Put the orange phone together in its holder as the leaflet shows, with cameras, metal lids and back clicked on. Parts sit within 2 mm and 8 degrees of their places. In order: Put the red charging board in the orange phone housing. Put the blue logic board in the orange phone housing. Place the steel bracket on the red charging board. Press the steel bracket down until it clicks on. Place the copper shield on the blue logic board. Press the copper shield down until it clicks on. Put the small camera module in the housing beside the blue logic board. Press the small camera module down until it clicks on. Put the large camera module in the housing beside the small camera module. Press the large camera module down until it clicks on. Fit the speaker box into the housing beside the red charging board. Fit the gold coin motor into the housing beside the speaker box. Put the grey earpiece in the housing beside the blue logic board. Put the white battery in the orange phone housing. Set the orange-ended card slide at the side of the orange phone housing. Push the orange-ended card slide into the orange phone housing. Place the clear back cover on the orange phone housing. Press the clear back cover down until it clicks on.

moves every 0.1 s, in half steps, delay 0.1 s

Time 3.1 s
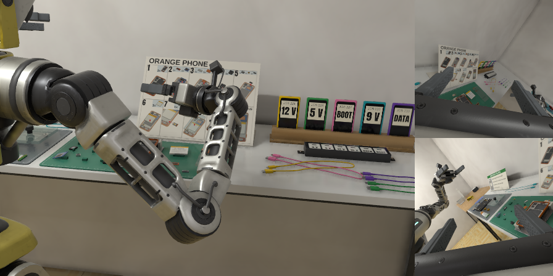C519 R470567524421507561558539572110e495603434 L389530569590507544544471415110e278561534

hold
B501500504
B502500515
B504500531
R499500502 L497500500 B506500545
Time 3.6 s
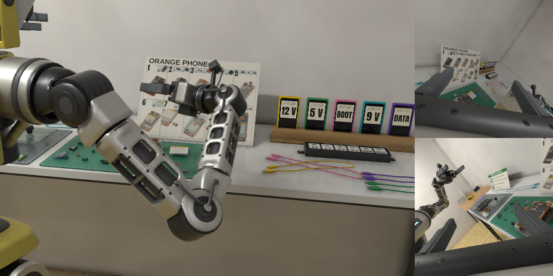C519 R468567529418507557555539574110e496603440 L384530570588507548548471417110e275561529

B508500556
R499500502 B510501565
B511501570
B510501571
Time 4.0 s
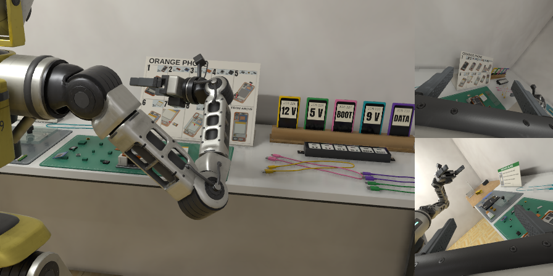C519 R455567547409507541540539583110e500603465 L365530571577507563562471427110e265562511

B509501569
B509500564
B508500555
B506500543
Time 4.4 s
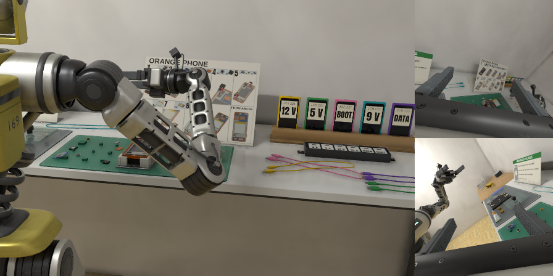C519 R438567562403507522523539589110e498603491 L346530569563507577575471441110e260562490

B504500530
B502500515
R503500500 L503500502
L502500501
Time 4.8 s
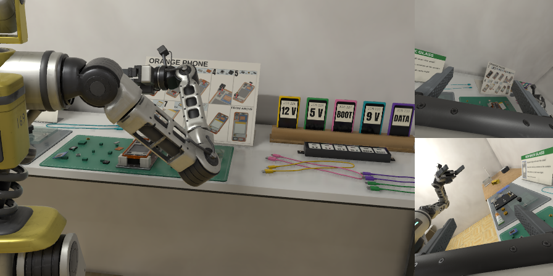C519 R433567566402507517518539590110e497603498 L340530567559507581578471445110e258561484

hold
hold
hold
hold
R494502501498498499500
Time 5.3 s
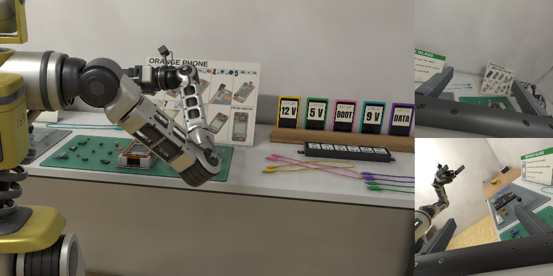C519 R433567566402507517518539590110e497603498 L340530567559507581578471445110e258561484

R487506500496496495500
R482508501492494491500e504492518
R476510499489492489500e503488525
R470516500487490485500e506484532
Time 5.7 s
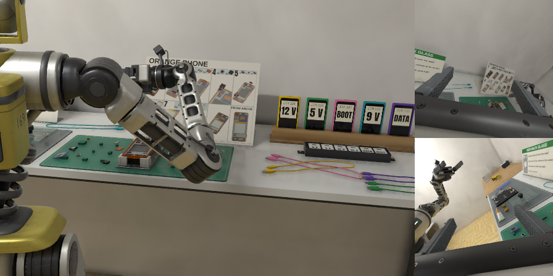C519 R429568566402513512517543589110e498601501 L340530567559507581578471445110e258561484

R468522498485490481500e508478536
R470526500483490477500e509474537
R470530500481492473500
R473536499480494467500
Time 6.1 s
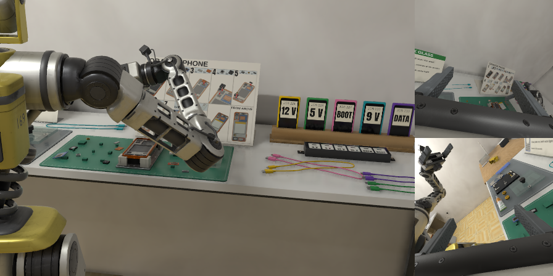C519 R422574566405531502518551584110e499596510 L340530567559507581578471445110e258561484

R480540500478496463500
R490544503478500460500e514452538
R501546506480506457500e517446533
R514548505480512454500e515446529
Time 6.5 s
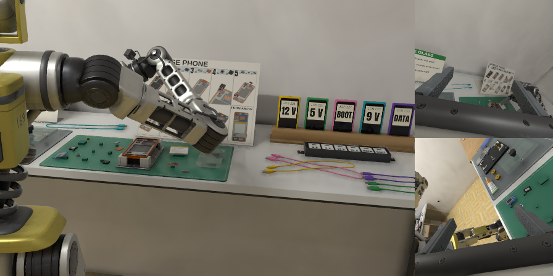C519 R420583566418558494535556575110e502586518 L340530567559507581578471445110e258561484

R524550508480516454500e515446524
R537548511481520453500e513444520
R550544513484524452500e515442514
R559540515485528453500e514446508
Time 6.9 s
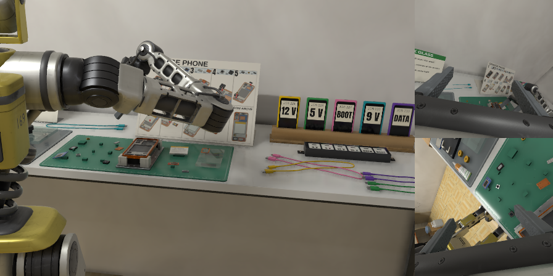C519 R427594568443582495564549560110e505574522 L340530567559507581578471445110e258561484

R567536514489532456500e514448501
R573530513489534459500e512454497
R575524510492534461500e513456493
R574520509494534465500e513458490
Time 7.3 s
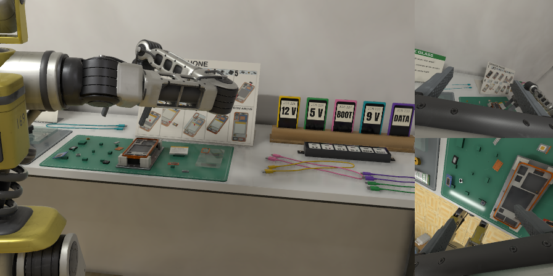C519 R443600571470595498588529537110e508563522 L340530567559507581578471445110e258562484

R571516506496532469500e513464487
R568512504496530472500e511472486
R562508502497528478500e507480488
R553506500497526480500e505486491
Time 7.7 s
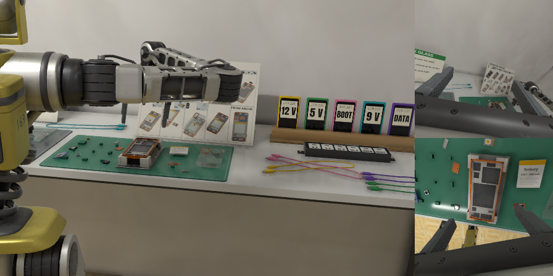C519 R458603572490599500598510514110e511557519 L340530567559507581578471445110e258561484

R543504500499520484500e505488491
R531502499500514487500e505486494
R521502499499510492500
R511500499500506497500
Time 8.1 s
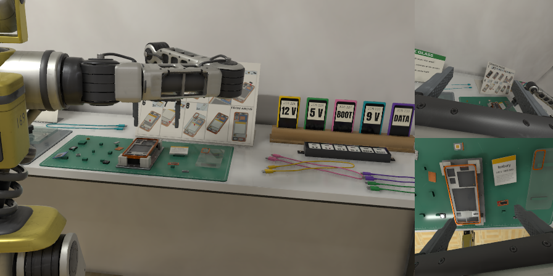C519 R465604572500600500600500502110e511555517 L340530567559507581578471445110e258562484

hold
hold
hold
R528528486
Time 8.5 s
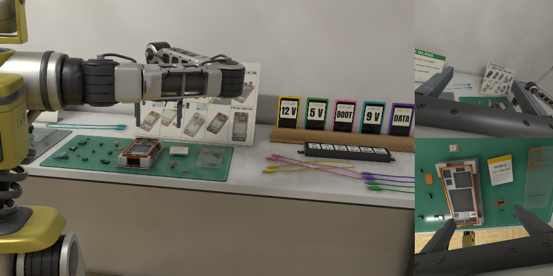C519 R466604572500600500600500501110e512555517 L340530567559507581578471445110e258561484

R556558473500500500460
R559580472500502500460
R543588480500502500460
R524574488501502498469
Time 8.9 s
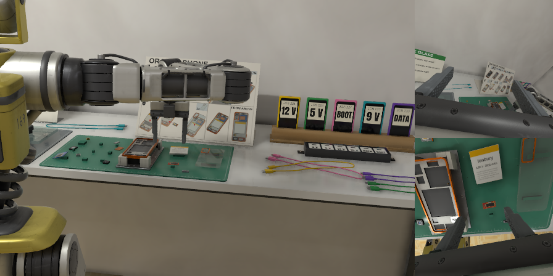C519 R476619567499600500600501500065e515556507 L340530567559507581578471445110e258562484

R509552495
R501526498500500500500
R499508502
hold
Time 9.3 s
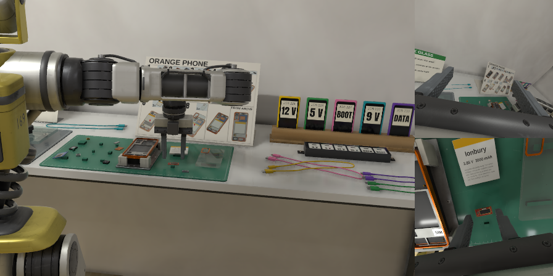C519 R477627566500600500600500500043e515557506 L340530567559507581578471445110e258562484

hold
R518484499
R535476497
R530494498500502500500
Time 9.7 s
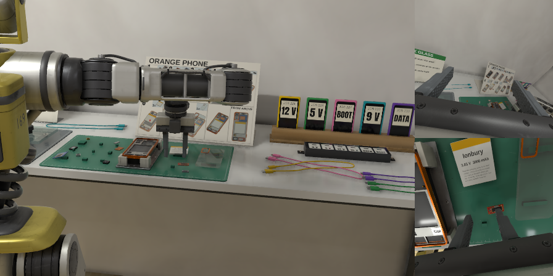C519 R481624566500600500600500500043e516556504 L340530567559507581578471445110e258562484

R513516500
R502518501
hold
hold
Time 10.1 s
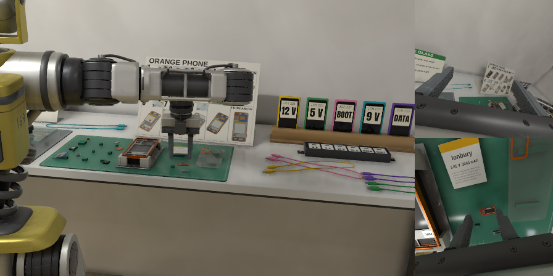C519 R483626566500600500600500499043e516556504 L340530567559507581578471445110e258562484

hold
R508502499
R517506498
R514518498
R506528499
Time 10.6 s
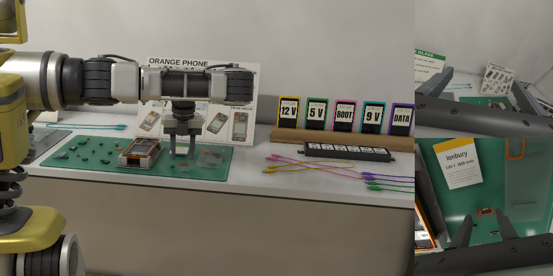C519 R485628566500600500600500499043e516556503 L340530567559507581578471445110e258562484

R500524500
R499514502
R500506500
hold
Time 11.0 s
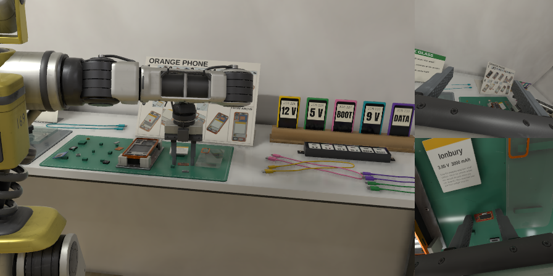C519 R485631566500600500600500499043e516557504 L340530567559507581578471445110e258561484

hold
R500502500500500500486
hold
hold
hold
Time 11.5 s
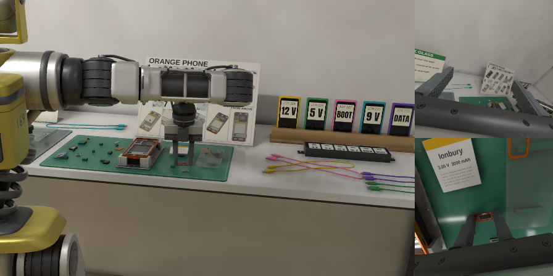C519 R485631566500600500600500499033e516557504 L340530567559507581578471445110e258562484

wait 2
R500494500
R498484499
R494464498
R487448497
R480452497
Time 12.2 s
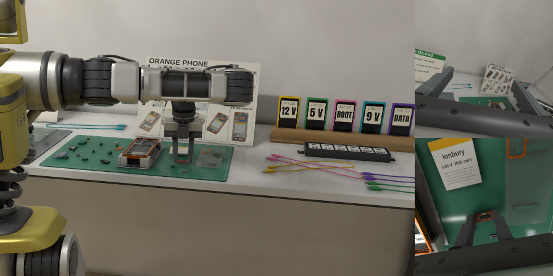C519 R484626565500600500600500499033e516556503 L340530567559507581578471445110e258562484

R475468496
R484486498
R494496498
hold
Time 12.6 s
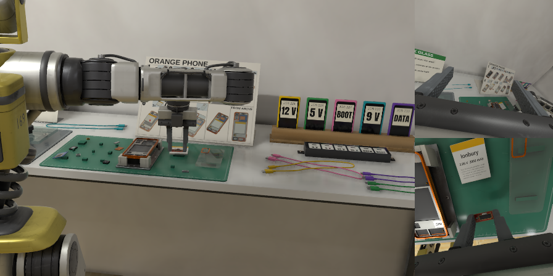C519 R480620565500600500600500499033e516556503 L340530567559507581578471445110e258561484

R500500500
R500500500500494500500
R500500500500456500500
R500502500500414500500
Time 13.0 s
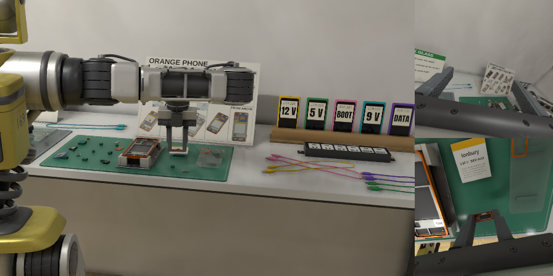C519 R480620565500600500600500505033e516556503 L340530567559507581578471445110e258561484

R500502500500394500500
R499500502500392500500
R500498500500390500500
R500500500500390500500
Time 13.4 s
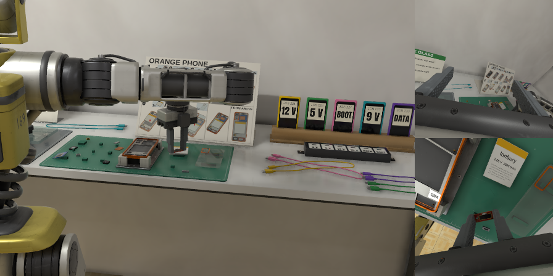C519 R480620565500600500568500573033e516556503 L340530567559507581578471445110e258561484

R500500500500390500500
R500500500500390500500
R500500500500390500500
R500500500500392500500e500494503
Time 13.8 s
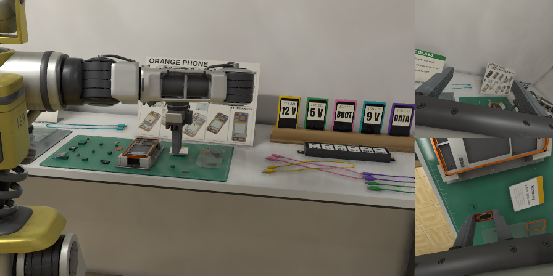C519 R480620565500600500492500600033e516556503 L340530567559507581578471445110e258562484

R500500500500392500500
R502500501500390500500
R500502500500390500500
R493500500500396500500
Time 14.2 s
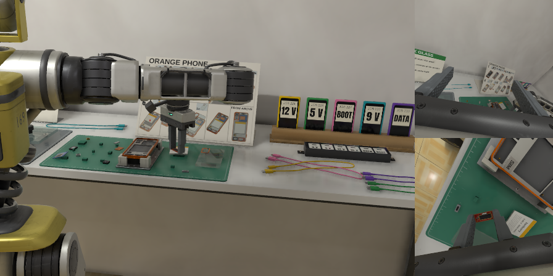C519 R480620565500600500422500563033e516555503 L340530567559507581578471445110e259562484

R456498491500430500500
R415496485500466500500e492506537
R397498484500482500500e484508553
R399500483500486500500
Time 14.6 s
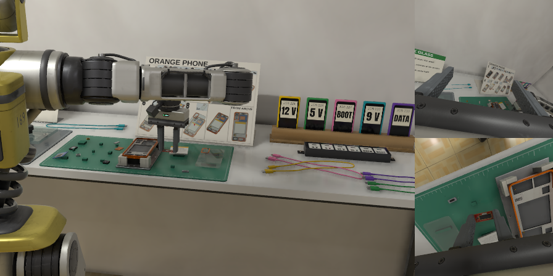C519 R468620563500600500403500523033e514557510 L340530567559507581578471445110e258562484

R421506485500488500500
R449510491499490502500
R475508496499494502500
hold
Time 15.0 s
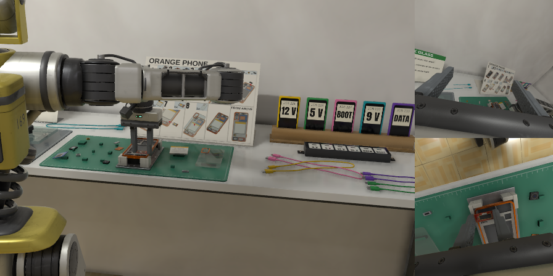C519 R453621560500600500401500514033e511559518 L340530567559507581578471445110e258561484

hold
hold
R500502500
R501506498
hold
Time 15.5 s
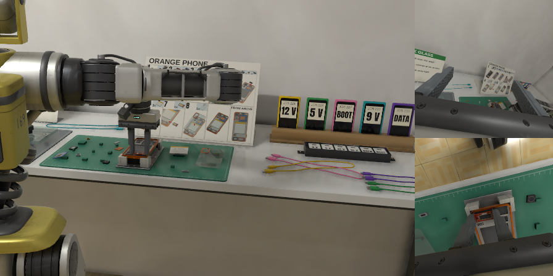C519 R453622560500600500401500514033e511559518 L340530567559507581578471445110e258561484

R500502500500498500500
hold
hold
R500500500500500500510
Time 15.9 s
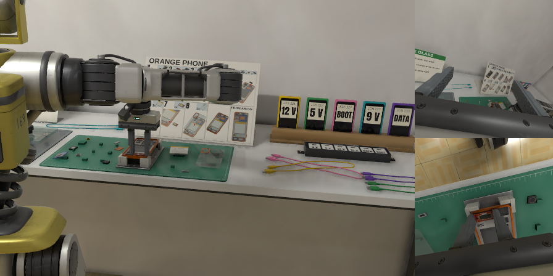C519 R453622560500600500401500513033e511559518 L340530567559507581578471445110e258561484

R500500500500500500504
hold
R500496500
R500492500
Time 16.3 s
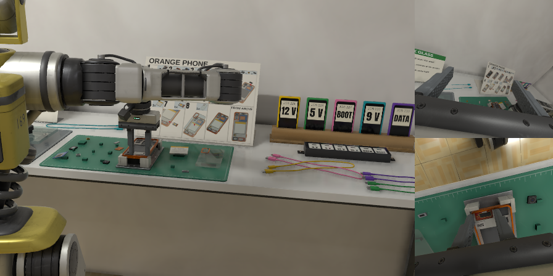C519 R453622560500600500401500513037e511559518 L340530567559507581578471445110e258561484

R500490500
R500488500
hold
hold
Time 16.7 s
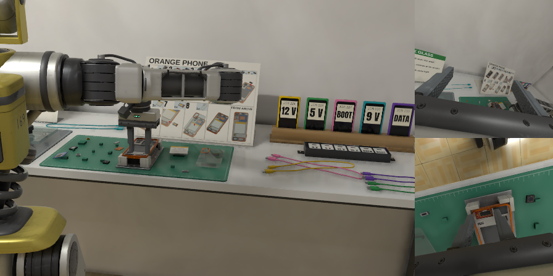C519 R453620560500600500401500513037e511559518 L340530567559507581578471445110e258561484

hold
R488498503500514497500
R472496506499528494514
R457494510500534493500
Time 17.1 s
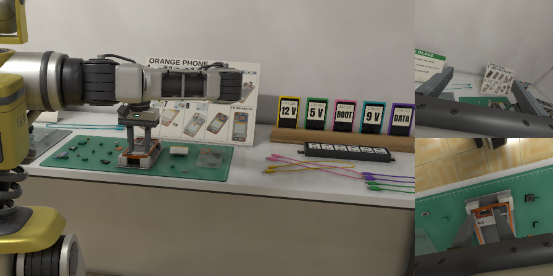C519 R451619561501600499402501520037e509559521 L340530567559507581578471445110e258561484

R447494513502534494500
R443496512502536494500
R443498512500536493500
R443500512500536493500
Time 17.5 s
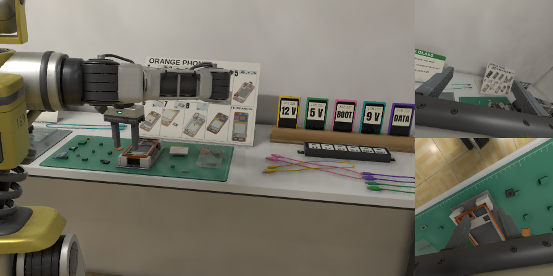C519 R440618563506600499411506545051e500562534 L340530567559507581578471445110e258561484

R445502513502536494500
R446502511505534494500
R446504511503534492500
R443506512502536494500e442504543
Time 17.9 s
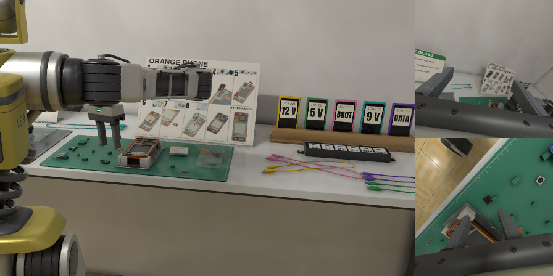C519 R428619566511599499426509567051e488564545 L340530567559507581578471445110e258561484

R443506512504536495500
R443506512505534494500
R446508511506534492500
R446510511506534492500
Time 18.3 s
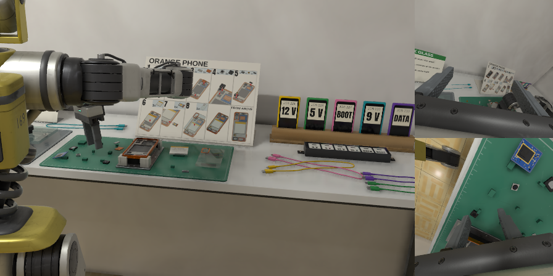C519 R415620568516599498447510584051e475566553 L340530567559507581578471445110e258562484

R446510511506534495500
R443510512506536495500e436490524
R445512513508536493500e436486521
R445512513508534493500e434492517
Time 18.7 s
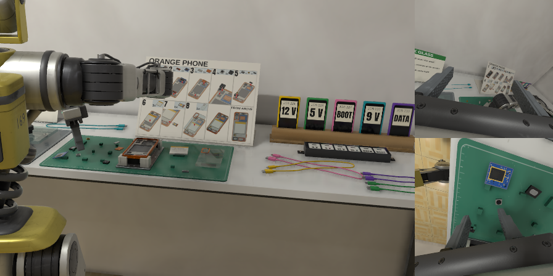C519 R403622571521598498471508595051e460565558 L340530567559507581578471445110e258562484

R447514510508534493500e436504511
R455510509508534493500e442510506
R467510507508532493500e452506503
R478508506508528493500e465494503
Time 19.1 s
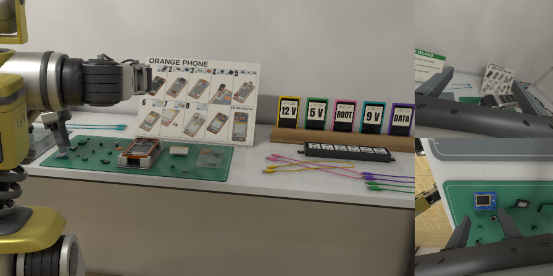C519 R393625573526597497497504600051e448566560 L340530567559507581578471445110e258562484

R485506503506524495500e475484503
R492500504504514498500e488484503
R497500500
hold
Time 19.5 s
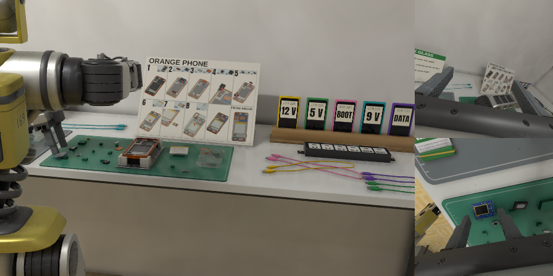C519 R390626574528596497512500599051e444563561 L340530567559507581578471445110e258561484

hold
R496500502
R493504502
R496514502
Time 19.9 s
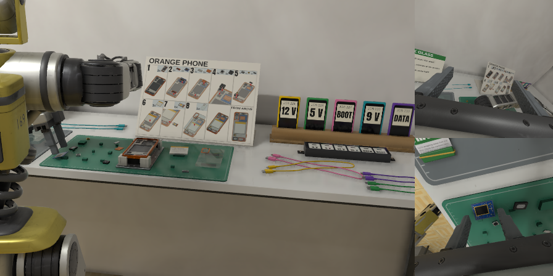C519 R389626574528596497511500599051e443564561 L340530567559507581578471445110e258561484

R500526500
R500524500
R498514499
hold
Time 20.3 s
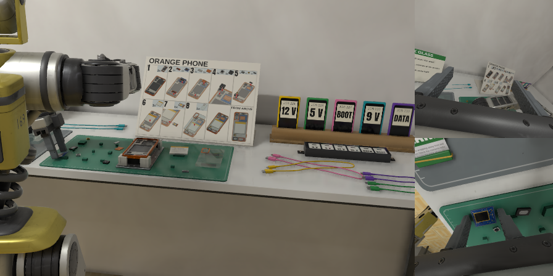C519 R389630574528596497511500599051e443566560 L340530567559507581578471445110e258561484

hold
R500500500500500500486
hold
hold
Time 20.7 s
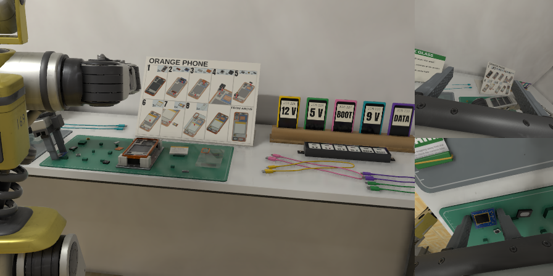C519 R389631574528596497511500599041e443566560 L340530567559507581578471445110e258561484

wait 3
R500492500
R502482501
R509464502
R515450504
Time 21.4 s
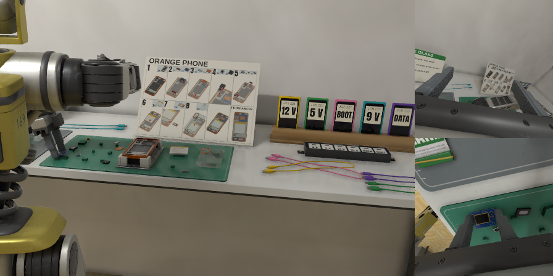C519 R389628574528596497511500599041e444564561 L340530567559507581578471445110e258561484

R524454505
R528468506e527476501
R519484505e517480501
hold
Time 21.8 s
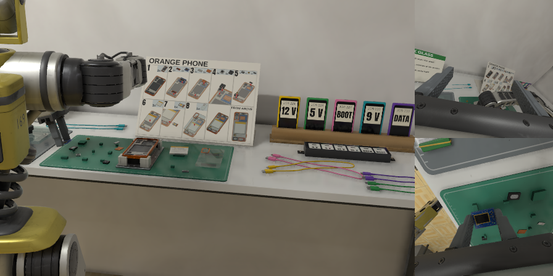C519 R394619575528596497511500599041e449558561 L340530567559507581578471445110e259562484

hold
hold
R513500503503514502500
R528500506509526505500
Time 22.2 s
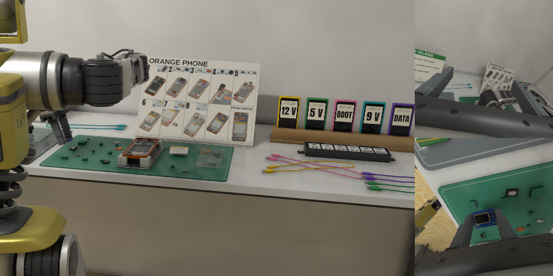C519 R395619575528596497512500599041e450558561 L340530567559507581578471445110e258562484

R543500510511532506500
R551500512508534506500
R556500513508536506500
R555500514509536505500
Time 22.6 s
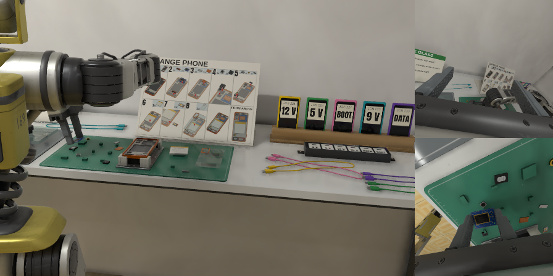C519 R404619578523597497537494593041e462559559 L340530567559507581578471445110e258562484

R553500513508536503500
R554500511506536505500
R556500513506536505500
R555500514506534505500
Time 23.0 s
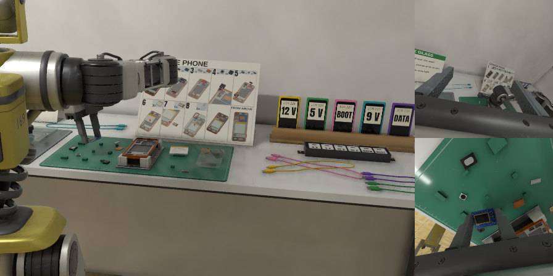C519 R416619580519598497561491579041e474559554 L340530567559507581578471445110e258562484

R553500513506534505500
R554500511506536505500
R556502513506536505500
R555502514505536506500
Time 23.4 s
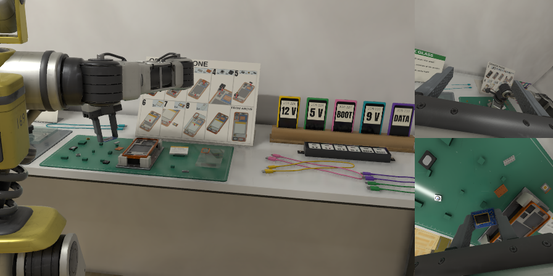C519 R428619583514599498580490559041e484559549 L340530567559507581578471445110e258562484

R555500514505536506500
R553500513505536506500
R554502511504536505500
R556502513504536505500
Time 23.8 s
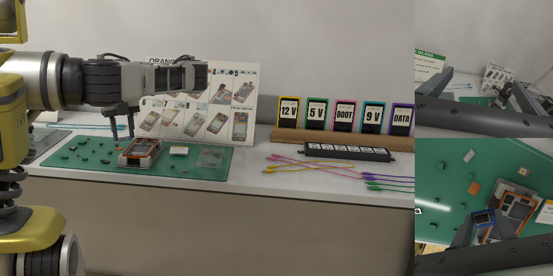C519 R440619586508600498593493535041e493559542 L340530567559507581578471445110e258562484

R555502514504536505500
R553504513502536504500
R543506510502536504500
R534506508501534506500
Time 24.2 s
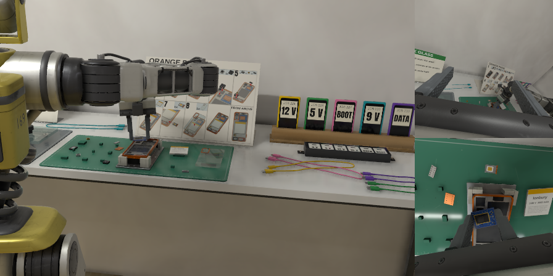C519 R452620589504600498600496508041e498559536 L340530567559507581578471445110e258562484

R524504505501530506500
R515504504502526504500
R507502500502516501500
hold
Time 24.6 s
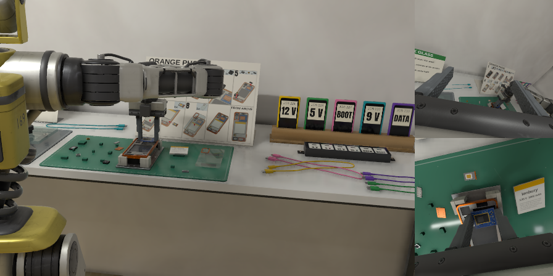C519 R456621590500600499599499487041e501560534 L340530567559507581578471445110e258562484

R500500500
hold
hold
R500504500
R500506500
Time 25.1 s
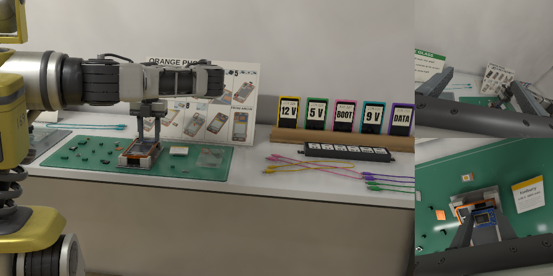C519 R456621590501600499599499486041e500560534 L340530567559507581578471445110e258562484

hold
hold
hold
R500500500500500500510
R500500500500500500504
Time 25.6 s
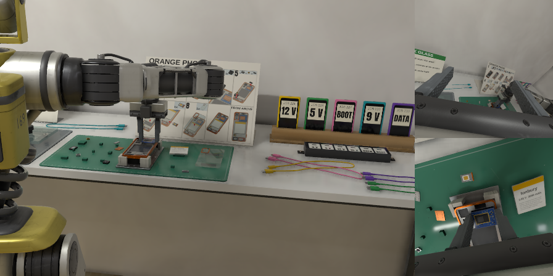C519 R456622590501600499599499486042e500560534 L340530567559507581578471445110e258562484

R500498500
R500496500
R500492500
R500488500
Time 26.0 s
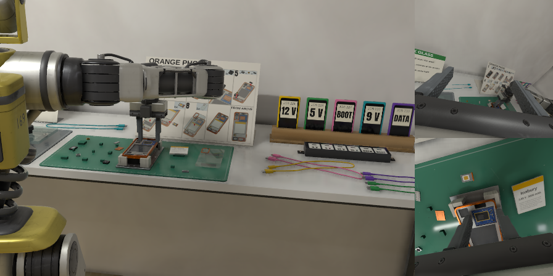C519 R456621590501600499599499486045e500560534 L340530567559507581578471445110e258562484

R500490500
R500494500
hold
hold
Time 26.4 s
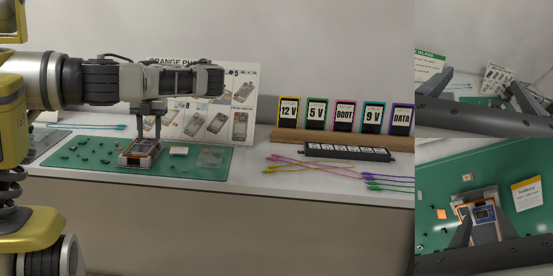C519 R456620590501600499599499486045e501559534 L340530567559507581578471445110e258562484

hold
R500500500500500500460
R500500500500500500460
R500500500500500500472
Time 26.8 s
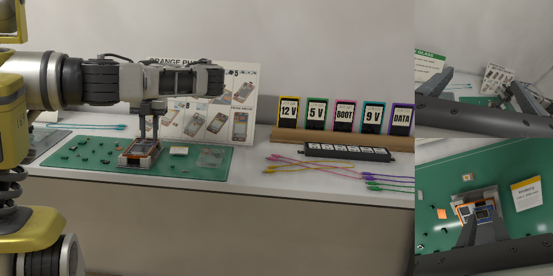C519 R456620590501600499599499486000e501559534 L340530567559507581578471445110e258562484

hold
R500506500
R500516497
R500520497
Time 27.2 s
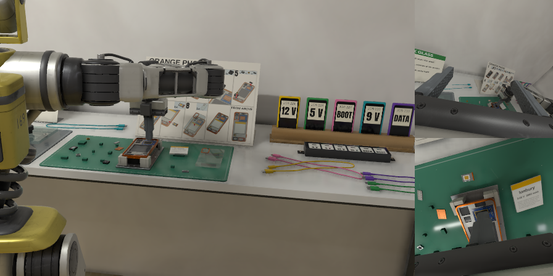C519 R456621590501600499599499486000e501560534 L340530567559507581578471445110e258562484

R500518497
Re500498500
R500504497
R500502497
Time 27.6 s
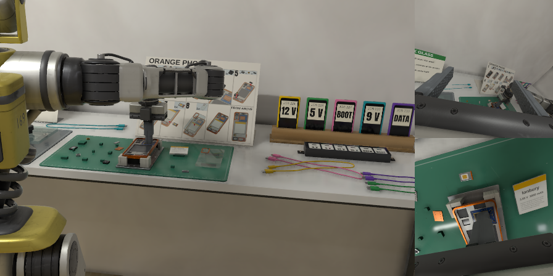C519 R456623589501600499599499486000e501560534 L340530567559507581578471445110e259562484

R499502494
hold
hold
R501496498
R501488498
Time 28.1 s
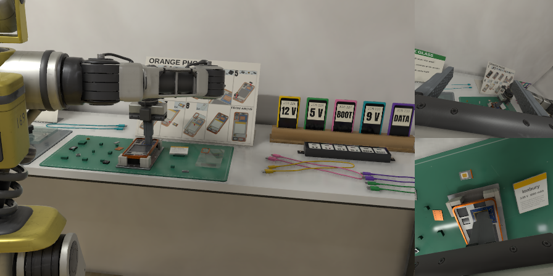C519 R456624589501600499599499486000e501560533 L340530567559507581578471445110e259562484

R499482504
R500482510
R500486510500500500540
R501494506500500500540
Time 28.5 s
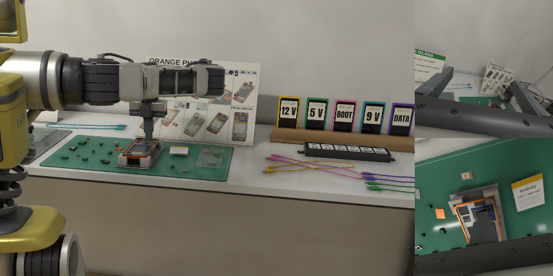C519 R456620590501600499599499486000e501559534 L340530567559507581578471445110e259562484

R500498500500500500533
hold
hold
hold
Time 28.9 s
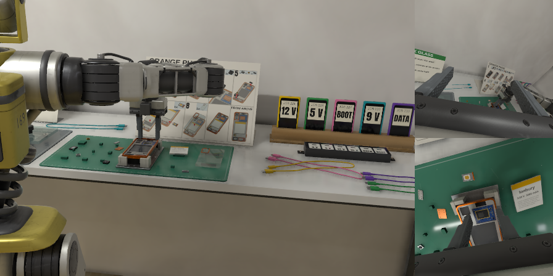C519 R456620590501600499599499486045e501559534 L340530567559507581578471445110e259562484

R490498507502488504500
R479494514505474506486
R469492521507468508500
R463492525507466508500
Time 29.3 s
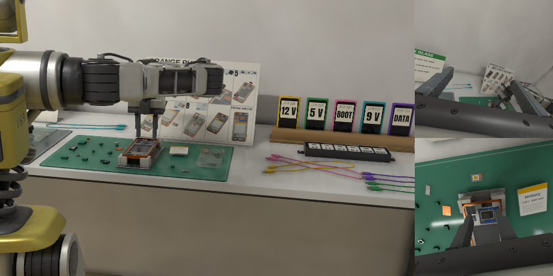C519 R452619593497600502600503502031e499559536 L340530567559507581578471445110e259562484

R459494527508466506500
R459498527508466506500
R459502527510466507500
R459504527510466507500
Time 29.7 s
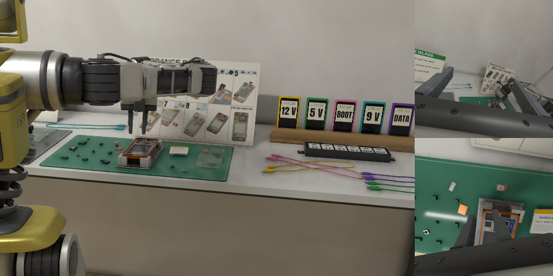C519 R443618598491599506596507528031e495560540 L340530567559507581578471445110e259562484

R461508525511468506500
R461510525509468505500
R461514525511466506500
R462516524512466504500
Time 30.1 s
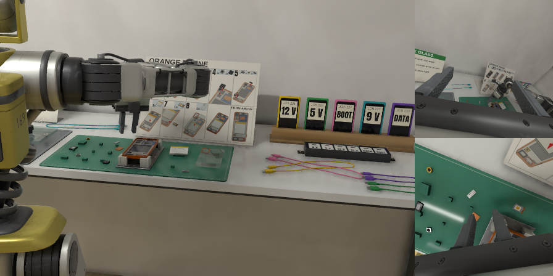C519 R435620604484598510585508551031e490562544 L340530567559507581578471445110e259562484

R465520523512468504500e482504514
R466522522512468504500e483504512
R473520519513468503500e487512507
R479520514513468503500
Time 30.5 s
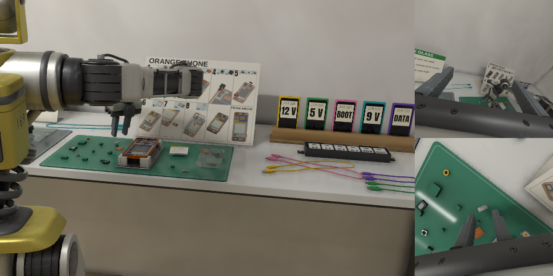C519 R428625609479597514570504571031e486564547 L340530567559507581578471445110e258562484

R485514509512472504500
R491508505510478503500
R495504504507486500500
hold
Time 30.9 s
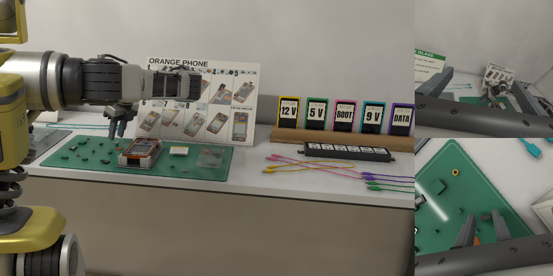C519 R425627610475595518557500582031e486566546 L340530567559507581578471445110e258562484

hold
hold
R501510498
R501520498
R502520501
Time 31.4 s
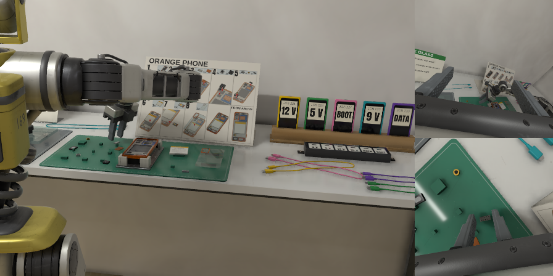C519 R425628610475595518557500582031e486567546 L340530567559507581578471445110e258562484

R499512502
hold
hold
R500500500500500500486
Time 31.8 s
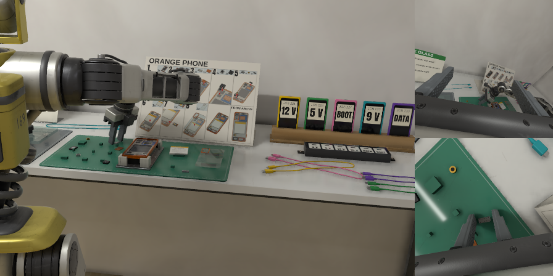C519 R425631610475595518557500582031e486568546 L340530567559507581578471445110e258562484

hold
hold
hold
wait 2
R500494500
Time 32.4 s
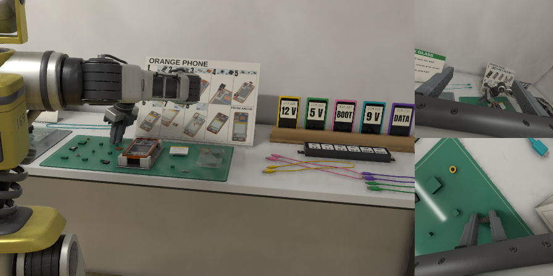C519 R425631610475595518557500582021e486568546 L340530567559507581578471445110e258562484

R501482498
R503462492
R508448486
R511454479
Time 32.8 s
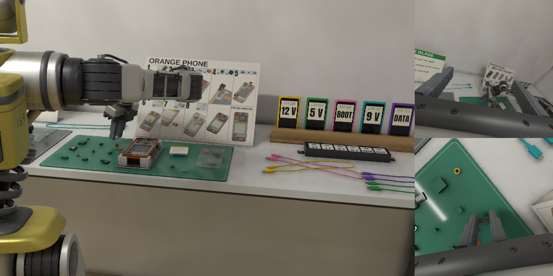C519 R426623609475595518557499582021e488565545 L340530567559507581578471445110e258562484

R511470476
R508486483
hold
hold
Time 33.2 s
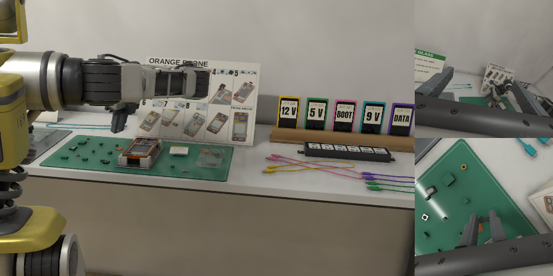C519 R428619605475595518557500582021e491563543 L340530567559507581578471445110e258562484

hold
R509500485498514499500
R520500467497530498500
R529500452495536496500
R531502443495538496500
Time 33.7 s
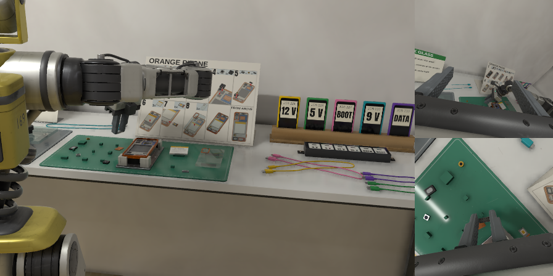C519 R431619601479596520568500574021e496562539 L340530567559507581578471445110e258562484

R533502440497538498500
R535500438498538499500
R536498437498538499500
R535500438498538499500
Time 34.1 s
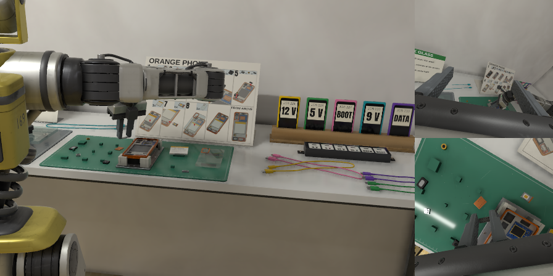C519 R438619587486596523586500551021e504561530 L340530567559507581578471445110e258562484

R533500440498538499500
R535502438500540500500
R535502438502540501500
R533504440502538501500
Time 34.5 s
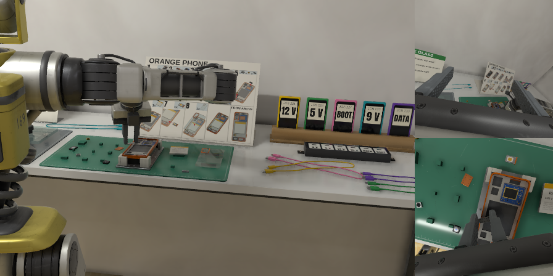C519 R446619574494596527597499524021e510560519 L340530567559507581578471445110e258562484

R528506451503538500500
R522508461503538500500
R518506473503532500500
R513504483503526500500
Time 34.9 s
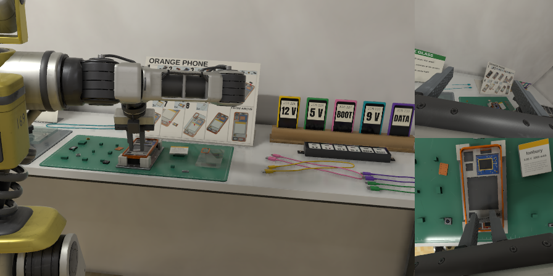C519 R451620564502596530600499496021e513559512 L340530567559507581578471445110e258562484

R506502492502516501500
hold
hold
R500506500
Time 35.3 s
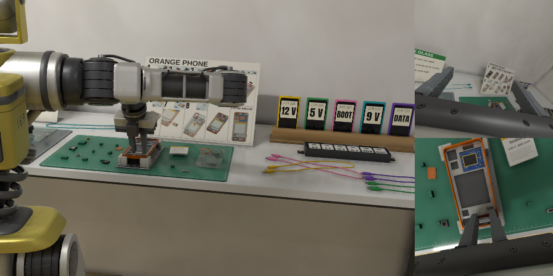C519 R452621562504595530599500486021e513559512 L340530567559507581578471445110e258562484

R498510499
R500508500
hold
hold
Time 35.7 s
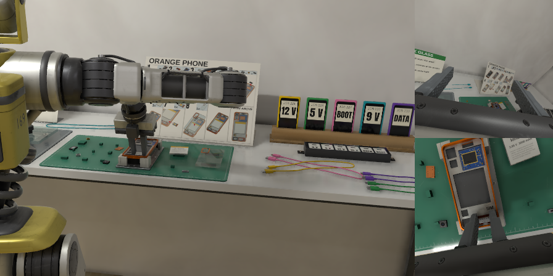C519 R452622562504595530599500487021e513560512 L340530567559507581578471445110e258562484

hold
R500500500500500500510
R500500500501500498504
R500496500
R500488500
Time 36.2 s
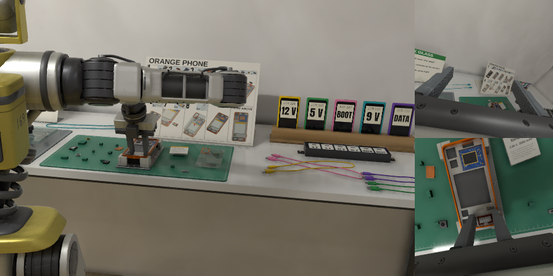C519 R452622562505595531599499487025e513560512 L340530567559507581578471445110e258562484

R500484500e503488500
R500488500
R500492500
hold
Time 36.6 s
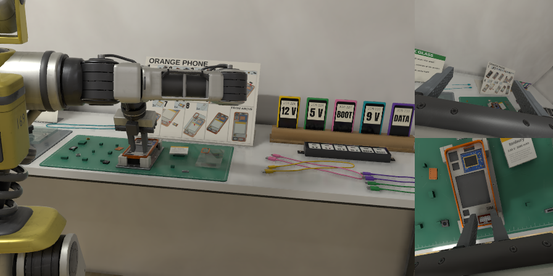C519 R452619562505595531599499487025e513558512 L340530567559507581578471445110e258562484

hold
hold
R500500500499500502475
hold
hold
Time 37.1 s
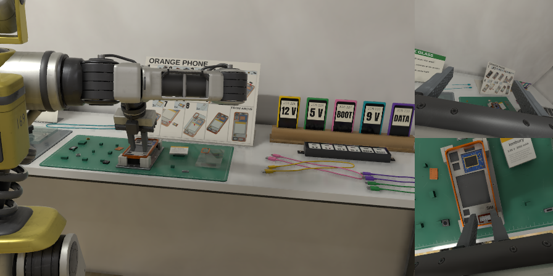C519 R452619562504595530599500487008e513558512 L340530567559507581578471445110e258562484

hold
R499504502501500498500
R500512503
R500516503
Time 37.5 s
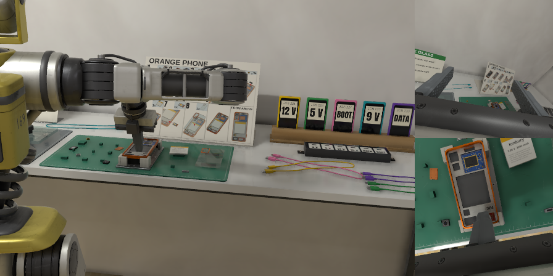C519 R452620562505595531599499487000e513559512 L340530567559507581578471445110e258562484

R502514501
R500508500
R500504500
hold
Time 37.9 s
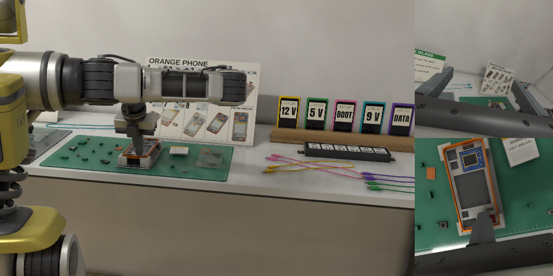C519 R452622563505595531599499487000e513559513 L340530567559507581578471445110e258562484

hold
R500510500
R500516500
R500520500
R502524501
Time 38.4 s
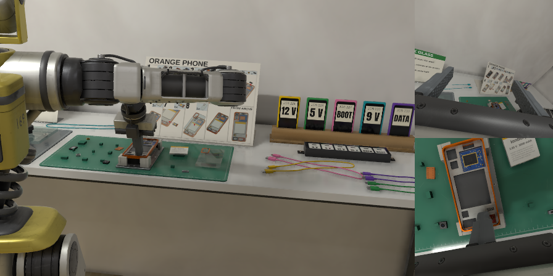C519 R452622563505595531599499487000e513559513 L340530567559507581578471445110e258562484

hold
hold
R501514498
R501506498
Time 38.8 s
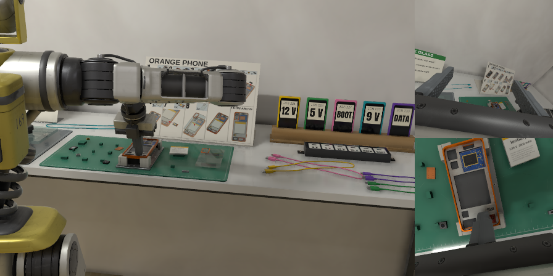C519 R452622563505595531599499487000e513559512 L340530567559507581578471445110e258562484

R500504500
hold
hold
hold
R500500500
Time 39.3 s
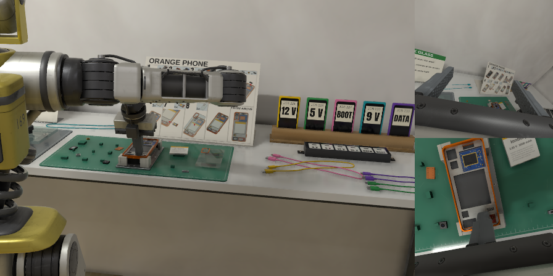C519 R452622563505595531599499487000e513559513 L340530567559507581578471445110e258562484

R500496500
R500490500
R500486500500498500500
R495484509500486500500
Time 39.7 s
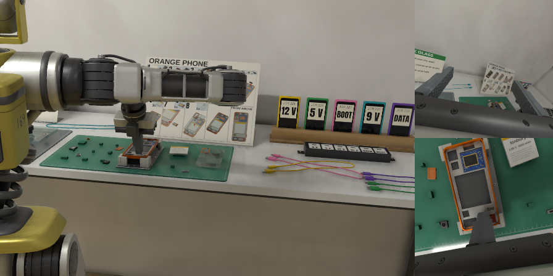C519 R452620563504595531599499487000e513559512 L340530567559507581578471445110e258562484

R488486519497474500535
R480488530496466502500
R475490536496464502500
R474492538498464503500
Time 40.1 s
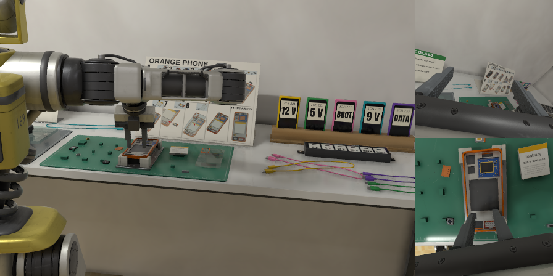C519 R449618568497596528599500510035e512559516 L340530567559507581578471445110e258562484

R472494539498464503500
R474496541500464503500
R474498541500464503500
R474500541500464503500e485498529
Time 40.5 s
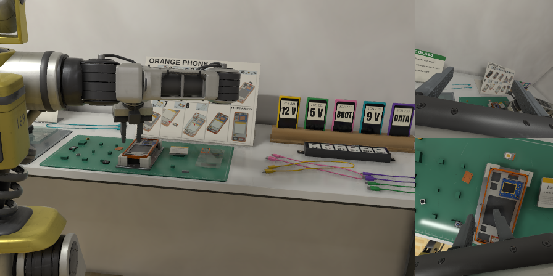C519 R443617577487596525593503537035e509560522 L340530567559507581578471445110e258562484

R474502541503464502500
R475506539505464504500
R474508538504464505500
R474512538504464505500
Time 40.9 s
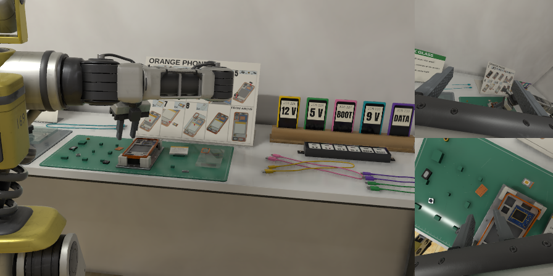C519 R437618586478595522580504560035e505560528 L340530567559507581578471445110e258562484

R475516536506464505500
R479522534506464505500
R480526530506464505500
R483528522509464505500
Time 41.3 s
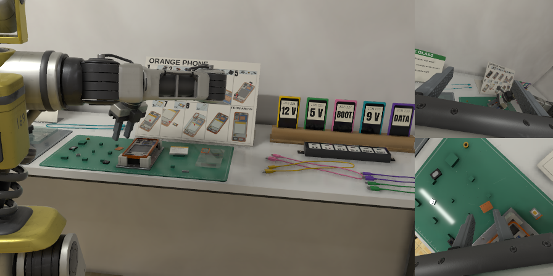C519 R432622593469593519560504580035e501563533 L340530567559507581578471445110e258562484

R489524514511466506500
R494518508508470506500
R496512505506474505500
hold
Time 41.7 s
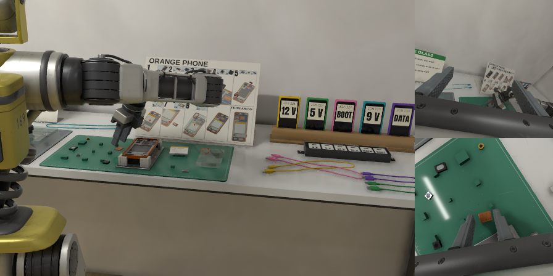C519 R430626595461591516540501592035e500566534 L340530567559507581578471445110e258562484

R498502499503496500500
hold
R500500500500500500500
hold
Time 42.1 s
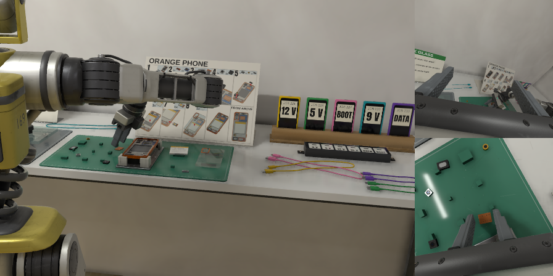C519 R430627595461590517538500592035e500566534 L340530567559507581578471445110e258562484

hold
R500510500
R500520500
R501520498
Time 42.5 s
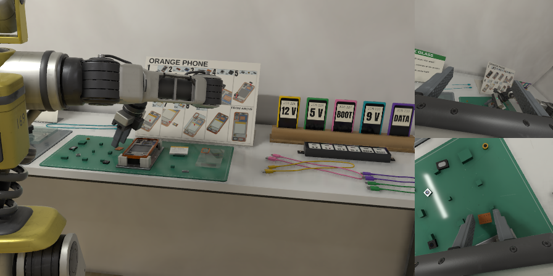C519 R430629595461590517538500592035e499567534 L340530567559507581578471445110e258562484

R500514500
hold
hold
R500500500500500500486
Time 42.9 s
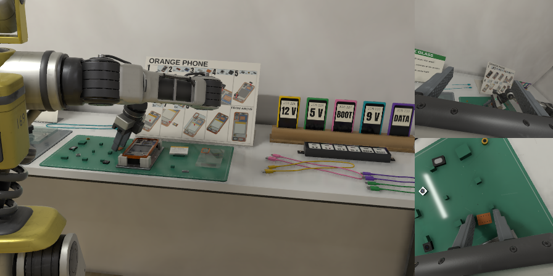C519 R430630595461590517538500592035e499568534 L340530567559507581578471445110e258562484

hold
hold
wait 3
R500494500
R500482500
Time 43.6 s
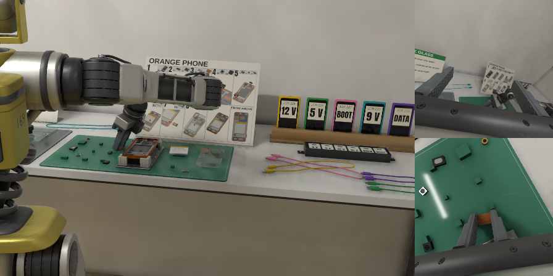C519 R430630595461590517538500592025e499567534 L340530567559507581578471445110e258562484

R500462500
R500450500
R500454500
R500468500e500484503
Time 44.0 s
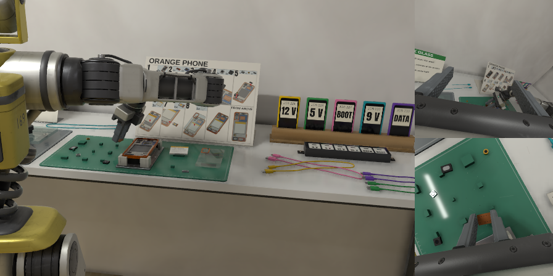C519 R430621595461590517538500592025e500564533 L340530567559507581578471445110e258562484

R500484500e500486503
hold
hold
hold
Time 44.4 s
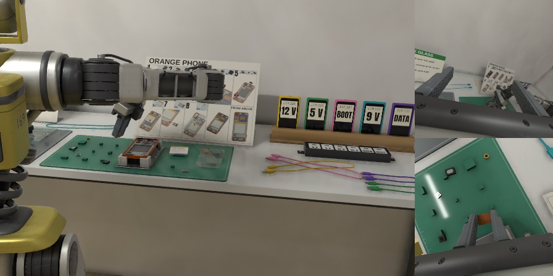C519 R430619595461590517539500592025e501563533 L340530567559507581578471445110e258562484

R507498500497514498500
R514494498494528495500
R521492496495534494500
R526494495496534495500
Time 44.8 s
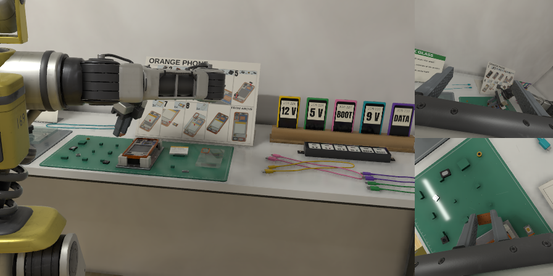C519 R433618595466592520553501585025e502561533 L340530567559507581578471445110e258562484

R526496495496536495500
R526498495496536495500
R528498494498536496500
R529498495498536496500
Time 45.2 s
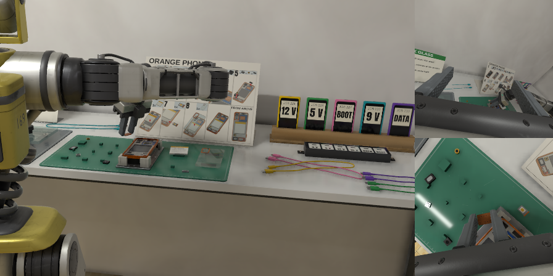C519 R439617594476593526574501567025e504560530 L340530567559507581578471445110e258562484

R529500495500536497500
R529502495500536497500
R528504494501536498500
R526506495501536498500
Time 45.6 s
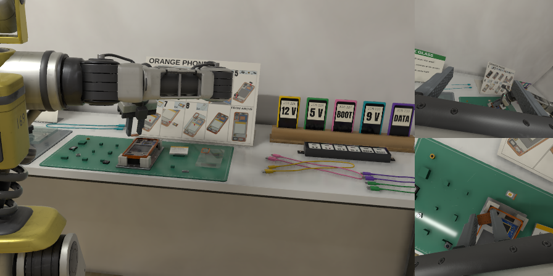C519 R445617593485594531589499545025e506560527 L340530567559507581578471445110e258562484

R526506495503536500500
R526506495503536500500
R526506495504536501500
R526508495504536501500
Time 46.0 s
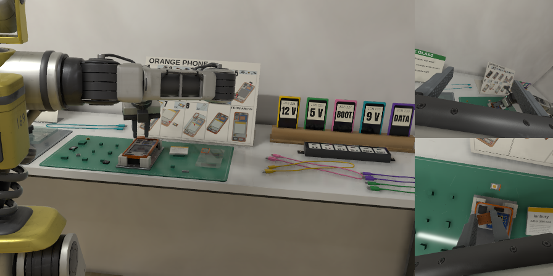C519 R451619591495593536598498519025e508560524 L340530567559507581578471445110e258562484

R524508495506536502500
R517506498507536500500
R513504500507532500500e499500502
R508504499506526502500e498498503
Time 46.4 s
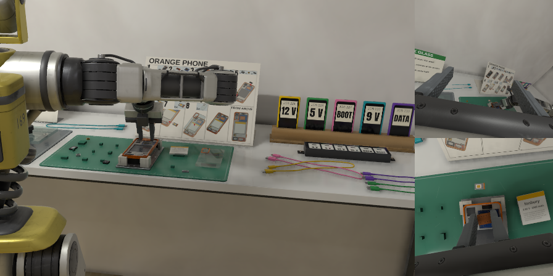C519 R455620591504591541600499493025e508561523 L340530567559507581578471445110e259562484

R506502499504514501500
hold
R500500500500500500500
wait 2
R500506500
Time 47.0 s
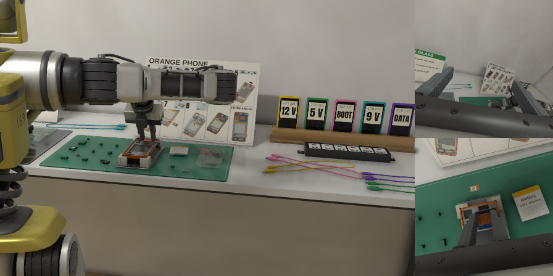C519 R456621591506590542599500486025e508561523 L340530567559507581578471445110e259562484

R500510500
R500508500
hold
hold
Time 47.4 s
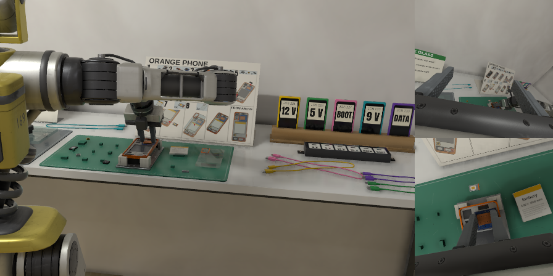C519 R456622591506590542599500486025e508561523 L340530567559507581578471445110e259562484

hold
R500500500500500500510
R500500500500502500504
R500496500
R500488500500500500500
R500484500
R500488500
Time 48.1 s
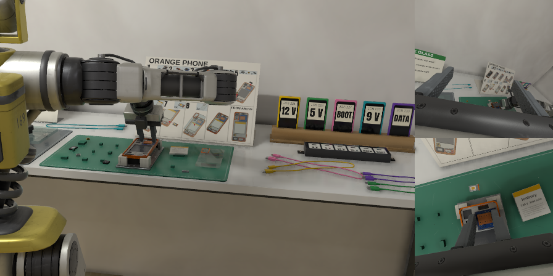C519 R456620591506590542599500486029e508561523 L340530567559507581578471445110e259562484

R500492500
hold
hold
hold
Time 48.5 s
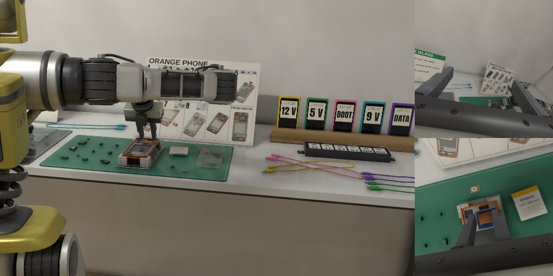C519 R456619591506590542599500486029e508561523 L340530567559507581578471445110e259562484

R500500500500500500471
hold
hold
hold
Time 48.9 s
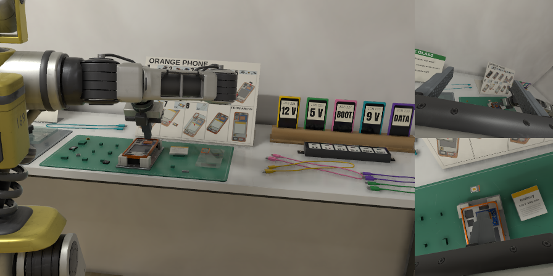C519 R456619591506590542599500486000e508561523 L340530567559507581578471445110e259562484

R500504503
R501512506
R501516506
R500514503
R500510500
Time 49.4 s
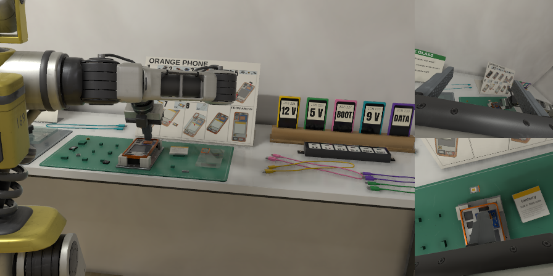C519 R456621592506590542599500486000e508562523 L340530567559507581578471445110e259562484

hold
hold
R500512500
R500522500
R501528498
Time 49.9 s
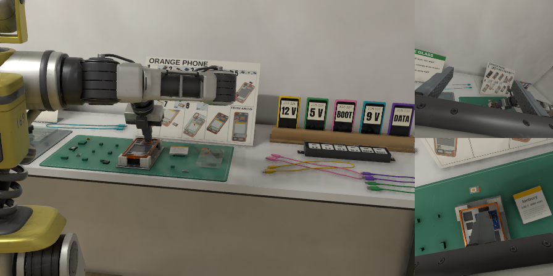C519 R456622592506590543599500486000e508562523 L340530567559507581578471445110e259562484

R501534498
hold
R498530499
R498518499
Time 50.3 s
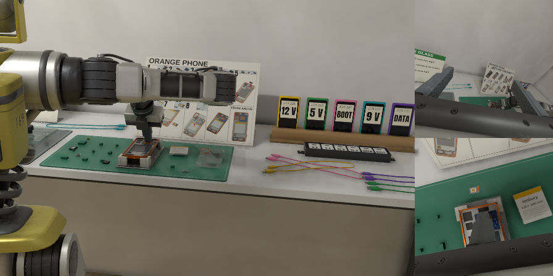C519 R456622592507589544599500486000e508562523 L340530567559507581578471445110e259562484

R498506499
R498502499
hold
hold
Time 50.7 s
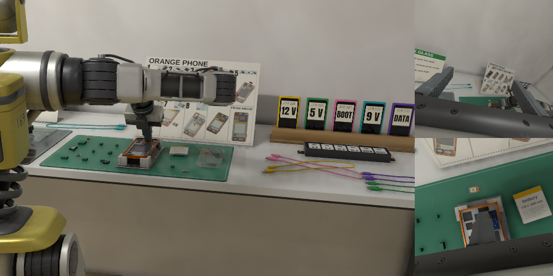C519 R456622592507590543599500486000e508562523 L340530567559507581578471445110e258562484

hold
R500500500
R500496500
R500490500
R496484499
R476486495500496500500
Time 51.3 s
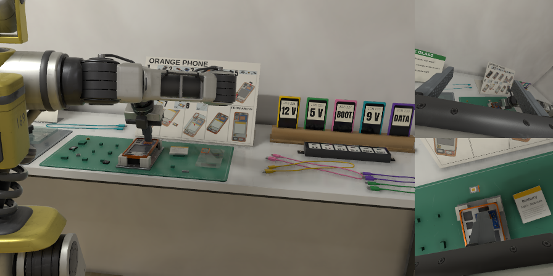C519 R456621592506590542599500486000e508561523 L340530567559507581578471445110e258562484

R453490489500490500522
R429494484498488499500e476504537
R415498480497486500500e465504549
R409502478499486502500e462508549
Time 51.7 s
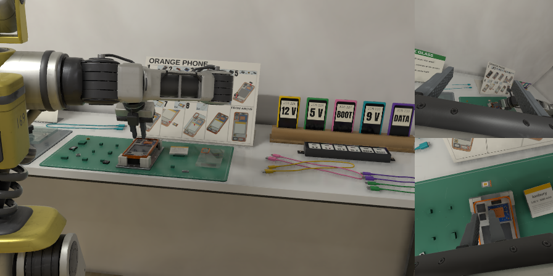C519 R444618589504591542600499493022e503562531 L340530567559507581578471445110e258562484

R409508478500488500500
R409512478500488500500
R409516478499486502500
R410520479500486500500
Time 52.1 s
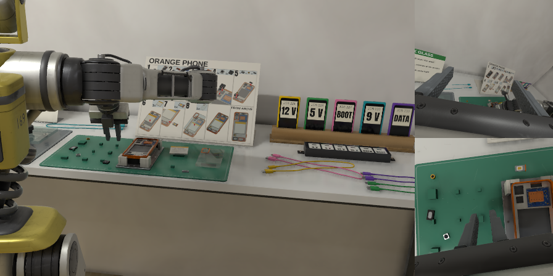C519 R424620584499591542600500503022e492566542 L340530567559507581578471445110e258562484

R413522479500486500500
R426522481500486500500e446514534
R443518486500488500500
R460512492500488500500
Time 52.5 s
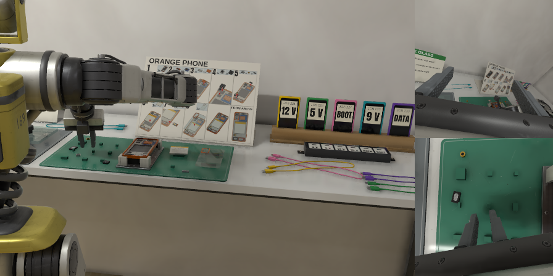C519 R407625580495591542599499513022e480570549 L340530567559507581578471445110e258562484

R475510493499490502500
R488506496
hold
hold
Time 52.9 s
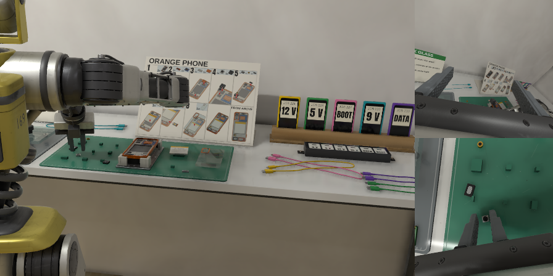C519 R402627579492591541598500518022e478571550 L340530567559507581578471445110e258562484

R502508501500498500500
R502518501
R502518501
R500512500
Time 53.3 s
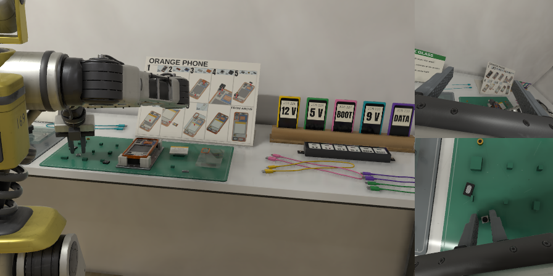C519 R402629579492591541598500519022e478572550 L340530567559507581578471445110e258562484

hold
hold
R500500500500500500487
hold
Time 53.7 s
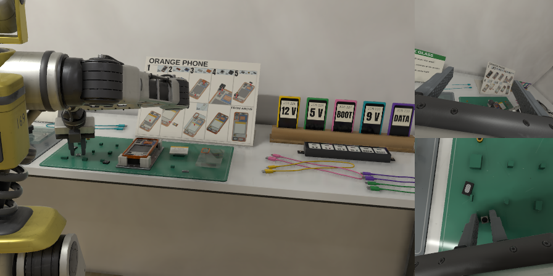C519 R402630579492591541598500519017e478573550 L340530567559507581578471445110e258562484

hold
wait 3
R500492500
R502480501
R508462503
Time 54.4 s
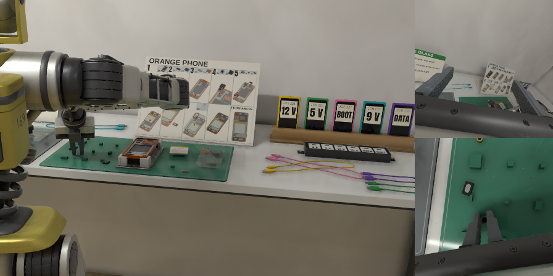C519 R402629579492591541598500519012e478572550 L340530567559507581578471445110e258562484

R515452504
R524456505
R526468505
R518482506
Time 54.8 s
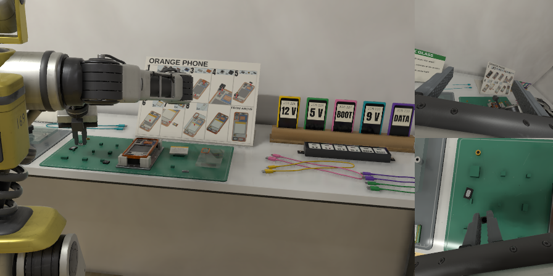C519 R406620580492591541598500519012e483567548 L340530567559507581578471445110e258562484

R506496502
hold
hold
hold
R527500508500506500500
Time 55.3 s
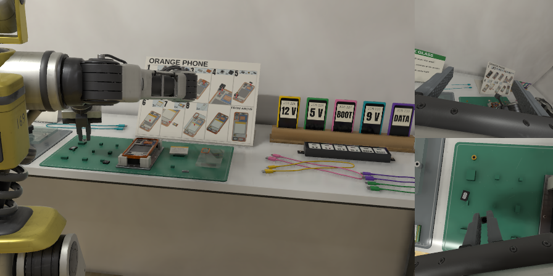C519 R407618580492591541598500519012e483567548 L340530567559507581578471445110e258562484

R558500517500514500500
R584500522500518500500
R599500526498520499500e562482452
R606500529498520499500e561478446
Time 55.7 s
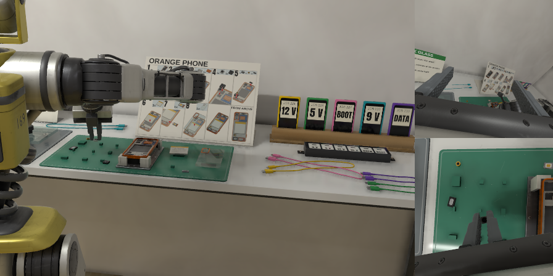C519 R421618584496591541600500509012e494565540 L340530567559507581578471445110e258562484

R605500530500520500500
R589504525500520500500
R571508519500518500500
R550508513501516498500
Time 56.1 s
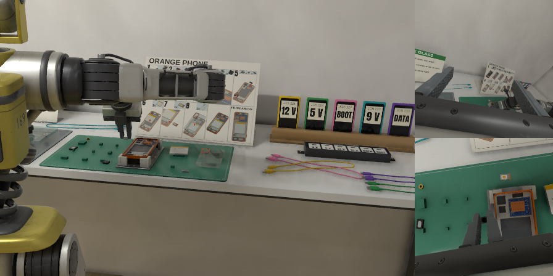C519 R442619590502591541600500494012e503562530 L340530567559507581578471445110e259562484

R531506509503514500500
R515504504
hold
hold
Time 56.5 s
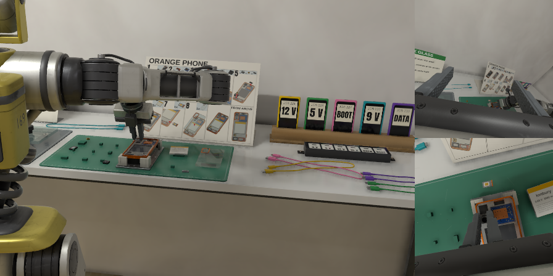C519 R448620591506591541599500487012e504563528 L340530567559507581578471445110e258562484

hold
R499504502
R499506502
hold
hold
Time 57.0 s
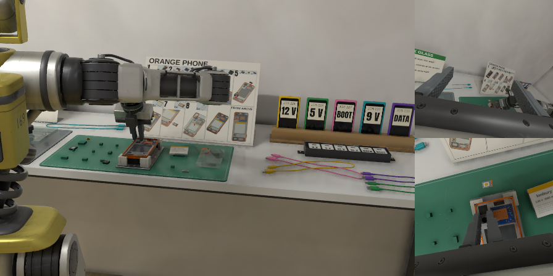C519 R448621591506591541599500487012e504563529 L340530567559507581578471445110e258562484

hold
R500500500500500500510
R500500500500500500504
hold
R500496500
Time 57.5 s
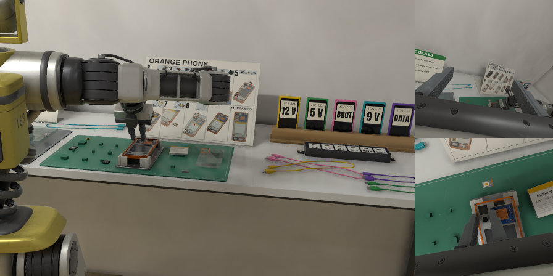C519 R448621591506591541599500487016e504563529 L340530567559507581578471445110e258562484

R500492500500500500508
R500488500
R500490500
R500494500
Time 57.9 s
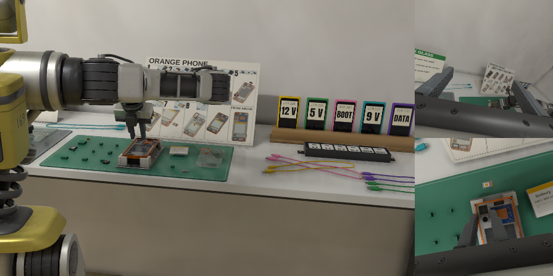C519 R448619591506591542599500487024e504562529 L340530567559507581578471445110e258562484

hold
hold
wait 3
R500500500500500500476
hold
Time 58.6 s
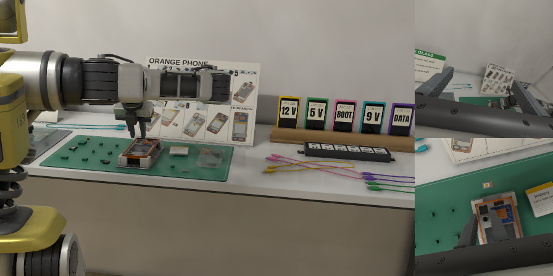C519 R448619591506591542599500487023e504562529 L340530567559507581578471445110e258562484

hold
hold
R500504500
R500512503
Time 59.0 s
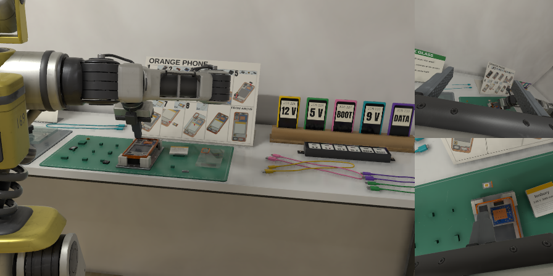C519 R448619591506591542599500487000e504562529 L340530567559507581578471445110e258562484

R500516503
R500514503
R500510500
hold
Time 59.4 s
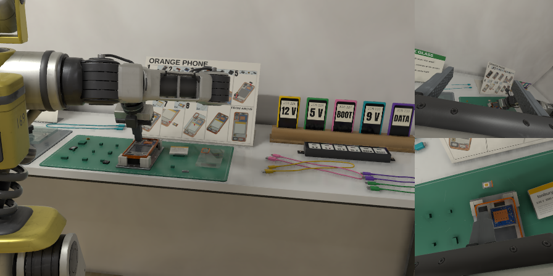C519 R448621592506591542599500487000e504563529 L340530567559507581578471445110e258562484

hold
R501512498
R501518498
R501522498
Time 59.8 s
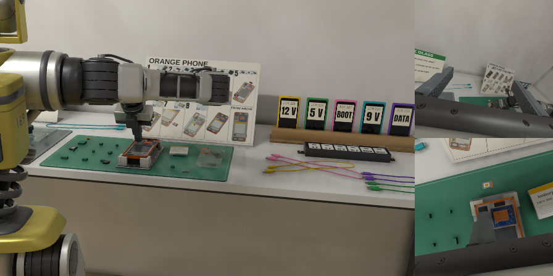C519 R448622592505590542599500487000e504563529 L340530567559507581578471445110e259562484

R501526498
R501528498
R501526498
R501516498
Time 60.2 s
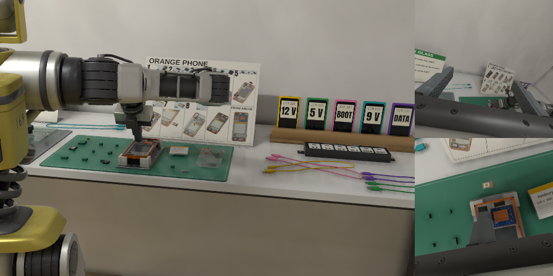C519 R448622592506590543599500487000e504564528 L340530567559507581578471445110e259562484

R501506498
R501504498
hold
hold
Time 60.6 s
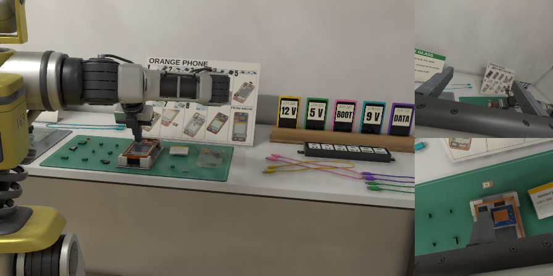C519 R448622592505591542599500487000e504564529 L340530567559507581578471445110e258562484

hold
R500500500
R500496500
R500490500
R498486499500498500500
R495488494497488498500
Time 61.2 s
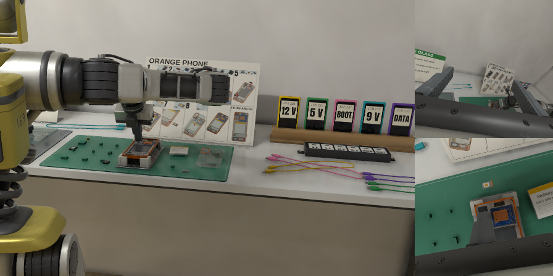C519 R448620592505591541599500487000e504563529 L340530567559507581578471445110e258562484

R489492484492474497526
R484492478491468498500e508484493
R479492474491466498500
R478492470492464497500
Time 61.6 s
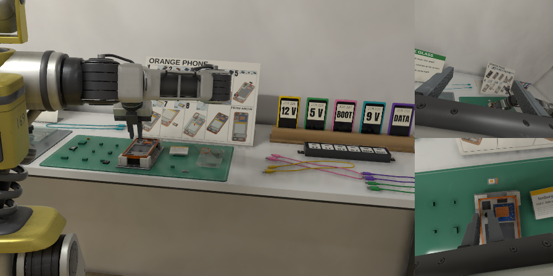C519 R445618588500593537600498506026e505560528 L340530567559507581578471445110e258562484

R478492470494464498500
R479494471494464498500
R478496473494464501500
R476498472494464501500
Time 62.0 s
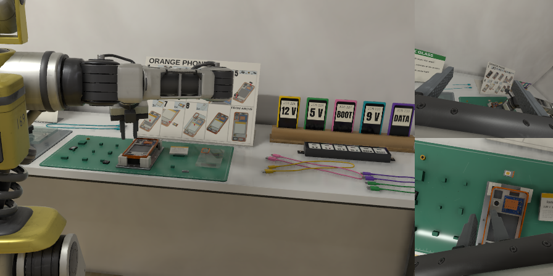C519 R440617582492594532594497533026e506560526 L340530567559507581578471445110e258561484

R478500470496464499500
R478504470497464500500
R478508470498464503500
R479510471499464502500
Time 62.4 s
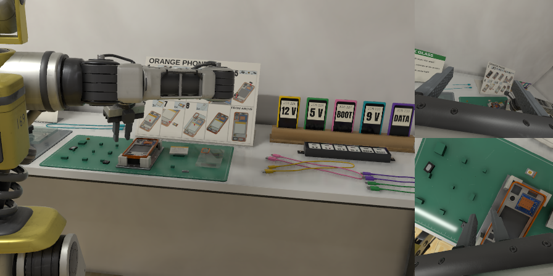C519 R435617575483595526582499557026e507560525 L340530567559507581578471445110e258562484

R479514471499462502500
R481518473500464503500
R483520477501464506500
R484522478501464506500
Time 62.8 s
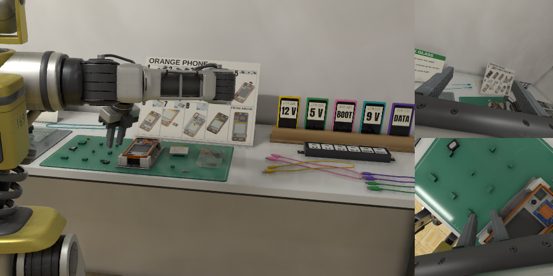C519 R431620569475595520563500578026e508561524 L340530567559507581578471445110e258562484

R485524481502464504500
R487522485504464505500
R490518487504464505500e502498497
R493512492504470505500
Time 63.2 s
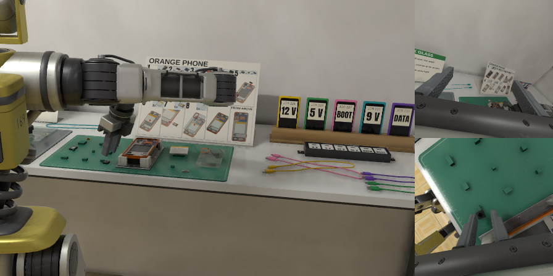C519 R428625565467593513540501592026e508562523 L340530567559507581578471445110e258562484

R494506495504476505500
R498504496502486504500
hold
hold
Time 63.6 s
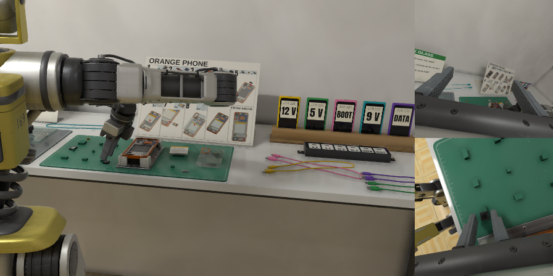C519 R427626564462592510525500597026e508562522 L340530567559507581578471445110e258562484

hold
R500510500
R500518500
R500518500
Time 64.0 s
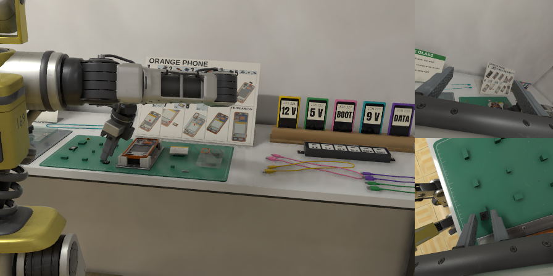C519 R427628564462592510526500597026e508563522 L340530567559507581578471445110e258562484

R501512498
R501506498
hold
hold
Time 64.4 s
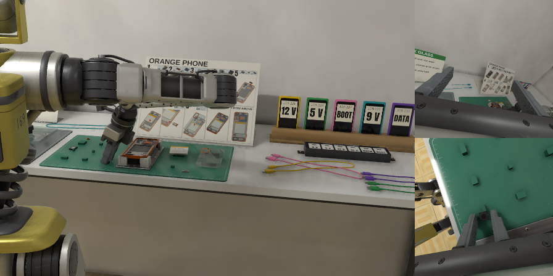C519 R427630564462592510526500597026e508563522 L340530567559507581578471445110e258562484

R500500500500500500486
hold
hold
hold
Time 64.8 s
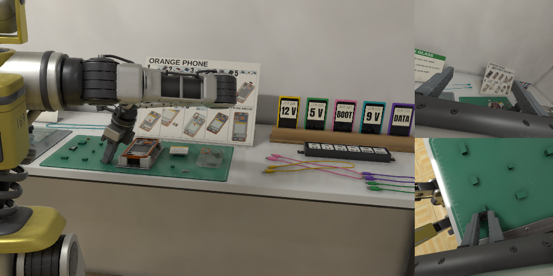C519 R427630564462592510526500597016e508563522 L340530567559507581578471445110e258562484

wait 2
R500492500
R500482500
R500464500
R500450500
R500454500
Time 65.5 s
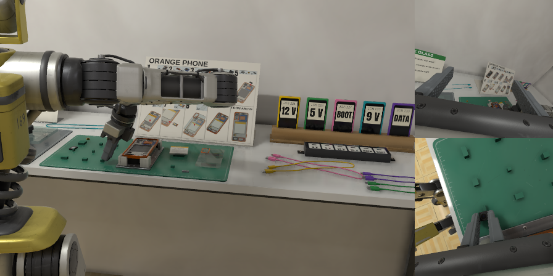C519 R427624564462592510526500597016e509561521 L340530567559507581578471445110e258562484

R500468500
R500484500
hold
hold
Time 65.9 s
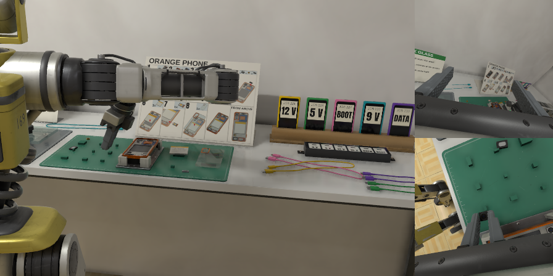C519 R427618564462592510526500597016e509560521 L340530567559507581578471445110e258562484

hold
R514500521500496500500
R530500543500494500500
R544500564500494500500
R551500575501494498500
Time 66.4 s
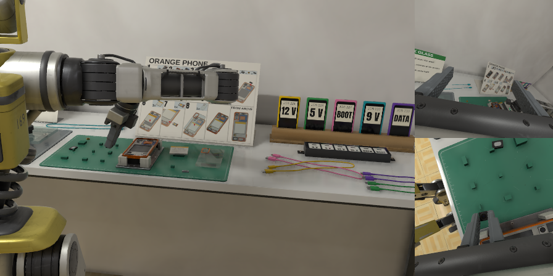C519 R431618570462592509523500597016e509560522 L340530567559507581578471445110e258562484

R556500581501494498500
R556500578500494500500
R547504567500494500500
R537508551501494498500e487500520
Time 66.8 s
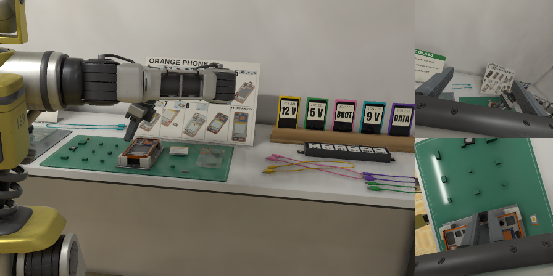C519 R443618587461592507518500598016e506561526 L340530567559507581578471445110e258562484

R525508537501494498500e488496519
R517506523500494500500
R507504510
hold
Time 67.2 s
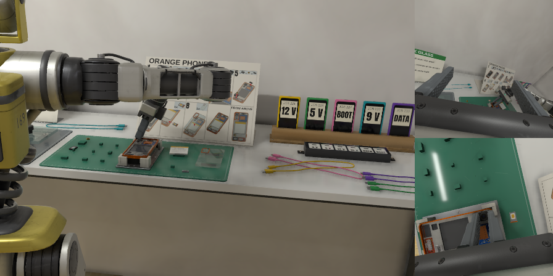C519 R448620594461592505514500599016e504560529 L340530567559507581578471445110e259562484

hold
R500504500
R500508500
R500506500
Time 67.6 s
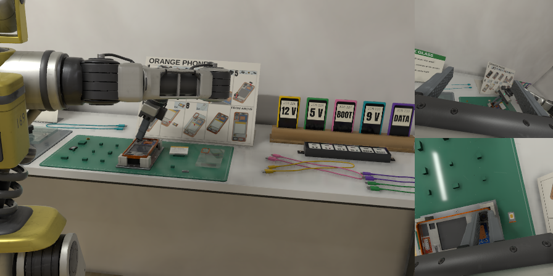C519 R448621594461592505514500599016e504561529 L340530567559507581578471445110e259562484

hold
hold
R500500500500500500510
R500500500500500500504
R500498500
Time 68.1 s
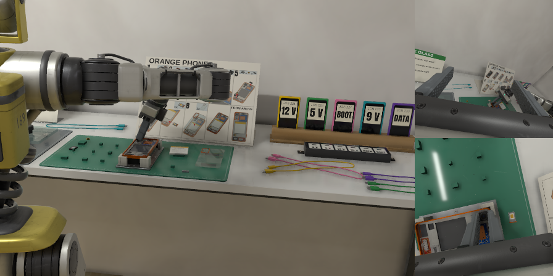C519 R448621594461592505514500599024e504561529 L340530567559507581578471445110e259562484

R500496500
R500490500500500500504
R500488500
R500490500
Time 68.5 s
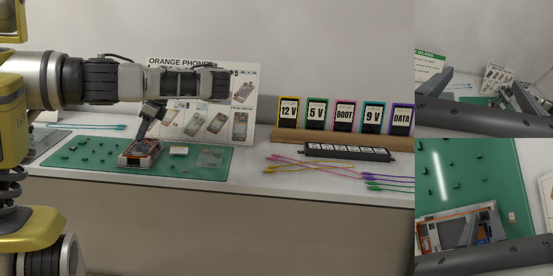C519 R448620594461592505514500599024e504560529 L340530567559507581578471445110e259562484

hold
hold
R500500500
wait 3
R500500500500500500476
hold
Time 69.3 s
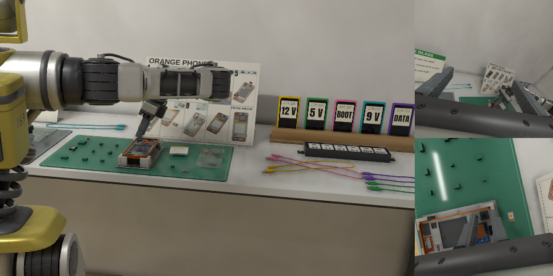C519 R448619594461592505514500599024e504560529 L340530567559507581578471445110e259562484

hold
hold
R494504501
R489510501
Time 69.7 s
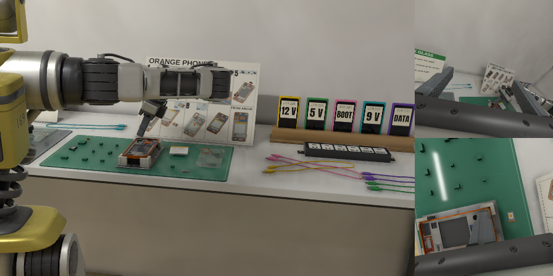C519 R448619594461592505514500599000e504560529 L340530567559507581578471445110e259562484

R486516502
R492514501
R499510502
hold
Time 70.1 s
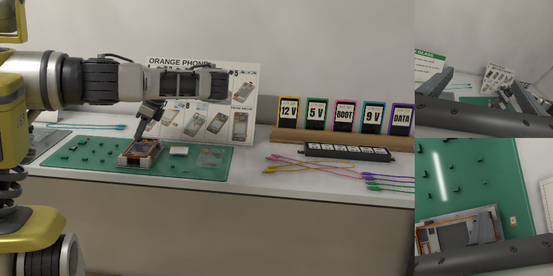C519 R446621595461592505514500599000e503561530 L340530567559507581578471445110e259562484

hold
hold
hold
R503510500
R501518498
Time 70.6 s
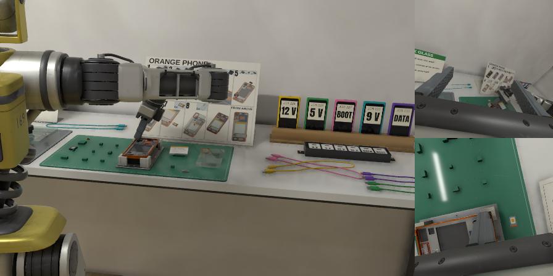C519 R446621595461592505514500599000e503561530 L340530567559507581578471445110e259562484

R503524500
R503526500
R503526500
hold
R503516500
R503506500
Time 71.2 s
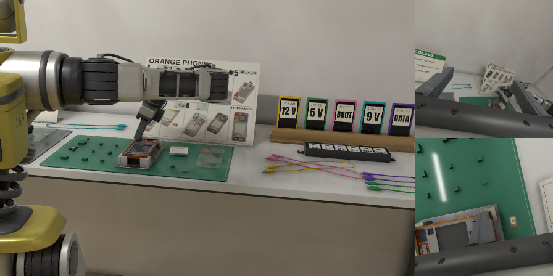C519 R446622595460592506514500599000e503562530 L340530567559507581578471445110e259562484

R503504500
hold
hold
R503500500
R502496501
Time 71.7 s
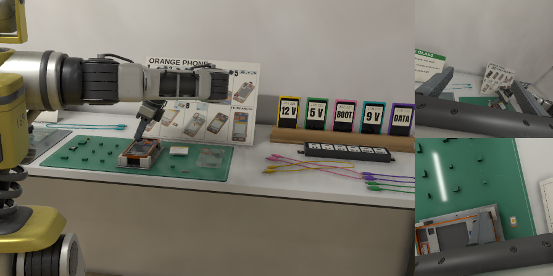C519 R446622595461592505514500599000e503561530 L340530567559507581578471445110e259562484

R500490500
R496486499
R478488499500504497500
R454492500500506497535
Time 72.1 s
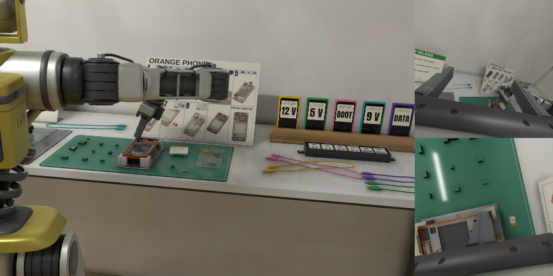C519 R445620595462592505515500599000e503561531 L340530567559507581578471445110e259562484

R430494499500506497500
R415498495500508497500
R410502496498508496500
R410506496498508496500e455500546
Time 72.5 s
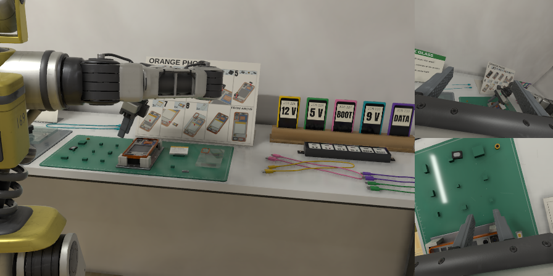C519 R430619594464593507520500598035e496562538 L340530567559507581578471445110e259562484

R410512496500508497500e449500547
R410516496500508497500
R411520497500508497500
R414522497500508497500
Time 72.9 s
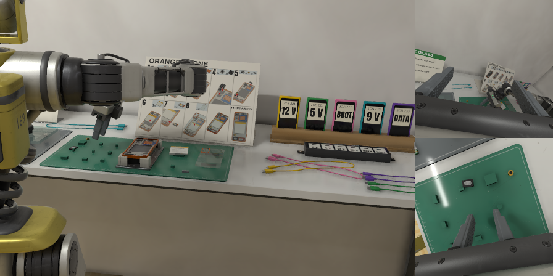C519 R410621593467594508526501597035e484562548 L340530567559507581578471445110e258562484

R427522497500508497500
R444518497500508497500
R463514499500508497500
R476510499501506498500
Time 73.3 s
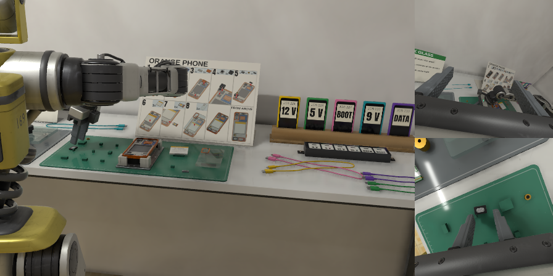C519 R395626593470595509532500595035e474565554 L340530567559507581578471445110e258562484

R488506499
hold
hold
R500508500
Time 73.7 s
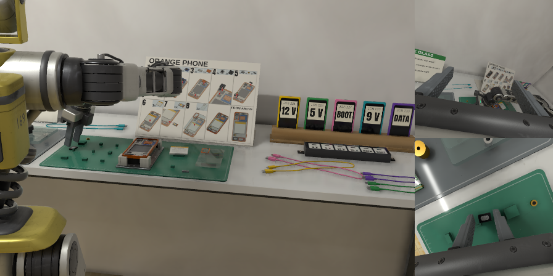C519 R393627593471595511533500594035e473565554 L340530567559507581578471445110e258562484

R500518500
R500518500
R500512500
hold
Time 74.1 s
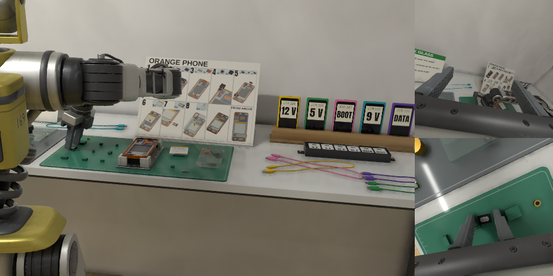C519 R393630593471595511533500594035e472567554 L340530567559507581578471445110e258562484

hold
R500500500500500500486
hold
hold
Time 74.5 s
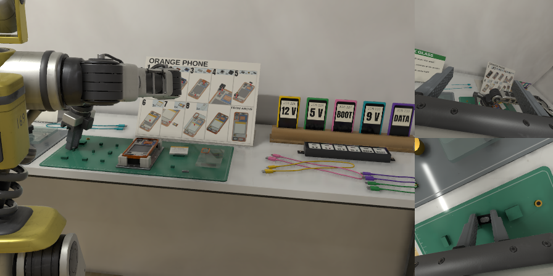C519 R393630593471595510533500594025e472567554 L340530567559507581578471445110e258562484

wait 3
R500492500
R503480500
R508462496
R513450493
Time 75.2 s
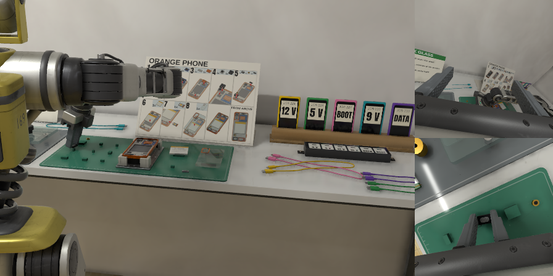C519 R394626592471595511533500594025e474565554 L340530567559507581578471445110e258562484

R520454487
R524468485
R516486489
hold
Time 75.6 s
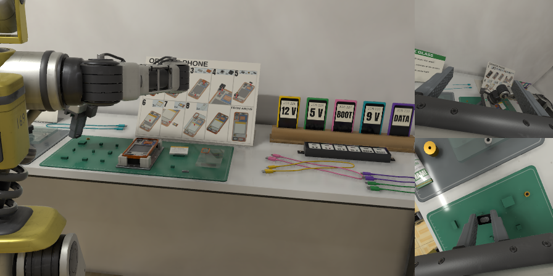C519 R398619590471595511533500594025e478561552 L340530567559507581578471445110e258562484

R500500500
hold
R501500498498502499500
R512500494497514498500
R525502487498528496500
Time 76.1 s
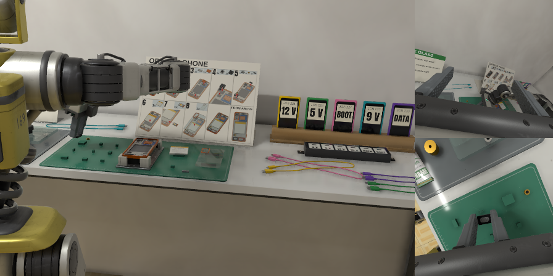C519 R399619589472595510537501593025e479561552 L340530567559507581578471445110e258562484

R540502478498534496500
R549500472495536496500
R552500472495538496500e539490475
R550500471496538495500e537490475
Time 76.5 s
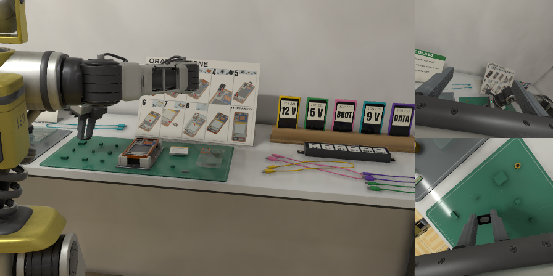C519 R409619584478596515561501579025e487560547 L340530567559507581578471445110e259562484

R550500471498538496500e535490474
R550500471498538496500
R550498471500538497500
R550500471500538497500
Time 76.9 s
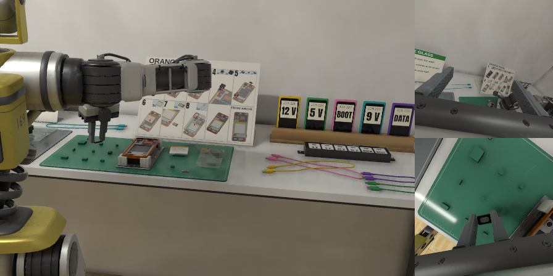C519 R420619577486597520581500559025e494558541 L340530567559507581578471445110e258562484

R550502471500538500500
R550500471500538500500
R550500471501538498500
R550502471503536500500
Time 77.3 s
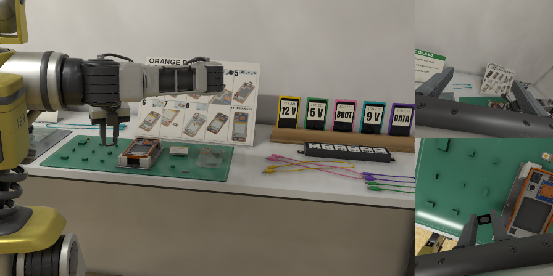C519 R431619571493597523594499533025e502558533 L340530567559507581578471445110e258562484

R550504471503536500500
R549506472503538500500
R543506477504538501500
R535506481506536499500
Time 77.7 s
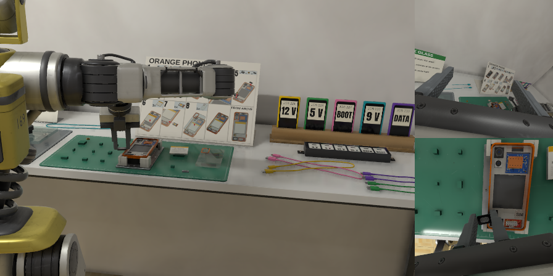C519 R441620565499596527600499505025e508558523 L340530567559507581578471445110e258562484

R524504488506532499500
R515504494504526501500
R508502496502516501500
hold
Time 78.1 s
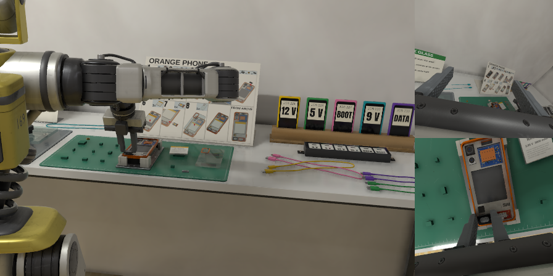C519 R445621563505595530599500486025e509559521 L340530567559507581578471445110e258562484

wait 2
R499502502
R499506502
R500506500
hold
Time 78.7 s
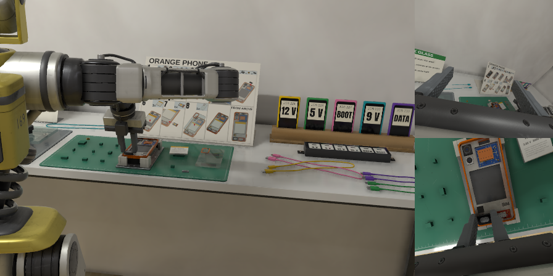C519 R445621563505595530599500486025e509559521 L340530567559507581578471445110e258562484

hold
R500500500500500500510
R500500500500500500504
hold
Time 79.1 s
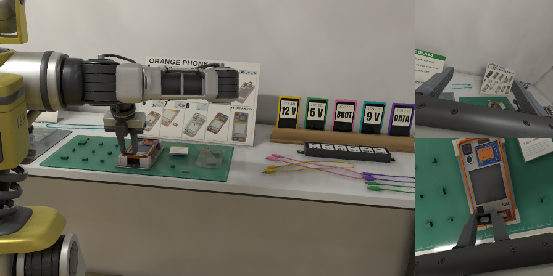C519 R445621563505595530599500486033e509559521 L340530567559507581578471445110e258562484

R500496500
R500494500
R500490500
R500488500
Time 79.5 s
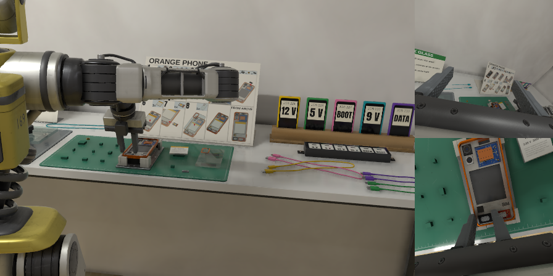C519 R445621563505595530599500486029e509559521 L340530567559507581578471445110e258562484

R500492500
hold
hold
R500500500500500500471
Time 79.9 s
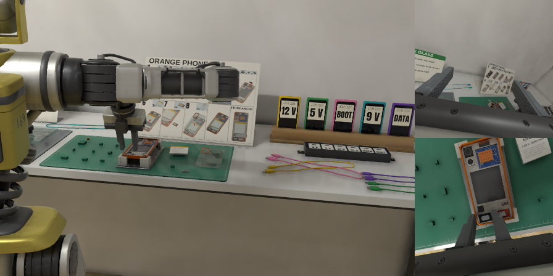C519 R445619563505595530599500486029e509559521 L340530567559507581578471445110e258562484

hold
hold
hold
R502504501
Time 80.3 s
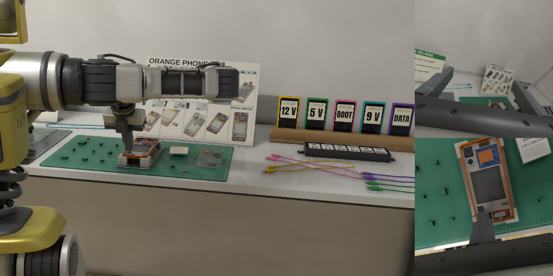C519 R445619563505595530599500486000e509559521 L340530567559507581578471445110e258562484

R502512504
R502516504
R499516502
R499512502e496500505
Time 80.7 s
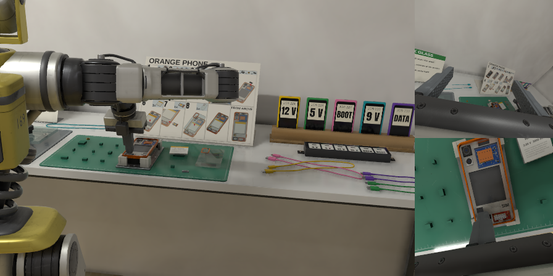C519 R445622564505595530599500486000e509560521 L340530567559507581578471445110e258562484

R500506500e498496503
hold
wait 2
R500500500
R500496500
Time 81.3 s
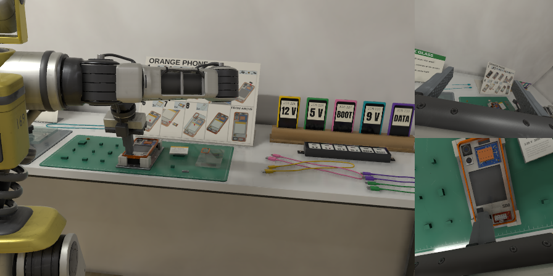C519 R445622564505595530599500486000e509559522 L340530567559507581578471445110e258562484

R500490500
R498486503
R484488521503500500500
R467490540506500499521
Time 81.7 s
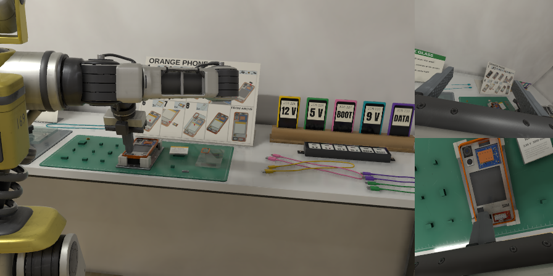C519 R445620564505595530599500486000e508559523 L340530567559507581578471445110e258562484

R449492559506500499500
R440494572506500499500
R438498578506500499500e437504572
R438504578506500499500e434504566
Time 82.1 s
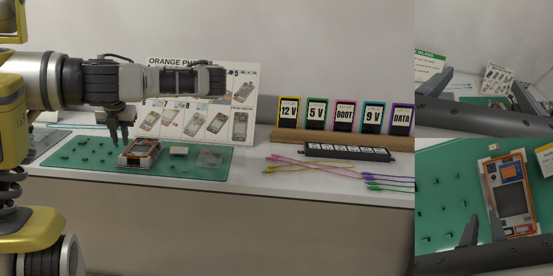C519 R433619578505594534599500486021e497560538 L340530567559507581578471445110e258562484

R436508577507500500500e432506559
R436510577507500500500
R439512577507500500500
R437514575507498500500
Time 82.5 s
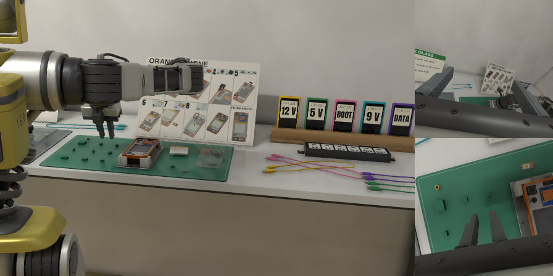C519 R420620595506592538599500486021e482562550 L340530567559507581578471445110e258562484

R437518575508498499500
R440520575507500498500
R448518564506500499500
R459514550507500500500
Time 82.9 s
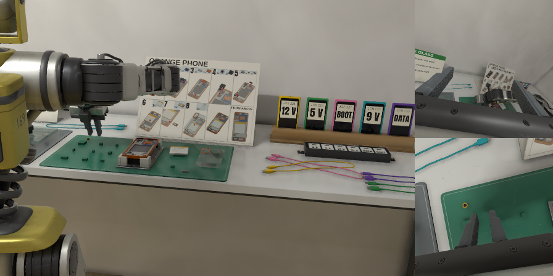C519 R406624611507591542599499486021e465565557 L340530567559507581578471445110e258562484

R473512535507500500500
R485510523506500499500
R491504511
R498502503
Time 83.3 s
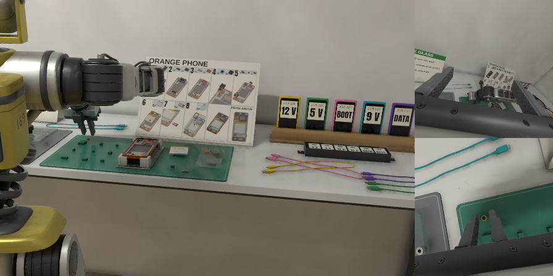C519 R401627618507589545599499486021e459566558 L340530567559507581578471445110e258562484

hold
hold
hold
hold
R500508500
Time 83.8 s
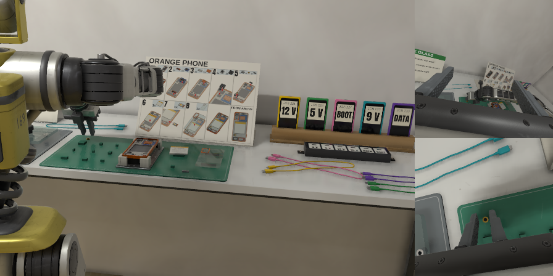C519 R401627618507589546599500486021e459566558 L340530567559507581578471445110e258562484

R500518500
R500518500
R500510500
R500506500
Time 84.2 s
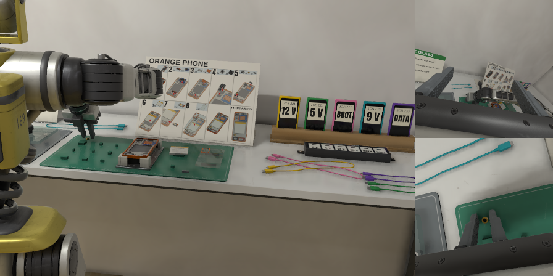C519 R401630618507589546599500486021e459568558 L340530567559507581578471445110e258562484

hold
hold
R501500498500500500488
hold
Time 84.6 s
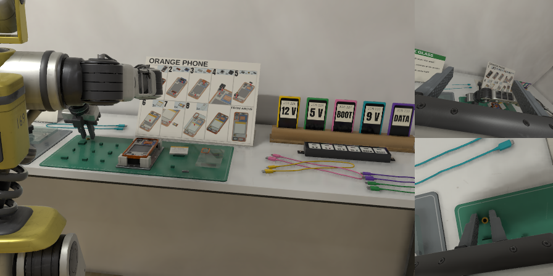C519 R401630618507589546599500486011e459568558 L340530567559507581578471445110e258562484

R500500500
hold
R498500499500500500497
R500500500500500500506
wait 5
R500492500
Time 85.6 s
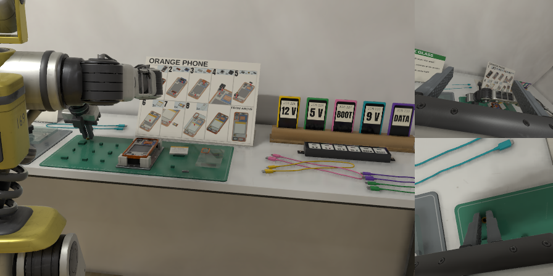C519 R401630618507589546599500486011e459568558 L340530567559507581578471445110e258562484

R501480498
R505462494
R509450489
R515454484e527470498
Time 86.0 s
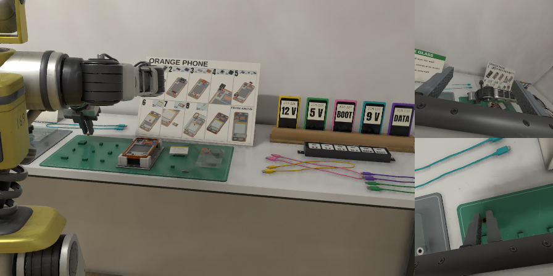C519 R402623617507589546599500486011e461565558 L340530567559507581578471445110e258562484

R519470479
R514484485
hold
hold
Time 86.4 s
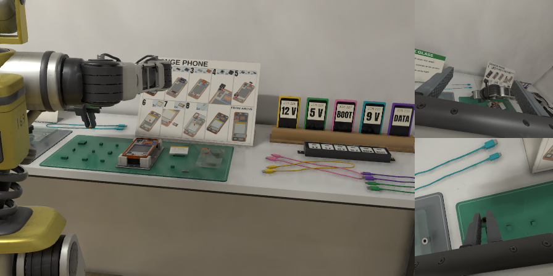C519 R405618614507589546599500486011e465562557 L340530567559507581578471445110e258562484

hold
R517502481
R536502460
R553500440
R562500429
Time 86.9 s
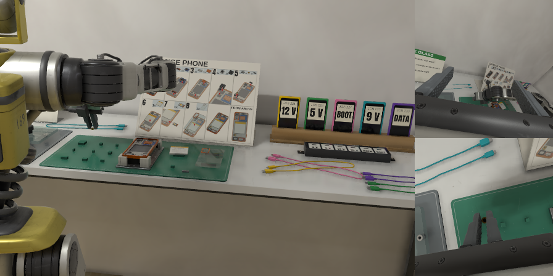C519 R410619608507589546599500486011e474562554 L340530567559507581578471445110e258562484

R566500424
R568500424
R568500424
R567502423
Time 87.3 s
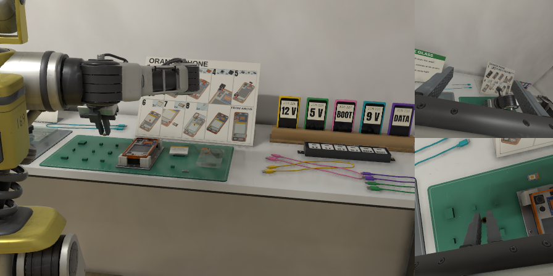C519 R424618592506588546599500486011e491561544 L340530567559507581578471445110e258562484

R567504423e567492436
R567504426e565488429
R556504437e553492435
R543508450e541498443
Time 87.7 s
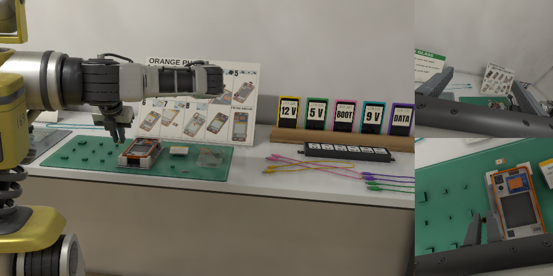C519 R438619575507589546599500486011e504560529 L340530567559507581578471445110e258562484

R528508466e528494461
R520506477e515496474
R510502490
hold
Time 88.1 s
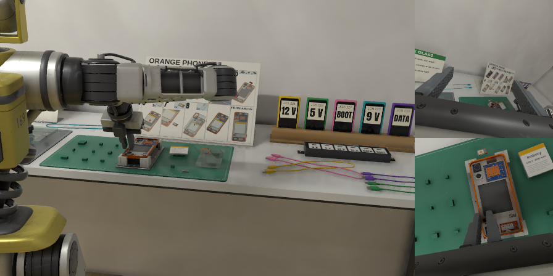C519 R444620568507589546599500486011e508559522 L340530567559507581578471445110e259562484

R500500500
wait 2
R500504500
R500506500
hold
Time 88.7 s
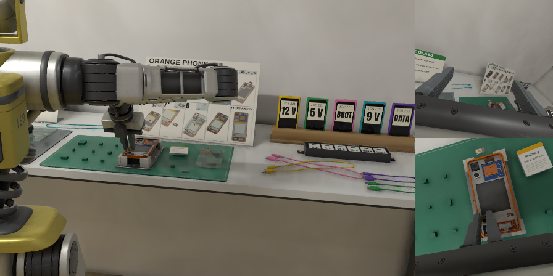C519 R444621568507589546599500486011e508559522 L340530567559507581578471445110e259562484

hold
hold
R500500500500500500510
R502500501500500500504
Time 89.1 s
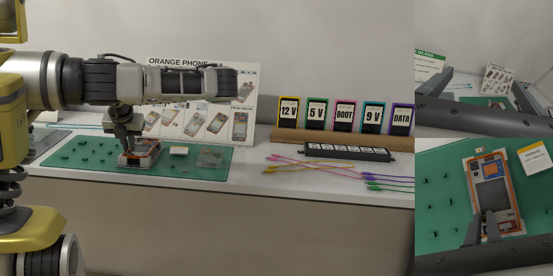C519 R444621568507589546599500486021e508560522 L340530567559507581578471445110e259562484

hold
R500500500
R499498502
R499496502
R500492500500500500509
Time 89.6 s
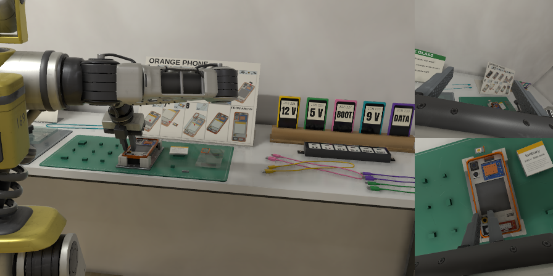C519 R444621569507589546599500486015e508559522 L340530567559507581578471445110e259562484

R500488497
R500490500
hold
R500500500
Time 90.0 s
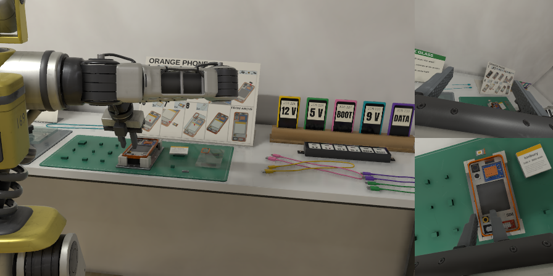C519 R444619568507589546599500486024e509559522 L340530567559507581578471445110e259562484

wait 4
R500500500500500500476
hold
hold
hold
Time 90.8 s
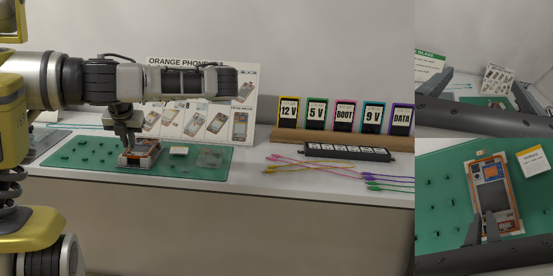C519 R444619568507589546599500486000e509559522 L340530567559507581578471445110e259562484

R500504500
R502512501
R502518501
R502518501
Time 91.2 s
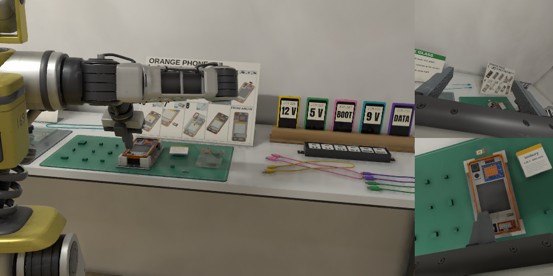C519 R444620569507589546599500486000e508560522 L340530567559507581578471445110e259562484

R499512502
hold
hold
R500502500
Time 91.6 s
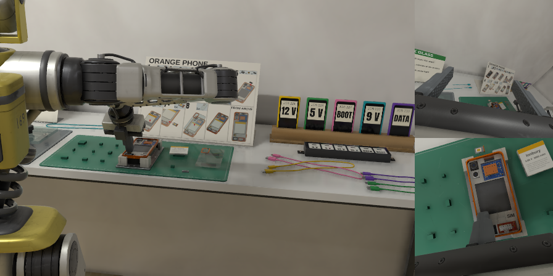C519 R444622569507589546599499486000e508560523 L340530567559507581578471445110e259562484

R500496500
R500490500
R503484500
R522486491
R546488483497498500529
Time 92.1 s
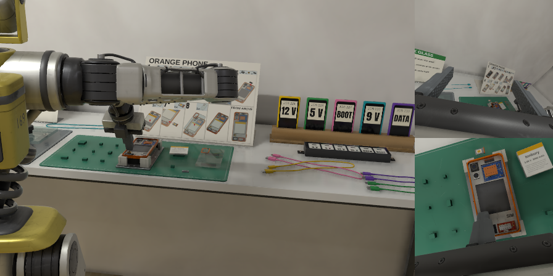C519 R445620568507589546599500486000e510559520 L340530567559507581578471445110e258562484

R569490475496496502500
R586492470496496502500
R591500467496496499500
R591508467496496499500
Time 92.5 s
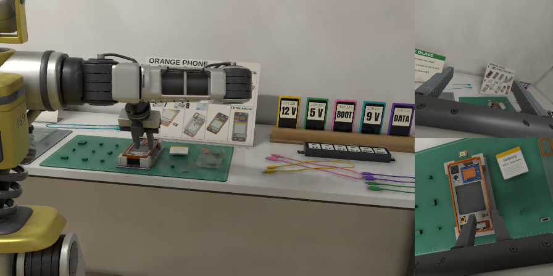C519 R461618563505590543599500488029e517554496 L340530567559507581578471445110e259562484

R590518468
R587524469497498500500e496484404
R574526473496496499500e492490431
R556526480494496501500e494492455
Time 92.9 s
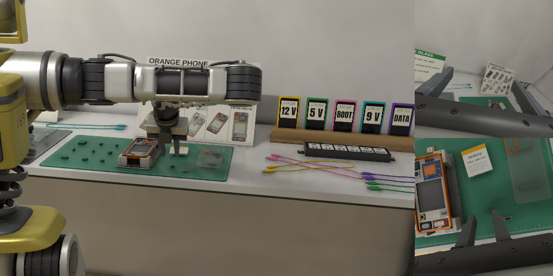C519 R480622556504591541600500490029e517550475 L340530567559507581578471445110e258562484

R537524485
R523518490497498500500
R511508496
hold
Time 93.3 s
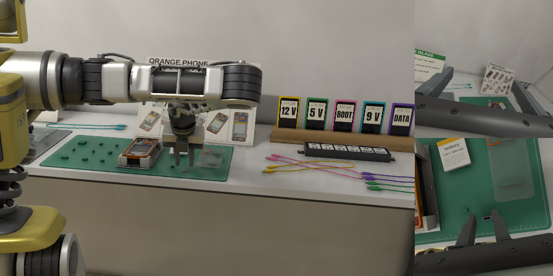C519 R487626553503592539600500493029e516549472 L340530567559507581578471445110e259562484

hold
R499512502
R499522502500498500500
R500520500
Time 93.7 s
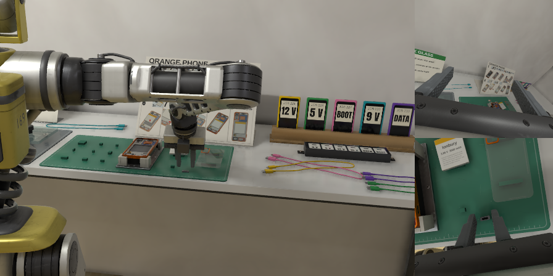C519 R487628553503592539600500493029e517549473 L340530567559507581578471445110e259562484

R500512500
hold
hold
hold
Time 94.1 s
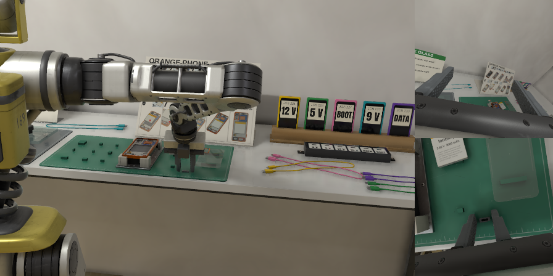C519 R487630553502592539600500494029e517549474 L340530567559507581578471445110e259562484

R500500500500500500486
hold
hold
hold
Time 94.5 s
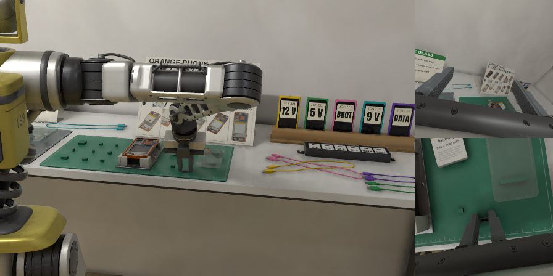C519 R487630553502592539600500494019e517549474 L340530567559507581578471445110e259562484

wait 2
R500492500
R500482500
R495464506
R490450513
R485454519
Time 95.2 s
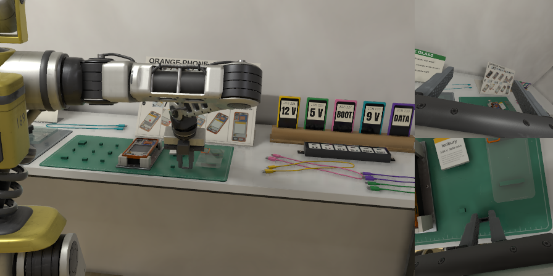C519 R487625554502592539600500494019e516549473 L340530567559507581578471445110e259562484

R485468523
R488484516
hold
hold
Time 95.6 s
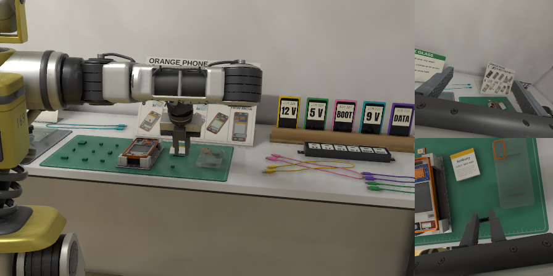C519 R484619558502592539600500494019e517550476 L340530568559507581578471445110e259562484

hold
R486500522500502500500
R471500544
R457500563500504500500
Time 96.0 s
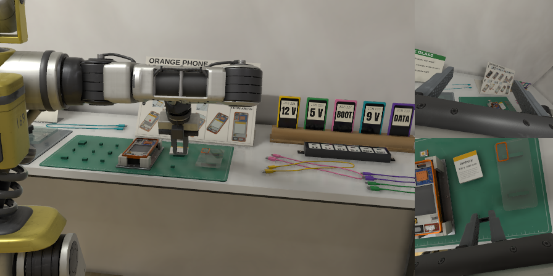C519 R481619562503592539600500493019e518551482 L340530567559507581578471445110e259562484

R447500575500504500500
R443498580500504500500
R442498582
R443500580501504498500
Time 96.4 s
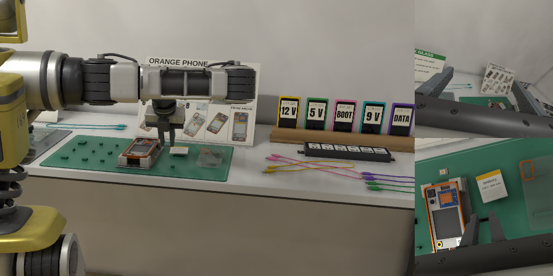C519 R469619579504592538600500490019e515555506 L340530567559507581578471445110e259562484

R445504579e464512599
R453504567500502500500e463508580
R464506550502502501500e472504556
R474508533502504501500
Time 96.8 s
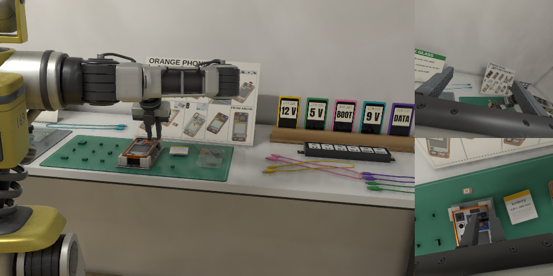C519 R459620593505592538599500488019e508557524 L340530567559507581578471445110e258562484

R485504523
R493502512
R498502503
hold
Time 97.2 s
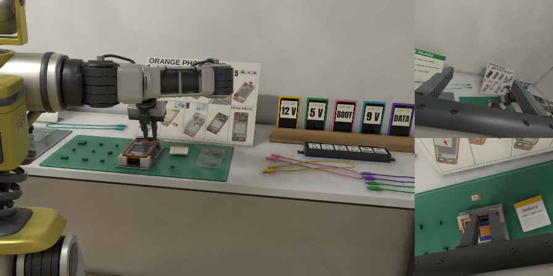C519 R457620597505592539599500487019e506558527 L340530567559507581578471445110e258561484

hold
R500506500
R501510498
R501508498
hold
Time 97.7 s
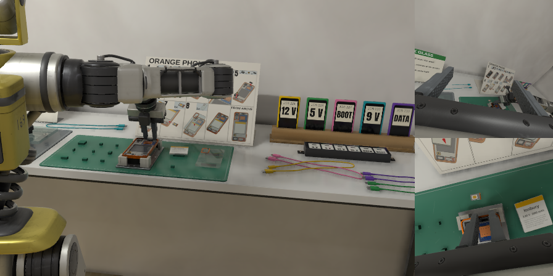C519 R457622596505592538599500487019e506558527 L340530567559507581578471445110e258561484

hold
R499500502500500500510
R499500502500500500504
R500498500
R503494500
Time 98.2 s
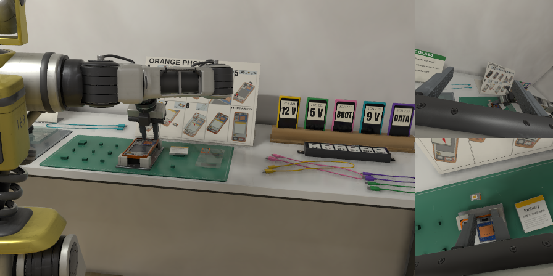C519 R457622597505592538599500487023e506558527 L340530567559507581578471445110e258561484

R500486500
R500486500
R500490500
hold
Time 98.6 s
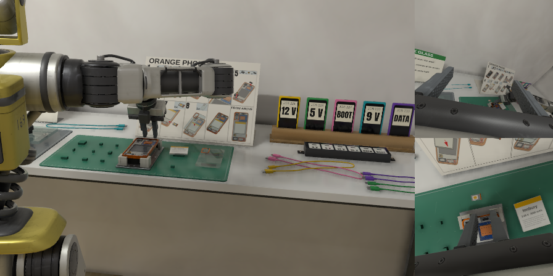C519 R457619597505592539599500487023e506558527 L340530567559507581578471445110e258561484

hold
hold
R500500500500500500477
hold
hold
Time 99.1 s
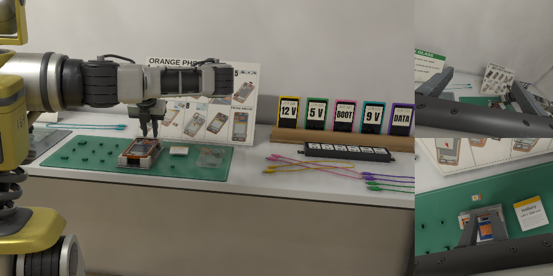C519 R457619597505592538599500487000e506558527 L340530567559507581578471445110e258561484

hold
R500502497492500501500
R499506494478500503500
R498510493469500504500
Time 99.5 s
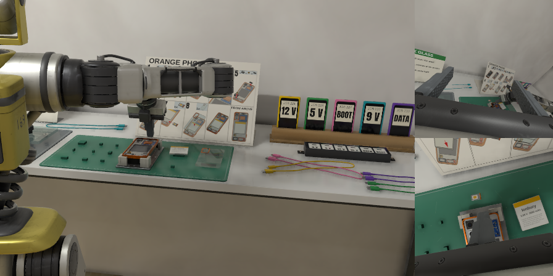C519 R457619596504594534599500487000e505557528 L340530567559507581578471445110e258561484

R499510492466500504500
R500508490465500503500
R499506492464500505500
R498508493472500504500
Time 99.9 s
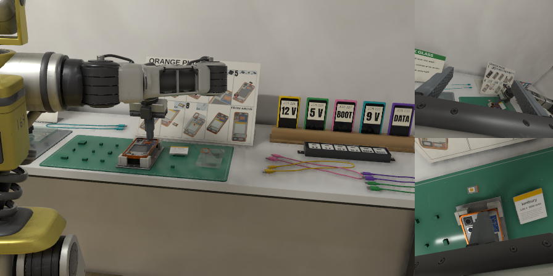C519 R457621594502600509599500487000e500558535 L340530567559507581578471445110e258561484

R498514496
R500514497
hold
hold
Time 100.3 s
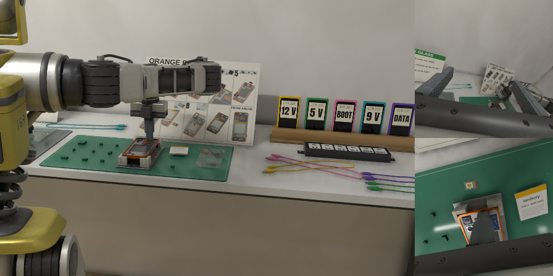C519 R456623594500600500599500487000e499558536 L340530567559507581578471445110e258561484

R501500498
R501496498
R500488500
R499484502500508500500
R500490500500546500500
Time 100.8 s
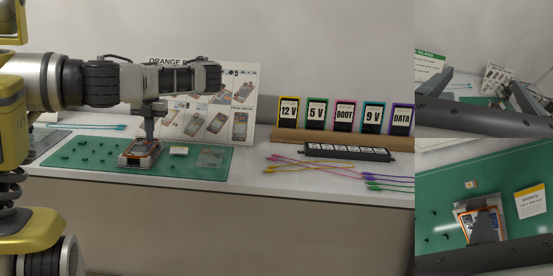C519 R456621593500600500599500485000e499558536 L340530567559507581578471445110e258561484

R500498500500586500540
R500500500500606500540
R500500500500610500540e500496500
R500500500500610500533
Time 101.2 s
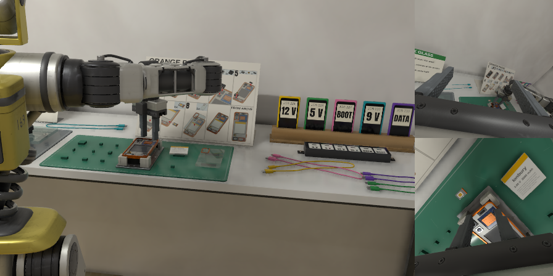C519 R456621593500600500564500423052e499558536 L340530567559507581578471445110e258561484

R507498500500604500500
R542492492500572500500
R581488484500538500500
R596504480500524500500
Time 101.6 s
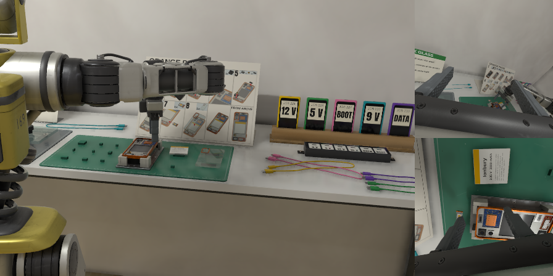C519 R465619592500600500514500401073e503557531 L340530567559507581578471445110e258562484

R592524482500522500500
R568532487500518500500
R540530493500516500500
R518518496
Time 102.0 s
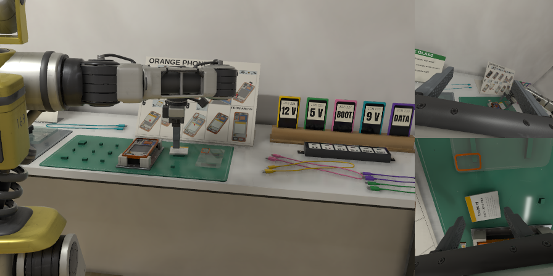C519 R480625589500600500500500400073e508558524 L340530567559507581578471445110e258562484

R506506499
hold
hold
R498510499
R497518500
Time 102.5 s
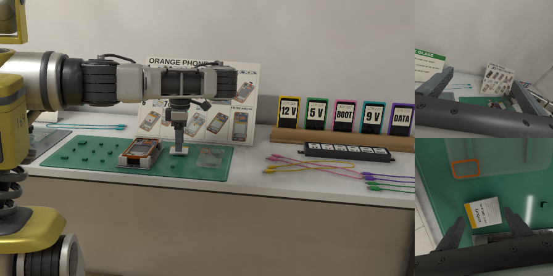C519 R481626589500600500499500400073e508559523 L340530567559507581578471445110e258562484

R499518502
R500512500
R500506500
hold
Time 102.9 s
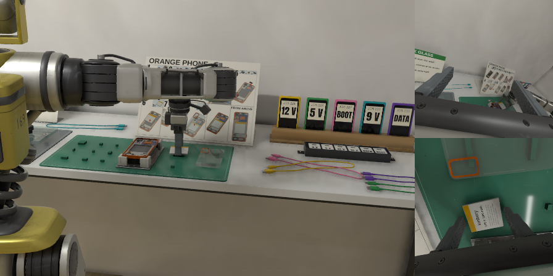C519 R480629589500600500499500400073e508560524 L340530567559507581578471445110e258562484

hold
R500500500500500500486
hold
hold
hold
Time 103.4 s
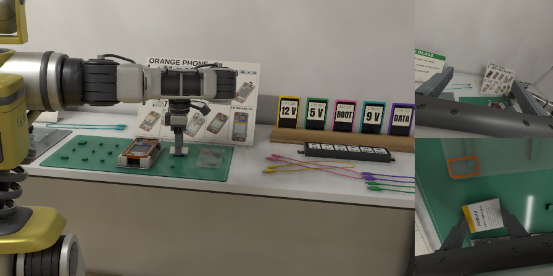C519 R480629589500600500499500400063e508560524 L340530567559507581578471445110e258562484

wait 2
R500492500
R500482500
R500468500
R500460500
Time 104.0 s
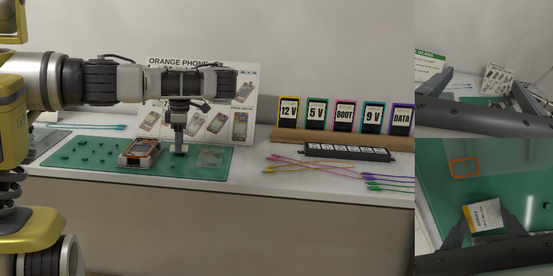C519 R480626589500600500499500400063e508559523 L340530567559507581578471445110e258562484

R500464500
R500474500
R500486500
hold
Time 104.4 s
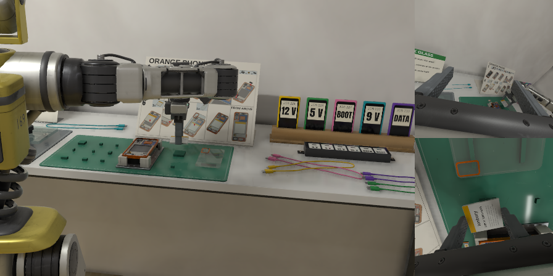C519 R480620589500600500499500400063e508557523 L340530567559507581578471445110e258562484

hold
hold
R482500491500504500500e501494498
R459500481500506500500e501492498
R439500474500506500500
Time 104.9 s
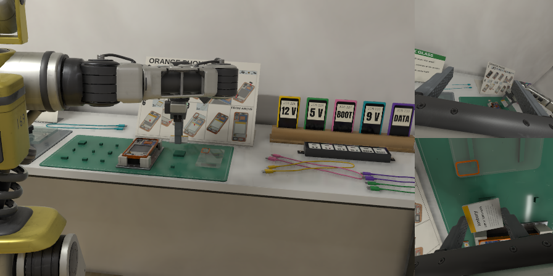C519 R478620587500600500497500400063e508556523 L340530567559507581578471445110e258562484

R428500470500506500500
R422500468500508500500
R424502467500508500500
R436504471499506502500
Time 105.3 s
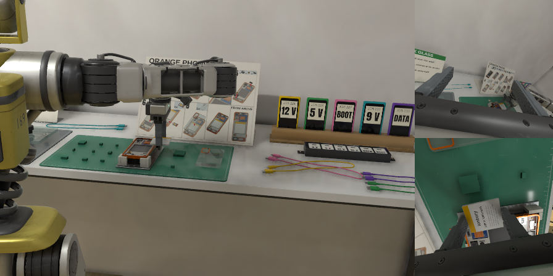C519 R462620581500600500491500400063e507557526 L340530567559507581578471445110e258562484

R449506478499506502500
R464508485500506500500
R477508490500506500500
hold
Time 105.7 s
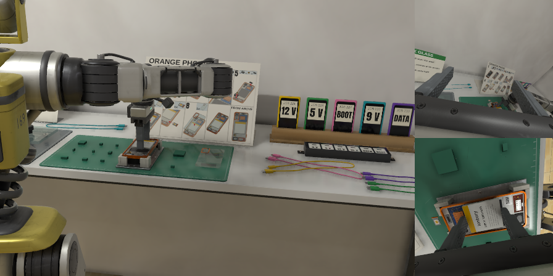C519 R452621577500600500487500401063e505558528 L340530567559507581578471445110e258562484

hold
R500500500
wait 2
R500504500
R500508500
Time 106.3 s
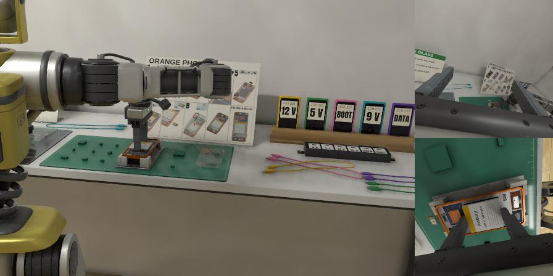C519 R451621576500600500486500401063e505558529 L340530567559507581578471445110e258562484

hold
R500502500
hold
hold
R500500500500500500510
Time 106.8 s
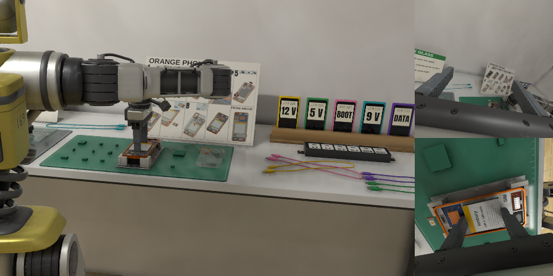C519 R451623576500600500486500401063e505559529 L340530567559507581578471445110e258562484

R500500500500500500504
R500496500
R500488500
R500486500
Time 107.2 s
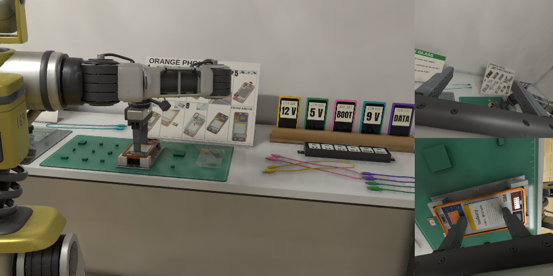C519 R451622576500600500486500401067e505558529 L340530567559507581578471445110e258562484

R500488500
hold
hold
hold
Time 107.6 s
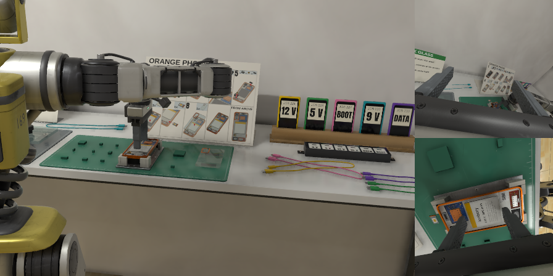C519 R451620576500600500486500401067e505558528 L340530567559507581578471445110e258562484

R501476508
R506456522500502500460
R512452550500502500460
R518462575500502500472e477482533
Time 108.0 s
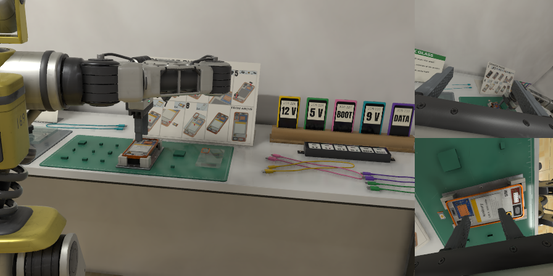C519 R453613582500600500485500401027e504556531 L340530567559507581578471445110e258562484

R520484589500502500500
R522510590500504500500
R521538581
R518558569
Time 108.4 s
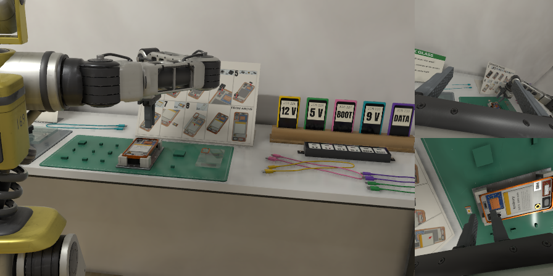C519 R457614600499600499483499401025e496556540 L340530567559507581578471445110e258562484

R510566546501502498500
R506560525
R504546511503502500500
R502532504
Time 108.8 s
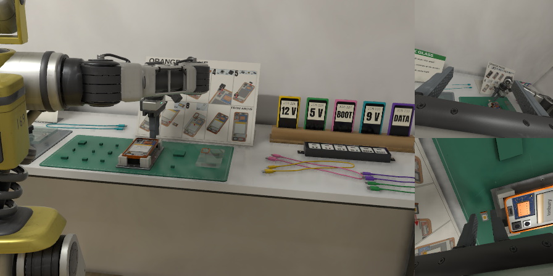C519 R459626607500600500482500402025e491561543 L340530567559507581578471445110e258562484

R500516500
hold
R500500500
hold
R500502500
R500510500
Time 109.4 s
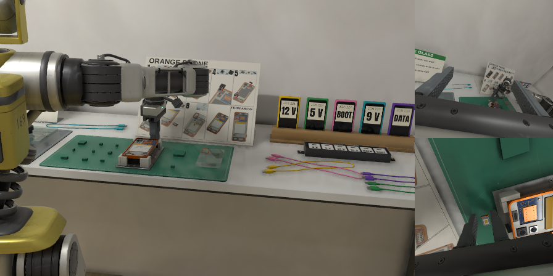C519 R459628607500600500482500402025e491562543 L340530567559507581578471445110e258562484

R500518500
R500518500
R500512500
R500506500
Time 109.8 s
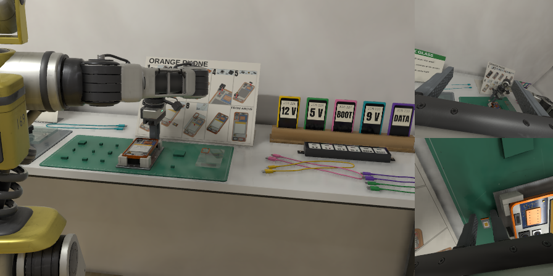C519 R459631607500600500482500402025e491563544 L340530567559507581578471445110e258562484

hold
R500500500500500500486
hold
hold
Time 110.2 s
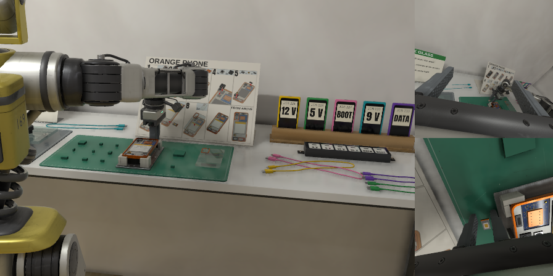C519 R459631607500600500482500402015e490563544 L340530567559507581578471445110e258562484

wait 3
R500494500
R500484500
R500476500
R500472500
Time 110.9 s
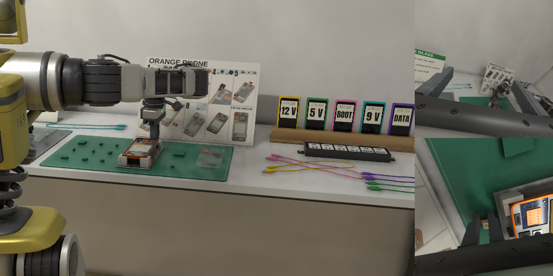C519 R459629607500600500482500402015e491562543 L340530567559507581578471445110e258562484

R500476500
R500482500
R500490500
hold
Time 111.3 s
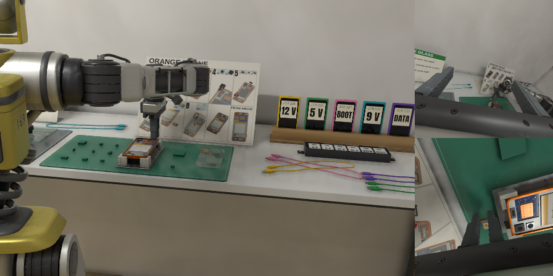C519 R459625607500600500482500402015e491561543 L340530567559507581578471445110e258562484

hold
hold
R502480491
R504458475
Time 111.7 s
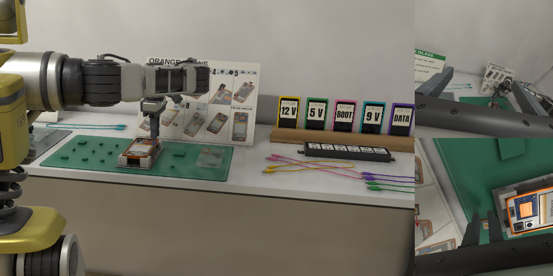C519 R459623607500600500482500402015e492560543 L340530568559507581578471445110e258562484

R509448452499498502500
R515454428499496502500
R519464416
R518476411499498502500e554486430
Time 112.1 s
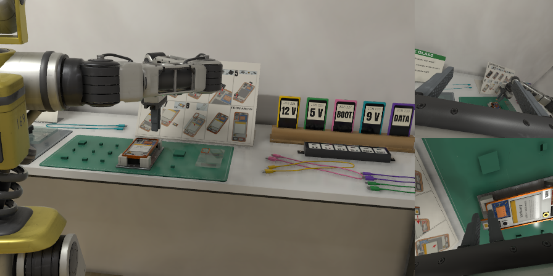C519 R462613593499600501483501401015e502556532 L340530567559507581578471445110e258562484

R519490406499498502500e549486429
R519502406499498502500
R519518409499498502500
R518532418499496502500
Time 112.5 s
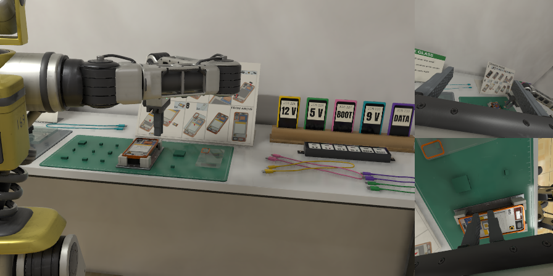C519 R466613573498600501485501401015e512555516 L340530567559507581578471445110e258561484

R512544439
R506546462
R503538482500498500500
R502528494
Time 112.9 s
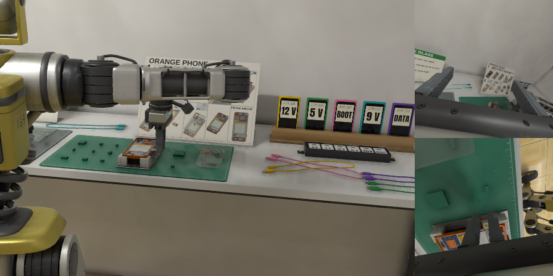C519 R468622564498600501487500401015e515556509 L340530567559507581578471445110e258561484

R501514498500498500500
R500504500
R500500500
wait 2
R497500500
R494500501
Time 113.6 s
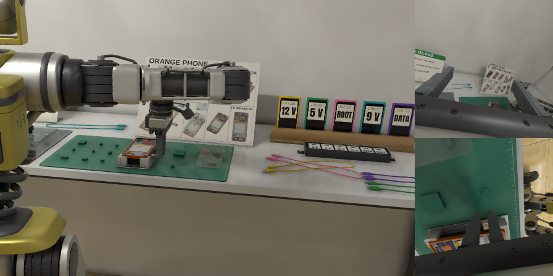C519 R468624563498600501488500401015e515556509 L340530567559507581578471445110e258561484

R494500501
hold
hold
hold
R500500500500500503500
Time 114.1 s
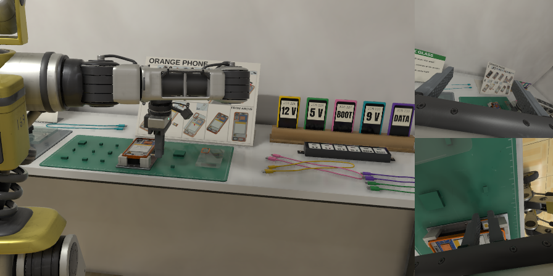C519 R467624563498600501488500401015e514556509 L340530567559507581578471445110e258561484

R500500500499500504500
hold
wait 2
R497500500
R492500501
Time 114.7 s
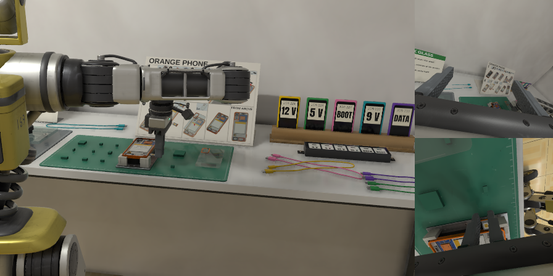C519 R467624563496600500488500401015e515556509 L340530567559507581578471445110e258561484

hold
hold
hold
R494500501
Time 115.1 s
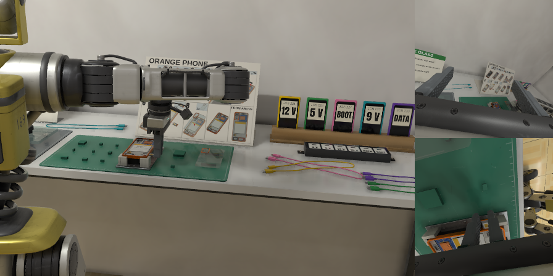C519 R466624563496600500488500401015e514556509 L340530567559507581578471445110e258561484

R489500501
R490500503
R496500502502500501510
R500500500502500501505
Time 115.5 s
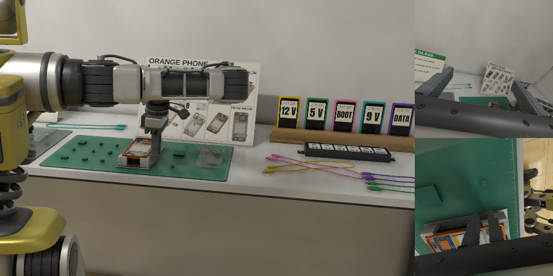C519 R464624564496600501488500401023e514557511 L340530567559507581578471445110e258561484

R501500498500500500500
hold
hold
R507500500
R514500498
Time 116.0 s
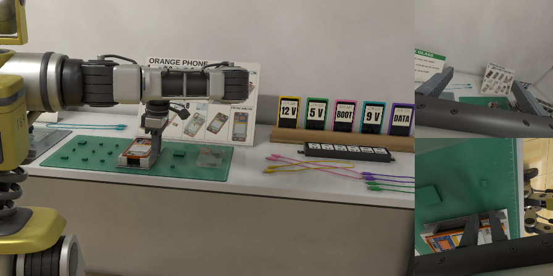C519 R464624564496600501488500401020e514557510 L340530567559507581578471445110e258561484

R513502500
R506504502
R503504502
hold
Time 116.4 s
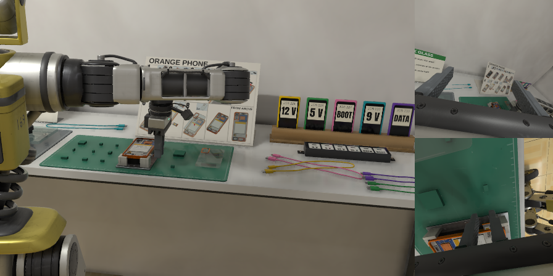C519 R467624564496600501488500401020e514557509 L340530567559507581578471445110e258561484

hold
R500500500500500500480
hold
hold
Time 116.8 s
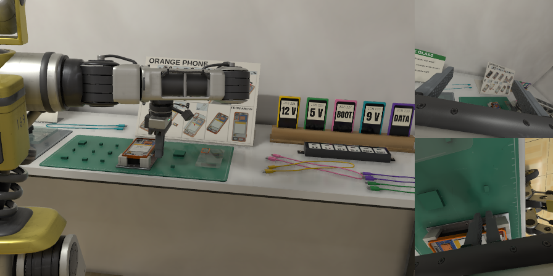C519 R467625564496600501488500401000e514557509 L340530567559507581578471445110e258561484

hold
R497500500
R492500501
R484500501
R482500501
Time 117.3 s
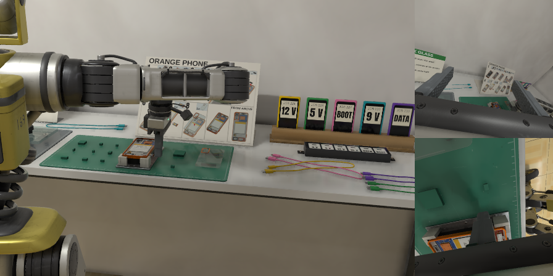C519 R465625564496600501488500401000e514557510 L340530567559507581578471445110e258561484

R483500502
R488500503
R490500503
R494500501
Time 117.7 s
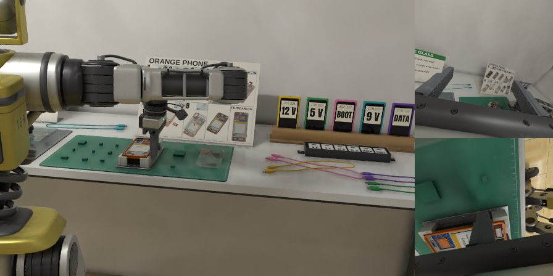C519 R462625565496600501488500401000e513557512 L340530567559507581578471445110e258561484

hold
hold
hold
R506500499
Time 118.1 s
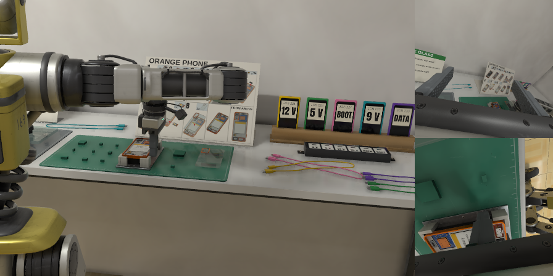C519 R462625565496600501488500401000e513557513 L340530567559507581578471445110e258561484

R511498499
R515486497
R514476498500498500500
R518484503504486498500
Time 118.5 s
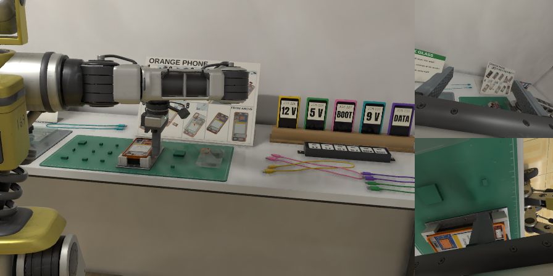C519 R465622564496600501488500401000e514556510 L340530567559507581578471445110e258561484

R521496509508474499540
R528502509510468497540
R534502511511466496540
R536502512512466494540
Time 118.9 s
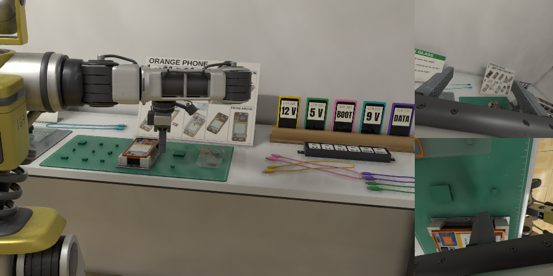C519 R471622566497600507511507401000e515556506 L340530567559507581578471445110e258561484

R536502512512466494540
R536502512510464493540
R536502512510464493540
R536502512510466493533
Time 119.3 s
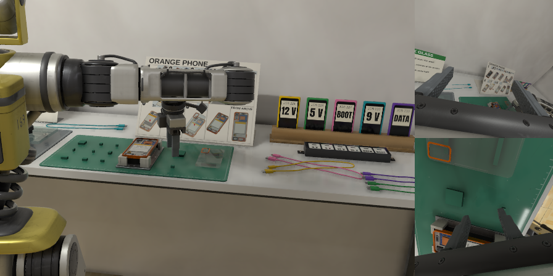C519 R479622569499599515537514408080e517555500 L340530567559507581578471445110e258561484

R537500511509466492500
R537500511510466490500
R536502512510466490500
R536502512510466490500
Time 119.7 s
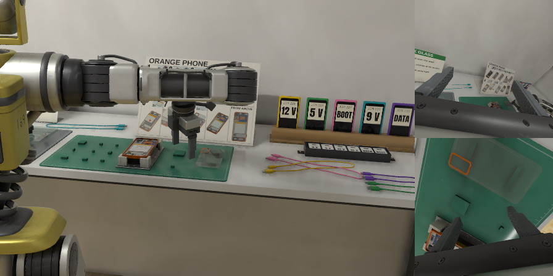C519 R487622571501598522560517422085e517554496 L340530567559507581578471445110e258561484

R536502512509466489500
R536502512510466487500
R536502512510466487500
R537502511510466487500
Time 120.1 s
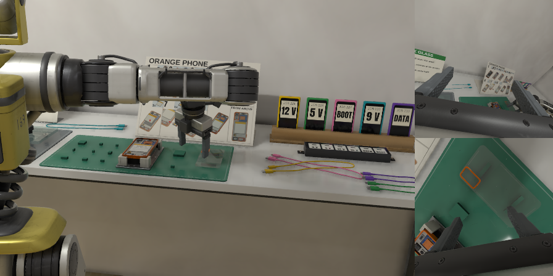C519 R494623574503596529579516441085e518553492 L340530567559507581578471445110e258561484

R535504510508466486500
R534506511508468486500
R533506513508468486500
R530508510508468486500
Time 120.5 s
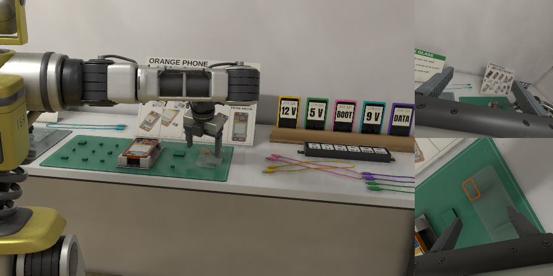C519 R502624577504593536593510464085e518553490 L340530567559507581578471445110e258561484

R522508507508468483500
R514506505507472485500
R509504505506476489500
R506504502505486494500
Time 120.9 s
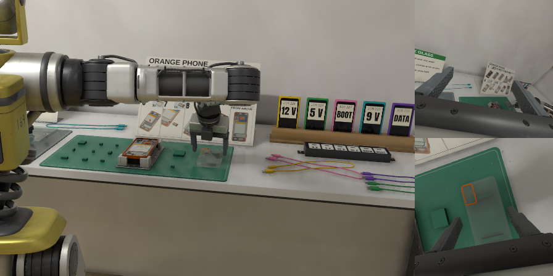C519 R506625578505591542599501485085e518552488 L340530567559507581578471445110e258561484

hold
hold
hold
R500508500
R500516500
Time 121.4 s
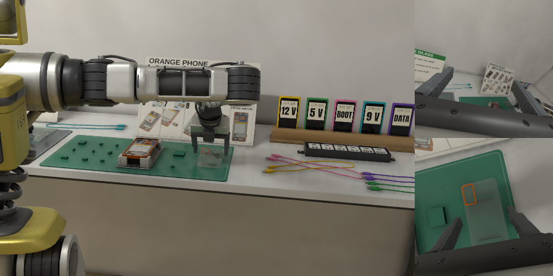C519 R506626578506590543599500487085e518552488 L340530567559507581578471445110e258561484

R500518500
R499512502
hold
hold
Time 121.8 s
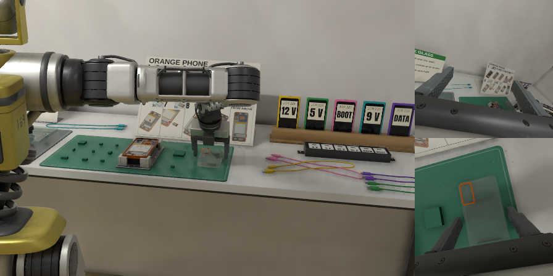C519 R506629578506590543599500486085e518553489 L340530567559507581578471445110e258561484

R498500499498500499486
hold
R500500500
hold
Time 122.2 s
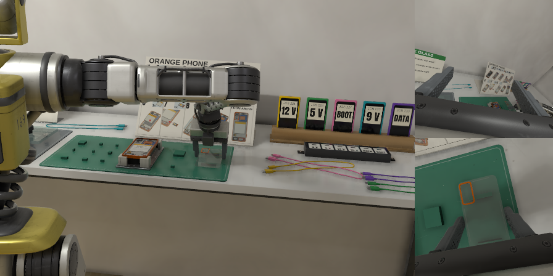C519 R506629578506590542599500486075e518553489 L340530567559507581578471445110e258561484

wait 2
R500492500
R500482500
R500468500
R500456500
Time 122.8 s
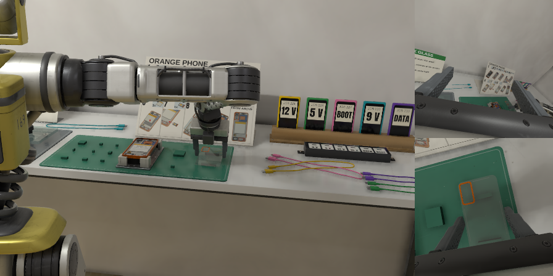C519 R506626578506591542599500486075e518552488 L340530567559507581578471445110e258561484

R500460500
R500472500
R500488500
hold
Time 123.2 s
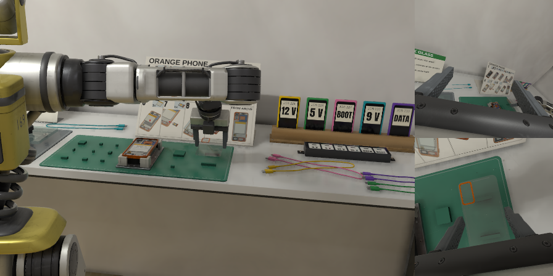C519 R506619578506590542599500486075e518551487 L340530567559507581578471445110e258561484

R500500500
hold
R497500500
R477500500
R453500502
R430500502
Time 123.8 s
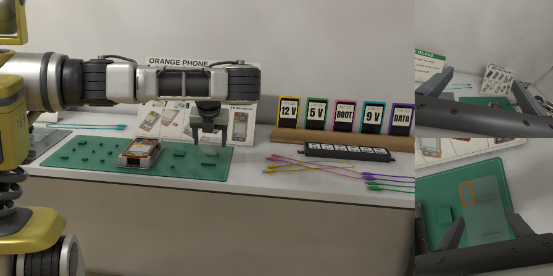C519 R502619578506590542599500486075e518552488 L340530567559507581578471445110e258561484

R415500503
R409498501
R408498502
R409500503e495510556
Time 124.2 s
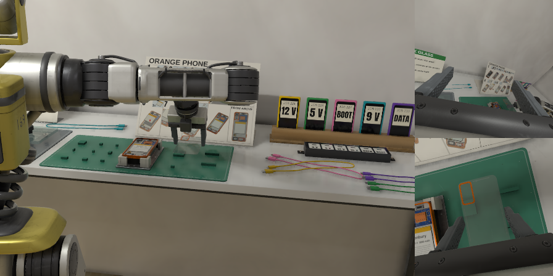C519 R484618578506590542599499486075e517554496 L340530567559507581578471445110e258561484

R409500503e490508563
R409500501e485506569
R412504500e479512570
R425504503
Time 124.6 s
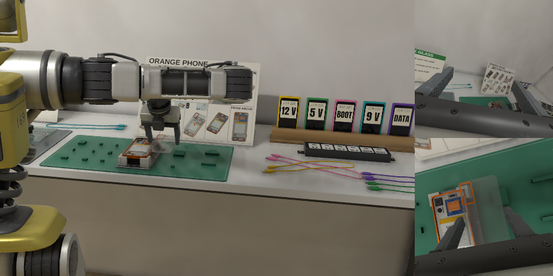C519 R464619579506590542599499486075e514556511 L340530567559507581578471445110e259562484

R440508502499500502500
R459506501
R474504501
R487502500
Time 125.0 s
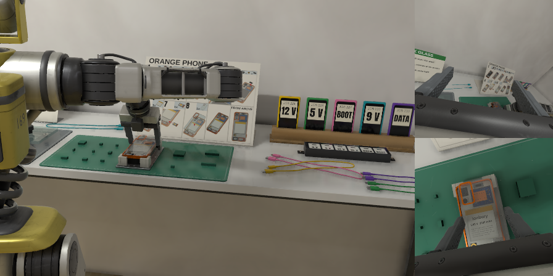C519 R453620579506591542599500486075e510559520 L340530567559507581578471445110e259562484

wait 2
R500500500
hold
R500502500
R500504500
R500504500
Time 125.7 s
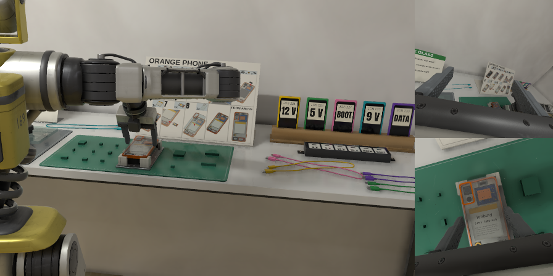C519 R452620579506591542599500486075e510559520 L340530567559507581578471445110e259562484

hold
hold
hold
R500500500500500500510
R500500500500500500504
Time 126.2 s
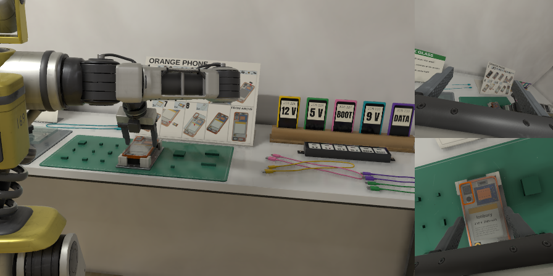C519 R452621579506591542599500486075e510559520 L340530567559507581578471445110e259562484

R500498500
R500496500
R500490500
R500486500
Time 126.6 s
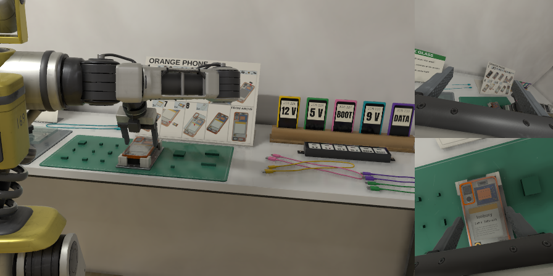C519 R452620579506591542599500486079e510559520 L340530567559507581578471445110e259562484

R500488500
R500494500
hold
hold
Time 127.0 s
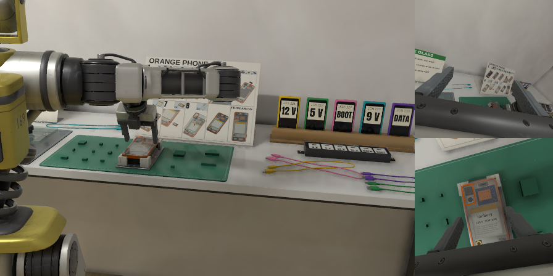C519 R452618579506591542599500486079e510558520 L340530567559507581578471445110e259562484

R500500500500500500460
R500500500500500500460
R500500500500500500460
R500500500500500500460
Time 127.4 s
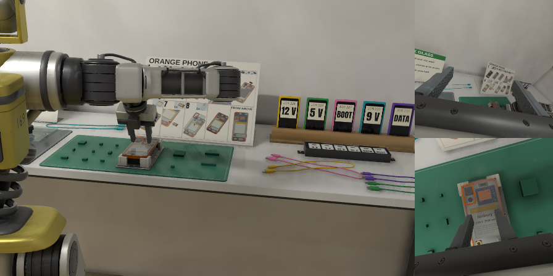C519 R452618579506591542599500486031e510558520 L340530567559507581578471445110e259562484

hold
hold
R500502500
R500506503
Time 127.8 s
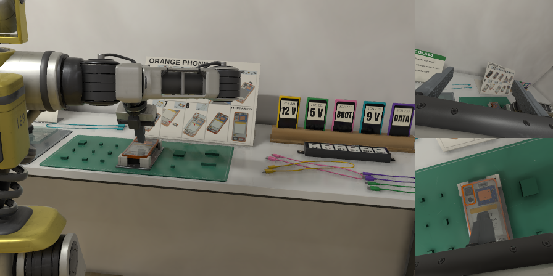C519 R452618579506591542599500486000e510558520 L340530567559507581578471445110e259562484

R500512503
R500514503
R500512500
R500506500
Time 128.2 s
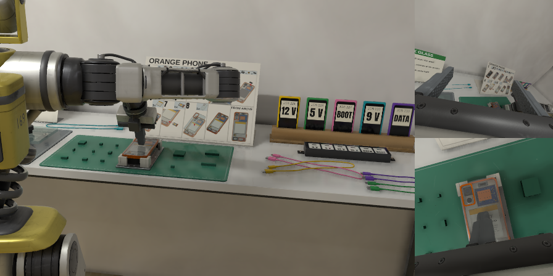C519 R452620580506591542599500486000e510559520 L340530567559507581578471445110e259562484

hold
hold
R500516500
R500528500
R500538500
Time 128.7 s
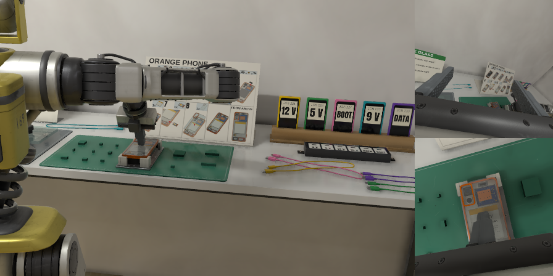C519 R452621580506590543599500486000e510559520 L340530567559507581578471445110e259562484

R500542500
R500544500
R500540500
R500524500
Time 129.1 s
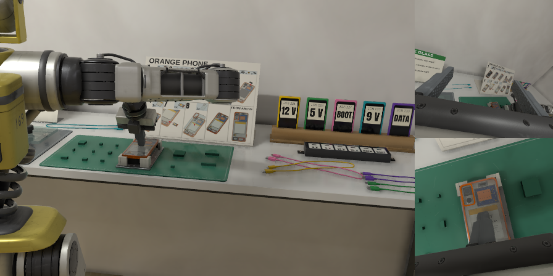C519 R452621580507589544599500486000e510560520 L340530567559506581578471445110e259562484

R500506500
R500504500
hold
hold
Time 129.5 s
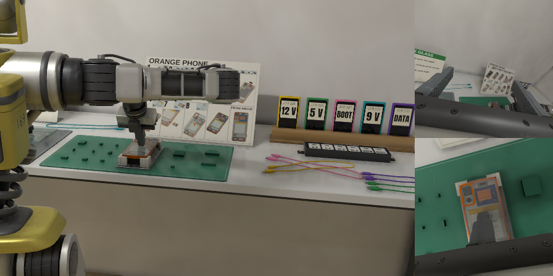C519 R452621580506590542599500486000e510560520 L340530567559507581578471445110e258562484

R500504500
R500502500
R500500500
R500496500
R500492500
R500486500
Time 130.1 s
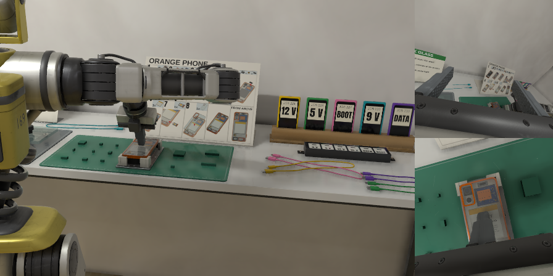C519 R452620580506591542599500486000e510559520 L340530567559507581578471445110e259562484

R502468494
R504446488500500500540
R507424480500500500540
R511414473500500500540
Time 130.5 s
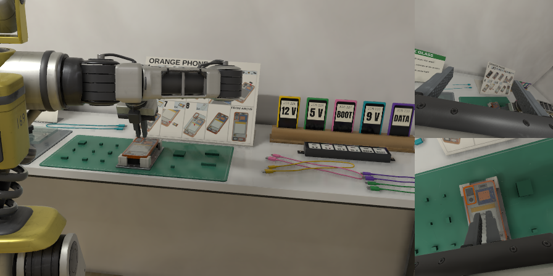C519 R453609577506591542599500486039e511556517 L340530567559507581578471445110e259562484

R511422473500500500540
R510442477500500500540
R504470488498500499532
hold
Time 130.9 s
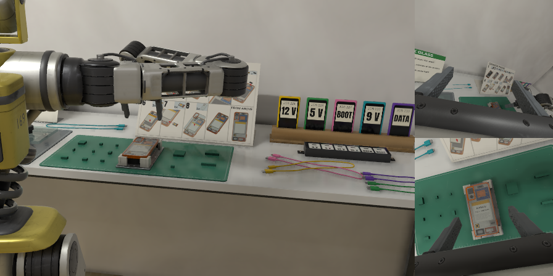C519 R455596572506591542599500486110e513553513 L340530567559507581578471445110e259562484

hold
hold
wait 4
R501500498
hold
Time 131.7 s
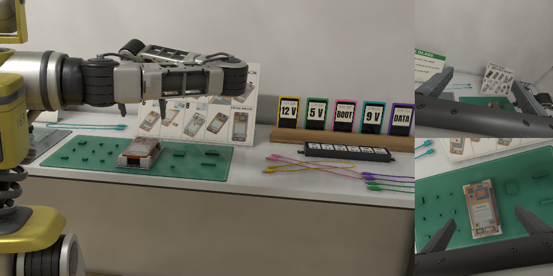C519 R455596572506591542599499486110e513553513 L340530567559507581578471445110e259562484

R500500500
hold
hold
hold
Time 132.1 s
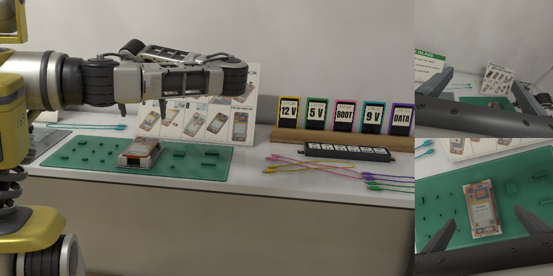C519 R455596572506591542599500486110e513553513 L340530567559507581578471445110e259562484

hold
hold
hold
hold
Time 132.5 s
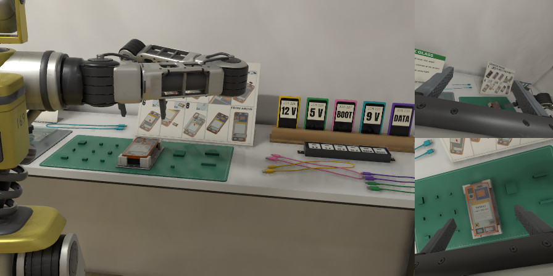C519 R455596572506591542599500486110e513553513 L340530567559507581578471445110e259562484

done
